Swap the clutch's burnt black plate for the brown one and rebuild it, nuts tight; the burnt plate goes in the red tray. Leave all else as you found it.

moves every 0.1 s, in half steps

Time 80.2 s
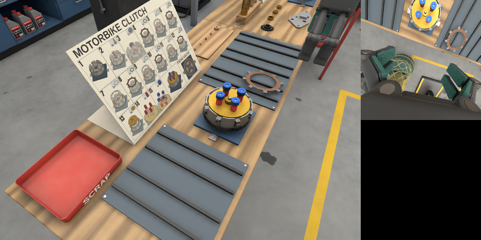C549 R569564366500600500548500588112e688506380

hold
B504500502
B515500507
R496502501 B529500514
B541501521
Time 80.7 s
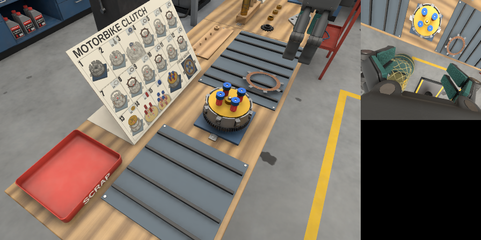C549 R561563367499600500546501589112e679506383

R493504500 B550501526
B557501528
B559502530
B557502529
B552501524
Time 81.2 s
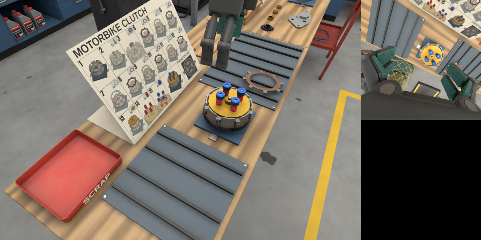C549 R515564364500600499536500593112e636506393

B542501519
B530501515
R505496497 B516500508
hold
hold
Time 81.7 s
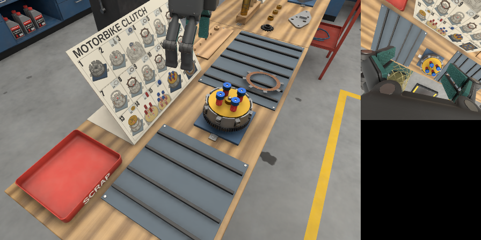C549 R502563363500600499532500595112e617506396

hold
hold
hold
hold
B500500500 E496501
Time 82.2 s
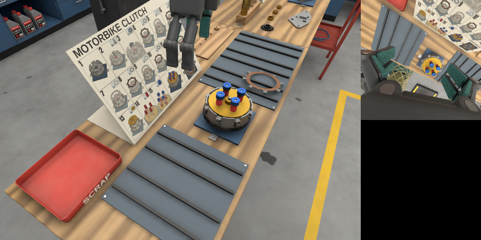C549 R502563363500600499532501595112e617506396

E477508
E450518
E429525
E428525
E448518
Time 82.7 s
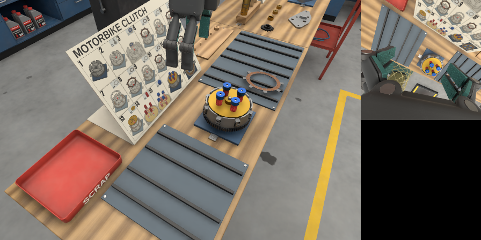C549 R502563363500600499532500595112e617506396

hold
hold
hold
hold
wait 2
R513500510
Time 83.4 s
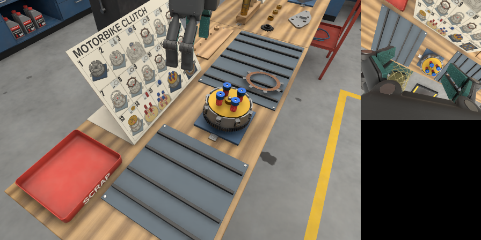C549 R502563363500600499532500595112e617506396

R527502524
R543510539
R553522546e554524539
R555548547e553536546
R547572543501500499460e546540544
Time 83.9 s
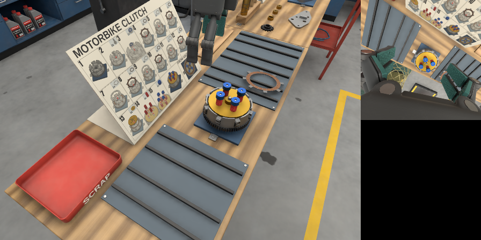C549 R513569373500600499532501595112e629511405

R532582528501500499460e527536535
R514578511501500499460e507526524
R504562501500500500460e497518514
R501544499500500500472e496512510
R501522499
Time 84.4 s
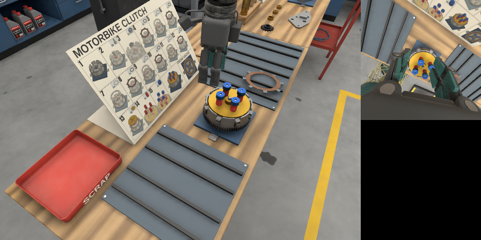C549 R518587377500600500532500595057e632518411

hold
hold
hold
hold
hold
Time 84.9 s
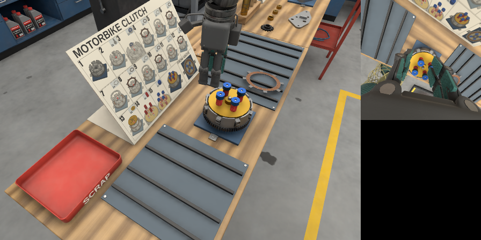C549 R518589377500600500532500595048e632518412

R510512498500508500482
R521526498500516500500
R534540499500524500500
R538546498500528500500e528512511
R528544500500522500500e519514512
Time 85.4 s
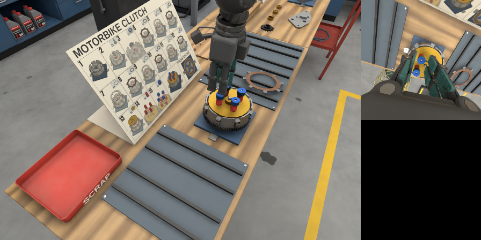C549 R525598376500600500549500587030e636519413

R514540500500512500500e506510508
R504532499e497508506
R501522499
R501510499
hold
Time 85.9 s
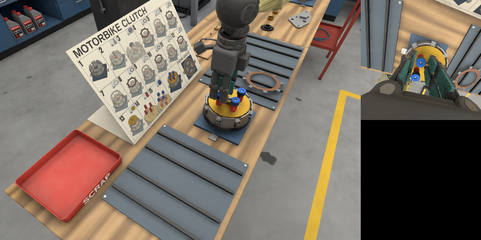C549 R526605376500600500552500585030e637521415

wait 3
R499500499
R497500500500502500481
hold
R499498499
hold
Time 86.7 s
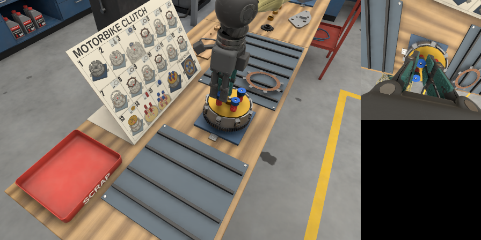C549 R526605377500600500553500585019e636521415

R501498499500492500500
R500498497500456500500
R500498497500418500500e498534523
R500498497500398500500
R500498500500394500500e498540526
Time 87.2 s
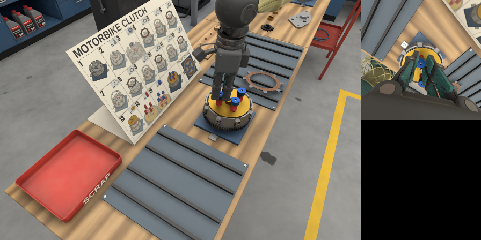C549 R526605377500600500514500599019e636527418

R499498499500396500500
R499498499500396500500e496536521
R499498499500396500500
R499498499500404500510e496530516
R499498499500440500505
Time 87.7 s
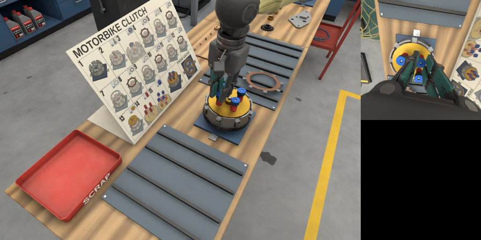C549 R526604377500600500420500560021e635536424

hold
R501500499
R500500494
R493500476500500500500
R485500461
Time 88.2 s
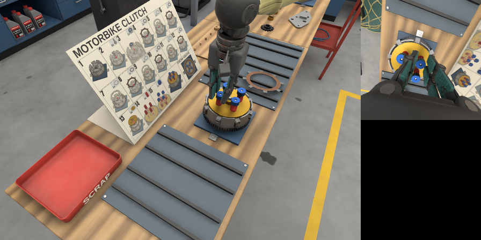C549 R526605376500600500415500552024e634535423

R483500472
R490498499
R513498541e526524517
R535500567e556540529
R535500550e550530520
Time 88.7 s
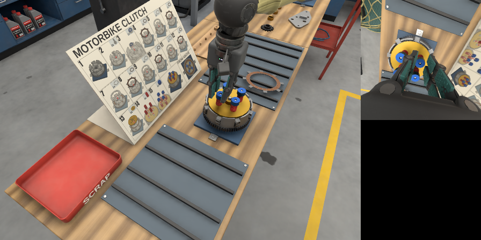C549 R527604379500600499415500552025e637538425

R519500510e521510507
R487500459e474480486
R465500430e442462474
R465500447e449472478
R481498488
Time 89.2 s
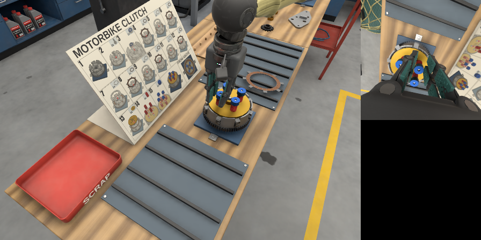C549 R523605372500600501415500552024e631534422

R513498541
R538500570
R533500549
R519500507
R487500459e473484491
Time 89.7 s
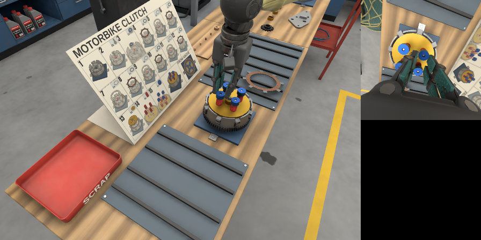C549 R529604380500600499415500552025e639539425

R466500431e442468477
R465500447
R481498488
R513498538
R535500570
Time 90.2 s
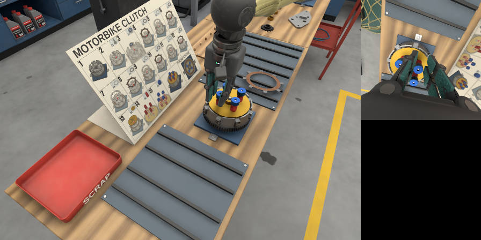C549 R524604375500600500415500552025e633535423

R535500550
R517500508e519516510
R487500459e473486491
R466500431e442464474
R465500447
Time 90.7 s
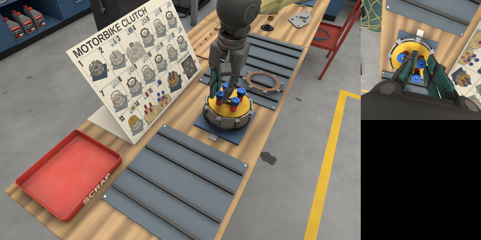C549 R525604374499600500415499552025e633535423

R480498486
R513498538
R535500570
R529500550
R513500515
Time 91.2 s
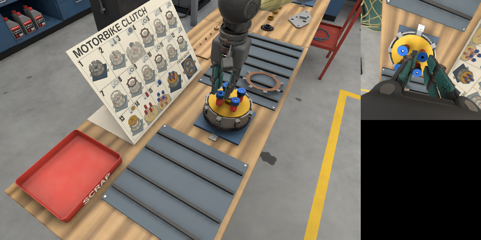C549 R528604380500600499415501552025e639538425

hold
R500500497
hold
hold
hold
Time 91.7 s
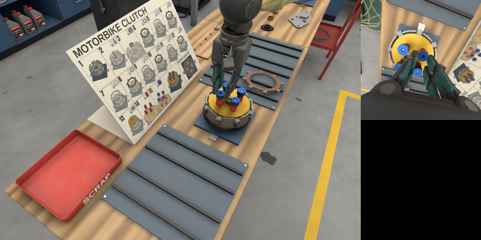C549 R528604381500600500415500552024e639538425

hold
R501498499
R500498497
hold
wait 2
R504498499e504508504
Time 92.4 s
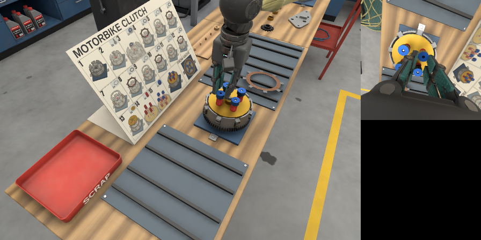C549 R528604380500600500415500552024e639538425

R506498491
R487500462
R466500434
R464498445
R480498483
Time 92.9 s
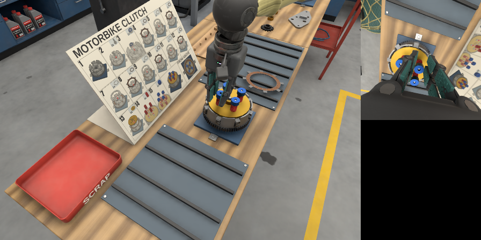C549 R523604372500600501415500552024e631533421

R513498535e526526519
R537500571e559544532
R536500552e550534523
R519500507
R487500456
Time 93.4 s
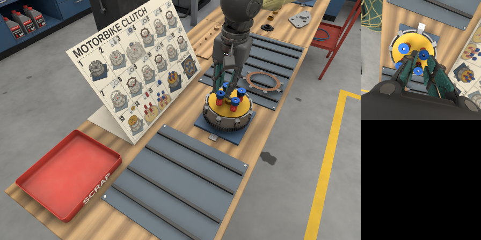C549 R529604381499600499415500552025e639539426

R465500427
R465500444
R481500485
R515498539e527526518
R538500573e559546532
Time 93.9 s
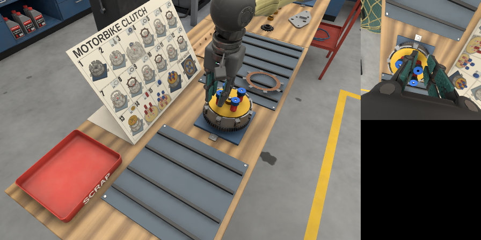C549 R524604375500600500415500552025e633535423

R536500549e551532522
R519500507e521510507
R498502476
R487500462
R487500473
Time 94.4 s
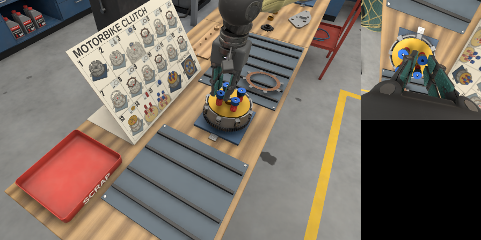C549 R527604377499600500415499552025e637537424

R493500490
R497500500
hold
hold
R500498497500500500487
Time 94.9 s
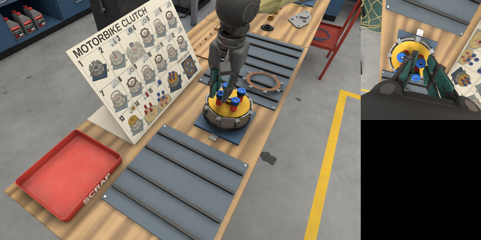C549 R526604376500600500415500552024e635536424

hold
hold
hold
R500500497500492500500
R500498497500456500500
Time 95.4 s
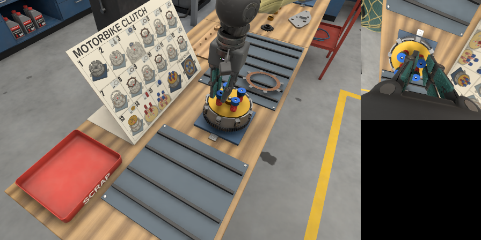C549 R526604376500600500414500550020e635536424

R500498497500416500500e496526513
R500496497500398500500
R500496497500400500500
R500496497500438500500
R500498497500478500500
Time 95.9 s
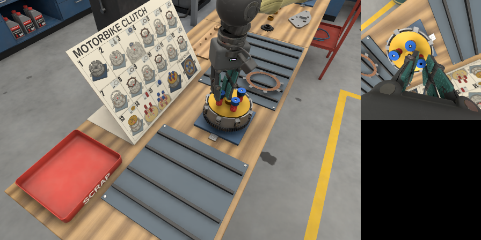C549 R526603376500600500403500477020e635541426

hold
hold
R497480497500502500500
R490462490500504500500e489486492
R464466468500516500500e460470478
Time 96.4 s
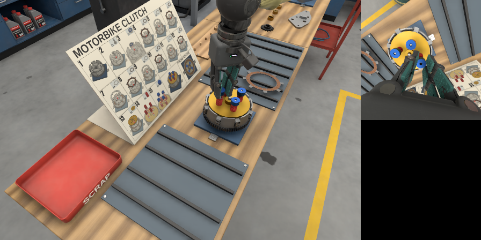C549 R525599376500600500403500476020e634540425

R434484447500530500500e427454463
R413496429500540500500e403444448
R402498420500546500500e391444437
R398500415500548500500e387450430
R395502415500550503500e391456425
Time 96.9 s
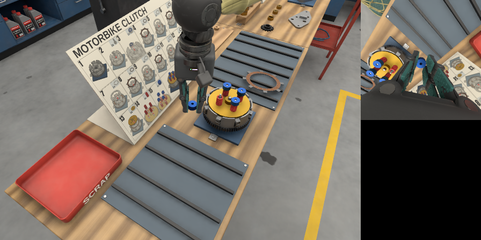C549 R502597357501600500401501513020e608526410

R397508417500550503500e395464421
R401518421500546503500e398478421
R417554434500538503500e410498438
R438588452500530503500e423516459
R467606474499518504500e446530484
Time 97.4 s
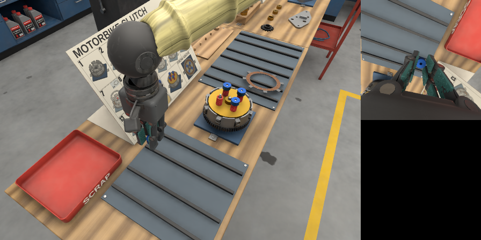C549 R480606339501600501412501547020e581522391

R489604492e468534502
R500586500e479530507
R501564501e485524507
R501542501500500500500
R503526500
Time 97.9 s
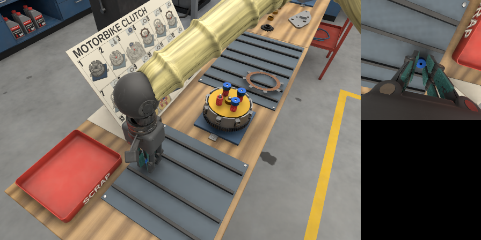C549 R477629337500600500415500552020e574529392

R501512499
hold
hold
R500508500500500500511
hold
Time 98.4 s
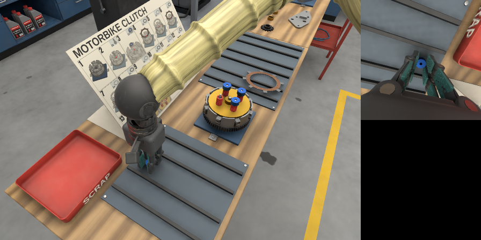C549 R477630337500600500415499552022e574529392

hold
hold
R501488499
R500472500
R500450500
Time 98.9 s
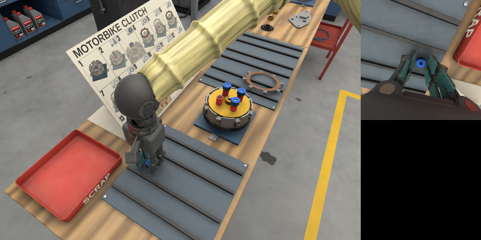C549 R477628337500600500415500552031e575528392

R501430499e520478500
R504410501500502500497e527474501
R510396507500508500500e535464498
R529398519500522500500e554456502
R557414536500540500500e577454516
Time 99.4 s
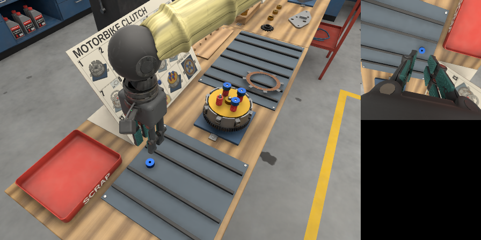C549 R480604339499600500419499559028e585519392

R582444554499556499500e594460527
R596474565499566499500e604468534
R602494568500570497500e608478535
R602498568501572499500e608482532
R602500568501572499500e611486529
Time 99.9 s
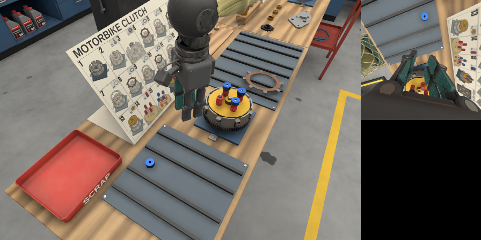C549 R502597354499600500460500592028e613511401

R603500569501572499500e612490525
R603500569500572497500e614496521
R602500568500572497500e613500518
R596502562501568499500e607522531
R586502555501560499500e594562555
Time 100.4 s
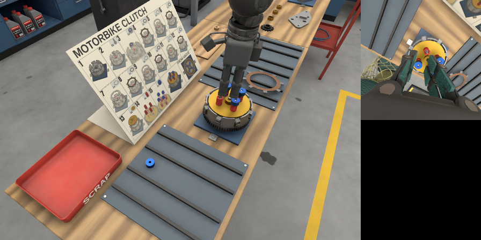C549 R532597374499600500532501595028e645513409

R563514541500544497500e565584563
R534532525500526497500e528576552
R511538508e502556538
R503530500e493538524
R501518499501500499500e493522513
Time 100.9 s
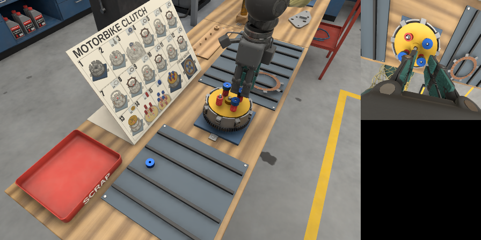C549 R541603380500600500552500586028e653531421

Re497510506
hold
R500500497
hold
hold
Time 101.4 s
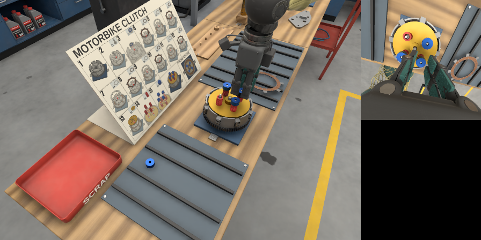C549 R542604380500600500552500585028e653532422

hold
R497500500
hold
hold
hold
R501498499500500500483
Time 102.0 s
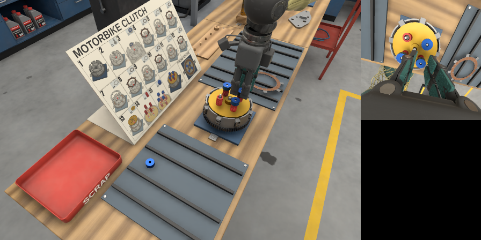C549 R541605380500600500552500585028e652532422

hold
hold
hold
R500500500500494500500
R500500500500458500500
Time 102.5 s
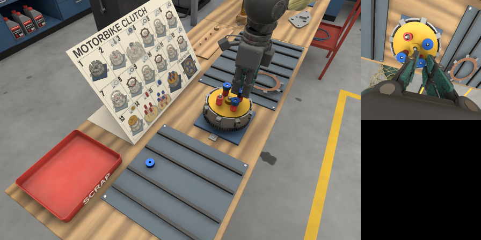C549 R541604380500600500547500588019e653532422

R500500500500418500500e496528516
R500500500500400500500
R500500500500396500500e495532517
R500500500500396500500
R500500500500396500500e496530513
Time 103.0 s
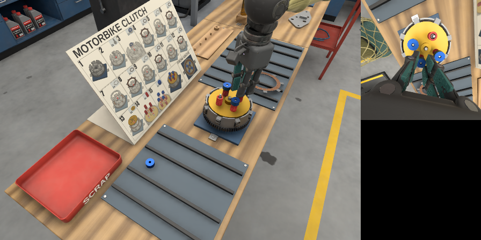C549 R541604380500600500465500594019e652539426

R500500500501396499500
R500500500501404499510
R500500500500440500505e497516509
hold
hold
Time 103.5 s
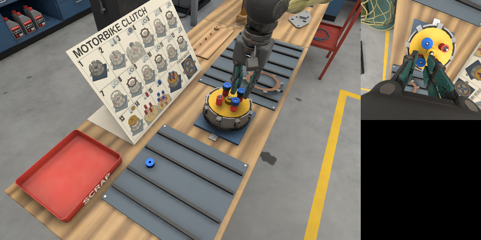C549 R541605381500600500415500552024e651544429

R500500494
R494498477
R487498465
R483498475
R489498497
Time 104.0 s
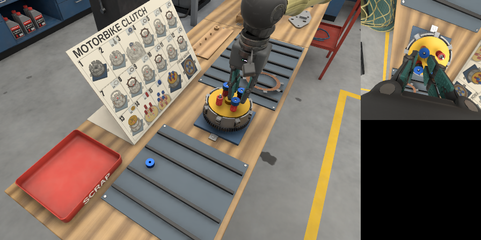C549 R539605376500600500415500553024e647541427

R513498538500500500500
R535498567e556554523
R535500550
R519500510
R485500458
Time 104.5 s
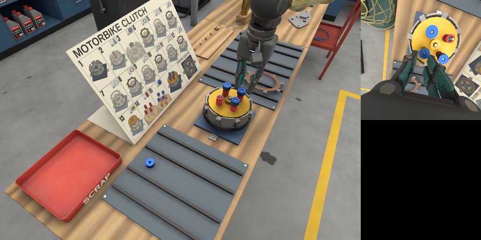C549 R545605385500600499415500553024e655549430

R462498427
R462498441
R477498481
R511498535
R538500573e564566529
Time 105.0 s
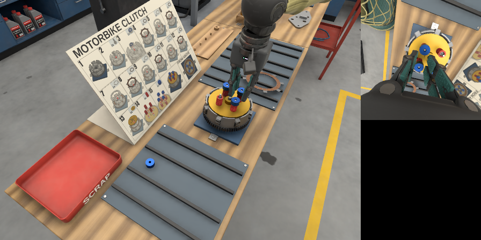C549 R541604380500600501415500552025e649541427

R541504562
R519502510
R482500452
R459496419
R459496436
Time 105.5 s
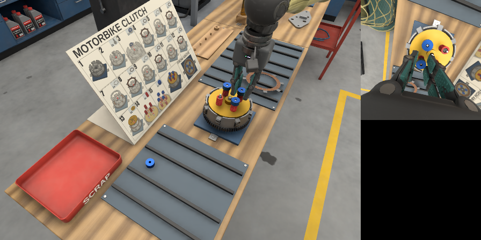C549 R541605380500600499415500553024e648540427

R474496478
R509496531e546552525
R537500571e578582537
R544506567
R529510525
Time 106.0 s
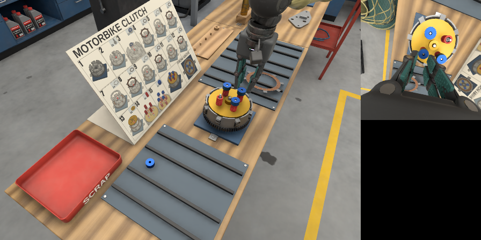C549 R545604386499600499415500553024e655547430

R487508459
R458498420
R456494430
R471494469
R506494523
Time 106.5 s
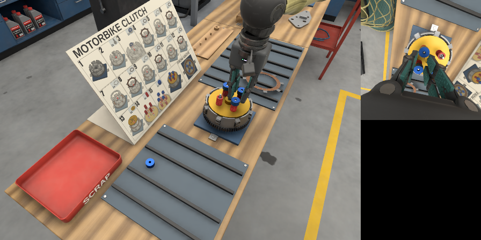C549 R539604376501600501415500553024e643536424

R534498566e587588542
R542504563
R532512536
R494508475
R463500426
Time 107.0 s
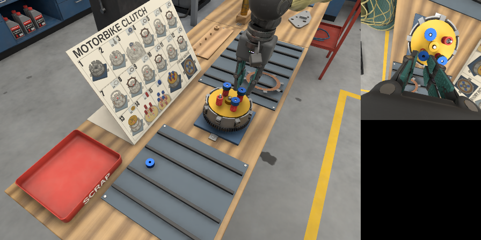C549 R543605383499600499415500553024e653545429

R462496430
R475494459
hold
R499500499
R504502507
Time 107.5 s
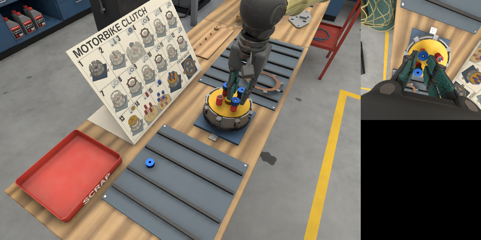C549 R538604374500600502415499553025e645537425

hold
hold
R500508511
R494508509
R513508538e529538516
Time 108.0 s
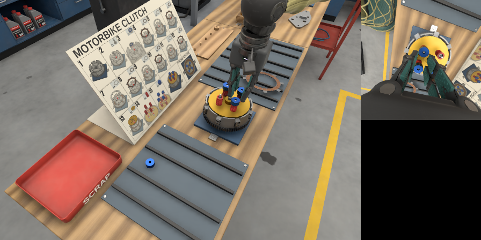C549 R539603377500600501415500553025e647539426

R535506567e557562527
R535506553
R519504510
R487502456
R461496426
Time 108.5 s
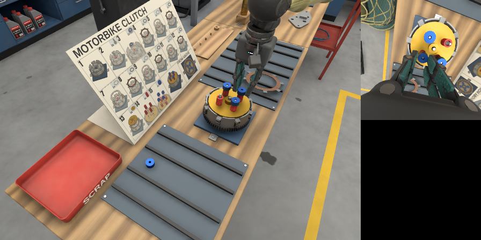C549 R543605383499600499415500553025e653545429

R462496441
R477496481
R511498535
R538500573e567570531
R542504563
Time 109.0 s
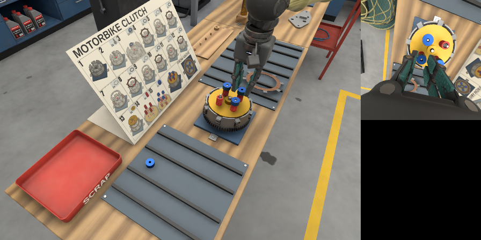C549 R542604382500600500415500552025e652545429

R523504517
R494500472
R478496448
R477496455
R484496476
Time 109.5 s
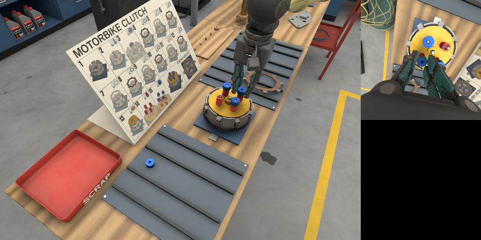C549 R542605381500600500415500553024e649541427

hold
hold
hold
R510504518496500501486
hold
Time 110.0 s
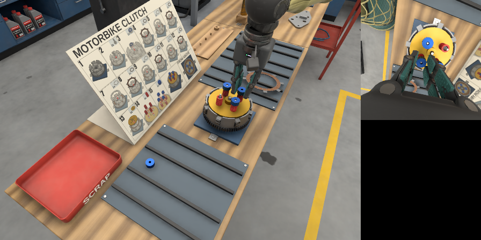C549 R542604381500600500415500552022e651544428

hold
hold
R497498494500492500500
R499496496500456500500
R499494496500416500500e496520507
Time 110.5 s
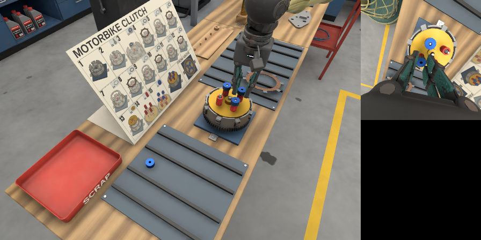C549 R542604381500600501405500532021e651544429

R500494494499400499500
R500492494499402499500
R500492494499436499500
R501492493500474500500
hold
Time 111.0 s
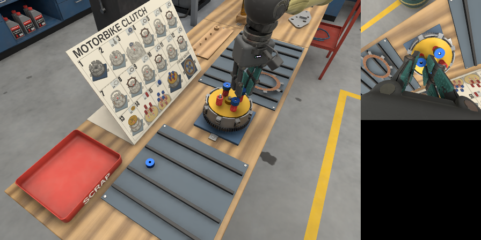C549 R541604381500600501403500476021e650548430

hold
R503494494497542500500
R503494494497586500500e501490496
R501496493499602501500
R500498494499600501510
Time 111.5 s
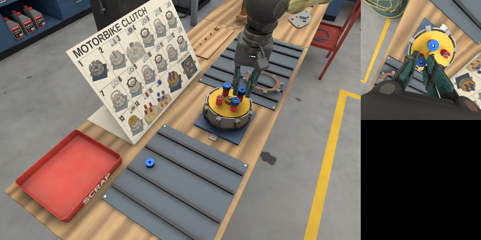C549 R542604381500600500406500534022e651546429

R500498494499566501503
R498498493500526500500
R493500482
R487500468e476484493
R484500473
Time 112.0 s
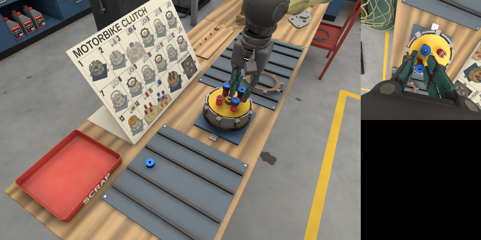C549 R540604377500600501415500553025e648541427

R487500496
R510498535
R534498569
R536500555
R521500512
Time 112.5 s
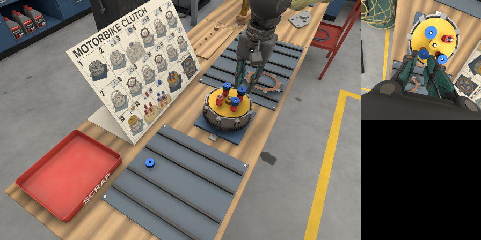C549 R544604385500600499415500553024e655547430

R489500462e479482493
R463498428e443452481
R461498440
R474498478
R508498532
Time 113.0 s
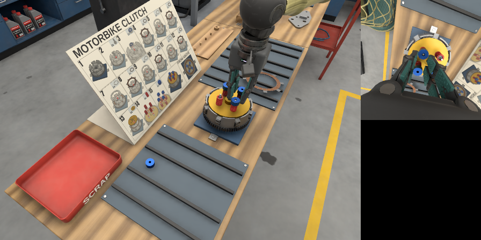C549 R538604375500600501415500552025e646539426

R538500573
R541504562
R521504512
R487500456e479482493
R459494421e446454481
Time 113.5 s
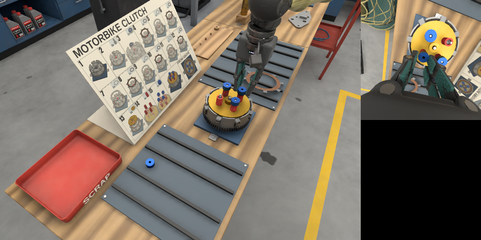C549 R543605382499600500415500553025e653545429

R459496436
R473498474
R497500514
R518502542
R523506545
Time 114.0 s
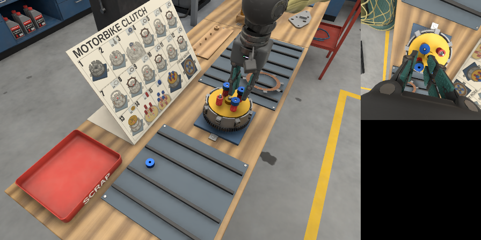C549 R541604380500600500415500552025e649541427

R514506520
R501500493
hold
hold
hold
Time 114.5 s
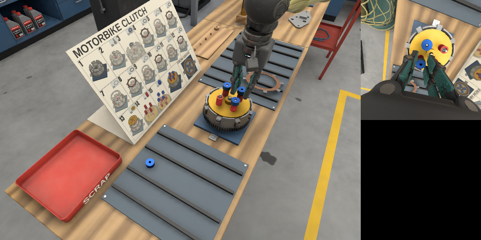C549 R541604379500600501415500552024e650542427

R503500503500500500487
hold
hold
R501504504
R503504506501496499500
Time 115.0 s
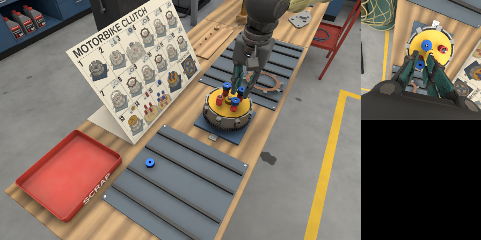C549 R541604379499600500414500552021e651543428

R503502506501460499500
R503502506501420499500e496522510
R503500506501400499500
R501498504501400499500
R500498506503432500500
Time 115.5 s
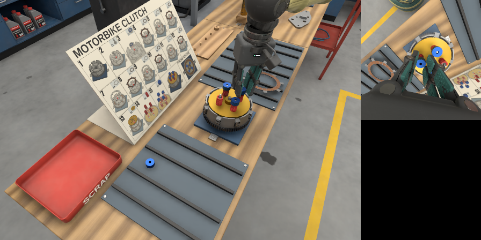C549 R541603380500600499401500488021e651547430

hold
R500500500501494499500
R500500500501498499500
hold
hold
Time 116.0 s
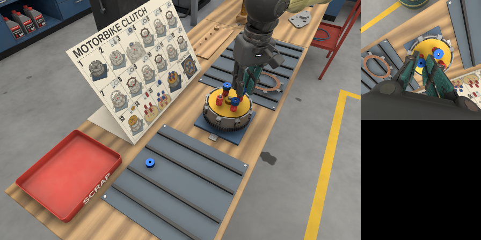C549 R541603380500600500403500475019e650547430

R499484499
R496468496500502500500e496490496
R477468475500512500500e471470486
R452480448500522500500e442446474
R428490428501530499500e416428460
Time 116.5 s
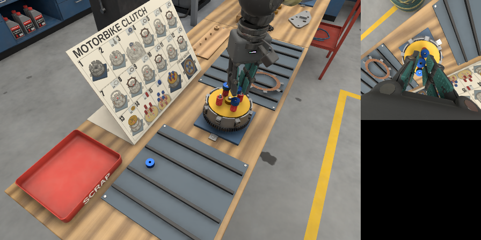C549 R536598375500600500401500484019e644540427

R417496414500536500500e400424451
R414500408500540503500e394428442
R411502408500540503500e394436437
R409502407499540501500e394444431
R409500407497540503500e395450427
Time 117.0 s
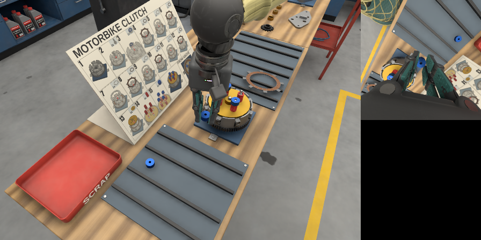C549 R513598351501600501402501520019e615521410

R411506408499540504500e400458425
R414520411500540503500e398470424
R427552426499534501500e408490437
R447586446499524501500e421510458
R471602472497514503500e440526481
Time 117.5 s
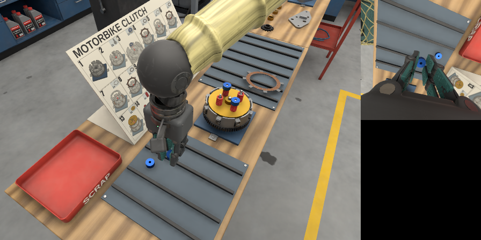C549 R491611329501600501414501551019e588516391

R490600490e460530498
R500582497e473526505
R503562500e480522503
R500542500e486516503
R501528501e490510502
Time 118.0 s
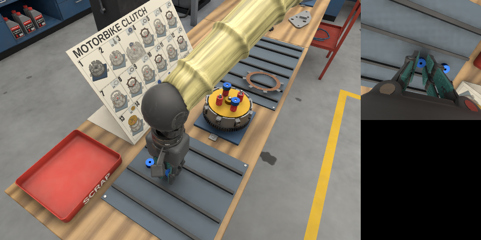C549 R490629329500600500415500552019e580522391

R501514501e494504500
Re497504500
R500506500501500499500
hold
R500506500500500500512
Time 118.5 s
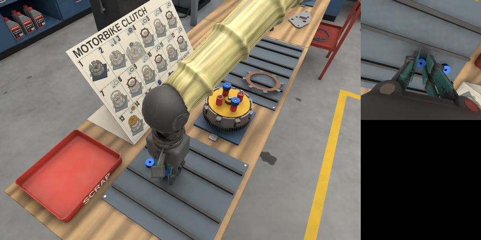C549 R491629329500600500415500552020e580522391

hold
hold
hold
hold
R500484500
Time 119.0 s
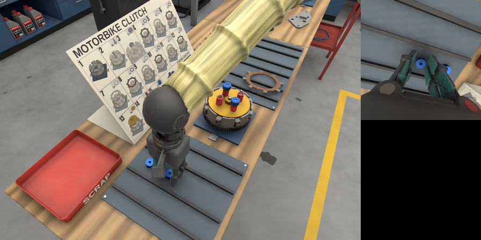C549 R491630329500600500415500552031e580522391

R500462500
R501434499e521480498
R501414499501502499497e527476498
R510398510501510499500e542466499
R524388521500524500500e562456502
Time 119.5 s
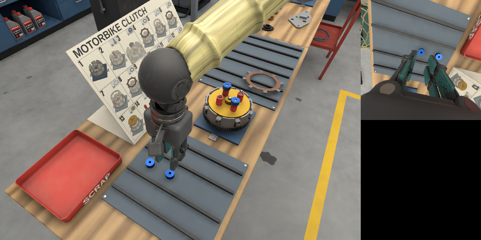C549 R492608331500600500418500557028e587516391

R552406544500550500500e586454511
R575440569500576500500e605458521
R589474586500590500500e615466525
R596492590499596499500e619472523
R598498589500600497500e619476518
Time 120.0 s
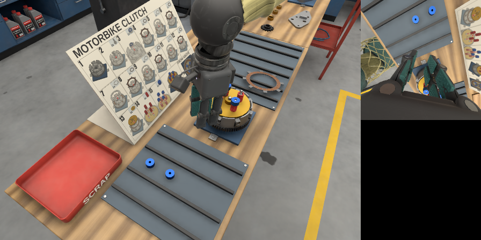C549 R511597348499600500470500595028e616506397

R598500589501600499500e618478511
R593500585501592499500e610482504
R585502576501584499500e599486498
R559516554501560499500
R532534531501534499500
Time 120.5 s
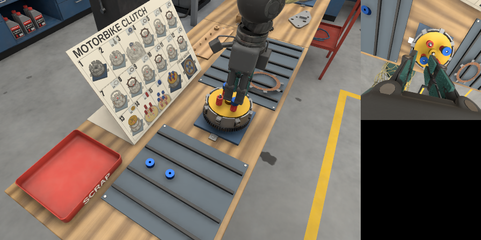C549 R534598369499600499546501589028e644503399

R512538514503516497500
R503530503
R501516499
R501504499500500500500
hold
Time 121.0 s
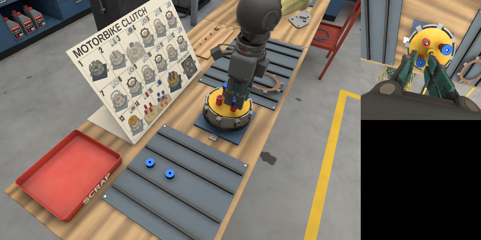C549 R536605370500600500553500585028e643502398

hold
R499500499500500500483
hold
R500500500
hold
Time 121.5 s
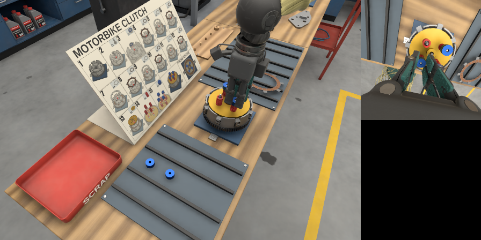C549 R535605370500600500552500585019e643502399

R500500500500498500500
R500500500500466500500e503524525
R500500500500424500500
R500500500500400500500e505558555
R500500500500394500500
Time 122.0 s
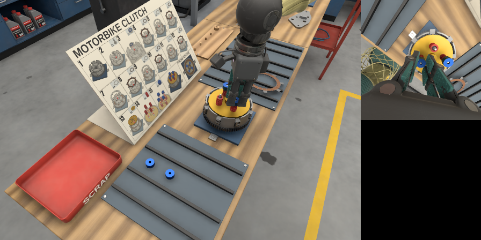C549 R535605370500600500498500600019e644510406

R500500500500394500500e501558548
R500500500500396500500
R500500500499396499500e496552538
R500500500501398499510
R500500500500432500505e498532523
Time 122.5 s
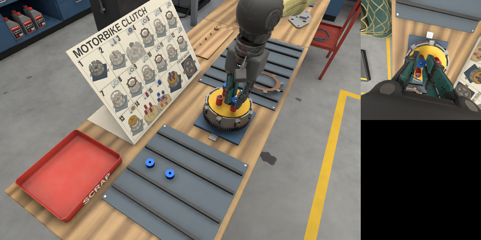C549 R535605371500600501418499557024e643523417

R500500500500474500500
hold
R499498496
R494498480500500500500
R487500462
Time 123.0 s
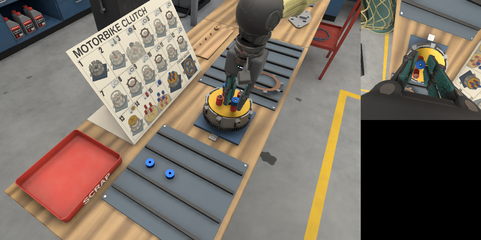C549 R534605369500600500415499553025e642524417

R483500469
R484500490
R508498532e520524517
R532498567e557546533
R536500557e556546532
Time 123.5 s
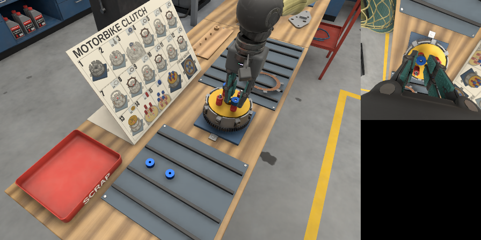C549 R537604374500600500415500553026e644526419

R523500517e527534521
R491500466e477510506
R465500430e438476484
R462500441
R476500479
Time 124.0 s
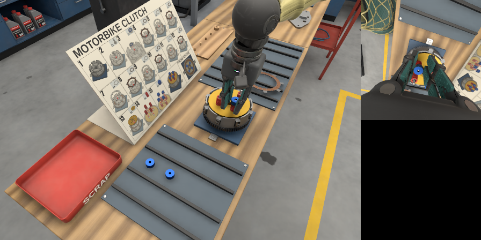C549 R532605365500600501415500553024e638526418

R508498530
R535500570
R536500557
R523500517e529524514
R491500466
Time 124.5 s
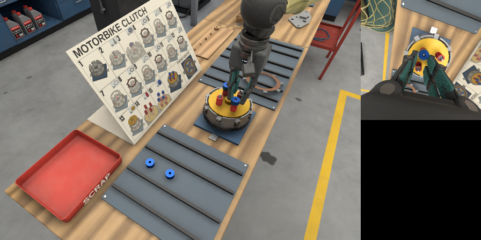C549 R538605374499600500415500553025e647533423

R466500431
R464498443
R476498479
R508498530e519522515
R534498569e557548533
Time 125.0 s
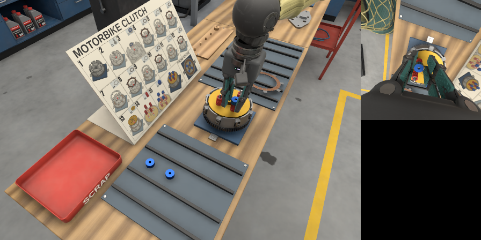C549 R535604370500600500415500553025e640528419

R536500557
R523500517
R492500468
R466500431
R464500440
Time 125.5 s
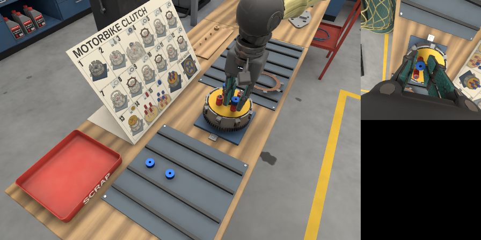C549 R534605367499600501415499553025e641528420

R476498476
R508498530e520524517
R534498569e559550534
R536500557
R523500517
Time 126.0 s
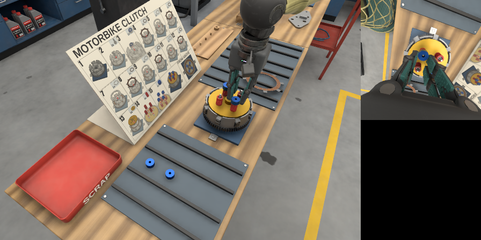C549 R538604375500600500415500553024e647533423

R492500468
R466500431
R467500440
R483498475
R499498499
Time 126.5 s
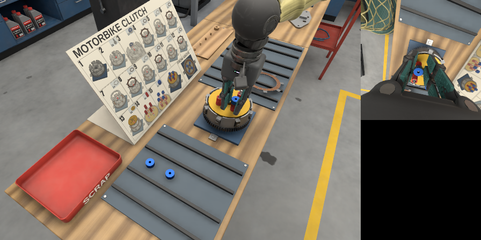C549 R533604366500600501415499553024e638526418

hold
hold
hold
hold
hold
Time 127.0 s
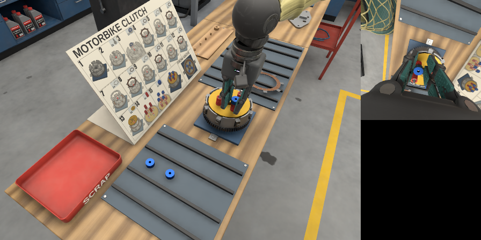C549 R533604366500600500415500553024e638526418

R494500500
R494500506
R512498537e529528519
R534498566
R536500552
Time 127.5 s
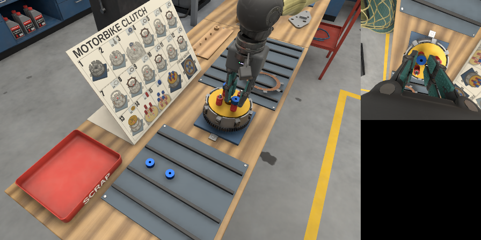C549 R537604374500600499415500553025e644531422

R519500510
R484500456
R461498426
R464498443e447470480
R479498485
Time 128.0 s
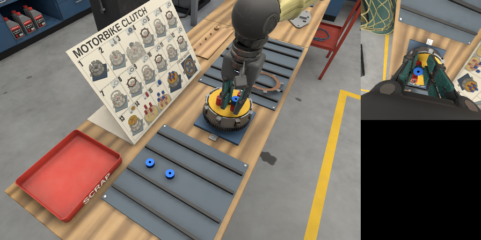C549 R532604365500600501415500553024e638525418

R512498539
R541502576
R538502553
R516500504
R484500454e473482488
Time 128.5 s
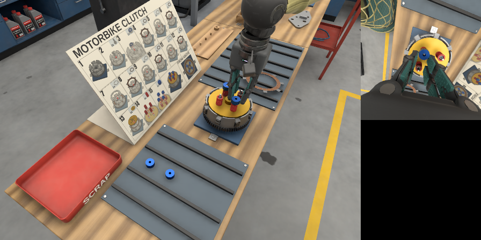C549 R539605375499600499415500553024e647532422

R461498426e442464474
R461498445
R480498489
R516500544
R542504577
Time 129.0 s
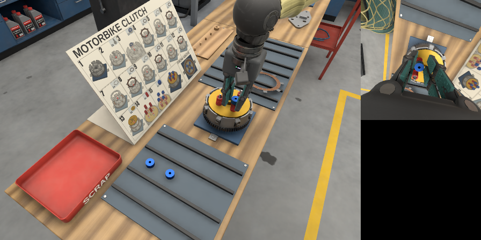C549 R534604368501600501415500553025e640528419

R536502552
R517500505
R494500472e489494497
R481498459
R484498471
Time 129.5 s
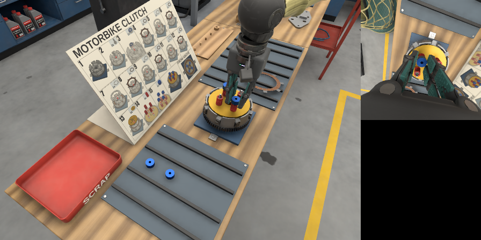C549 R536604370500600501415499553024e644530421

R493498493
R500500508
R500502506
hold
R499498496500500500487
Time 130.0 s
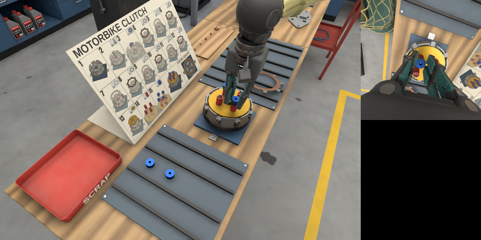C549 R535604370500600500415500553024e643529421

hold
hold
hold
R499500499500492500500
R500498500500456500500
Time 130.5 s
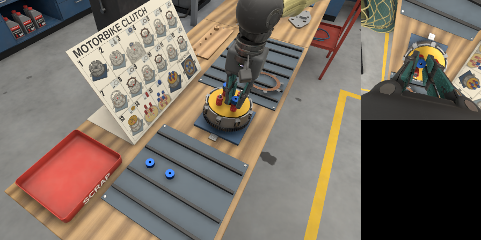C549 R535604371500600500412500547019e643530421

R500498500500416500500e496528516
R500496497501398499500
R499496499501402499500e495530517
R500498500500438500500
hold
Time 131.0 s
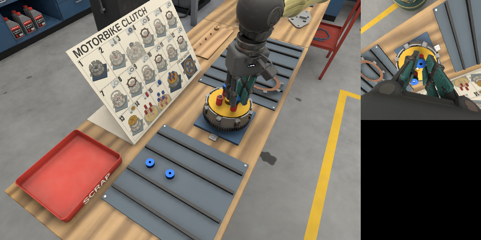C549 R535603371500600500403500476019e642537425

R501500499
hold
hold
hold
R499480496
R494464489500504500500
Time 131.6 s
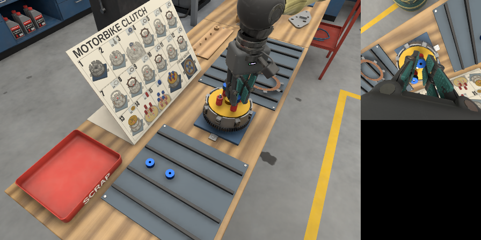C549 R535601370500600500403500476019e642536424

R477468464500516500500
R459484436500528500500
R443494412501538499500e418432446
R436498396500546500500e406430437
R435500389499550501500e404432427
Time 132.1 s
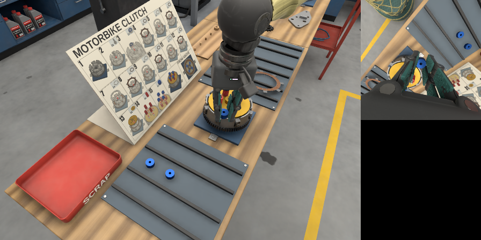C549 R522597349501600501400501509019e625520412

R432502389499550501500e405436420
R433508391499548501500e407444415
R435522395497546503500e409454415
R448556413499540504500e414478431
R462588438499530501500
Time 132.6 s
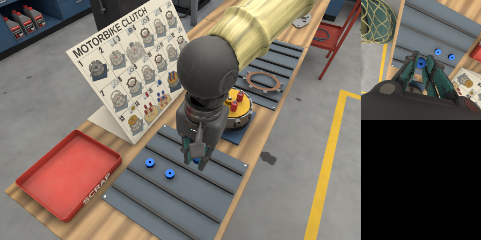C549 R506606323500600501412500548019e599507389

R480602469499516501500
R493598490
R501578499e468526505
R503558500
R500540500
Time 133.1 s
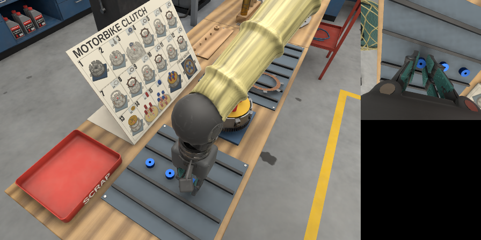C549 R504628321500600500415500552019e587511385

R500524500
R500510500
hold
R500500500
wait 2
R500502500
R500504500
hold
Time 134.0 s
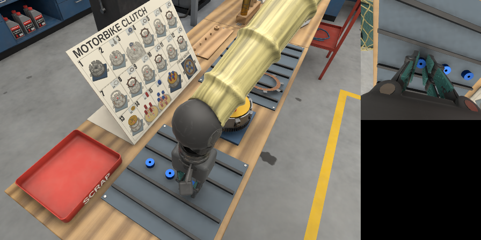C549 R504630321500600500415500552019e585512385

hold
R501504499500500500512
hold
hold
hold
R500488500
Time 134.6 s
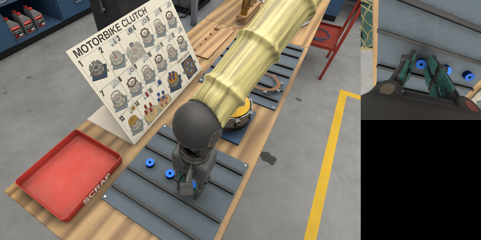C549 R504631320500600500415500552031e585512385

R500470500
R500446500
R500424500e533482507
R503404506500506500497e544478509
R507392518500514500500e557470505
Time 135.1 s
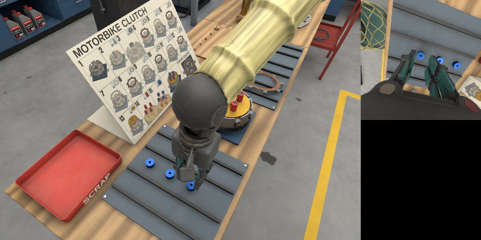C549 R504617321500600500415499552031e593508386

R519400544500530500500e574468510
R532424576500552500500e588472518
R543456603499570499500e594480524
R547484615500580497500e591486524
R550498618501582499500e588488521
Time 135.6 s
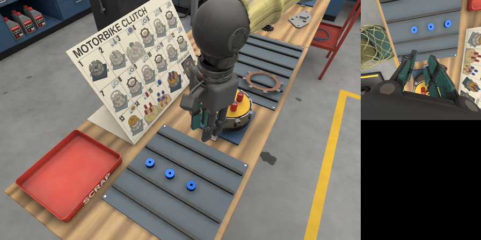C549 R512597340499600499446500584028e616502392

R550500618503582500500e585490516
R550498618503582500500e582490510
R550500618501582499500e576490504
R547500612501578499500e566490500
R544500604501572499500e557490496
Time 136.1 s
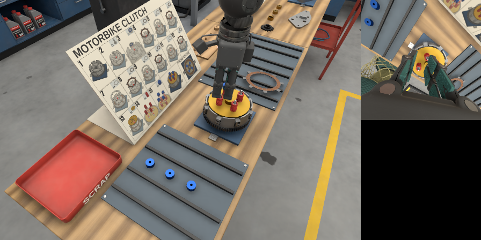C549 R527597374499600499526501597028e638500396

R532510579501556499500e535492495
R519528546504532499500e510498498
R507538521504514499500e494500500
R503532506501506499500
R501520499
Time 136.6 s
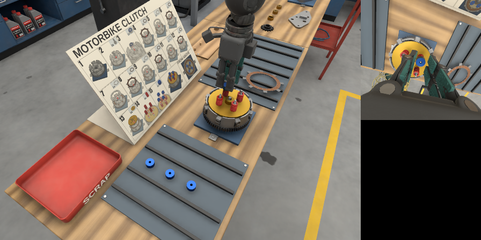C549 R532603386500600500553500585028e642500396

hold
R500502500
hold
hold
R499498499500500500483
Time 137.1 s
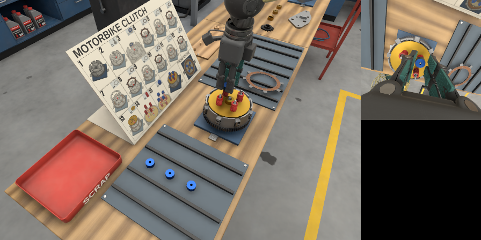C549 R532605386500600500553500585028e642500396

hold
hold
hold
R500500500
hold
R500500500500476500500
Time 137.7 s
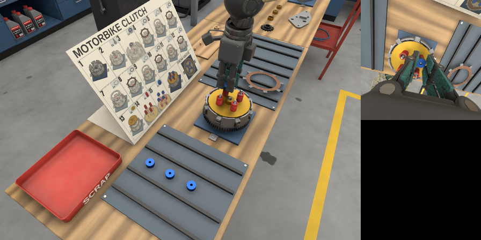C549 R532605386500600500553500585019e642500396

R500500500500434500500e512538542
R500500500500406500500
R500500500500398500500e514562558
R500500500500396500500
R500500500500394500500e509560551
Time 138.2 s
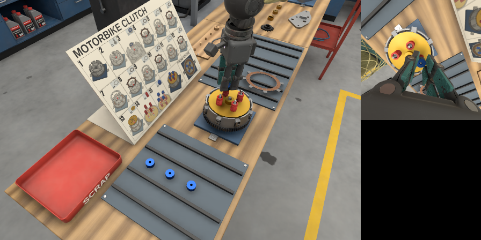C549 R532605386500600501475500597019e644513408

R500500500500394500500
R500500500499396499500
R500500500499420499510e502540530
R500500500500460500505
hold
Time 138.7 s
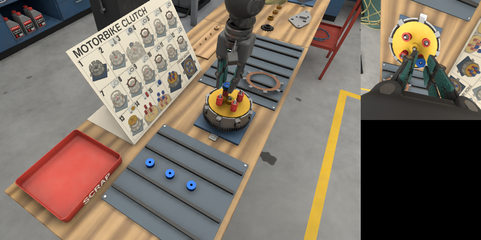C549 R532604386500600500416500554025e645523417

hold
R496498487
R488500469
R484500468
R483498483
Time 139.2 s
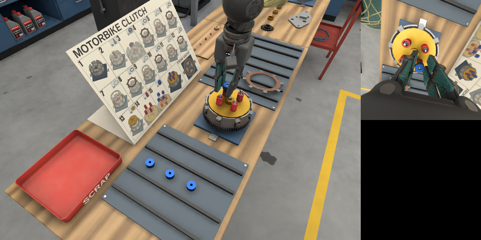C549 R530605383500600501415499552024e642521415

R499498518
R526500559e544536526
R538500564e557548533
R530500532e539538526
R503500483500500500500e499524516
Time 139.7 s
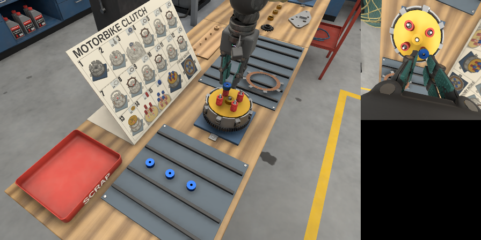C549 R535604391500600500415500552024e650528420

R471500438e456490494
R461500431e443472481
R468498464e463482486
R495498511e503510506
R527498562e546536525
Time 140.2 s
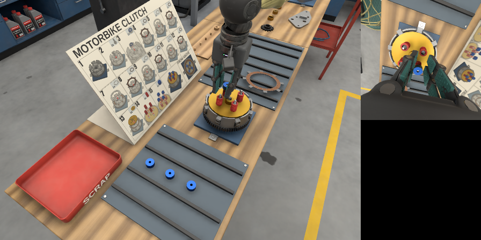C549 R529604382500600501415500552025e642526418

R539500569
R530500532
R501500482
R471498435
R461498431e444466477
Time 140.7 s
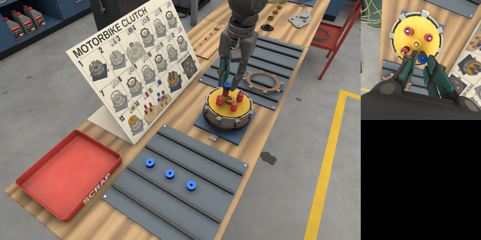C549 R532605386500600499415500553025e645527419

R468498464
R495498511
R528498563
R541502573
R532502533
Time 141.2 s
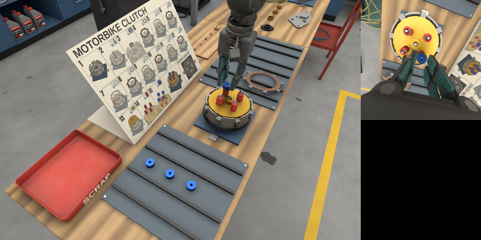C549 R534604390500600499415500553024e648530421

R500500480e500500500
R471498435e456472482
R459498430e444466477
R467498462
R495498511
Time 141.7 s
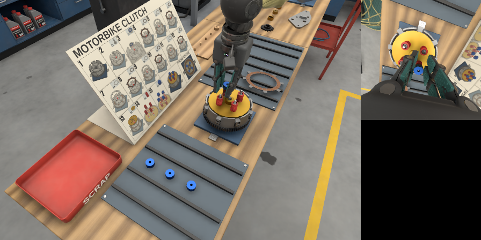C549 R528604381500600501415500553024e640524417

R529500565
R544502576e561544529
R532502536e540530519
R500500480e499498499
R471498433e457468478
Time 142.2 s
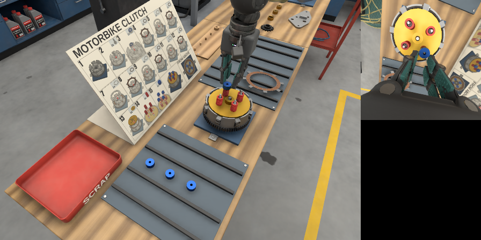C549 R535605391499600499415500552025e648530421

R462496427e450468477
R474496458
R491496489
hold
hold
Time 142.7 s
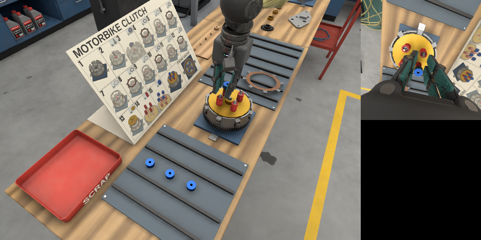C549 R529604381500600501415499552024e641525418

hold
R499500499
hold
hold
R499500499
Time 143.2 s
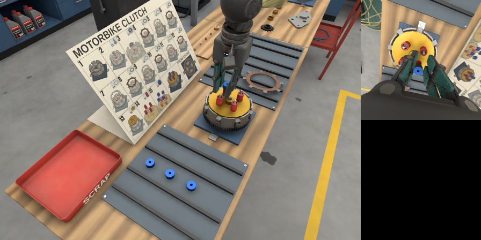C549 R529604382500600500415500552024e641526418

hold
hold
R493500499
R494500506
R513500538
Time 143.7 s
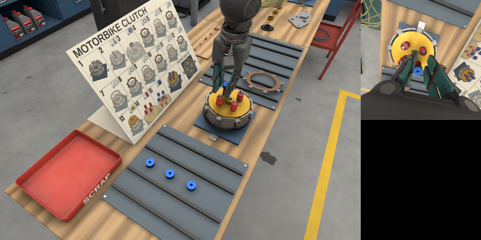C549 R529604382500600500415500553025e641525418

R534498566
R535500550e548534522
R517500511
R484498459
R462496427
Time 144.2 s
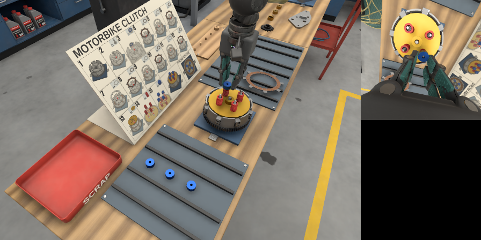C549 R534605390500600499415500553024e647529420

R462498444
R479498485
R511498538e527530521
R538500576e559548534
R536502557
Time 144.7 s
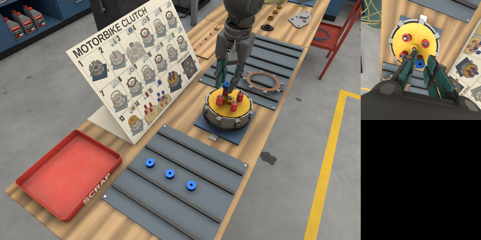C549 R533604388500600500415500553026e646529420

R516502510
R485500455
R461496426
R461498445
R479498488e486506503
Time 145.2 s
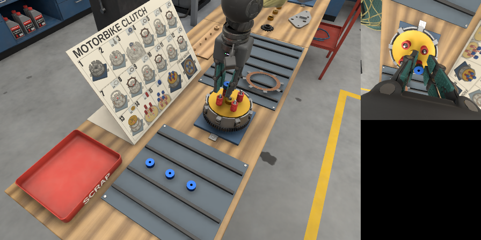C549 R529604381500600501415500552024e640523416

R515498542
R542504580
R539506557
R519500510
R495500473
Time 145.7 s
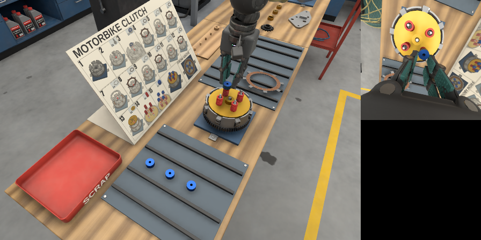C549 R535604391499600500415500553024e649530421

R482500458e473486491
R481498468
R490498487
R497500503
hold
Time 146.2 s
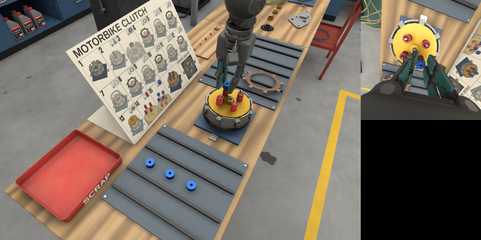C549 R531604385500600501415499553024e645527419

hold
hold
hold
R500500500500500500487
hold
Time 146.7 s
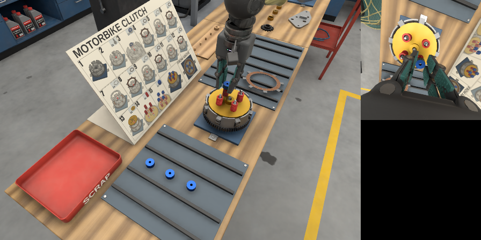C549 R532604386500600500415500552022e645528420

hold
R497498497
R497498497500476500500
R497496497500434500500
R497494497500404500500e498534520
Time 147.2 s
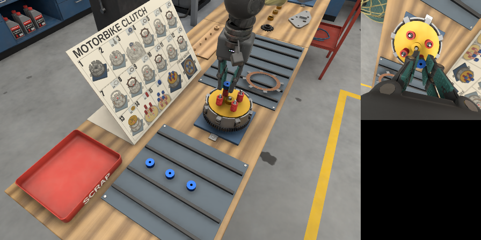C549 R532604386500600500405500532019e645530421

R497494497500394500500
R497494497499416501500
R496494496499456501500
hold
hold
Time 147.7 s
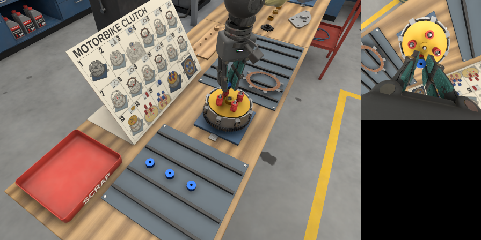C549 R532604386501600500403501476019e644535424

R497496497501544501500e501490496
R497500497501588501500
R497502497500604503500
R497502497500600503510e501470482
R497500497500564500505
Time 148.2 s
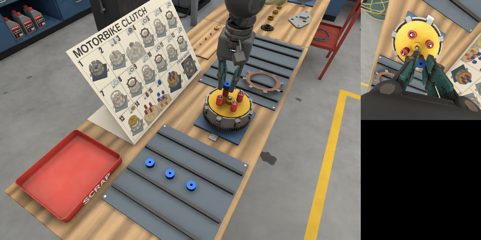C549 R532604386500600500410500544019e645529420

hold
R499500499501504501500
R499500496
R493500479
R485500463
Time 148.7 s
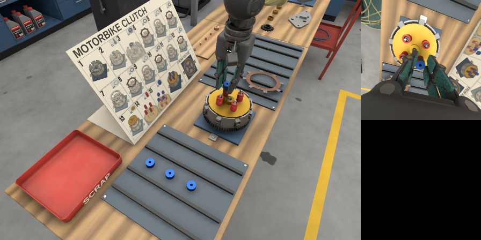C549 R531604384500600500415500553024e644527419

R483498475
R489498500
R513500541e526526517
R535500567e556544529
R535500550
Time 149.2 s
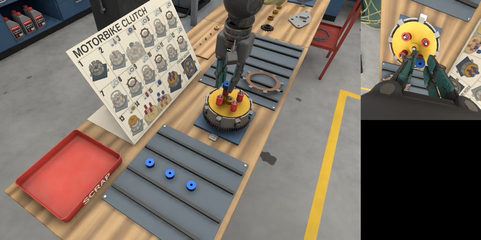C549 R533604388500600500415500553025e647529421

R517500508
R485500458
R462498427
R462498447
R480500489
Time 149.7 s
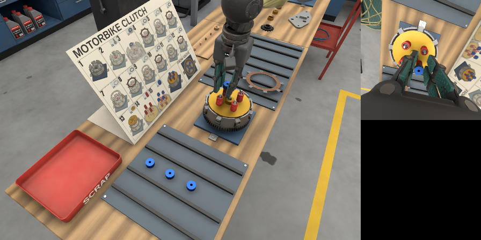C549 R529604382500600501415500552025e640524417

R513500544e529530522
R539502574e559548534
R535502550
R517500505
R485500458
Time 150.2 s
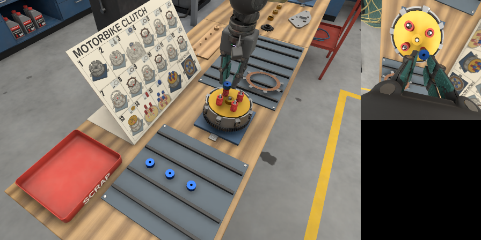C549 R535604390500600500415500553025e649531422

R462498430
R462498450
R479498488
R503500525e510518513
R518504539
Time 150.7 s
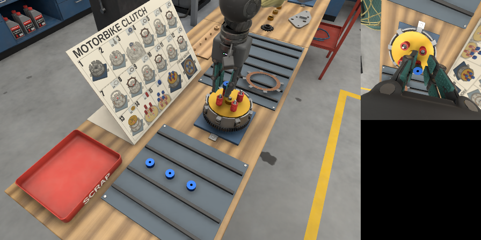C549 R529604383500600501415500553025e641525418

R513502524
R506502506
R503500497
hold
hold
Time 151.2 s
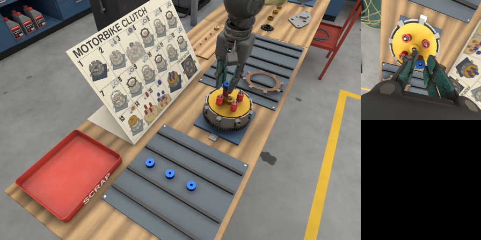C549 R531604386500600500415500553024e644528420

R500498500500500500487
hold
hold
R497500497
R497500497500492500500
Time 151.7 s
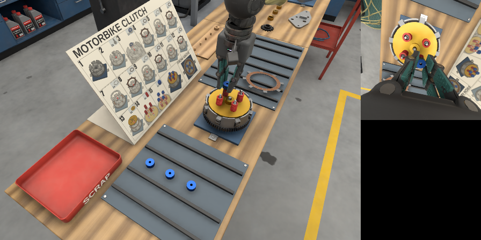C549 R532604386500600500415500553019e645528420

R497498497500454500500
R499496499500416500500e500532520
R499496499499398501500
R497498497499400501500
R497498497500438500500
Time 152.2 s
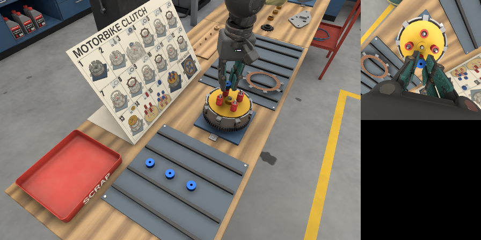C549 R532604386500600500401500485019e645534423

R497498497500478500500
hold
hold
R497480494e501498499
R497462486500504500500e498488493
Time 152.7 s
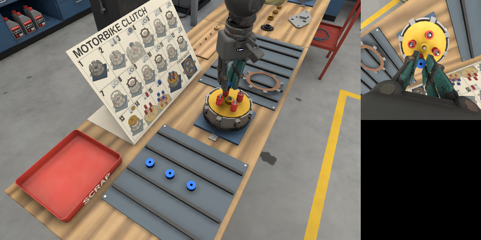C549 R532603386500600500403500475019e645535424

R489464454500514500500e481470482
R483482420500524500500
R478496393500532500500
R478498379500536500500
R477498372499540501500e435432440
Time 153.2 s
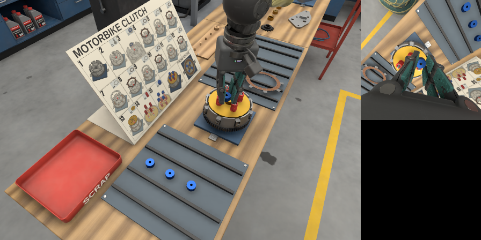C549 R527597364500600501400500498019e634520413

R477500369499540501500e432438437
R475502370499540501500e431436428
R475502370497540500500e431436419
R475506370497540500500e429442415
R478520376499538501500e429450412
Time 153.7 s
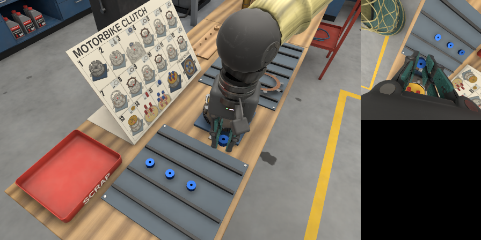C549 R521598329500600501407500536019e614502392

R481556398499532501500e427468423
R486588425497524500500e424488440
R491602461496514501500e433506466
R497600486e445518485
R501582499499500501500e457520495
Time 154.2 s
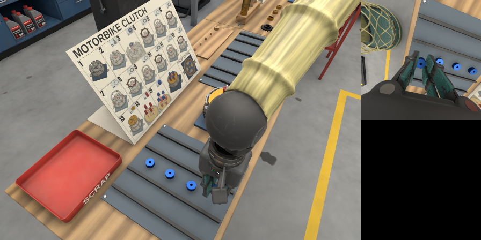C549 R517620312500600500415500552019e595500377

R503562500e467516496
R500542500e479510496
R500526500e487506496
Re494504500
R500504500
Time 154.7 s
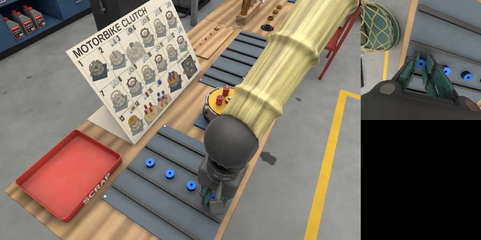C549 R517630312500600500415500552019e590502376

hold
hold
R500504500500500500512
hold
hold
hold
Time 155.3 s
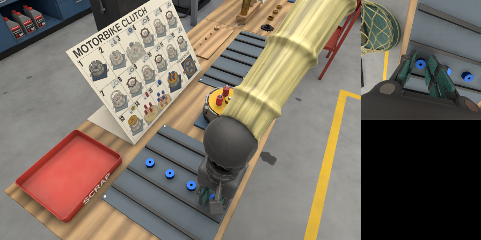C549 R517631312500600500415500552031e589502376

R501488499
R500468500
R500444500
R500420500
R502402510500500500496e557482519
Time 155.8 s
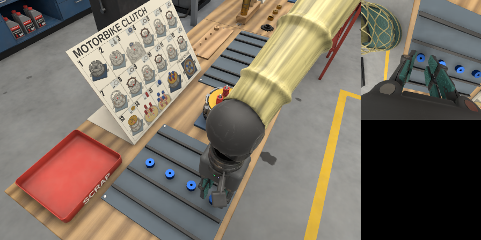C549 R517619312500600500415500552031e596499377

R506390531e570488531
R511404563e579498545
R517438597e580516561
R523470620e579530571
R523490631e576538574
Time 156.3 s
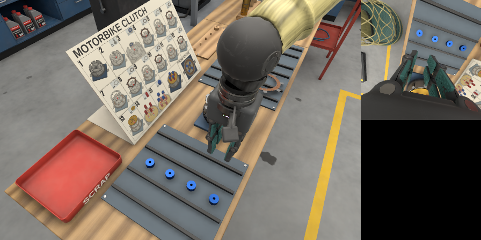C549 R521599332500600499414500552027e617501392

R523498631e572544569
R523500631e570546562
R526500631e570548557
R526502631e567548554
R523504625e560548547
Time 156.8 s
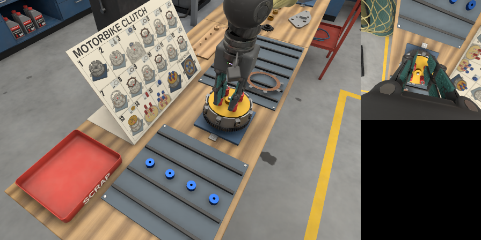C549 R528598367500600499414500552027e637514409

R520506614e552546539
R516518585e534538528
R509538545e510524518
R503546514e496514510
R499538501e492508506
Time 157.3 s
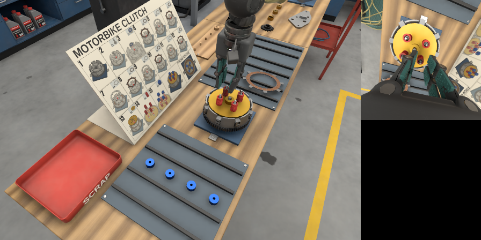C549 R531605386500600499414500552027e645524417

R500522500
hold
hold
hold
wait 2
R503500500
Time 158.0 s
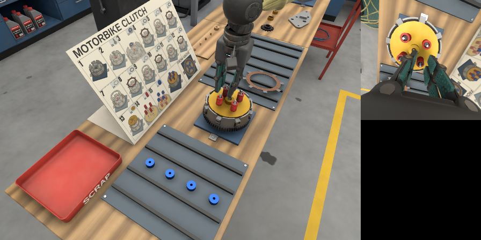C549 R531608386500600500414500552027e644524417

hold
R501500501
hold
hold
R500498497500500500481
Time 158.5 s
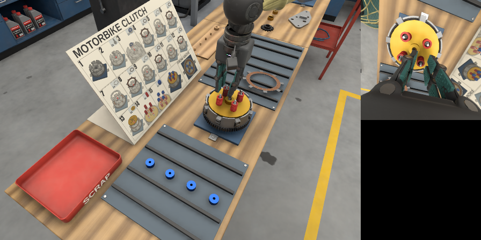C549 R532608386500600500414500552027e645525418

hold
hold
R500500500
R500498500
R500484500
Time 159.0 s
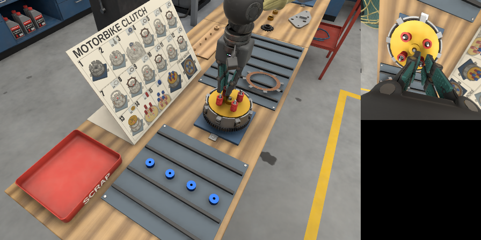C549 R532608386500600500414500552014e645524418

R499468499
R500456497
R500452497
R484454488e488482486
R464462474e464474479
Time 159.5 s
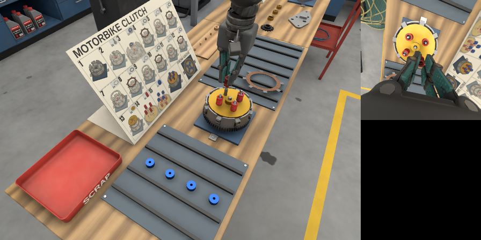C549 R531597385500600499414500552014e645521415

R437480453e432462467
R415492435e405458458
R401500424e390462449
R395502421e386470445
R394506420e384480444
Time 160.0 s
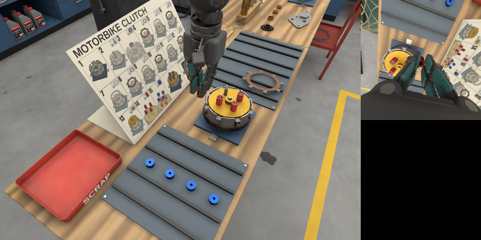C549 R508594369501600500414501552014e619510402

R395512421e387490444
R410544432e397504454
R430580446e409520468
R457600470e432528487
R483604489e455532504
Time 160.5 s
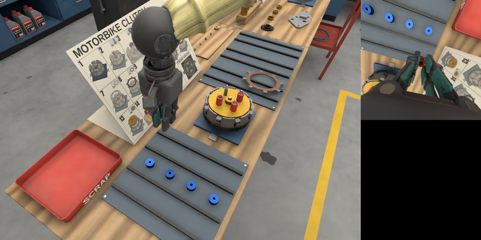C549 R487606353501600500415501552014e593512391

R497588497e472528509
R503568500e482522507
R503546500e487514504
R501528501e492510503
R500514500e496506501
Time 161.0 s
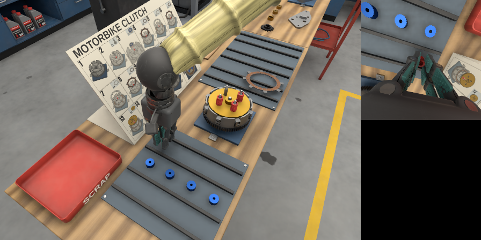C549 R486626352500600500415500552014e587518392

Re499502501
hold
hold
R500500500500500500513
hold
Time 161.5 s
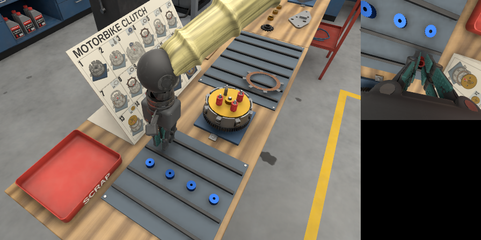C549 R486626352500600500415500552016e587518392

hold
hold
hold
R501484499
R501464499
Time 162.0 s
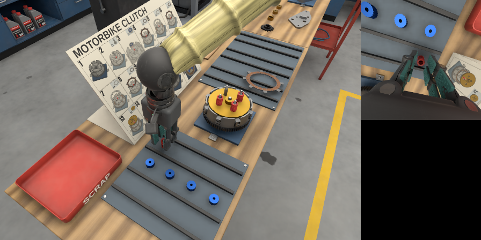C549 R486625352500600500415500552027e587517392

R501438499
R501418501e528478497
R520406514e550474506
R546404528e571472516
R574426544e591480532
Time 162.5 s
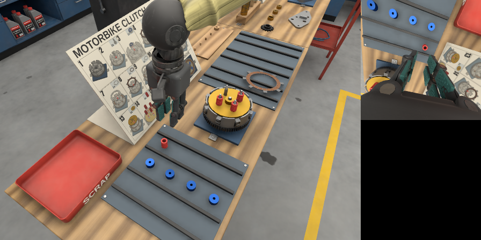C549 R491604355500600500415500552027e599511393

R596460556e607496548
R607486565e614510555
R610496567e614520555
R600504561e606526549
R589510552e590530542
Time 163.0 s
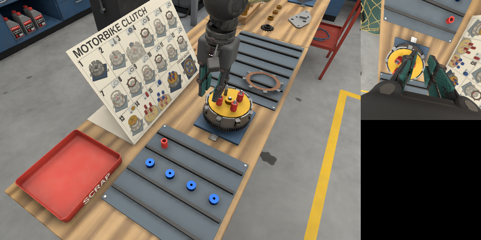C549 R521599373499600499414499552027e630514408

R557526533e554526530
R524544515e513518515
R503544503e492510506
R500530497e489506503
R501514499e494502503
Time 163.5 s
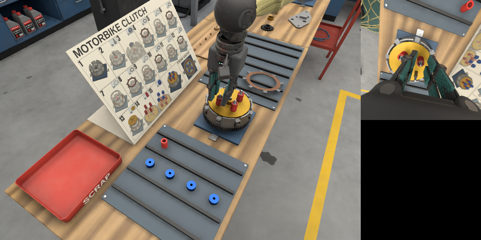C549 R526607376500600500414500552027e636518412

Re499502501
hold
hold
R501498499500500500481
hold
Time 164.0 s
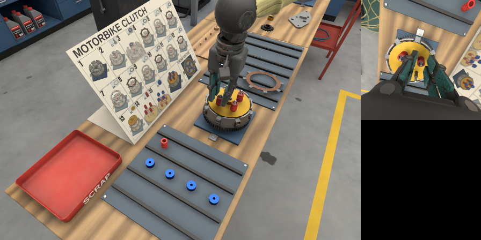C549 R526608376500600500414500552017e636519413

hold
hold
hold
R499486499
R499468499
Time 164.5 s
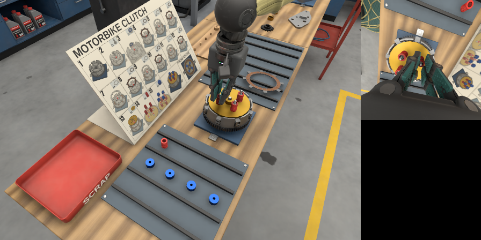C549 R526606377500600499414500552014e636518412

R501454499
R500450497
R487456485e491482486
R474464466e471478478
R452480440e443468464
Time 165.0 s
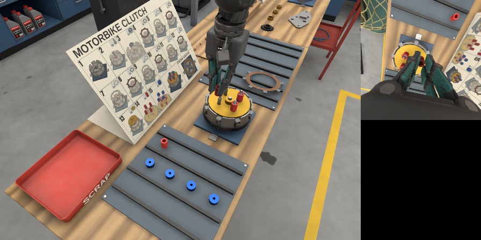C549 R522595372500600500414500552014e635514409

R435492418e417464453
R423504404e403466445
R422514399e399474441
R431544413e403490451
R445580430e410508466
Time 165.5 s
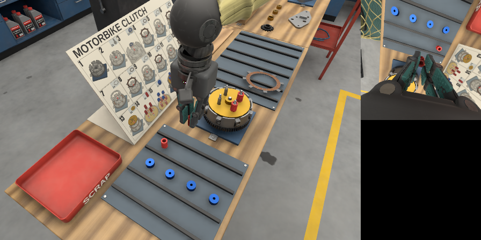C549 R503601348501600500415501552014e609506394

R467600460e430520486
R487602485e450526499
R500586497e468524508
R503568500e477520506
R501546499e485514505
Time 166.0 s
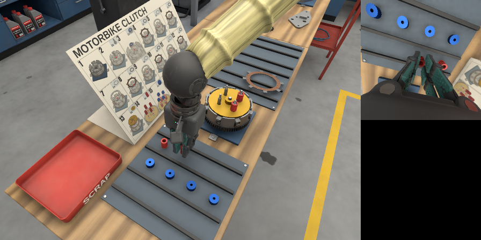C549 R500622344500600500415500552014e596511392

R501528499e489510503
R500512500e494504500
R500506500e497502500
hold
hold
R500500500500500500513
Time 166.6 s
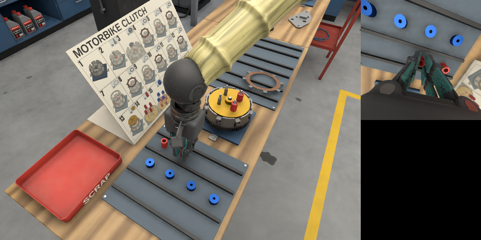C549 R500626344500600500415500552014e594513392

hold
hold
R501500499
R501498499
R500484500
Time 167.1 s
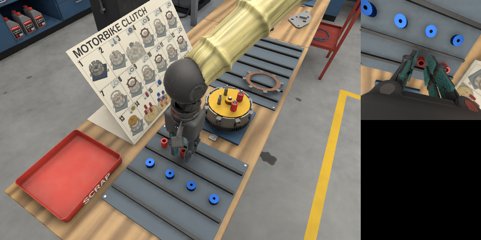C549 R500626344500600500415500552027e594513392

R500466500
R501440499
R503420500e532480498
R519406512e551480508
R539404529e574480519
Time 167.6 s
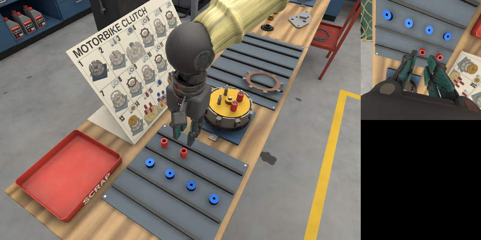C549 R501609345500600500415500552027e603508393

R564426548e593490534
R586458564501500499500e607506548
R597484575e614520555
R600496577e616532556
R593504568e604536551
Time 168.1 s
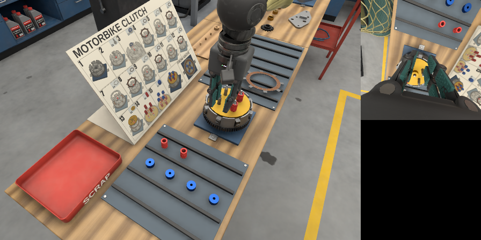C549 R526598364499600500414499552027e632511406

R579512557e587538542
R550528537
R521542515
R503542503
R499530499
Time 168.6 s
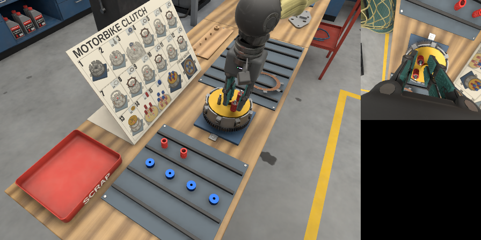C549 R535606370500600500414500552027e643518413

R501516499
hold
hold
hold
R500498500500500500481
hold
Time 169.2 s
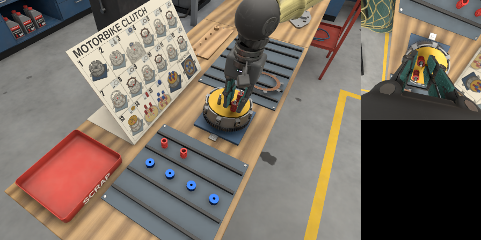C549 R536608371500600500414500552019e643518413

hold
hold
R500494497
R500476497
R500460500e511502503
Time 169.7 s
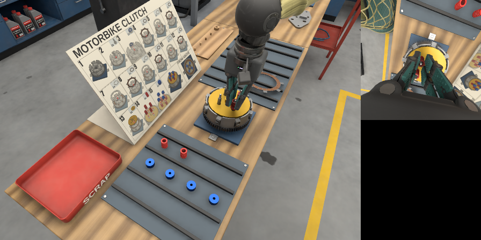C549 R535604370500600500414500552014e643517412

R500452500e512518514
R496456493e500516511
R484462473e481492493
R468470447e459468474
R451484419e431454456
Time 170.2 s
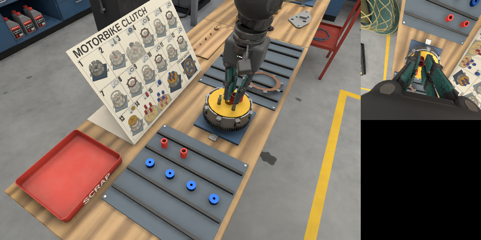C549 R531594363500600500414500552014e640516411

R438500401e410450446
R430510394e399456441
R435528398e401468444
R449566417e407488458
R465594444e419506475
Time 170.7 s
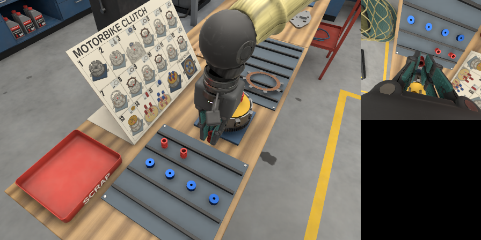C549 R516601339501600501414500552014e614506396

R483606472e439520494
R497600492e458518498
R503578500e472506492
R501556501e480502492
R500536500
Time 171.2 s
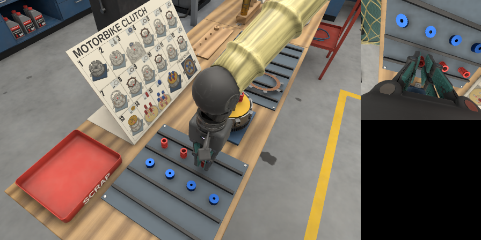C549 R513625335500600500415500552014e601509393

R500522500
hold
hold
R500506500500500500513
hold
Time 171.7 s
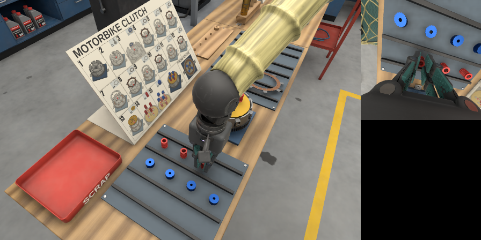C549 R513626335500600500415500552014e600509392

hold
R500502500
R500492500
R500476500
R500456500
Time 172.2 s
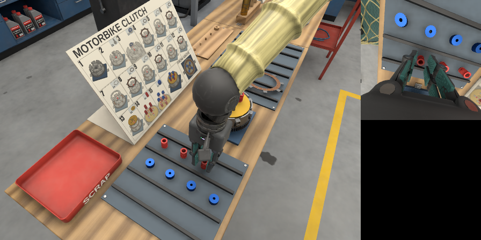C549 R513624336500600500415500552027e601509392

R500434500
R506416506e544484506
R514404520e560488516
R526410542e574494524
R544434570e588508541
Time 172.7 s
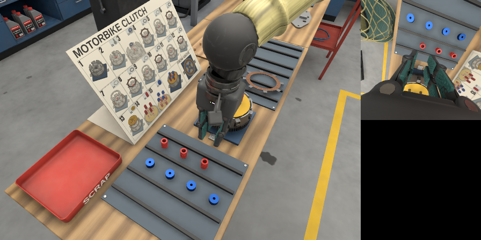C549 R517603340499600500414499552027e615505395

R557462591e596524553
R563484602e597536558
R564496604e596544556
R564500601e594550555
R561504595e586564555
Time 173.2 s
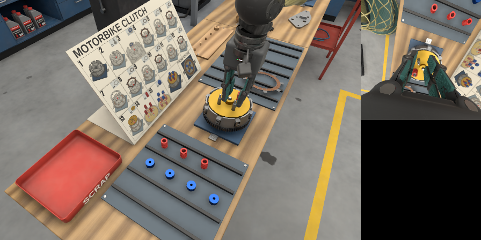C549 R535598369499600499414500552027e642516411

R554512583e569588564
R539524563e545598563
R519538532e515580548
R506542508e495556531
R500532497e489536520
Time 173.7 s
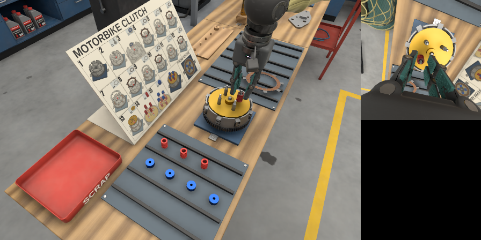C549 R541605380500600500414500552027e652537425

R500520497e493524513
R500510500
hold
hold
R500500497500500500481
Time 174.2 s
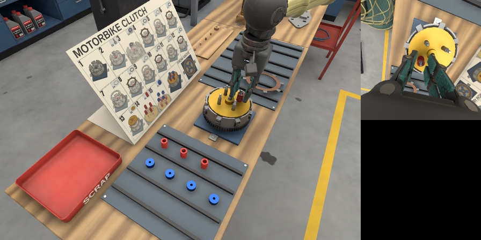C549 R541608380500600500414500552027e651540427

hold
hold
hold
R500498500
R500484500
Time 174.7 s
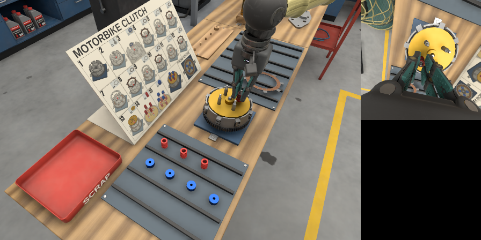C549 R541608380500600500414500552014e651540427

R501466499
R500454497
R499452496e499500499
R493456482e486506503
R489464462e474488495
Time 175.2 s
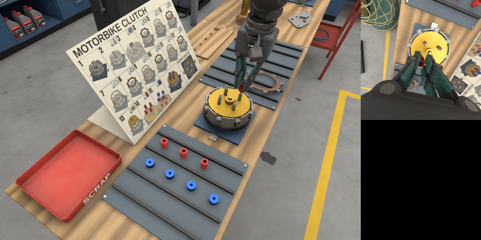C549 R541596378500600500414500552014e651539426

R480478428e457458478
R473492396e439440466
R468500380e426434456
R465502375e420434450
R467506373e416440446
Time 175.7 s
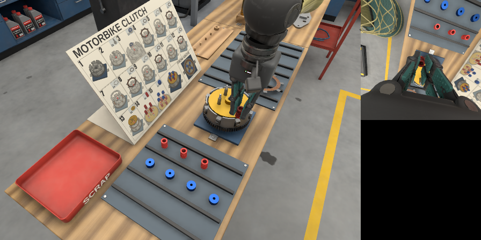C549 R534594352500600501414500552014e634523416

R468516375e413446443
R473546393e416466452
R477582420
R486602454e437494473
R495604482
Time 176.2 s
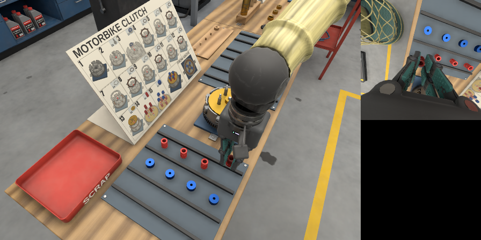C549 R527613327501600501415500552014e611514403

R501586496
R501566501
R501544501
R501528499
R501514499
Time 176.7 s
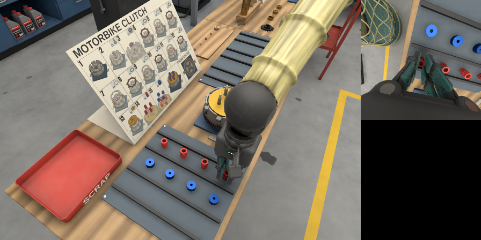C549 R527626327500600500415500552014e605517402

R500506500
hold
hold
R500504500500500500513
hold
hold
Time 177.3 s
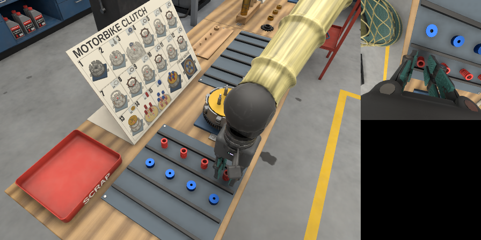C549 R527627327500600500415500552027e604517402

hold
R500490500
R500474500e511500505
R500454500
R500434500
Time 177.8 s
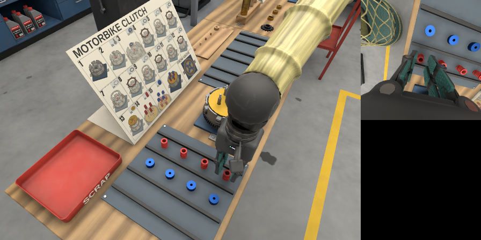C549 R527620327500600500414500552027e607516403

R500416508500504500505e542482502
R503402528500514500500e558484509
R508410558500526500500e571490516
R511438589500540500500e578504526
R513468610501550499500e578518534
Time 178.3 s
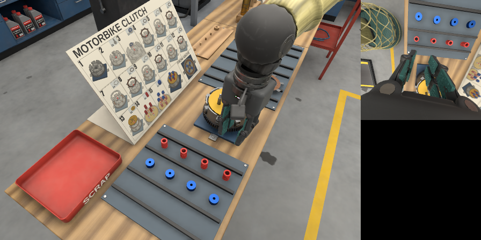C549 R529599342499600500429500570032e624514406

R515488623501554499500e574526535
R516498624501554499500e571528533
R516500621501556499500e567528529
R515510611501550499500e554528525
R510530585503538500500e533526521
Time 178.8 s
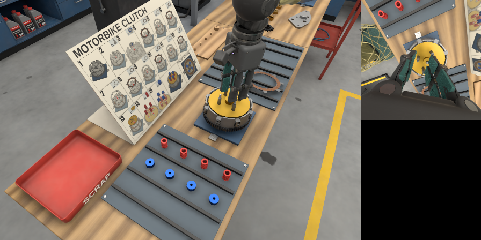C549 R533599374500600499469501595032e643522416

R507548551503524500500
R502552521
R500548506
R500536500
R500522500
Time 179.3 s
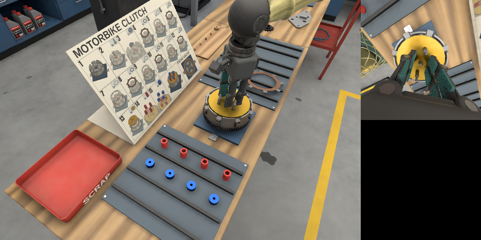C549 R534611378500600500476500597032e643526418

R501508499
R500500497500502500500
hold
hold
R500500500500500500482
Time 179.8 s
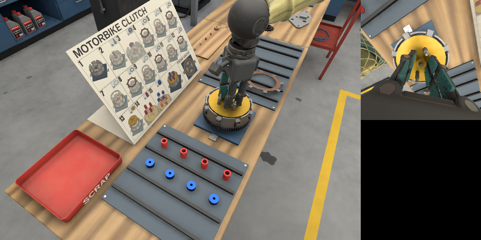C549 R534612378500600500477500597032e643526418

hold
hold
hold
R500494500
R500478500e506500500
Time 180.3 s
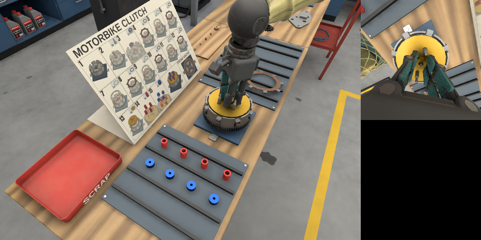C549 R534611378500600500477500597023e643526418

R500462497e508494497
R500454497e508490494
R499452496
R497450494
R488454480
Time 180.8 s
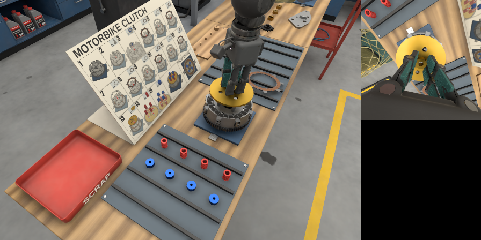C549 R533600378500600500477500597023e645523417

R468472450e459466474
R451490424e430458463
R442498413e420456456
R441498412e417460453
R443500412e419466452
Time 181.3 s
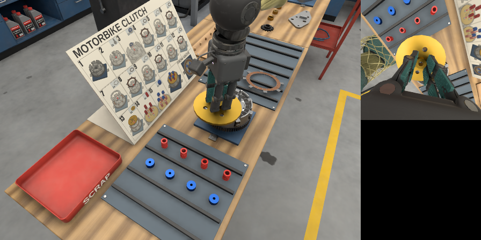C549 R519596357501600500477500597023e627512406

R442500410e420470448
R440500409e420472445
R440500409e420476445
R440500412e421480443
R442500410e424484440
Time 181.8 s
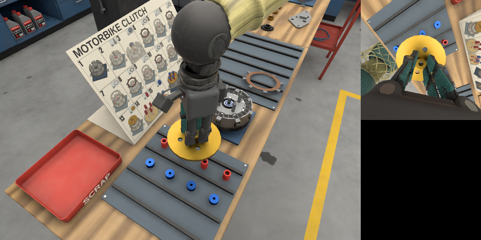C549 R505596335501600500477500597023e605504390

R442500410e425488439
R442502410e427494438
R442512413e425498439
R449530423e430506446
R464562445e439516463
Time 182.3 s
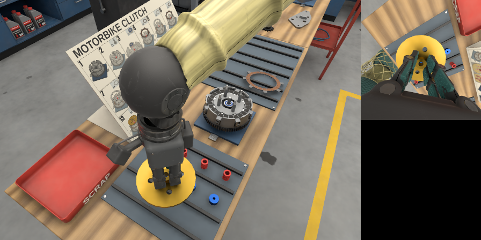C549 R489601310501600501477500597023e585503373

R480588469e447526480
R491594489e459528494
R499586499e467526499
R501570501
R501550501
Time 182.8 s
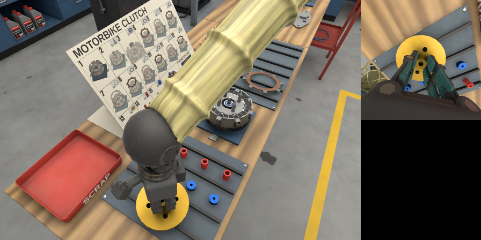C549 R487623308500600500477500597023e573510370

R501532501
R501518501
hold
R500506500500498500500
hold
hold
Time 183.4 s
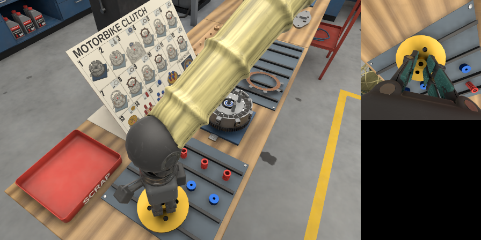C549 R487627308500600500477500597023e572511369

R500508500500500500510
hold
hold
hold
R501494499
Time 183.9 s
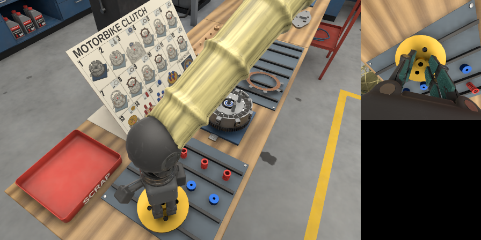C549 R487627308500600500477500597033e571511369

R501476499
R500452500e519488507
R500426500e527482507
R507412507500494500492e538476512
R523400519500480500500e554478530
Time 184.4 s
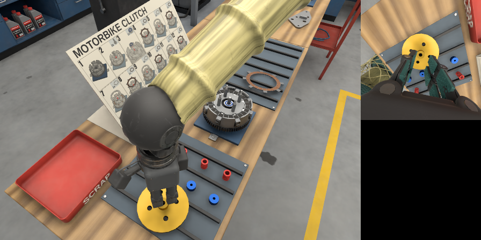C549 R488610309500600500473500596025e578507371

R545410540500462500500e569490555
R570448565501438499500e579514588
R588482582501422499500e585536607
R595496589500418497500e592548612
R598500586500418497500e595556609
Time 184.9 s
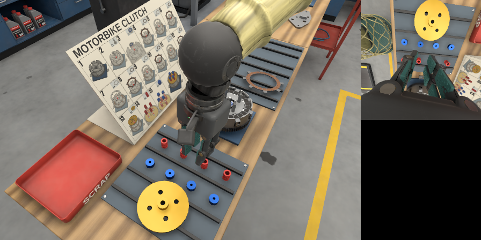C549 R509600329499600500421500562025e600512395

R596502585501416499500e598564603
R595502586501416499500e603572594
R596502587500416497500e606578586
R590508579503422497500e597580575
R572524564503438497500
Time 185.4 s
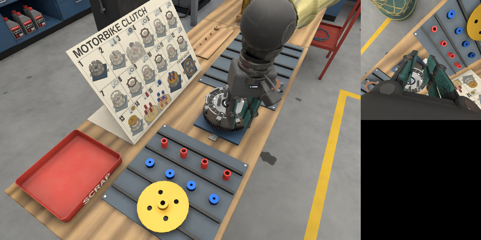C549 R534601351499600500400499492025e629532420

R549540544501456496500
R524546521500478497500
R509540506501492499500
R501520499
hold
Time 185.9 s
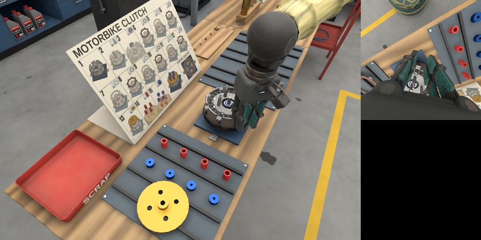C549 R539610355500600500403500476025e635541426

hold
hold
R499512499500502500497
R499522499
R500522500500500500500
R501518499
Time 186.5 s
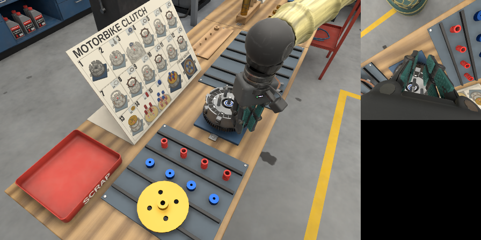C549 R539613355500600500403500477022e634541426

R501514499
R500510500
R500506500
hold
hold
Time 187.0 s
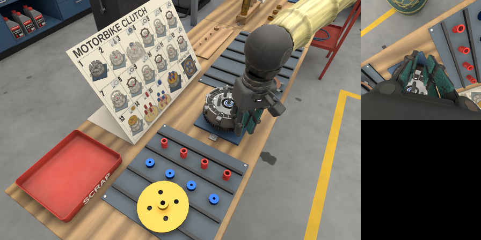C549 R539616356500600500403500477022e634542427

R500498497500500500484
hold
hold
R500500500
hold
hold
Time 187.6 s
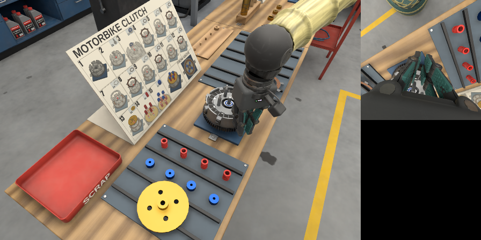C549 R539616355500600500403500477012e634542427

R499488499
R499474499e506496500
R501458499e507494498
R499450496
R483444486
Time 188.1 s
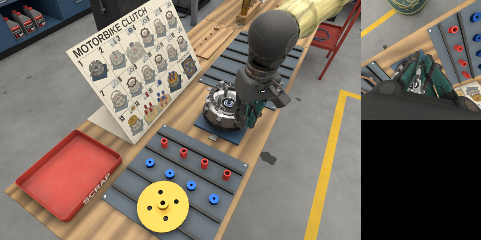C549 R539607355500600500403500477012e635540426

R461446471
R433466449501502499500
R408488431500504500500e393450447
R398500424500504500500e384458441
R400504422499504501500e389464437
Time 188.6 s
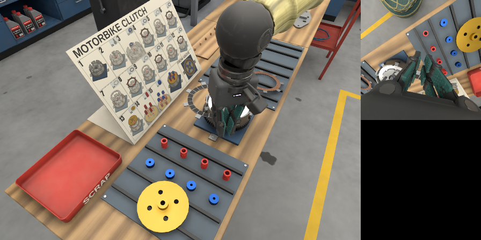C549 R520600341502600500402502479012e613527413

R400500422499504504500e391470434
R400500423500504503500e394478431
R398502424500504503500e397486428
R397502425500504503500e401492427
R394500431e405498425
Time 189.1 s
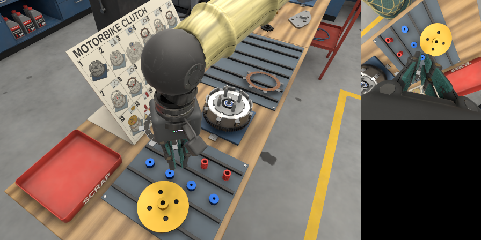C549 R495600323501600500402501482012e584521393

R390502438499504501500e408506425
R385502450e411516425
R379502464500504503500e415522426
R377502478500504503500e421530432
R375500494500504503500e424536435
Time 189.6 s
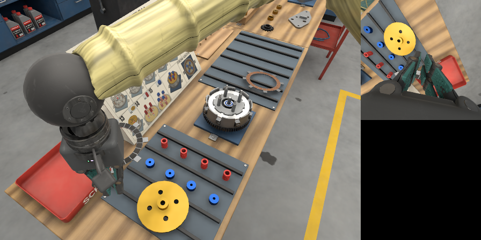C549 R461600308501600500401501486012e560526372

R374500512501504504500e428542439
R375504523501504504500e431550439
R380514529e431558436
R390526527e434564436
R417548523503502503500
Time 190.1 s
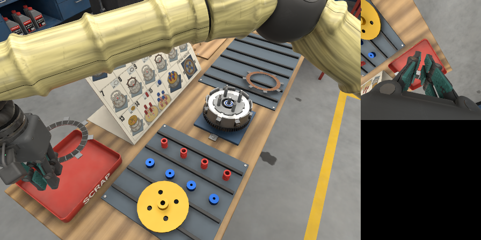C549 R428602313501600499401501488012e540541354

R448564516
R475560509
R492546506
R499524504
R501508504
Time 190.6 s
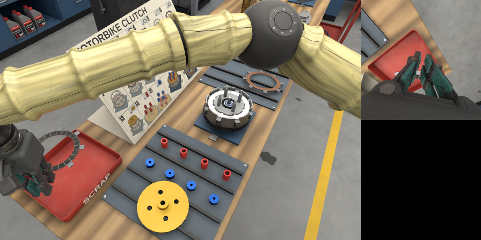C549 R421616315500600500401500489012e535549351

hold
R500500500
R501502499
R513508496500502500500
R525516494500504500500
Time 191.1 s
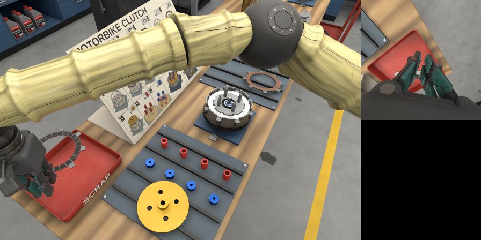C549 R422617315500600500401500490012e535549352

R534522491500506500500e517492531
R535528490
R525538491500504500500
R513544496
R504540499499500499500
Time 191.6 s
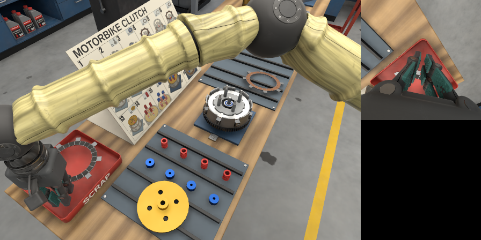C549 R429626313500600501400500493012e538548358

R500530500
R500522500
R501516499
hold
R500502500
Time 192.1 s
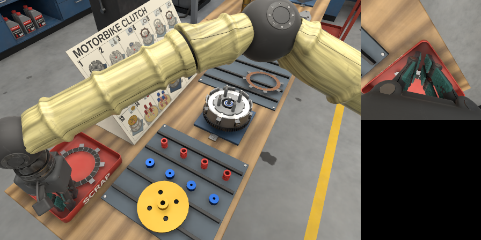C549 R429632313500600500400500493012e537551358

hold
hold
R500500500500500500510
R500500500500500500507
hold
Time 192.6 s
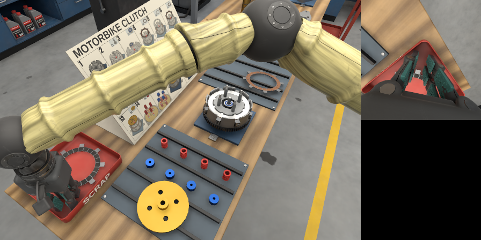C549 R429632313500600500400500493022e537551358

hold
R500492500
R500474500e504492501
R501448499e508482500
R501424499e510472496
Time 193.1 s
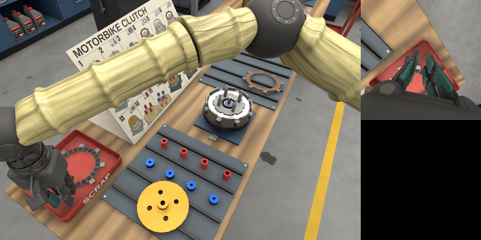C549 R429624313500600500400500493019e538549358

R503404503500502500500e514462494
R509392508500504500500e521452495
R532402528500512500507e537446519
R559428554500526500500e559444554
R581460575500536500500e575448578
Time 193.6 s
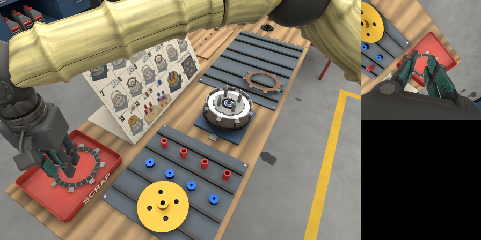C549 R438600321499600500400499507026e547535363

R591484585500538500500e584456586
R595496586500540497500e586462583
R593500585500540497500e588468579
R592500586500540497500e590472573
R593500588500540497500e593476571
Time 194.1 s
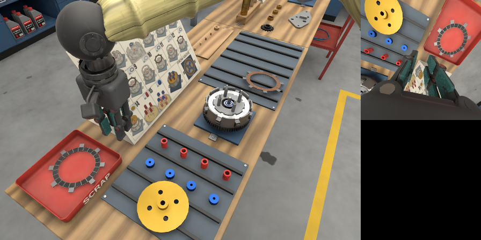C549 R461599342499600500408499540026e571525385

R595500586501540499500e594480566
R595500586501540499500e596486562
R593502585499540499500e597490558
R592502586499542499500e600494555
R593500588500542497500e601498551
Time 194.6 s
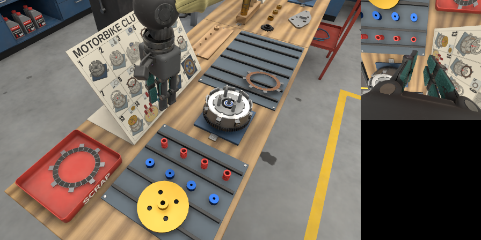C549 R489599368499600500433500574026e599521403

R595500586500540497500e601502548
R595500586501540499500e601508545
R595500586501540499500e603514541
R593500585500540497500e602518538
R592500586500540497500e601524536
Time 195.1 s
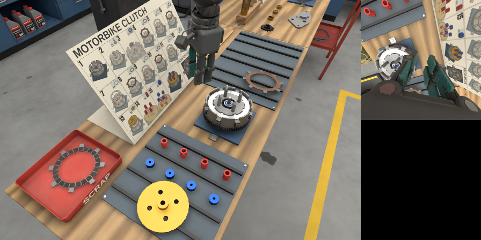C549 R514599391499600499464500593026e628524415

R593500588501540499500e602532535
R595502586501542499500e604538531
R595500586501542499500e601544528
R593500585501540499500e598552525
R589516581501538496500e591562527
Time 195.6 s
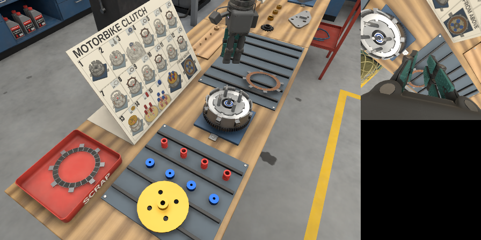C549 R537599412498600499498501600026e657536424

R583542575501536496500
R562564560501528499500e561592531
R536578535501516499500e533616538
R517578514501508496500e510606532
R506564506e502574521
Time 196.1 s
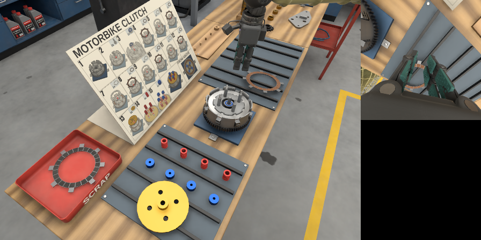C549 R551616425500600499519501598026e670563433

R501536499e500542511
R501512496e501518504
R499502496e501506501
Re503500500
hold
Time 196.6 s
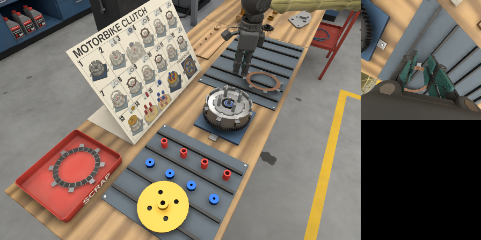C549 R551621425500600500519500598026e670568435

R499508501496498504497
R499522504487496510500e516550507
R497532503485494510500e516566510
R497532500487496507500e511560508
R496524499492498506500
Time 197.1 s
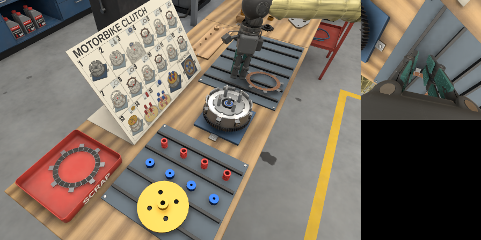C549 R550628426494599490516511598023e673579436

R497516497
R499508496
hold
hold
hold
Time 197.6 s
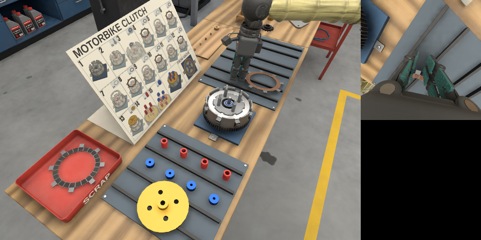C549 R550629425493599489515512598023e673581436

R501504499500500500484
hold
hold
hold
hold
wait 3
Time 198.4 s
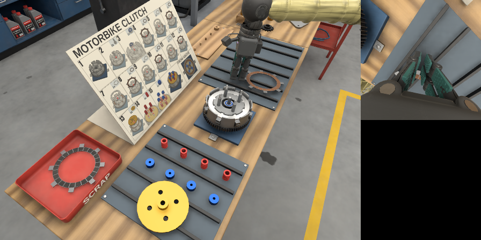C549 R550629425493599489515511598012e673581436

R499486499
R500468500503500497500
R501442499507500496500
R499422496508500494500
R496402493510500493500
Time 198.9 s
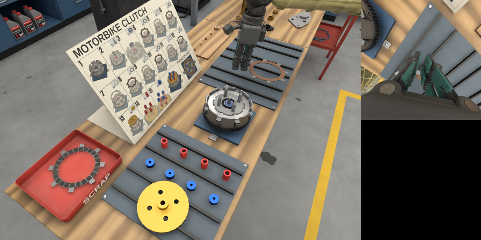C549 R550615426496600494515507599012e671575436

R490394485511498491500
R464412451508490494500
R436440416507484496500e428402480
R420472395504480499500e413410477
R415492387500476500500e410422475
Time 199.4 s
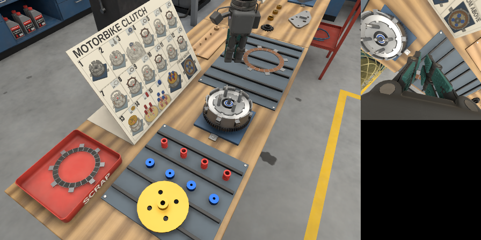C549 R538599410500600501505499600012e655551431

R416500385499476501500e405430472
R417502390499476501500e402436466
R416502391497476503500e402444463
R420504392497476503500e403456462
R441520415499482501500e422474472
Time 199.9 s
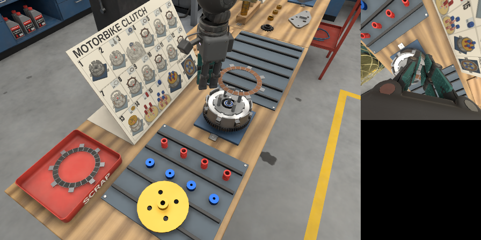C549 R514599378500600501481499598012e628533421

R462540444499488501500e445494485
R481548473e470508499
R493544493e487514504
R500526500
hold
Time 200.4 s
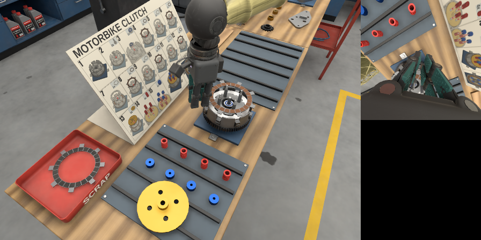C549 R510609373500600500477500597012e619534419

hold
hold
R499510499500498500500
R499520499
R499524499
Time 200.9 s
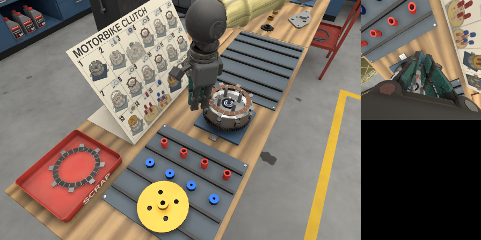C549 R510611373499600500477500597012e619534420

R501522499
R501518499
R500514500
hold
hold
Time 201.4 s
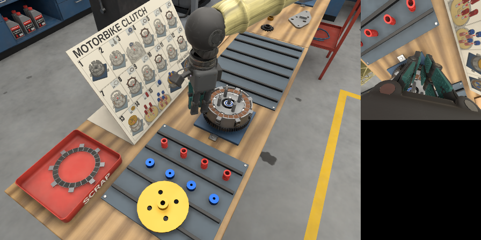C549 R510615373500600500477500597012e618535420

hold
R500500497500500500510
hold
hold
hold
R500490500
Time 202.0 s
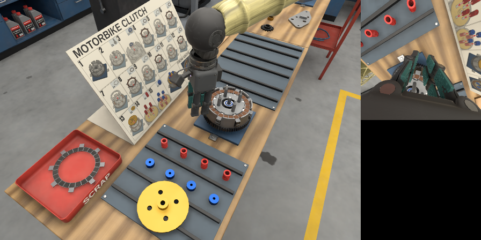C549 R510615373500600500477500597022e618535420

R500472500e504496499
R500450497e507490496
R499430496e507480490
R490436470500500500534e488470480
R473464427e456464465
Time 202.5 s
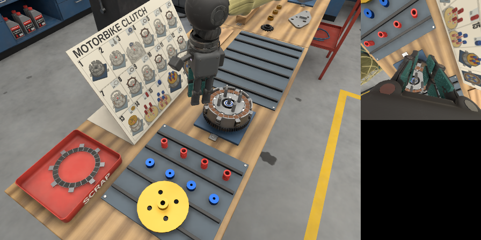C549 R510602370499600500477500597028e619531418

R460488395e430460452
R457498383e421462443
R460500383e420466442
R460502383e420470439
R458502385e421474435
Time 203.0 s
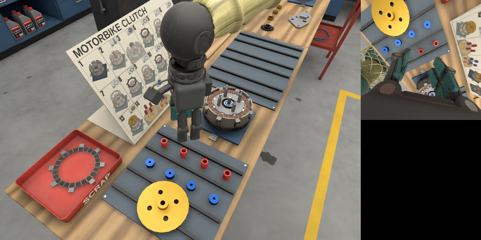C549 R500600344500600501477499597056e598521402

R457500383e422478431
R458506385e422484431
R460518389e424490432
R469540411e434502445
R481562442e449514467
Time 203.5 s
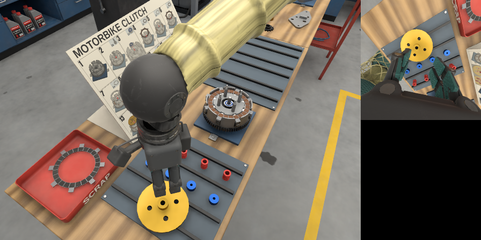C549 R488605311500600501477499597056e578517384

R491568475e464520488
R496558493e479520499
R499536499
R503516500
hold
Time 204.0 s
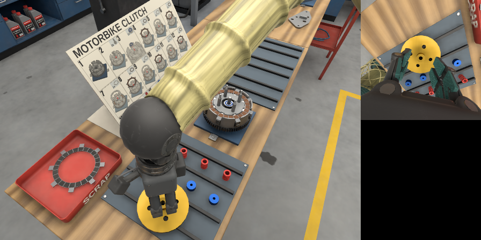C549 R487617308500600500477500597056e573521382

hold
hold
R499514499499500499481
R500528500
R499536501
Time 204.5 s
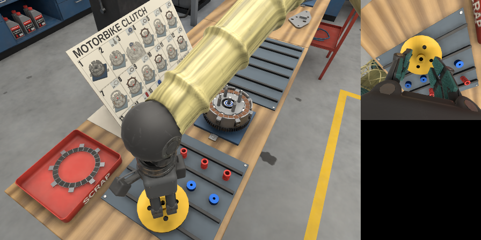C549 R487620308500600500477501597042e572522382

R500536500
R501530499e489512503
R501520499e492510503
R500510500e496506501
hold
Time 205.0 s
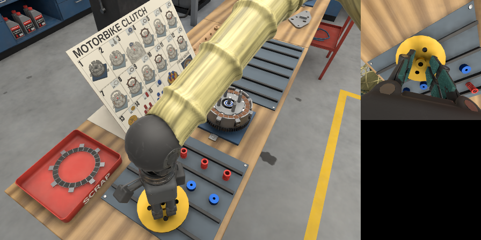C549 R487627308500600500477500597037e569524382

hold
R500500500500500500478
hold
hold
R501498499
hold
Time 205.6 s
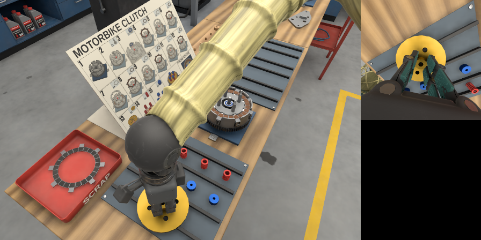C549 R487627308500600500477501597024e569524382

hold
hold
hold
R500482500
R500462500
R500438500e520478500
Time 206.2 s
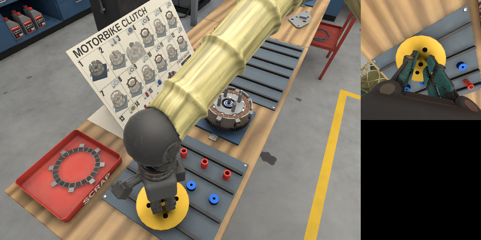C549 R487623308500600499477501597023e571523382

R500418500e524476498
R503404503e531470499
R509400511e537470505
R526418536e553478526
R544446567e567490548
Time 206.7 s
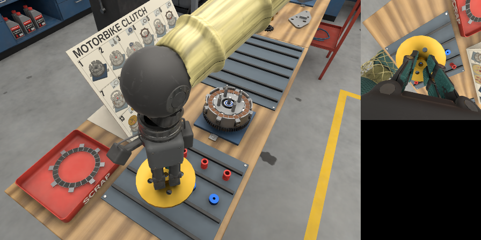C549 R491598314500600500477500597023e581515385

R554474585e575502561
R558492590e577512564
R560500588e579518565
R561500589e580520564
R562500591e583524561
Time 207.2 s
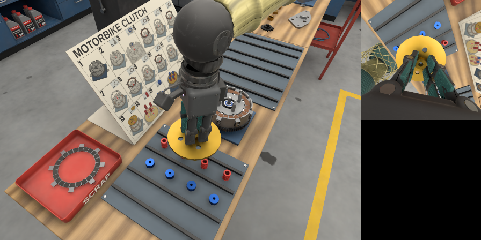C549 R505596336500600499477501597023e603519403

R561500590e584530557
R560498591e584534554
R560498591e586538552
R561500589503502500500e584542548
R561500589e584546545
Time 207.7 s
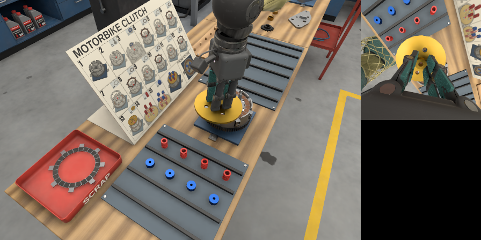C549 R522596360499600499477501597023e627529418

R558500587e578548540
R551500577e570544531
R536512555e547538523
R523520531
R509516511
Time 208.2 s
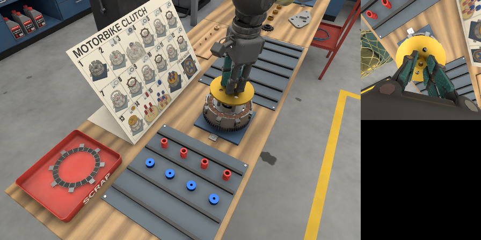C549 R533599378499600500477500597023e643540427

R501504501
hold
hold
R500512500
R500524500
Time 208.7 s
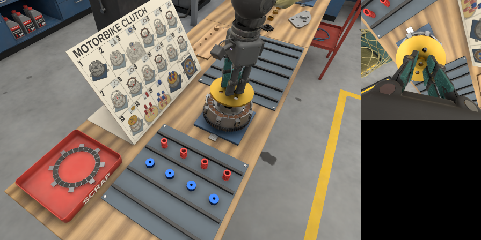C549 R534602378500600500477500597023e643541427

R500530500
R501528499
R501528499
R500528497
R499526499
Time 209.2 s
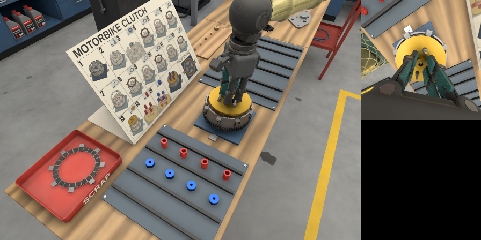C549 R533610378500600500477500597023e642543428

R500522500
R501512499
hold
hold
R500502497500500500510
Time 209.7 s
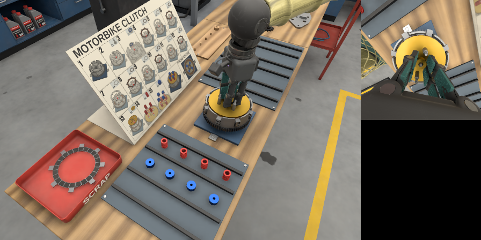C549 R534612378500600500477500597023e642544428

R500502497500500500509
hold
hold
R500488500e500502500
R500472500e501498499
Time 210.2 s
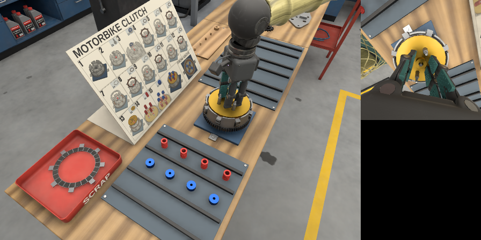C549 R534611378500600500477500597033e642544428

R497452497500498500500e500488494
R491434494501496499500e496474487
R467440479501486499500e467462479
R430468460500466500500
R400494445499454499512
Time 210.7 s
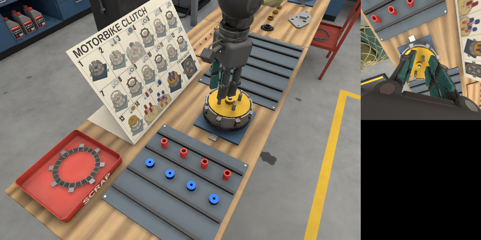C549 R523599373500600500460500592033e635536424

R393502441499450499500e383468460
R393502438500448500500e383480460
R394502440500448503500e386488457
R397518442500450503500e393498458
R406542448500454503500e399514464
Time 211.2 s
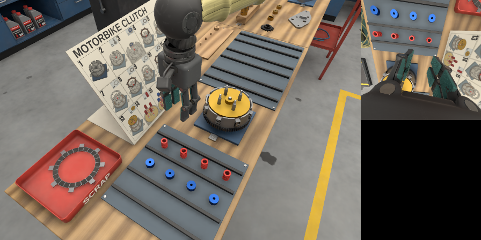C549 R495601357501600500423501564045e603530412

R427562460499464501500e419524475
R456574477499478501500e446530490
R480572489500490503500e470528502
R496558496e486522506
R501536499
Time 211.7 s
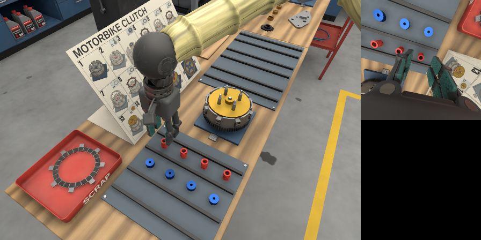C549 R486618352501600500415501552045e589537408

R500514500
R500502500
hold
hold
R500516500500500500483
R500532500
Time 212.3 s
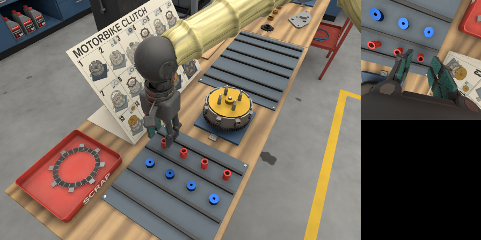C549 R486620352500600500415500552041e588538409

R500536500
R500528500
R501514499
hold
hold
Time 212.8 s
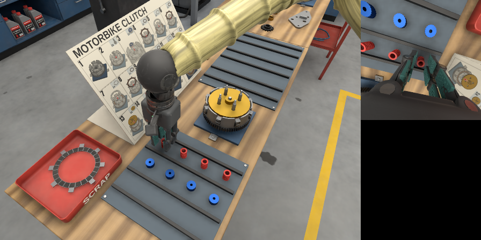C549 R486627352500600500415500552028e587540409

R500498500500500500480
hold
hold
hold
hold
hold
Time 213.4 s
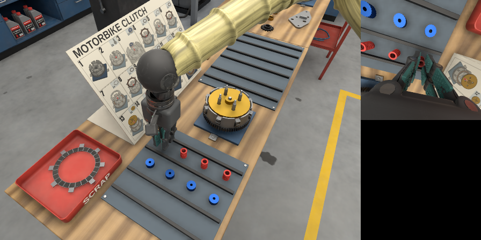C549 R486627352500600500415500552014e587540409

R500480497e504498501
R500458497e508490500
R500436500e513478496
R501418501e518472493
R513400510e531468497
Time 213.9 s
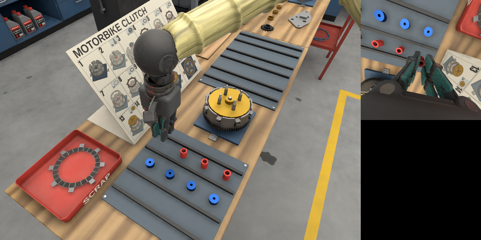C549 R486614353500600500415500552014e590536408

R529394519e547468506
R556414540e571480524
R580446558e591498541
R595476572e603516552
R600492575e607530553
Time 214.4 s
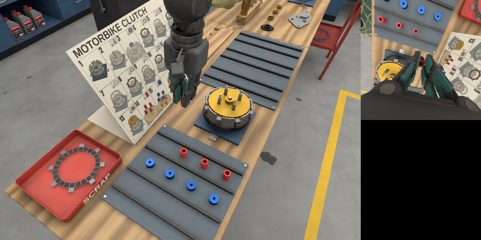C549 R503594365499600500415499552014e611533416

R602500573e608538552
R600500572e605544546
R589500566e595542537
R574504555e578544528
R552512536
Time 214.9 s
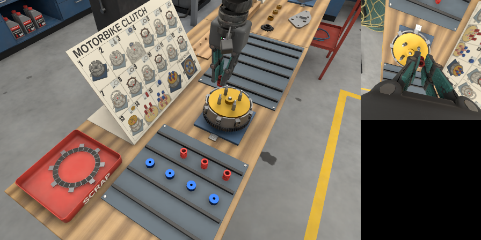C549 R526594382499600499415500552014e638545428

R531518522
R513514510
R504506501
hold
hold
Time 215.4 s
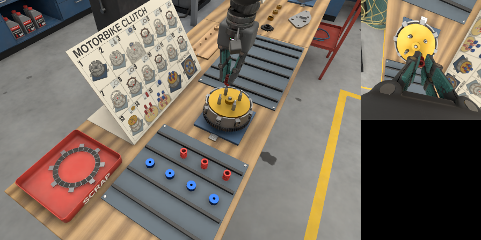C549 R532597386500600500415500552014e643548430

R499514499
R499530499
R500538500
R501536499
R501532499
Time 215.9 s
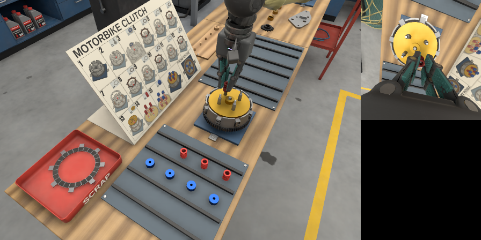C549 R532604386500600500415501552014e643550431

R499526499
R499514499
R501504499
hold
hold
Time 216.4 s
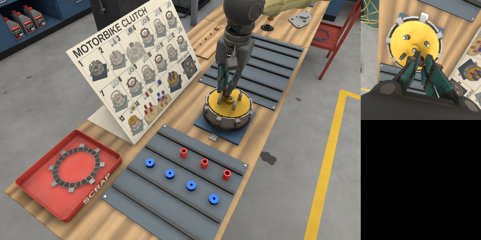C549 R532608386500600500415500552014e643551431

R500500500500500500513
hold
hold
R500500497
R500496497
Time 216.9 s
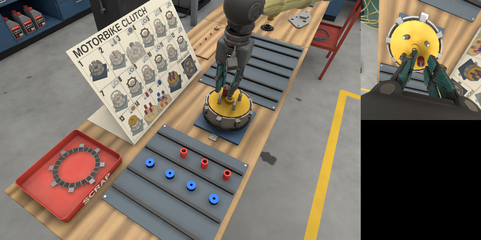C549 R532608386500600500415500552027e643551431

R499480499
R496462496e496490496
R483456475e474476489
R464462448500500500517e450458480
R441478420e423444467
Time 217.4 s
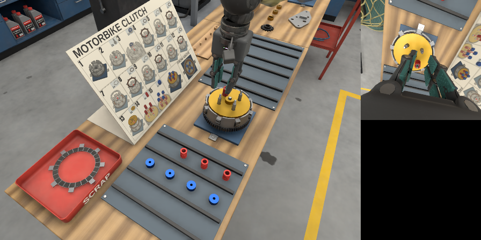C549 R526599379500600500415500552039e637546429

R426494404e402442458
R420500395e392446451
R420504392e393452447
R425520397e394466445
R430540405e400482451
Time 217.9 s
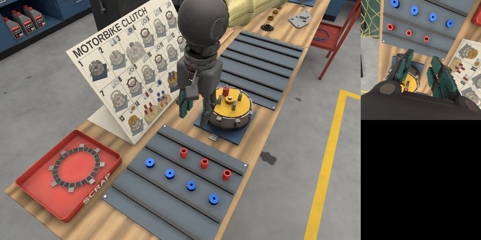C549 R505602351501600500415500552044e609532415

R449566434e422502469
R471580464e447518488
R490572485e472522501
R499554496e487520504
R501528499
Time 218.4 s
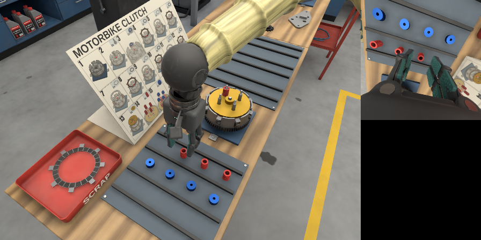C549 R500619344501600500415500552044e595534410

hold
R500500500
hold
R500504500500500500484
R500518500
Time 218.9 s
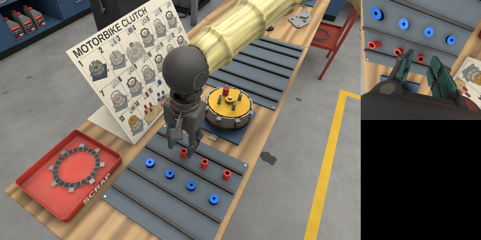C549 R500620344500600500415500552034e595535411

R500532500
R500534500
R500526500
R500512500
hold
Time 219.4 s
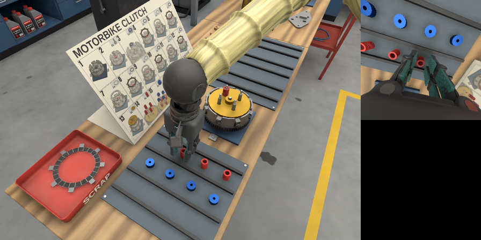C549 R500626344500600500415500552028e594537411

R501500499
R501500499500500500480
hold
hold
hold
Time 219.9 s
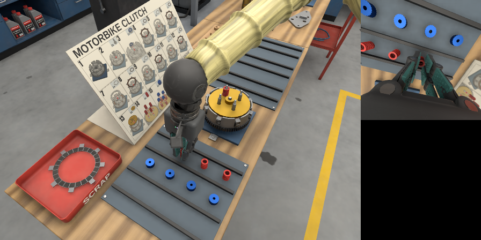C549 R500626344500600500415500552014e594537411

hold
hold
R499482499e503500503
R499460499e508492500
R500436500e515480495
R501418501e521472493
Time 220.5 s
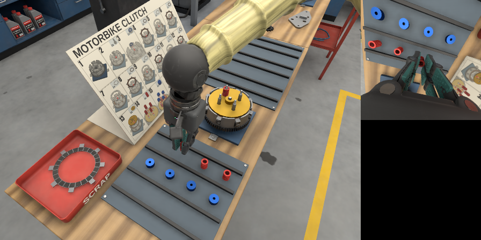C549 R500616344500600500415500552014e596535411

R510400510e531468497
R522396524e545472505
R542416552e567488523
R561444575e586508538
R571472591e596526548
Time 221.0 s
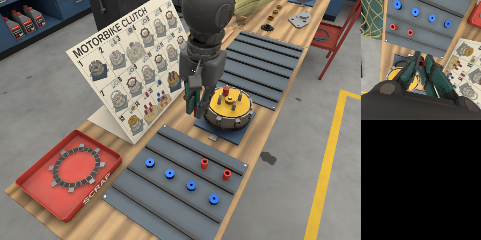C549 R510595357499600499415500552014e612531415

R574492593501500499500e596538548
R567500584e586540541
R558502570e571538533
R540510547e549532525
R523518528
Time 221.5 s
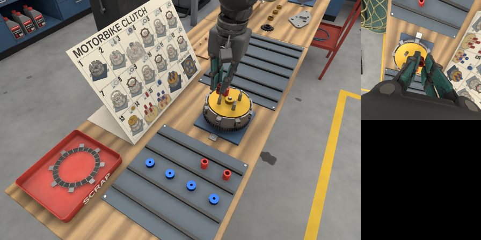C549 R524595375499600499415500552014e633541426

R510516513
hold
hold
hold
R500514500
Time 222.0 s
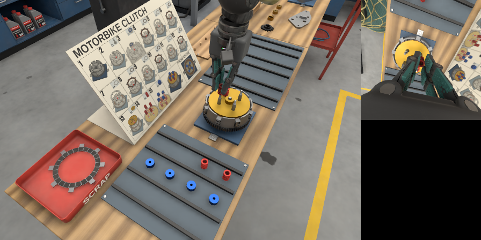C549 R526597377500600500415500552014e634543427

R500530500
R500538500
R499536499
R500532497
R501526499
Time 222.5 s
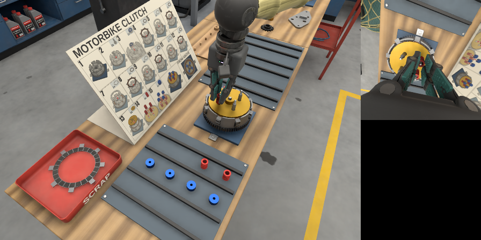C549 R526607377500600500415500552014e634545428

R501516499
hold
hold
R499502499500500500513
hold
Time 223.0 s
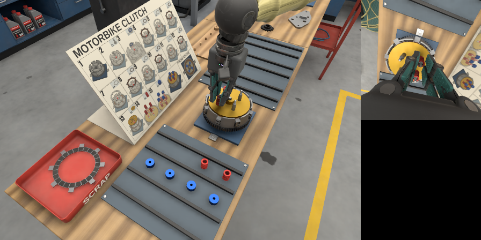C549 R526608377500600500415500552017e634546428

hold
hold
R501490499
R501474499
R497460489e494488494
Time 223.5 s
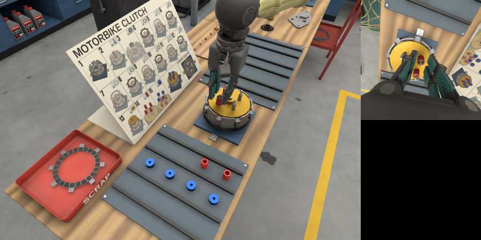C549 R526605376500600500415500552027e634545428

R491456469e481478488
R482466441500500500517e464464477
R472484411e443456467
R467496393e427454460
R466504386e420454456
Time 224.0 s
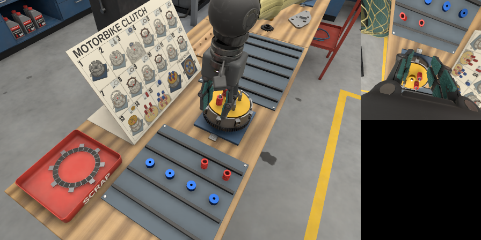C549 R520599359500600500415500552044e622535421

R468518392e420464456
R471542400e422478460
R477562425e433496471
R487574456e452512487
R495570482e470520499
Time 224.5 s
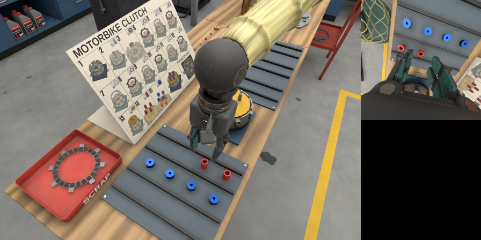C549 R514613336500600501415500552044e603530411

R499556496e483518503
R500534497e492514506
R501514499e497508503
hold
hold
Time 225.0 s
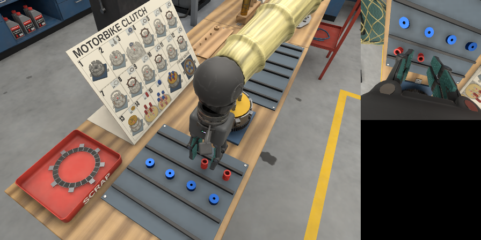C549 R513619335500600500415500552044e601533412

hold
R499516499500500500484
R499534499
R500536500
R500526500
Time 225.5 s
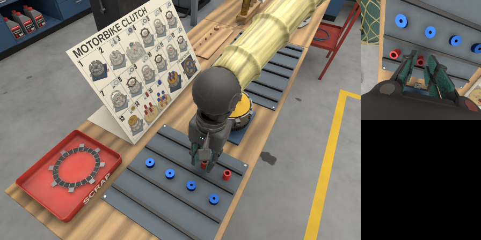C549 R513625335500600500415500552028e599534412

R500512500
R500504500
hold
R501500499500500500480
hold
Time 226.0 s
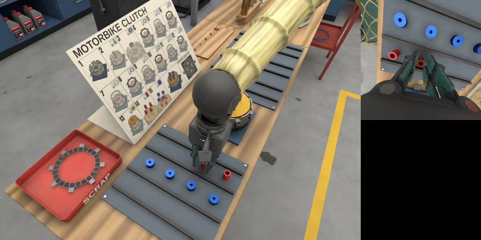C549 R513627335500600500415500552022e599535412

hold
hold
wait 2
R499480499e504500501
R499458499
R500436500
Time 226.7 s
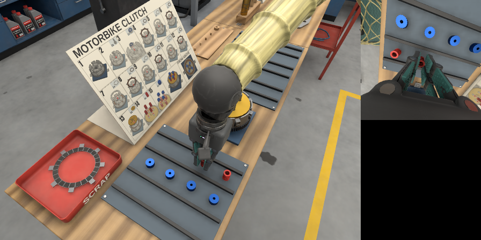C549 R513622335500600500415500552014e600534412

R501420501e524474495
R507402510e534476499
R516396527e550478506
R535414556e570494523
R552442581e587516540
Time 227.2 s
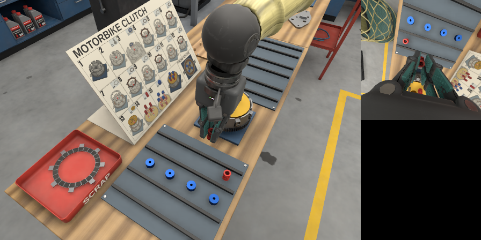C549 R517598342499600500415499552014e612529414

R563472596e596536548
R563494599e594550549
R555500590e583550541
R548502577e570544531
R535510553e548534522
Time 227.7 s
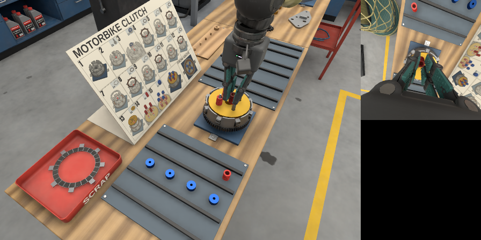C549 R532594366499600499415500552014e637541426

R520518531e526524514
R509516514
hold
hold
hold
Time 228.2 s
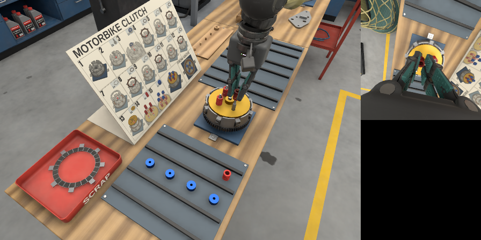C549 R536597371500600500415500552014e640544428

R499514499
R499530499
R500536500
R501536499
R500534497
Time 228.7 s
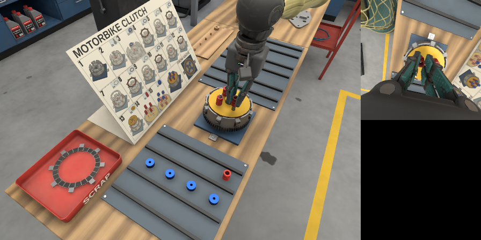C549 R535604371500600500415500552014e640546429

R499528499
R500514500
hold
hold
R500500497500500500513
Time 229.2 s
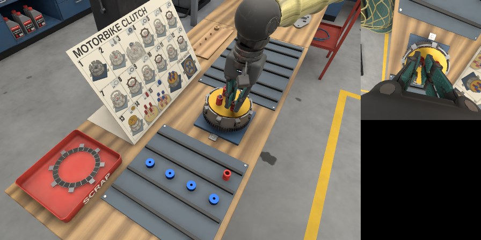C549 R535608371500600500415500552014e640547429

hold
hold
hold
R500498500
R500482500
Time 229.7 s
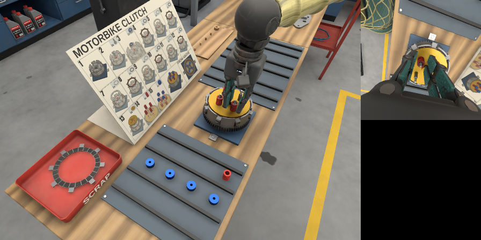C549 R535608371500600500415500552027e640547429

R499464496e499492496
R495456476e487482490
R491460455501500499517
R485476421
R480492394500500500500e436446466
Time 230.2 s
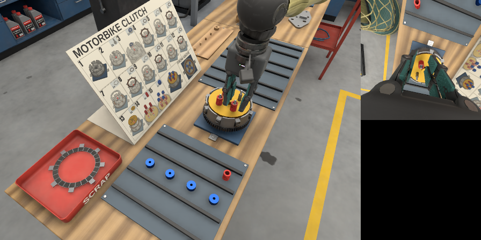C549 R533599361500600500415500552039e634539425

R477502383e424448460
R477508383e420450453
R480528391e420460456
R483550403e423476462
R488568435e437496476
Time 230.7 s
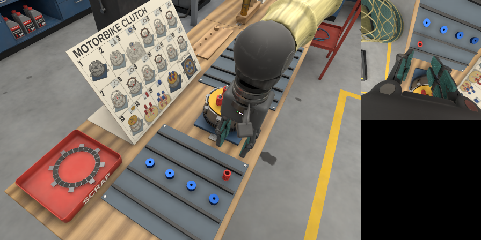C549 R528603334500600501415500552044e612527413

R494576466e456512491
R498564487e473518502
R501548496
R501526499
hold
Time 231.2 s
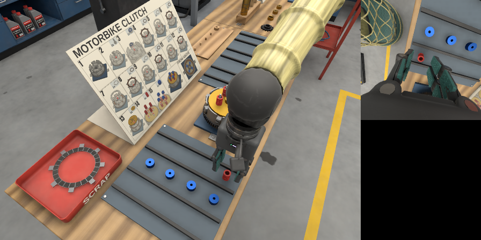C549 R527619327500600500415500552044e605530412

hold
hold
R500516500500500500484
R500532500
R500536500
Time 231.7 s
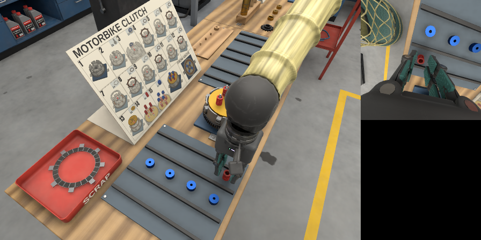C549 R527623327500600500415500552029e604531412

R500526500
R500514500
hold
hold
R501500499500500500480
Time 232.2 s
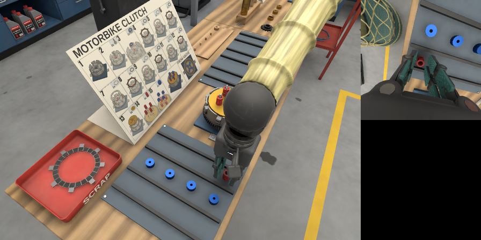C549 R527626327500600500415500552028e602532412

hold
hold
hold
hold
hold
R499480499e507500504
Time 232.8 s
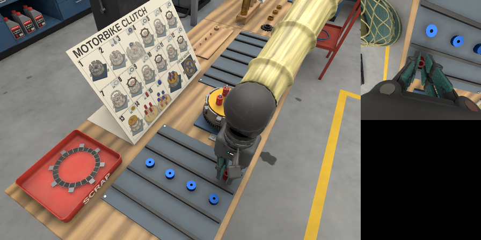C549 R527627327500600500415500552014e602532412

R499460499
R500438500
R501418501e528476497
R503400511e540478502
R508396530e552484509
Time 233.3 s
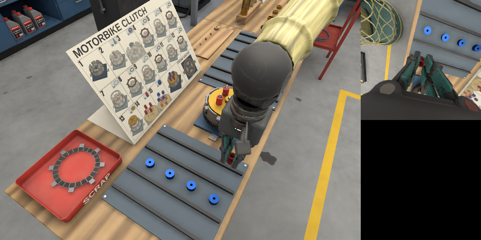C549 R527608328500600500415500552014e609527412

R517416563e570504526
R526444594e583526541
R530472613e587544548
R532490620e584556548
R532500620e581560545
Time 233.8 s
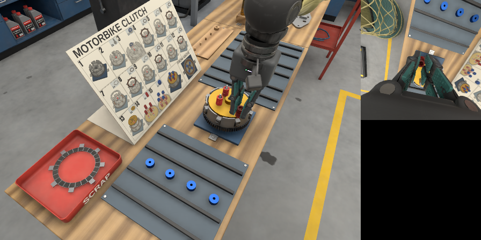C549 R535594356500600499414500552014e631536423

R530500615e577560538
R527500604e566554530
R524502587e553548523
R517512561
R510518535
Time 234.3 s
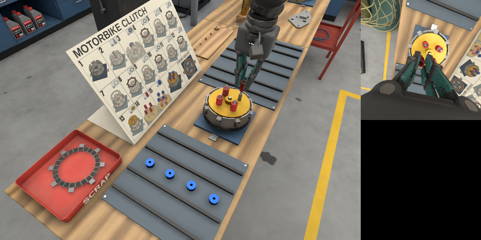C549 R541595378500600499414500552014e648550431

R503514517
hold
hold
hold
R500514497
R500530497
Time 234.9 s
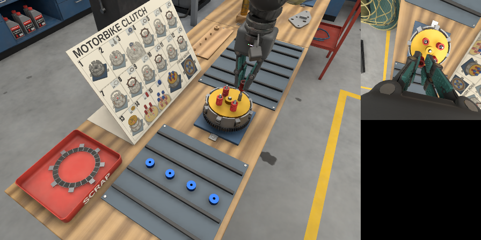C549 R541598380500600500414500552014e649551431

R500536500
R500536500
R501534499
R500528497
R500514500
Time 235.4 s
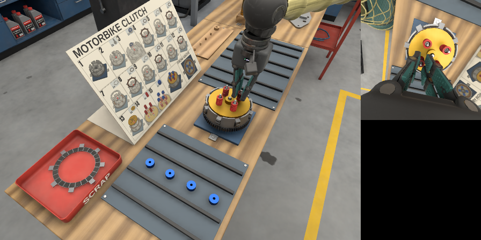C549 R541608380500600500415500552014e649554432

hold
hold
R500500497
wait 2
R500500500500500500513
hold
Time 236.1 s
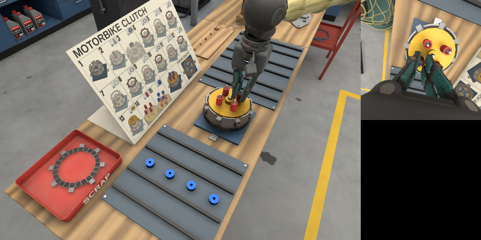C549 R541608380500600500415500552015e649554433

hold
hold
R500488497
R500470497
R487458490
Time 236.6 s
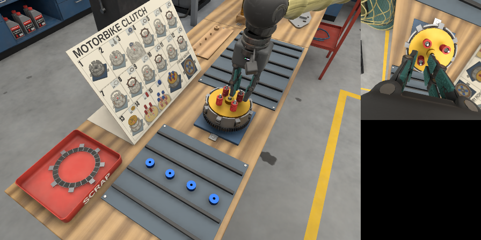C549 R541605380500600500415500552027e649553432

R463456475e460464487
R436470454500500500517
R410488438
R396496430
R391500425e380448451
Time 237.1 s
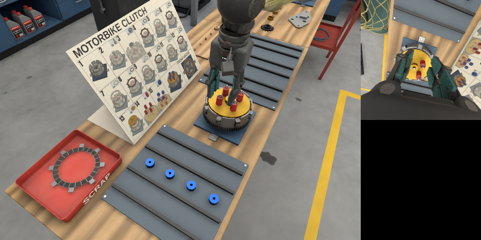C549 R523599368500600500415500552044e628538424

R391502425e380460448
R390502427e383466443
R391500426e386474440
R393502424e389482437
R396518430e394492437
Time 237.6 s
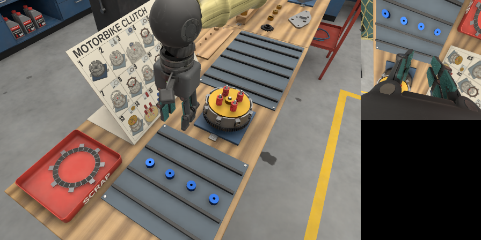C549 R493599348501600500415501552044e596530407

R406546437e401508444
R427572452e422522460
R459586474e447530483
R484582490e472530500
R499564499e486524506
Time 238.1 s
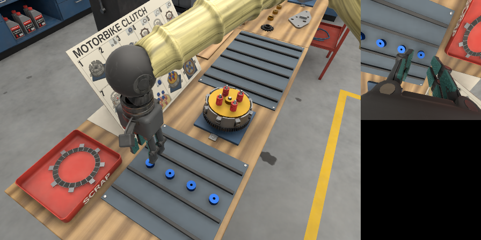C549 R477615337501600501415500552044e576535398

R500540500
R500516500
hold
hold
hold
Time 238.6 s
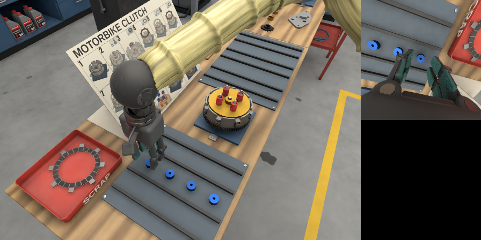C549 R477622337500600500415500552044e576537399

R500520500500500500489
R500536500
R500538500
R500528500
R501514499
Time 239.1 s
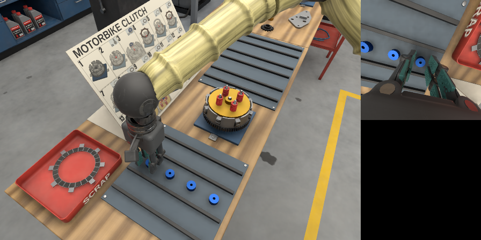C549 R477629337500600500415500552033e574539399

hold
hold
R500500500500500500478
hold
hold
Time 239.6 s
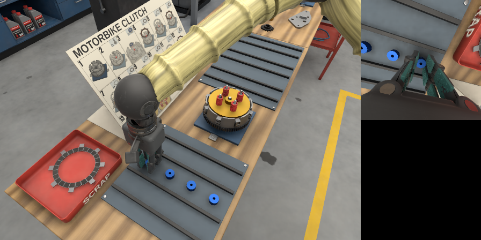C549 R477630337500600500415500552020e574539399

R501500499
hold
hold
hold
R500480500e504500504
R500456500
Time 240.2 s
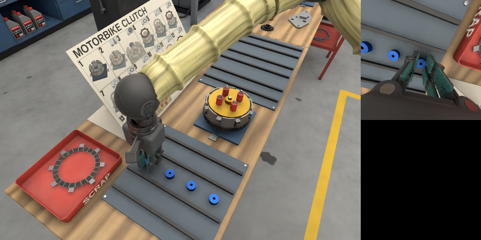C549 R477630337500600500415500552019e574539399

R500428500
R503410500500498500500e521468495
R517394511500484500500e537472508
R537394530500466500500e554478525
R566422553500440497500e574498550
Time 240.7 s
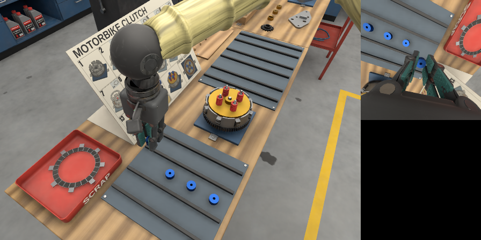C549 R479607339499600500410499545019e584532401

R588456571500420497500e590522571
R599484582500410497500e600542580
R605496584501406499500e606550577
R605500582501404499500e607556570
R600500580501406499500e606560563
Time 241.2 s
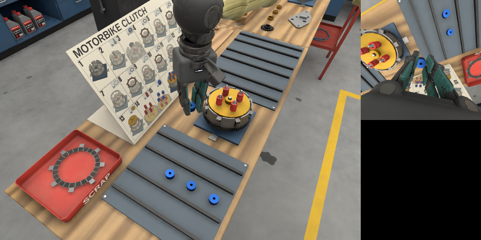C549 R507598361499600500408499460019e611543421

R592502572500414497500e597556552
R579504562501426496500e580550538
R556512543503448497500
R533518526501468499500
R514514511501484499500
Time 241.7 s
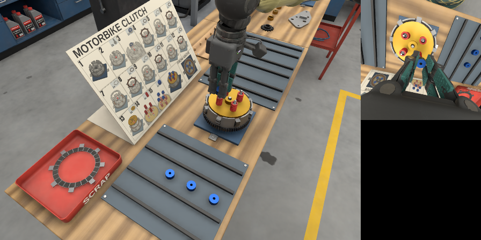C549 R525600376499600500445500416019e631555431

R506506503
R501500499
hold
hold
R499506499
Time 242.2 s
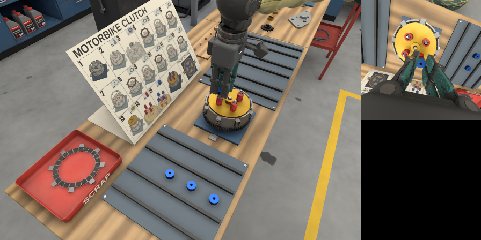C549 R526601377500600500447500415019e631555432

R500514497
R500518497
R500516500
R500508500
hold
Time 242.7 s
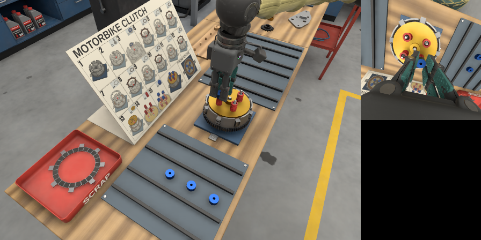C549 R526604377500600500447500415019e631556432

hold
R499504499500542500500
R499504499500586500500e500492497
R499504499500604500500
R499504499499604501500
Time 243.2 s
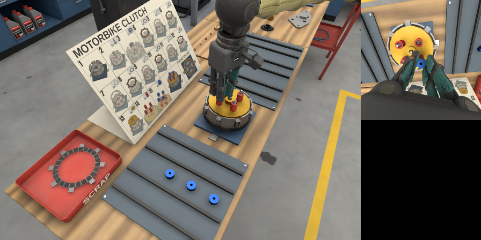C549 R526604377500600500412500452019e632554431

R500504497499604501500e504488496
R499504499500606500500
R499504499500606500500e501488496
R499504499500598500510
R499504499500560500505
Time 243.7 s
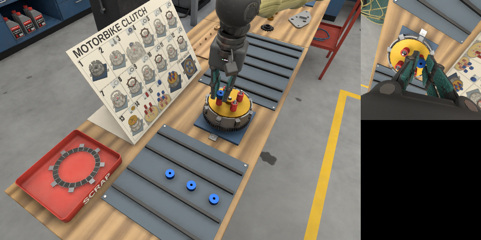C549 R526604377500600500410500544019e633550430

R499504499500522500500
hold
R499498496
R484498482
R474498469
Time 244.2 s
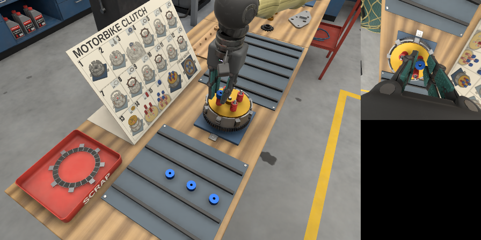C549 R525605375500600500415500552025e631549429

R484498471
R504496487
R532498528e540524516
R546498561e563542524
R529498553
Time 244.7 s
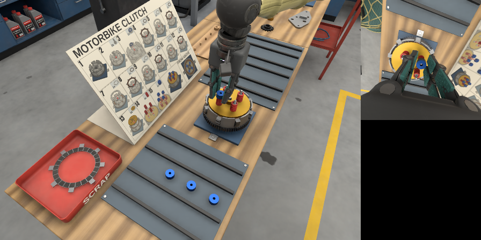C549 R527604378499600500415499552026e635551431

R500500520
R468498467
R454500433
R468500444
R500500477
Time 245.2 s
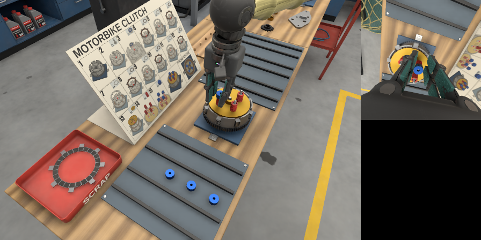C549 R523604373501600500415501552025e628546428

R532500531e537528516
R546500564
R529500550
R499498516
R468498469
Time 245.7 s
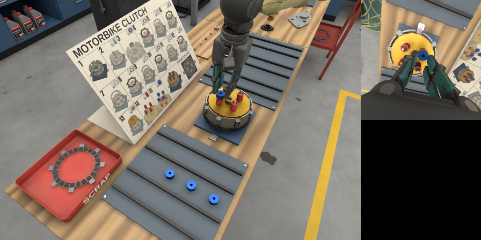C549 R528605381500600499415500552025e636552431

R455498437
R469498445e456476485
R501498479
R530500529
R545500563
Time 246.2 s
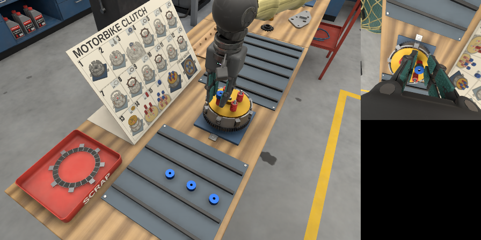C549 R525604374500600500415500552025e632548429

R529500550
R499498518
R470498468e460484489
R454498436e437468478
R469498445e457476484
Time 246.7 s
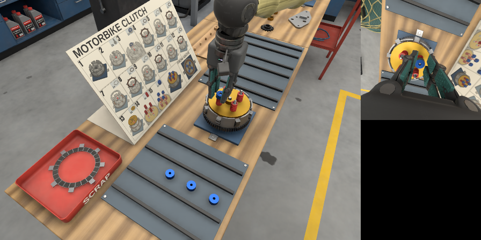C549 R524605374501600500415501552026e630548429

R500498480
R532500531
R545500560
R529500550
R499498518
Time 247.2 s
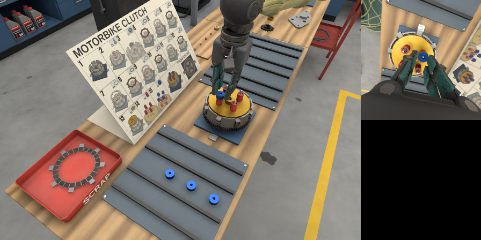C549 R528605381499600500415500552024e637552431

R470498468e460482489
R454498436e436470480
R465498450
R491500480
hold
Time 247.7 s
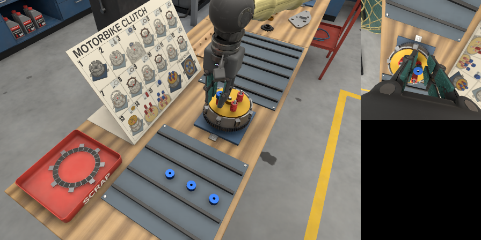C549 R523604372501600500415501553024e628547428

hold
hold
hold
hold
R503500494
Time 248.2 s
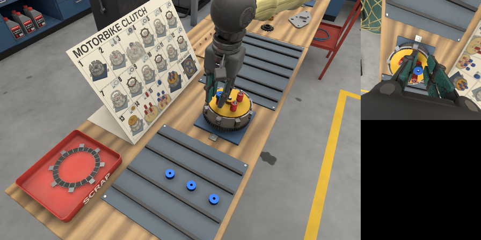C549 R523605372500600500415500552024e629547428

R508500497
R527498529
R543498559
R529498553
R500498520
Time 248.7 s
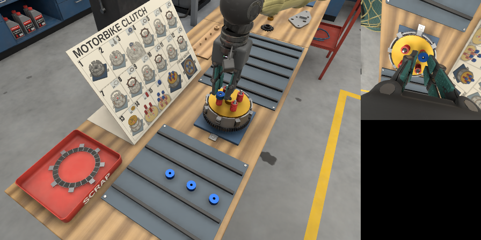C549 R529605381499600499415500552024e637552431

R470498468e460484489
R454500433e436470480
R466500443
R498500476
R530500529
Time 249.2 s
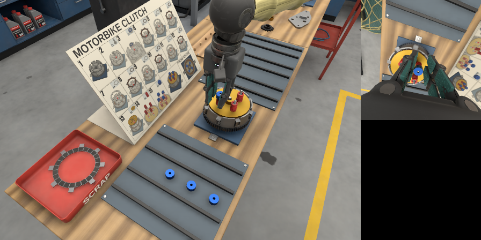C549 R523604372500600500415500552025e629547428

R548500563
R531500552
R502498521
R471500472e462486491
R455500437e436472480
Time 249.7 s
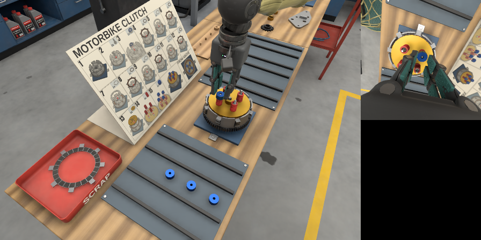C549 R527604379500600499415501552025e634550430

R469500445
R497500475
R529500525
R545500560
R532500553
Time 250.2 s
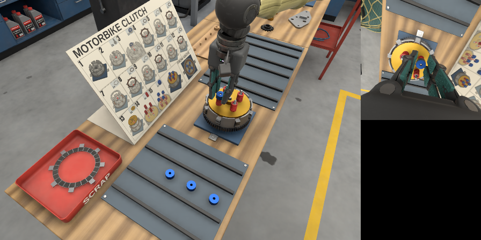C549 R526605376500600500415500552026e635550430

R502500521
R470500471e460482489
R454500436e433470480
R469500443
R498500476
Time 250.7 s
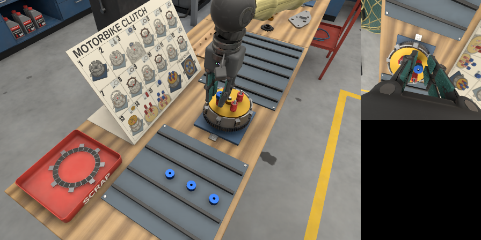C549 R523605372500600500415500552024e629547428

R530498529
R546498564
R529500553
R503500525
R474500475e464486491
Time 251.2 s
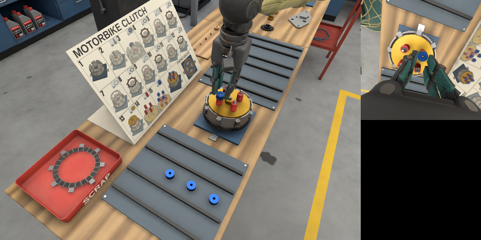C549 R528605380500600499415500552026e636551431

R457500441e439470480
R469500445e454474484
R495500470
R524500521
R543500556
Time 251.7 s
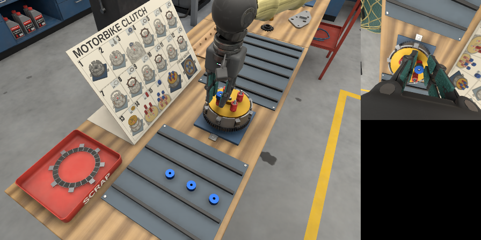C549 R525605374500600501415500552026e631548429

R532500553
R505500527
R483500492
R476500474e472488492
R483500475e477494495
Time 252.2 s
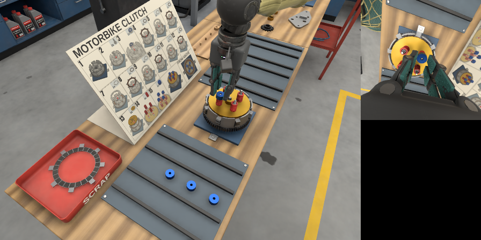C549 R527605378501600500415501552025e634550430

R493500485
hold
hold
hold
hold
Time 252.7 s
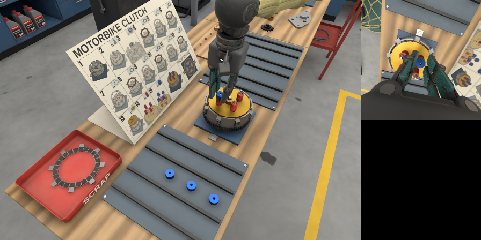C549 R526605377500600500415500552024e633550430

R501500499500500500487
hold
hold
hold
R499498499500520500500
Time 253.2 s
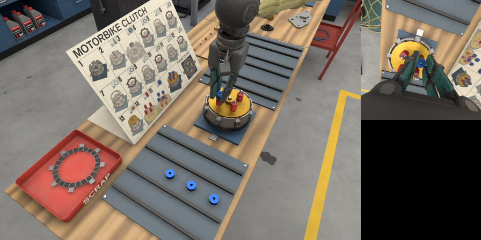C549 R526605377500600500416500554019e633550430

R499498499500556500500
R500498497500562500500
R500498497500536500500
hold
hold
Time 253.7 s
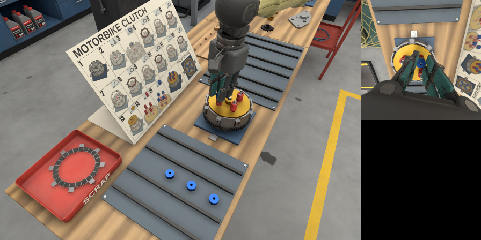C549 R526605377500600500436500577020e633547429

hold
hold
R499500499500540500500e503498500
R499500499500578500500
R500500497500592500500e503486494
R500498497501592501500
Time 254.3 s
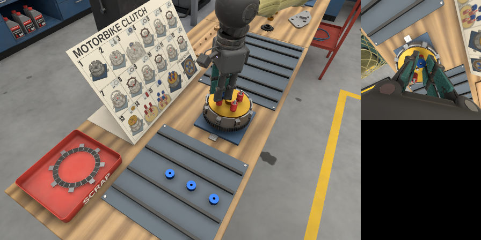C549 R526605377500600500484500599020e634546428

R500498497501594501500e504482493
R500500497500590500500
R499498499500558500500
hold
hold
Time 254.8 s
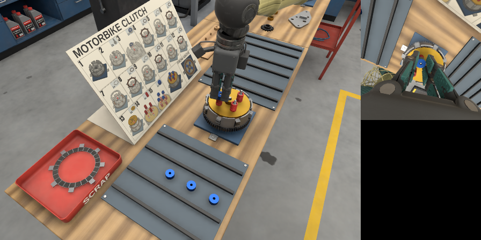C549 R526605377500600500534500594019e634542426

R500498497500500500500
hold
R500498497500504500500
R500498497500526500500
R500498497500546500500e503494497
R500498497500536500500
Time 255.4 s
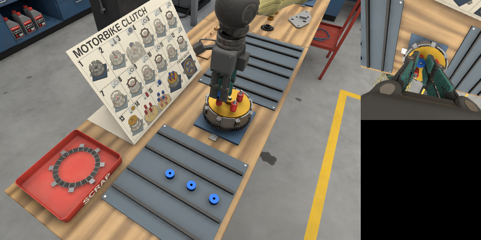C549 R526605377500600500553500585019e634541426

hold
hold
R500500497500528500500
R499500499500550500500
R499498499500538500500
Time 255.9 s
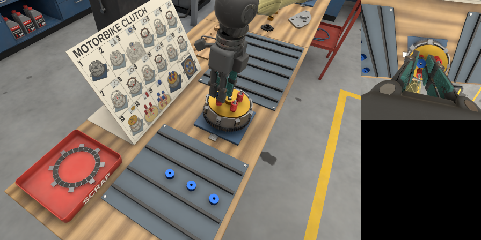C549 R526605377501600500569500572020e635539425

hold
hold
R500498497501504501510
R500498497501504501507
hold
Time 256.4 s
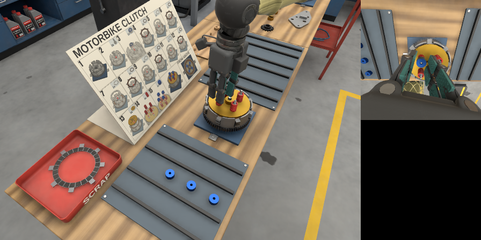C549 R526605376500600500574500568027e635538425

hold
R500498500
R499482499500498500500e501502501
R496468493500492500500
R477472469500466500500
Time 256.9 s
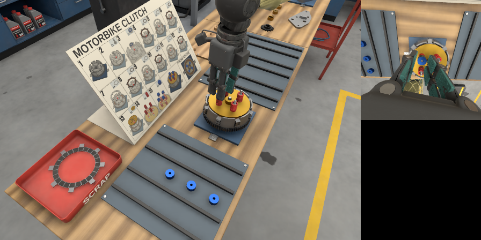C549 R525600375500600500570500571027e635538424

R458484443500438500517e440480481
R441494420500416500500e416482475
R432498409500400500500e402486469
R431500405500394500500e396490464
R430502402499394499500e398496462
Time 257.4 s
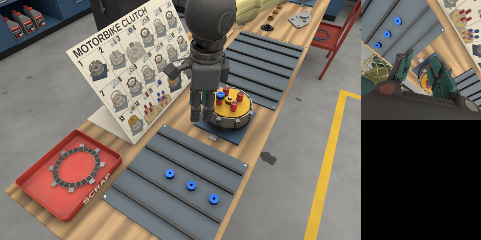C549 R508599353501600501491500600044e612533417

R430504402497394500500e396504461
R430510405499394501500e397512459
R436534413499404501500e405524463
R446562426499420501500e415536470
R467578454499448501500e442538485
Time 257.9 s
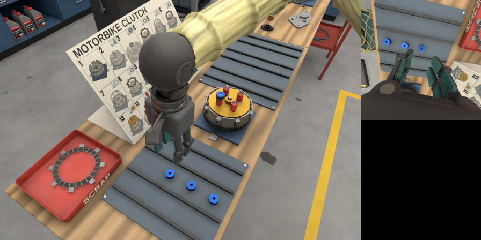C549 R492608330501600500418501558044e585537406

R484582479499474501500e466534498
R496566493e483528506
R500548497e492520506
R500526500e497514506
Re501504504
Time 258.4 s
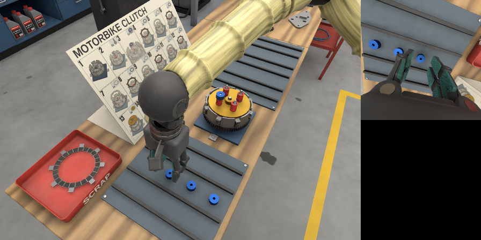C549 R490622329501600500415501552044e579544406

hold
hold
R500518500500500500489
R501536501
R500538500
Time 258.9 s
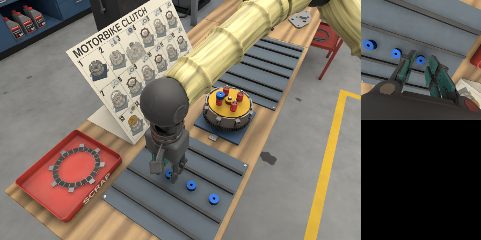C549 R490627329500600500415501552033e579545406

R501528499
R501514499e497510503
Re500508503
R500500500
hold
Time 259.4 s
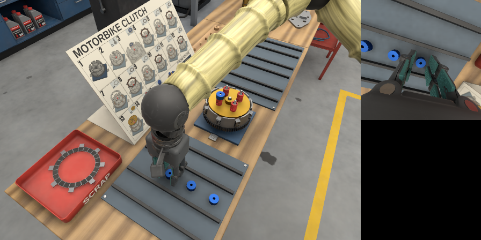C549 R491629329500600500415500552033e578547406

R501500499501500501478
hold
hold
hold
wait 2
R499480499
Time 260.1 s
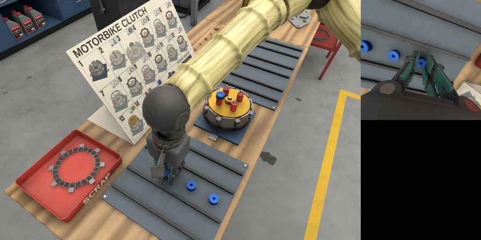C549 R491630329500600500415500552019e578546406

R499458499
R500432500e513478498
R504416501500498500500e518474498
R513402513500488500500e533468504
R529396528501474499500e547474515
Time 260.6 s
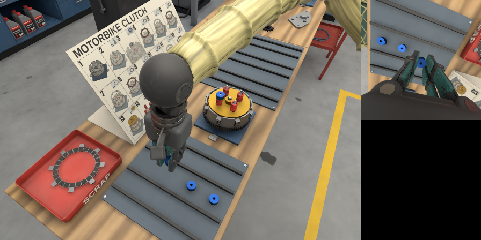C549 R492611330499600500413499549019e583540406

R552418553501454499500e567496540
R573452574500436497500e584520559
R585478588499426499500e597540569
R588494590500422497500e602550568
R589500589501420499500e603554560
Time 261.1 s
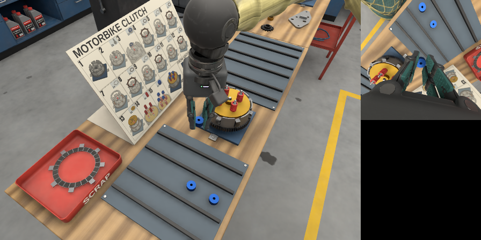C549 R511598350499600499400499492019e607546421

R589502589501420499500e606558555
R591502590501422499500e607558548
R589502589503424497500e605560541
R578502578503430497500
R566504564501440499500
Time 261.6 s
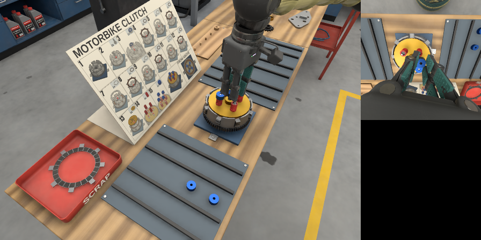C549 R534598373499600500430499429019e635561434

R546510544501458499500
R529516528501474499500
R511514511
R503506503501496499500
hold
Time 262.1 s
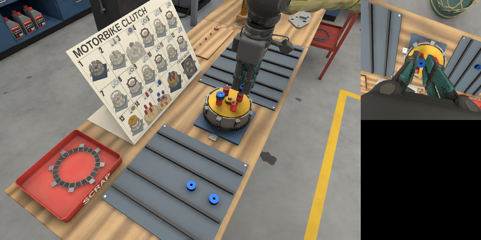C549 R541601380500600500447500415019e644567436

hold
R501506499
R501512499
R500516500
R499514499
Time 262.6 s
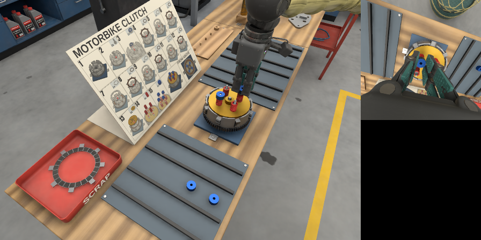C549 R542603380500600500448500415019e645568436

R500508497
hold
hold
R499504499500544500500
R499504499500588500500e501500501
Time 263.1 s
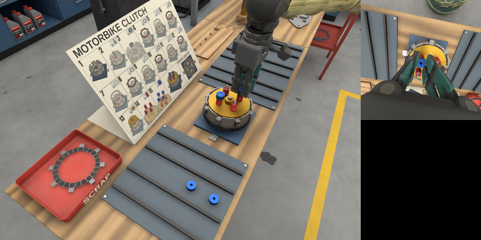C549 R542604380500600500430500429019e645567436

R499504499500602500500
R500504497499604501500
R500504497499606501500
R499504499500606500500e504498501
R499504499499604499500
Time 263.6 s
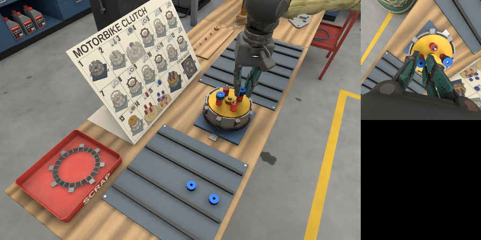C549 R542604380500600500402500518019e645566436

R499504499499598501510
R500504497500562500505
hold
hold
R500498500
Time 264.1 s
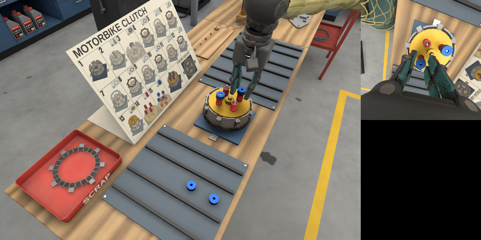C549 R541604380500600500415500552029e646565436

hold
hold
hold
R497500497
R486500483
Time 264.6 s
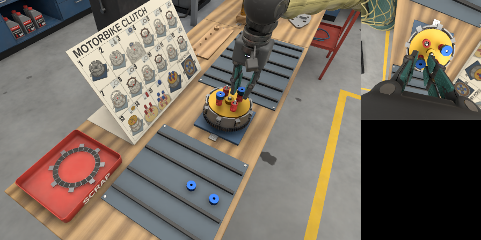C549 R541604380500600500415500552024e646565436

R475500471
R485500472
R505498489
R532498531e538530509
R545498563
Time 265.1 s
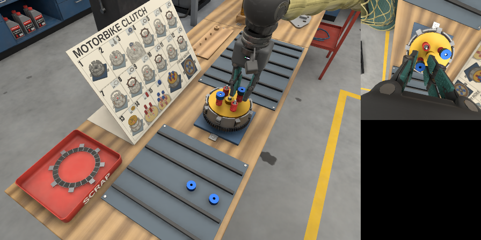C549 R542604380500600500415500552025e645564435

R531498552500502500500
R500500517
R467500468
R452498434
R469498443
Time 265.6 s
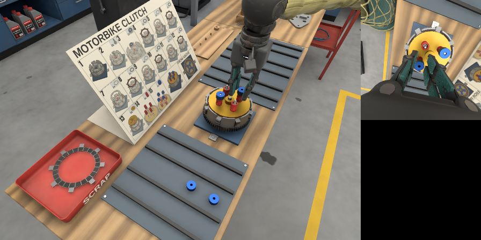C549 R539604377501600500415501552025e643563435

R500498475
R530498529
R548500566e565546513
R531500552e545538511
R499498516
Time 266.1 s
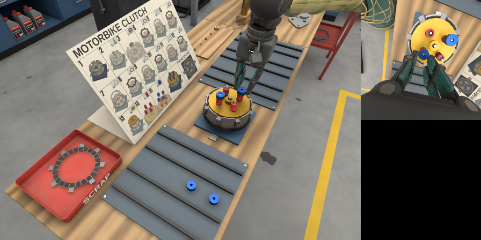C549 R544605385499600499415500552025e650568436

R470498468
R454498436
R468500444
R500500477
R532500531
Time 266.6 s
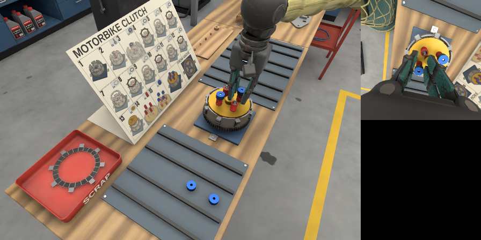C549 R540604376500600501415500552025e642562435

R546500564
R531498552
R500498517
R470498468e459484496
R454500436
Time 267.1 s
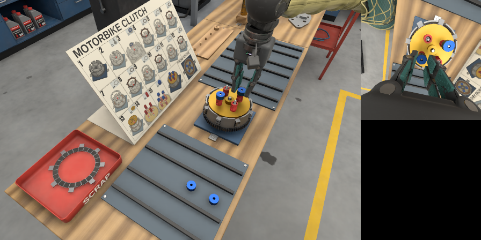C549 R541604381500600500415500552025e647566436

R469500445
R501498479
R530498529
R546498561
R531498549
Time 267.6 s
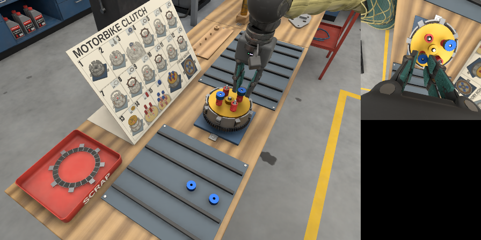C549 R544605384499600500415500553025e649567436

R500498517
R468498469
R454500436e436466491
R465500447
R491500478
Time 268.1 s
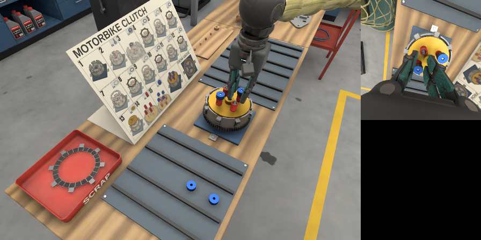C549 R538604376501600501415501553024e641562435

hold
hold
hold
hold
hold
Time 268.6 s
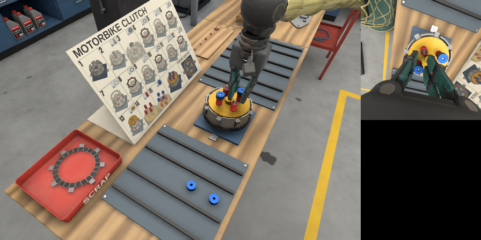C549 R539604376500600500415500553024e642563435

hold
R500500500
hold
hold
R504500496
R510500498
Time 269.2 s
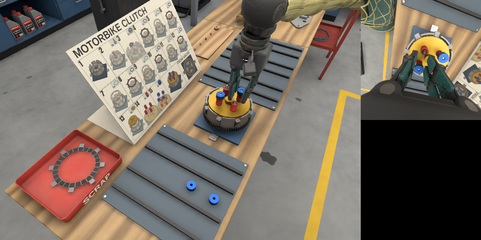C549 R539604376500600500415500553025e642563435

R529500528
R545500557
R529500550
R499500518
R470498468
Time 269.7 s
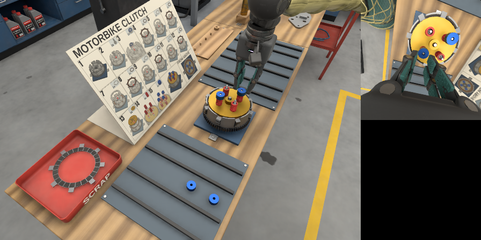C549 R544605385500600499415500552026e650568436

R454498433e439466491
R466498440
R497498472
R529498525
R548500563
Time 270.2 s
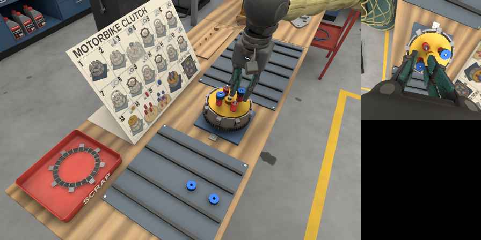C549 R541604378500600501415499552025e645564435

R532500556
R502500521
R473500471
R455500437e436468491
R468500444
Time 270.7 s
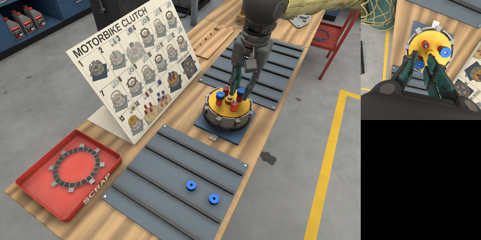C549 R540605378501600500415500552025e644564435

R497500475
R529500525
R546500561
R532500553
R502500521
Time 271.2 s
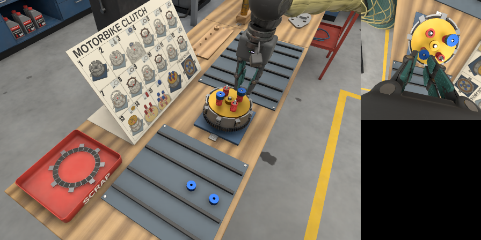C549 R545605385499600500415500552024e650568436

R468500469
R455498434
R468498441
R495500470
R520498511e540530511
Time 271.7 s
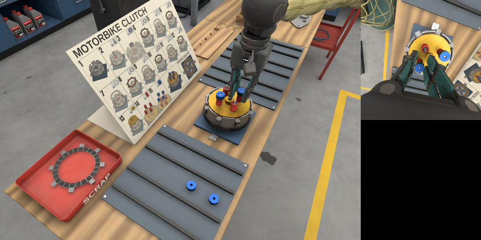C549 R540605377501600501415500553025e642561434

R541498550e567550514
R533500555e551538510
R508502532
R476500476
R455498437
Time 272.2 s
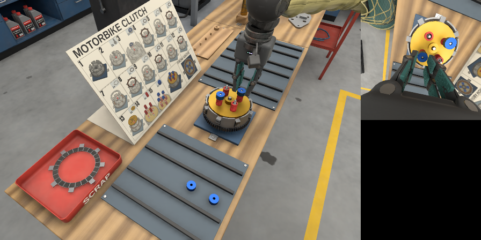C549 R543605384500600499415501552025e647566436

R465498438
R494500466
R524498518
R545500557
R536502560
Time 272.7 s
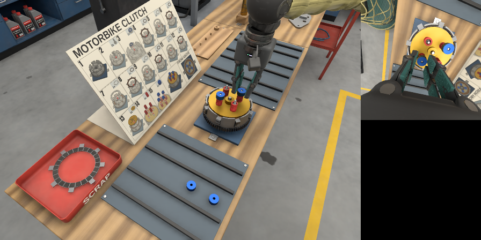C549 R543604383499600500415499552025e648566436

R508504532
R483500489e480500500
R473498465e469488498
R477498466
R490498476
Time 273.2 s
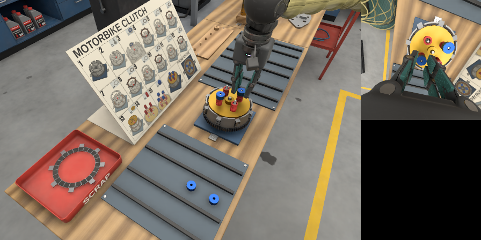C549 R542605381501600500415501552024e645565435

hold
hold
R503502506499500501487
R501500501499500501500
R499498496
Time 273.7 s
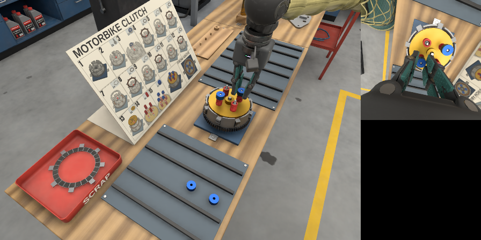C549 R542605380500600500415500553020e646565436

hold
R500498500500506500500
R500498500500538500500
R500498500500566500500
R500498500500550500500
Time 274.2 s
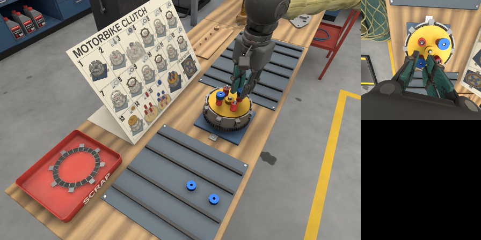C549 R542605380500600499434500575020e646565436

hold
hold
hold
R500498500501542499500e497500500
R500498500500580500500
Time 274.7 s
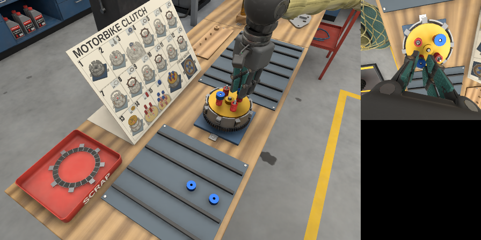C549 R542605380500600500445500584020e646564435

R500498500500592500500
R501498499500592500500
R501500499501594499500e500496500
R501500499500590500500
R500500500500558500500
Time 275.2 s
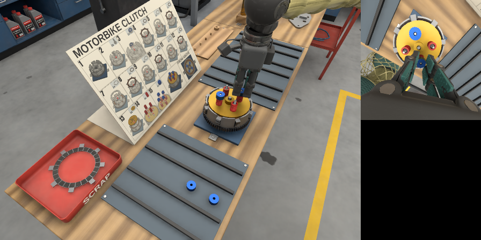C549 R541605380500600500523500597020e647563435

R500500500500526500500
hold
hold
R501498499500526500500
R501498499500548500500
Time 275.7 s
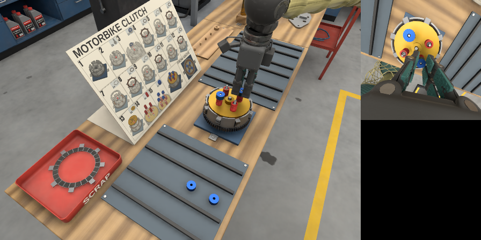C549 R542605380500600499546501589019e647562435

R500498500501536499500
R500498500501514499500
hold
hold
R501500499500528500500
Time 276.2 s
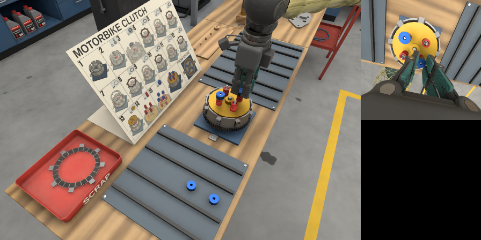C549 R541605380500600500555500583019e647561435

R501498499500550500500
R500498500500538500500e500502500
hold
hold
hold
R501500499501504501510
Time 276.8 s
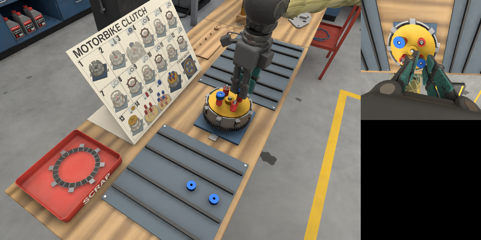C549 R541605380500600499573500568020e647561435

R501500499501504501507
hold
R500498500
R499488499
R499472496500498500500
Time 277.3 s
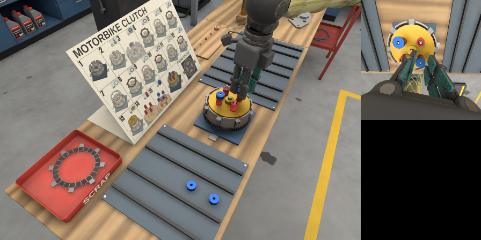C549 R542604380500600500574500567027e648561434

R488468480500484500500
R474478455501462499500
R456490430501440499517
R443496412500422500500e411460477
R439498402500414500500e399464475
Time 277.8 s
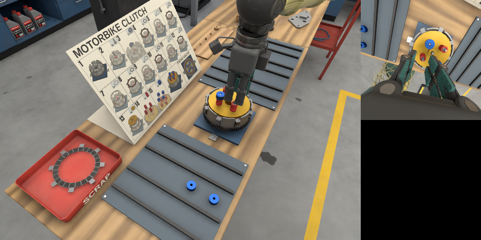C549 R535599369500600500547500588032e633551430

R437500398500410500500e393468469
R436500396499408501500e393474464
R436500396497408500500e393478458
R436504396499410499500e389484454
R436508396499410501500e392492451
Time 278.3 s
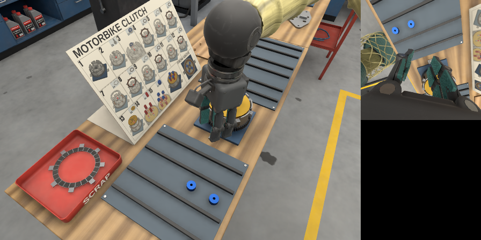C549 R516599339501600500457500590044e604544419

R442526405499416501500e402504455
R452554420499428501500e412522465
R465576444499450501500e433532477
R480582472499474501500e460536492
R494572489499490501500e480534503
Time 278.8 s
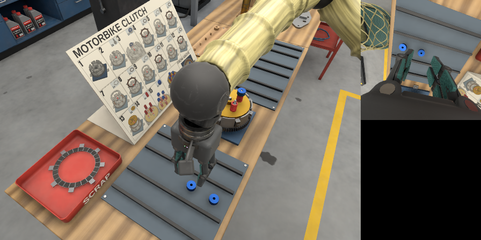C549 R504614321501600501415500553044e582549411

R500556497e492528509
R500536500499500501500
hold
R500502500
hold
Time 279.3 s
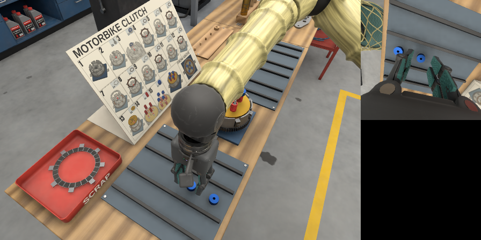C549 R504622321500600500415500552044e581553411

hold
R500518500500500500489
R500536500
R500538500
R500528500
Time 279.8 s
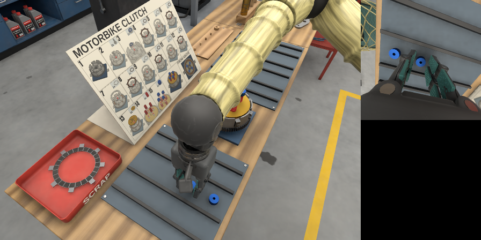C549 R504629321500600500415500552033e580555412

R501514499
hold
hold
R500498500500500500478
hold
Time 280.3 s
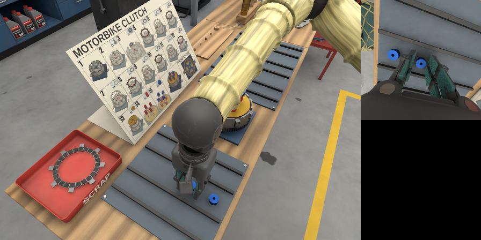C549 R504630321500600500415500552027e580555412

hold
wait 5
R499500499
hold
hold
hold
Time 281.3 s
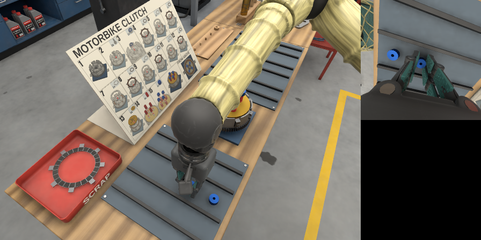C549 R504630321500600500415500552019e580555412

R501480499e504496501
R501458499e507486498
R500432500e511476497
R501414501500498500500e515468495
R509400514500486500500e528466502
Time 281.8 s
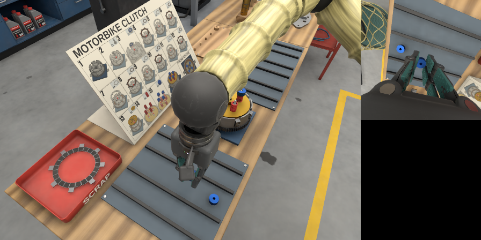C549 R504616321500600500414500552019e582551411

R522396532500470500500e543472513
R539418563500444500500e566496536
R555450590501420499500e582526554
R563478599501412499500e589546561
R563494599501410499500e590552556
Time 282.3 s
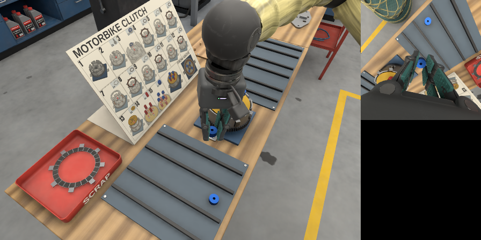C549 R517598342499600499401499489019e601553422

R561502595501412499500e590552551
R560504594501414499500e588552544
R557502591503418500500e587548537
R552502584503424500500e581542528
R544506567501438499500e567534520
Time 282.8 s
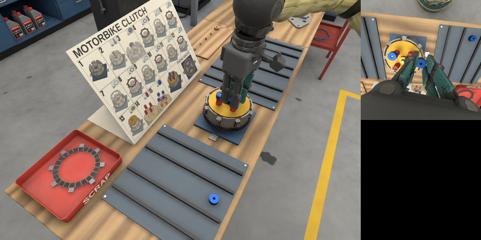C549 R533598366499600499435499424019e626566434

R529516545501458499500e544526512
R515518522501478499500e521518507
R504510507501490499500
hold
hold
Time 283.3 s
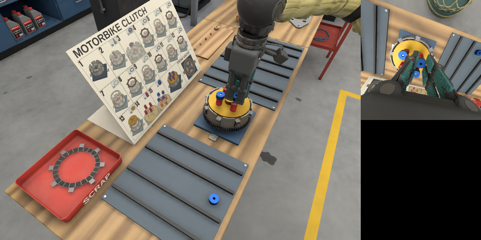C549 R535601371500600500448500415019e632570436

R501508499
R500516500
R500518500
R500516500
hold
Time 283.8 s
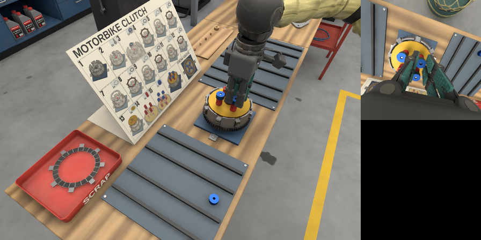C549 R536604371500600500448500415019e633571436

R500504497
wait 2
R500504497500544500500
R500504497500588500500e501496499
R500504497500604500500
R500504497500604500500
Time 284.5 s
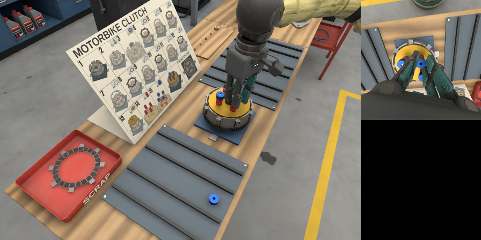C549 R536604371500600500412500452019e633570436

R500504497500604500500e503494500
R500504497500606500500
R500504497500606500500
R500504497500598500510e503496500
R500504497500560500505
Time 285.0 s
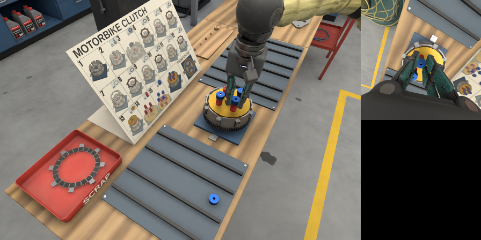C549 R536604371500600500410500544023e634567435

R499502499500522500500
hold
R499498496
R484498482
R474496469
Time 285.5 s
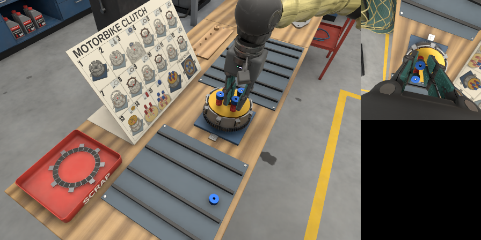C549 R534605369500600500415500553025e632566435

R484496471
R505498489
R532498528
R545500560
R531500552
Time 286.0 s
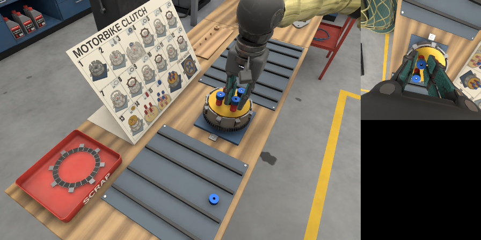C549 R537604372500600500415500552026e636567436

R500498520
R470498471e459490494
R455500437e432478487
R471502444
R500500477
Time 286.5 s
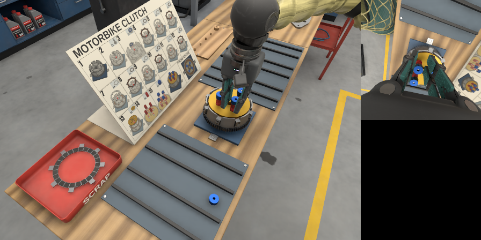C549 R533604367501600500415501553025e629565434

R532500528
R546498561
R531498552
R499498518
R470498468e460488495
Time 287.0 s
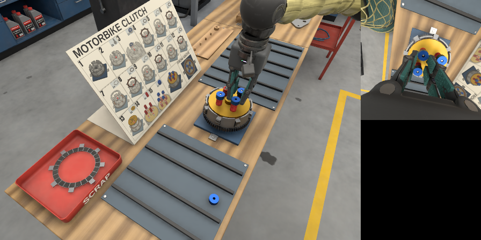C549 R538605375500600500415500552025e638568436

R455498437e432476487
R471500447e450478488
R501500479e493496499
R532500528e543518511
R545498560e567530514
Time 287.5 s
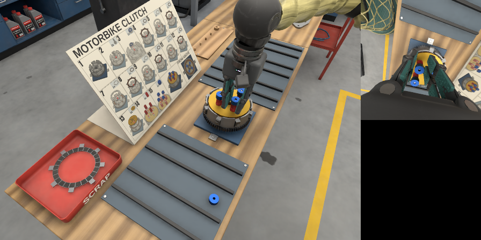C549 R534605367500600501415500552026e632566435

R531498549
R499498518
R470498471
R455500437
R471500444
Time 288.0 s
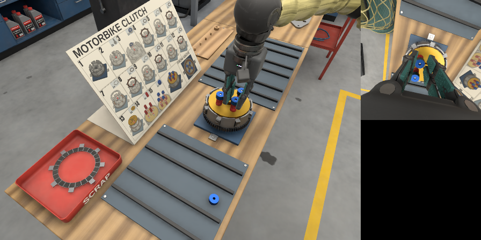C549 R534604369501600500415501552026e631565434

R500500477
R532500528e541524512
R546500561
R531500552
R500498520
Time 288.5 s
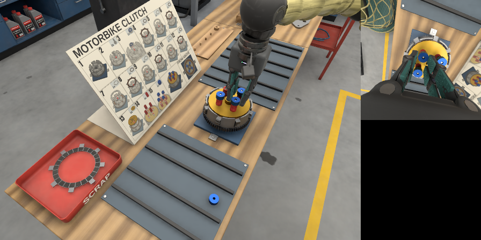C549 R538605374499600500415500552025e638569436

R468498469
R454500436
R467500448
R491500480
R504500499
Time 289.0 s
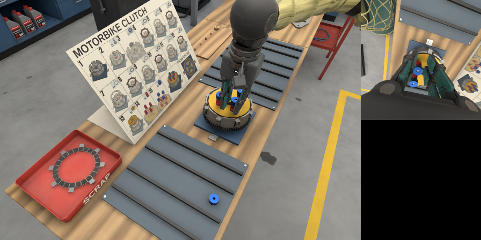C549 R532604366501600501415501553025e629564434

R503500500
hold
hold
R504500496
R508500497e503510503
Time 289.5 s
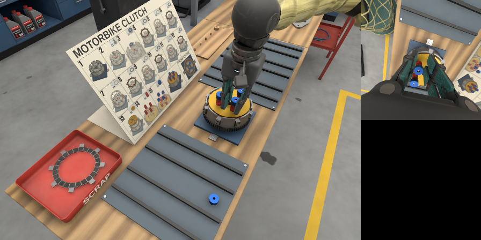C549 R533605366500600500415500553024e630564434

R526500528
R543500559
R532498553
R500498520
R468498469
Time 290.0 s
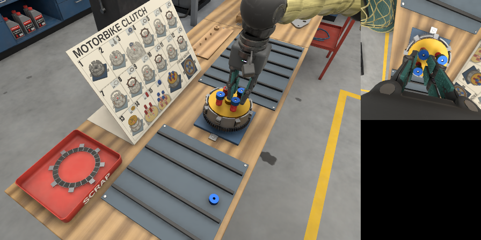C549 R538605375500600500415500552026e638568436

R452498434e432476487
R469500443
R500500477
R532498531
R545500563
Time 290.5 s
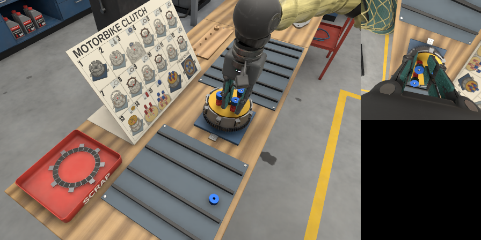C549 R533605367500600501415500552026e632566435

R531498549
R500498517
R470500471
R455500437e432474487
R471500444e450484491
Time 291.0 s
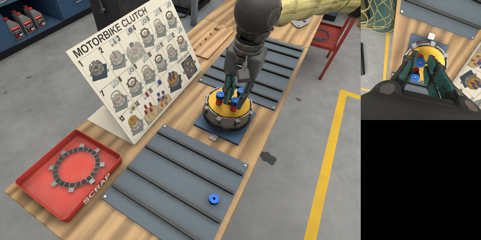C549 R534604369501600500415501552026e631565434

R498500473
R529500525
R545500560
R531498552
R503500523
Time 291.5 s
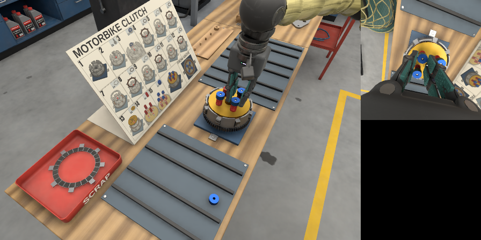C549 R538605374499600500415499552024e638568436

R473500474e459490494
R455500440
R468500444
R497500472
R526500522
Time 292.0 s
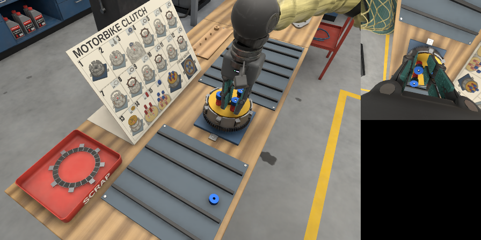C549 R533605366501600501415500552026e630565434

R545500557
R533500555
R503500525
R473500474e460490495
R457498438e432476487
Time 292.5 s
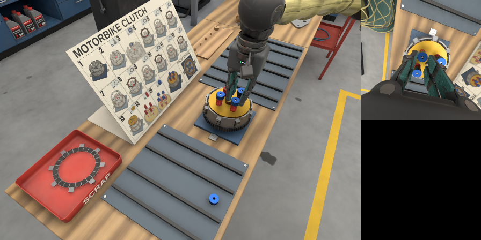C549 R536604373500600500415500552026e635568436

R468500444e449480490
R497500475
R529500525
R545500560
R531498552
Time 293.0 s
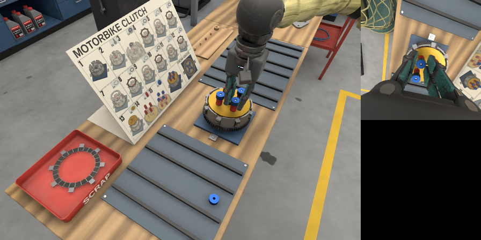C549 R537605372499600500415499552026e636568436

R505500524
R484500493
R477500475
R483500475
R494500483
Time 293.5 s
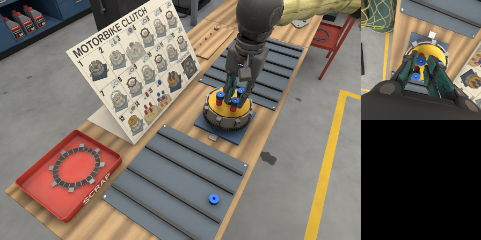C549 R536605371500600500415500552025e635566435

hold
hold
R500500500500500500487
hold
hold
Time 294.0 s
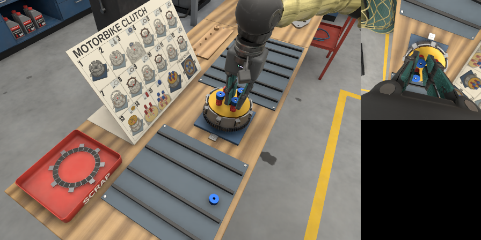C549 R535605371500600500415500552020e634566435

hold
R500498497500506500500e500508503
R500498497500538500500
R500498497500566500500
R500498497500550500500
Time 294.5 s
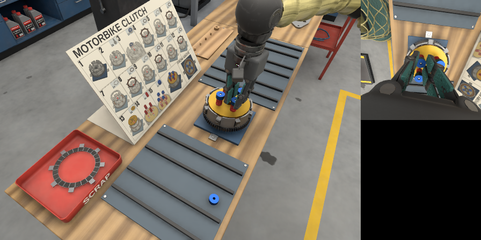C549 R536605371500600500426500568019e634566435

hold
hold
hold
hold
R500500497499540501500
R500500497499578501500e503498500
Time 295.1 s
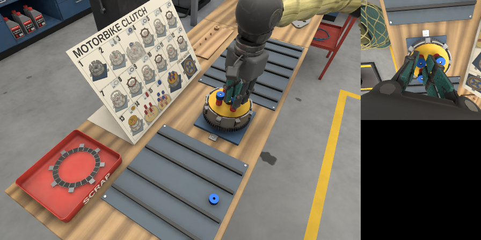C549 R536605371500600500445500584021e635565435

R500500497500592500500
R500500497500594500500
R500500497500596500500e504492499
R500500497500590500500
R500498497499556501500
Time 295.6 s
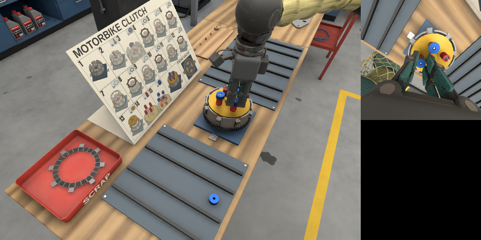C549 R536605371500600500525500597020e635563434

hold
R500498497500504500500
hold
R500498497500506500500
R500498497500528500500
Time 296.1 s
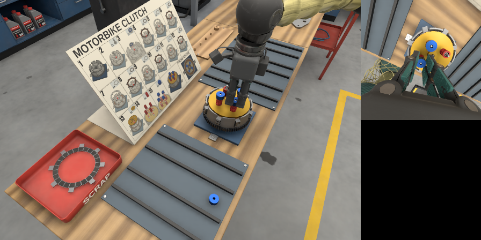C549 R536605371500600500535500594019e636563434

R500498497500548500500e500500500
R500498497500536500500
R500498497500516500500
hold
hold
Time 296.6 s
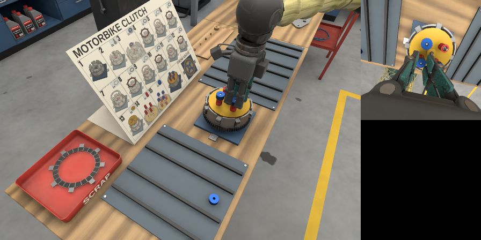C549 R536605371500600500555500583020e636562434

R500498497500500500510
R500498497500500500507
hold
hold
R500498500
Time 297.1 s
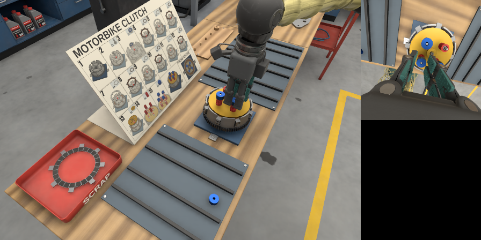C549 R536605370500600500556500583027e635562434

R499482499500498500500
R497466489500492500500
R488470461500470500500
R479484430500446500517e443474484
R470494404501426499500e420472479
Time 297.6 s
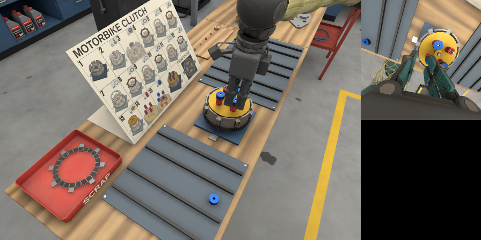C549 R533599363500600500536500593028e629558432

R467500387500414500500e406470470
R464500379500408500500e399472463
R464500379499406499500e393478458
R463502380499406499500e392484454
R463510383497408500500e393490450
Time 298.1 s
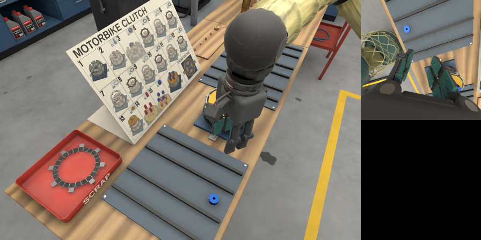C549 R523599331501600501453500588044e601550421

R467536393499418501500e402506455
R474564411499432501500e413524463
R483582445499456501500e442534480
R493584476497480500500e469538495
R498568493497494500500e486538506
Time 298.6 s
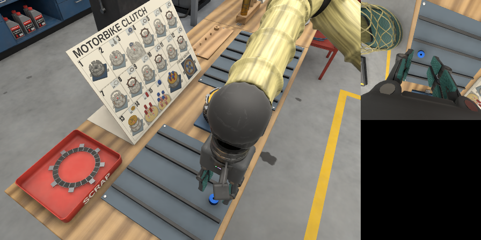C549 R518613312500600501415500553044e581556413

R499548499
R500526500
hold
hold
hold
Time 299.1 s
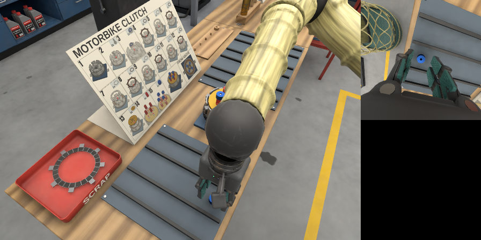C549 R517622311500600500415500552044e580559413

R499518501501500501489
R500536503
R501538501500500500500
R500528500e496520504
R499514499
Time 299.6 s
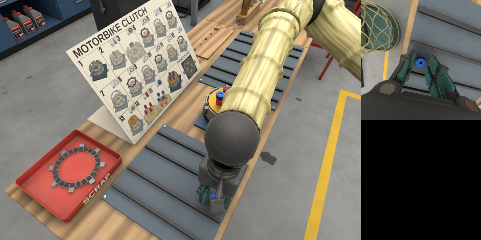C549 R517629312500600500415500552033e579562414

R500506500
hold
hold
R501498499500500500478
hold
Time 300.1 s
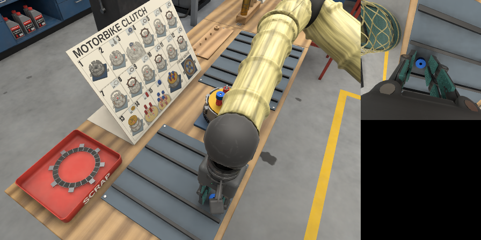C549 R517630312500600500415500552028e579563414

hold
R499500499
hold
hold
hold
R500480500
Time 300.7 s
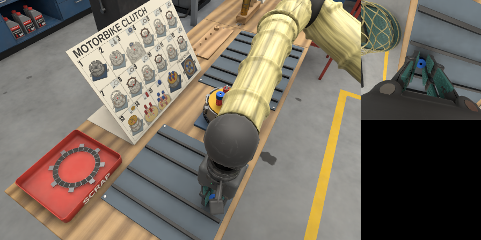C549 R517630312500600500415500552019e579563414

R500456500
R501430499e511470497
R500412503500498500500e514466497
R503398520500488500500e528462502
R509394542501474499500e543474516
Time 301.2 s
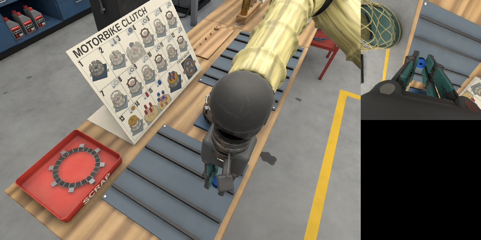C549 R518610314500600500413500549019e584555414

R516420579501452499500e563502536
R520456609501434499500e580528552
R523482625500426500500e589546558
R525496627501424499500e589552555
R525502624503424500500e588550547
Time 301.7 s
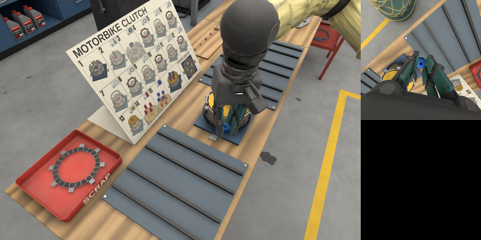C549 R523598342500600499400500492019e605562427

R523502623503424500500e587546540
R523500623503426500500e584544534
R523502623503426500500e580540527
R522504613501432499500e570534520
R519502599501440499500e558528515
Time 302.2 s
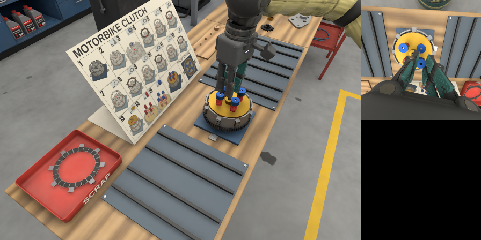C549 R530598377500600499432499427019e627573436

R515508573503454500500e544520509
R509518545503470500500e530518507
R503516523503484500500
hold
hold
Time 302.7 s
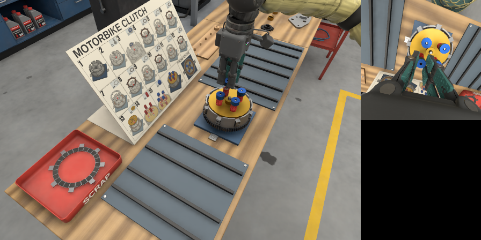C549 R532601386500600500448500415019e635577437

hold
hold
R500508500
R499514499
R499516499
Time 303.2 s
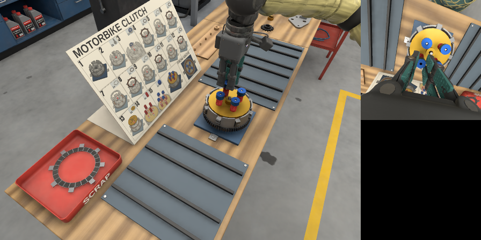C549 R532603386500600500447500415019e635578437

R500514497
R501510499
hold
hold
R499504499500544500500
R499504499500588500500e500498500
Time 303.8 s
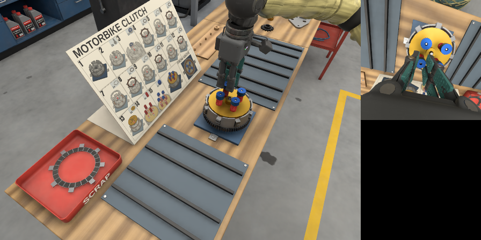C549 R532604386500600500444500417019e635578437

R499504499500602500500
R499504499500604500500
R500504497500604500500e503496500
R499504499499604501500
R499504499499606501500e503498500
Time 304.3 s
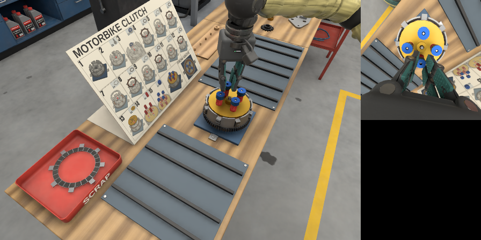C549 R532604386500600500400500508019e636576437

R500504497500598500510
R500504497500560500505
R500504497500522500500
hold
R496498496
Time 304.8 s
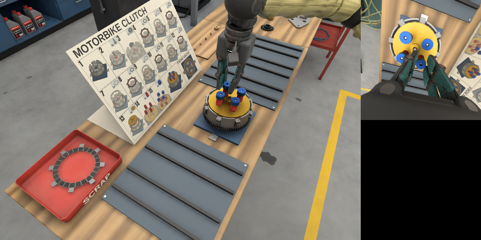C549 R532605386500600500415500553024e636575437

R484496485
R477496472
R487496473
R505498489
R529500528e535518506
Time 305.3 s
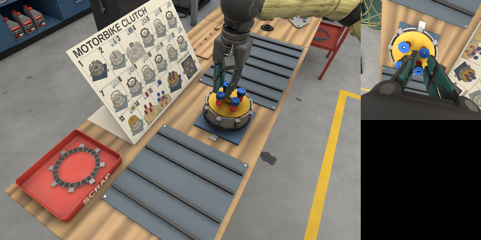C549 R529604382500600500415500553025e633574436

R545498560e562526510
R531498552e544518506
R500498520
R468498469
R454500436
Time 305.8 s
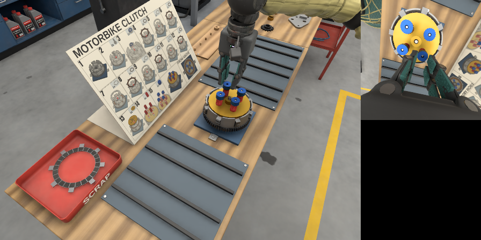C549 R533604389500600499415500552026e637576437

R468500444
R498500476
R532500528e540518508
R546498561e564528512
R531498552
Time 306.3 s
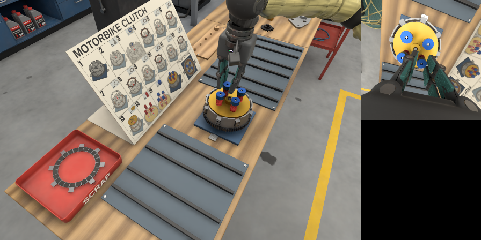C549 R534605388499600500415499552026e639577438

R499498518
R468500469
R454500436
R468500444
R500500477
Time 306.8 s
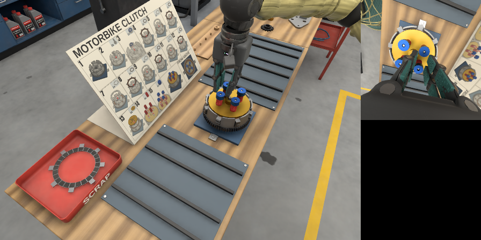C549 R529604382501600500415501552024e632574436

R530500529
R546500561e565524510
R529498550e545522508
R499498518e501508501
R470498468
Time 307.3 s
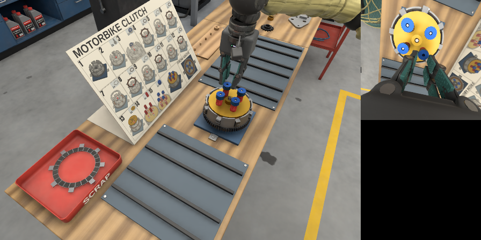C549 R534605391500600499415500552025e640577438

R455498437
R471500447
R501500479
R530498526
R543498559
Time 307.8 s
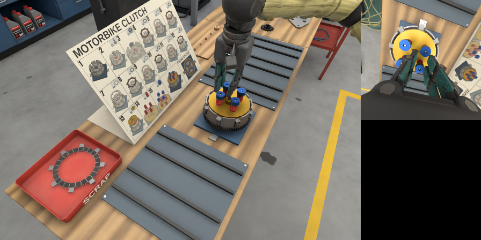C549 R530605383500600500415500552026e635575437

R529498550
R500498520e501510501
R468500469
R454500436
R467500448
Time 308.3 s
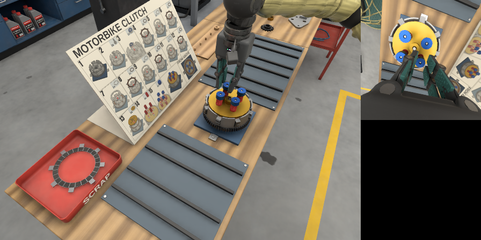C549 R532604387501600500415501552025e633575437

R491500478
hold
hold
hold
hold
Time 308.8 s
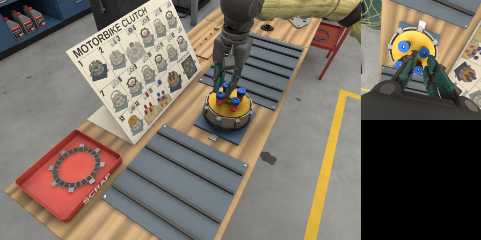C549 R529605382500600500415500552024e632574437

hold
hold
R503498494
R508498497
R527498526
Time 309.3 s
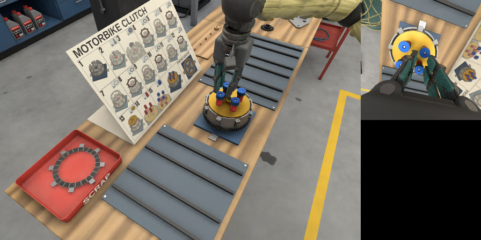C549 R530605382500600500415500553025e633574437

R542498557
R531498552e545520508
R502498521e501510501
R468498469
R454500433
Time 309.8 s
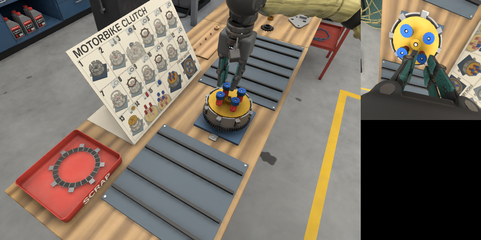C549 R532604387500600500415500552025e637576437

R468500441
R498500476
R530500529
R548500563
R532498553e545522508
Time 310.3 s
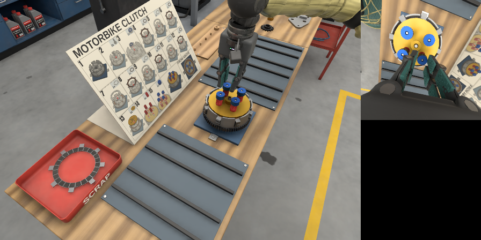C549 R534605390499600500415499552025e639576438

R502498521
R470500471
R455500440
R468502444
R497500472
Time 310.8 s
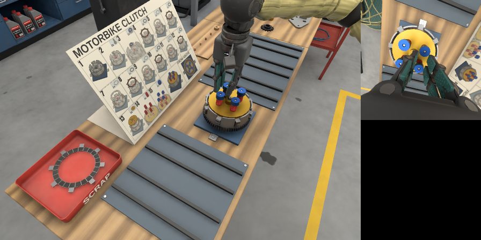C549 R530605383501600500415501552024e632574436

R526498522
R543498559e562524510
R532498553e545522508
R502500524
R473500474
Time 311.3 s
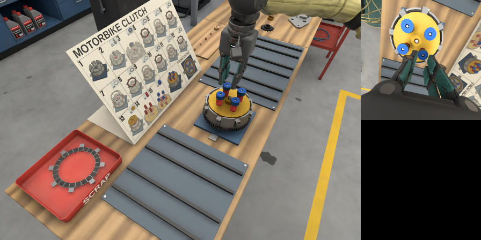C549 R534604390500600500415500552026e640577438

R457500438
R469502445
R498500476
R529498525e535516506
R545498560e562526510
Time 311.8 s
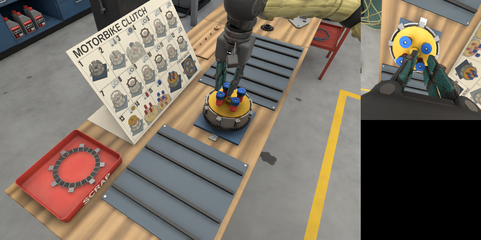C549 R532605386499600500415499552025e635575437

R532500553
R502500521
R470500471
R455500437
R469500443
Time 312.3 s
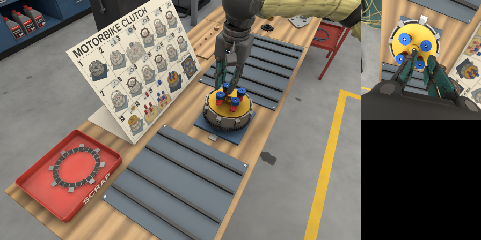C549 R530605384502600500415501552025e634574437

R495500470
R527498521e540520508
R545498560
R531498555
R503500525
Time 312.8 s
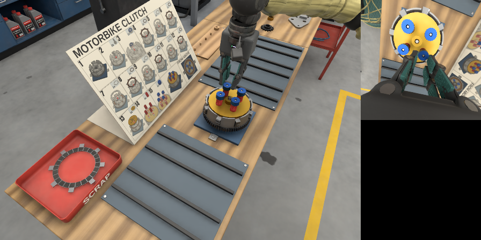C549 R535605391499600500415500552024e640577438

R481500488
R475500468
R481500471
R493500485
R500498494
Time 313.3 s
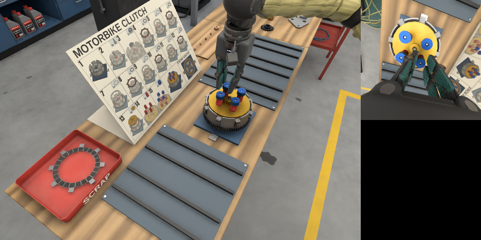C549 R532605386501600500415500552024e636575437

hold
hold
hold
R501500499500500500487
hold
hold
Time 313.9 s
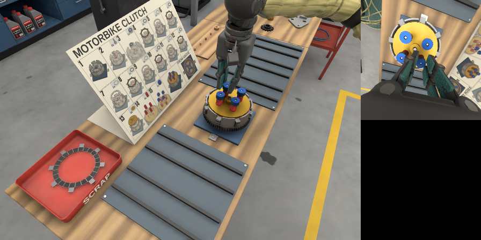C549 R532605386500600500415500552021e636575437

hold
R499500499500520500500
R499500499500556500500e497502500
R500500497500564500500
R500500497500538500500
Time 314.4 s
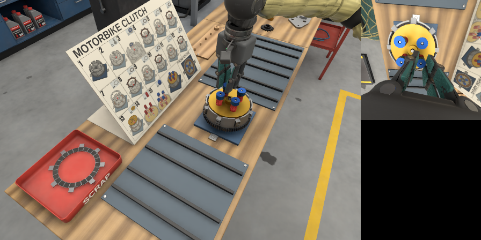C549 R532605386500600500433500574020e636575437

hold
hold
R500500497500544500500
R500500497499580501500
R500500497499594501500e503498500
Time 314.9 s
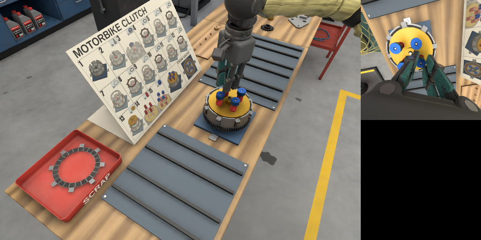C549 R532605386500600500451500587020e637574437

R500500497500598500500
R500500497500598500500
R500498497500586500500e501494499
R500498497500554500500
hold
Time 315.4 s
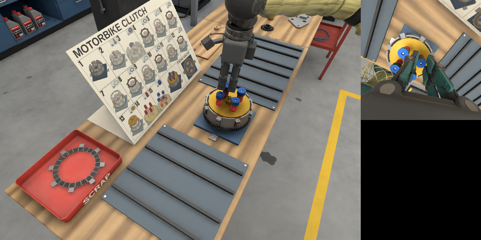C549 R532605386500600500531500595020e637573437

hold
hold
R500498497500528500500
R500498497500552500500
R500498497500542500500
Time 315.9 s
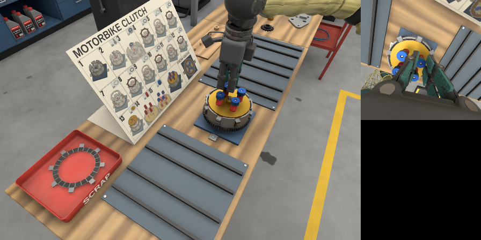C549 R532605386500600500548500588020e637572437

hold
R500498497499504501500
hold
R500498497500504500500e499506501
R500498497500526500500e499506501
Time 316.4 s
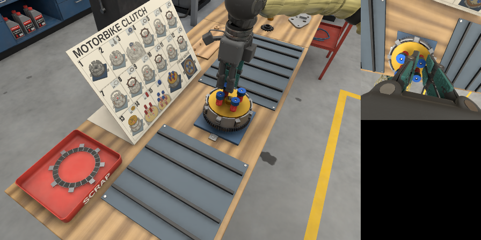C549 R532605386500600500557500582019e637573437

R500498497500546500500
R500498497500536500500
hold
hold
R500498497499502501510
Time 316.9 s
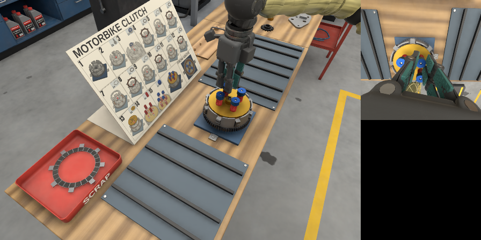C549 R532605386500600501574500568019e637572437

R500498497499500501508
R500498497500500500500
R499500499
R499498499
R500484500
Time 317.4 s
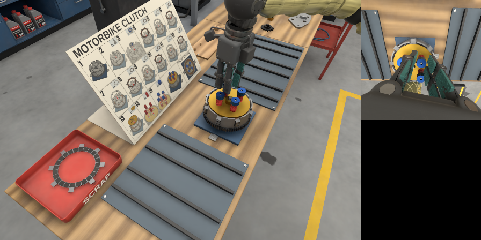C549 R532605386500600500574500567027e637572437

R503466497
R510448490
R521436481500500500540e501480496
R542432463500500500540e508484497
R560434447500500500540e514484497
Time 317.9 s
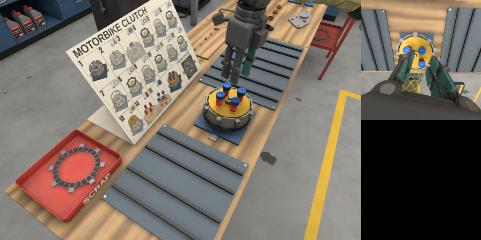C549 R537591382499600500574500567048e638568436

R567436439500500500522
R567438439
R558446445500500497500
R550456454e517464491
R538466464
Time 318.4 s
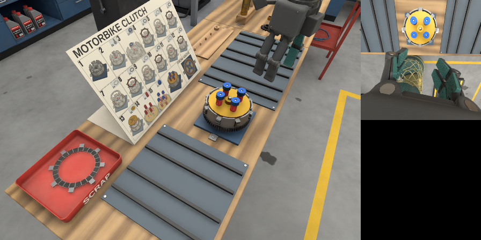C549 R552576368499600501574500567070e643560434

R528474474
R513488487
hold
R500500500
hold
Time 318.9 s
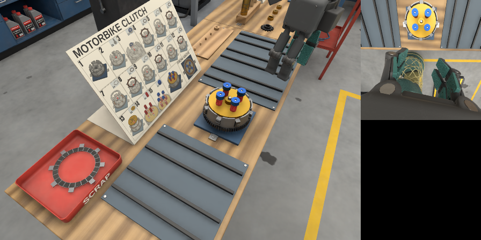C549 R557572364500600500574500567070e644558434

hold
hold
hold
hold
hold
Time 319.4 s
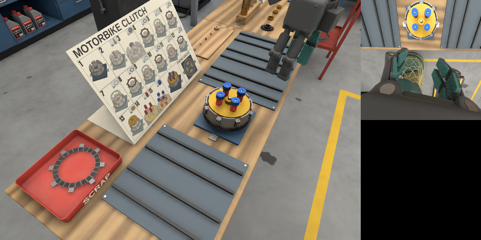C549 R557572364500600500574500567070e644558434

hold
hold
hold
hold
hold
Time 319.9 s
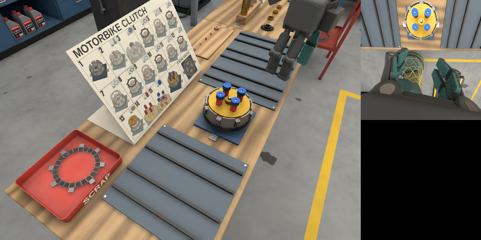C549 R557572364500600500574500567070e644558434

done
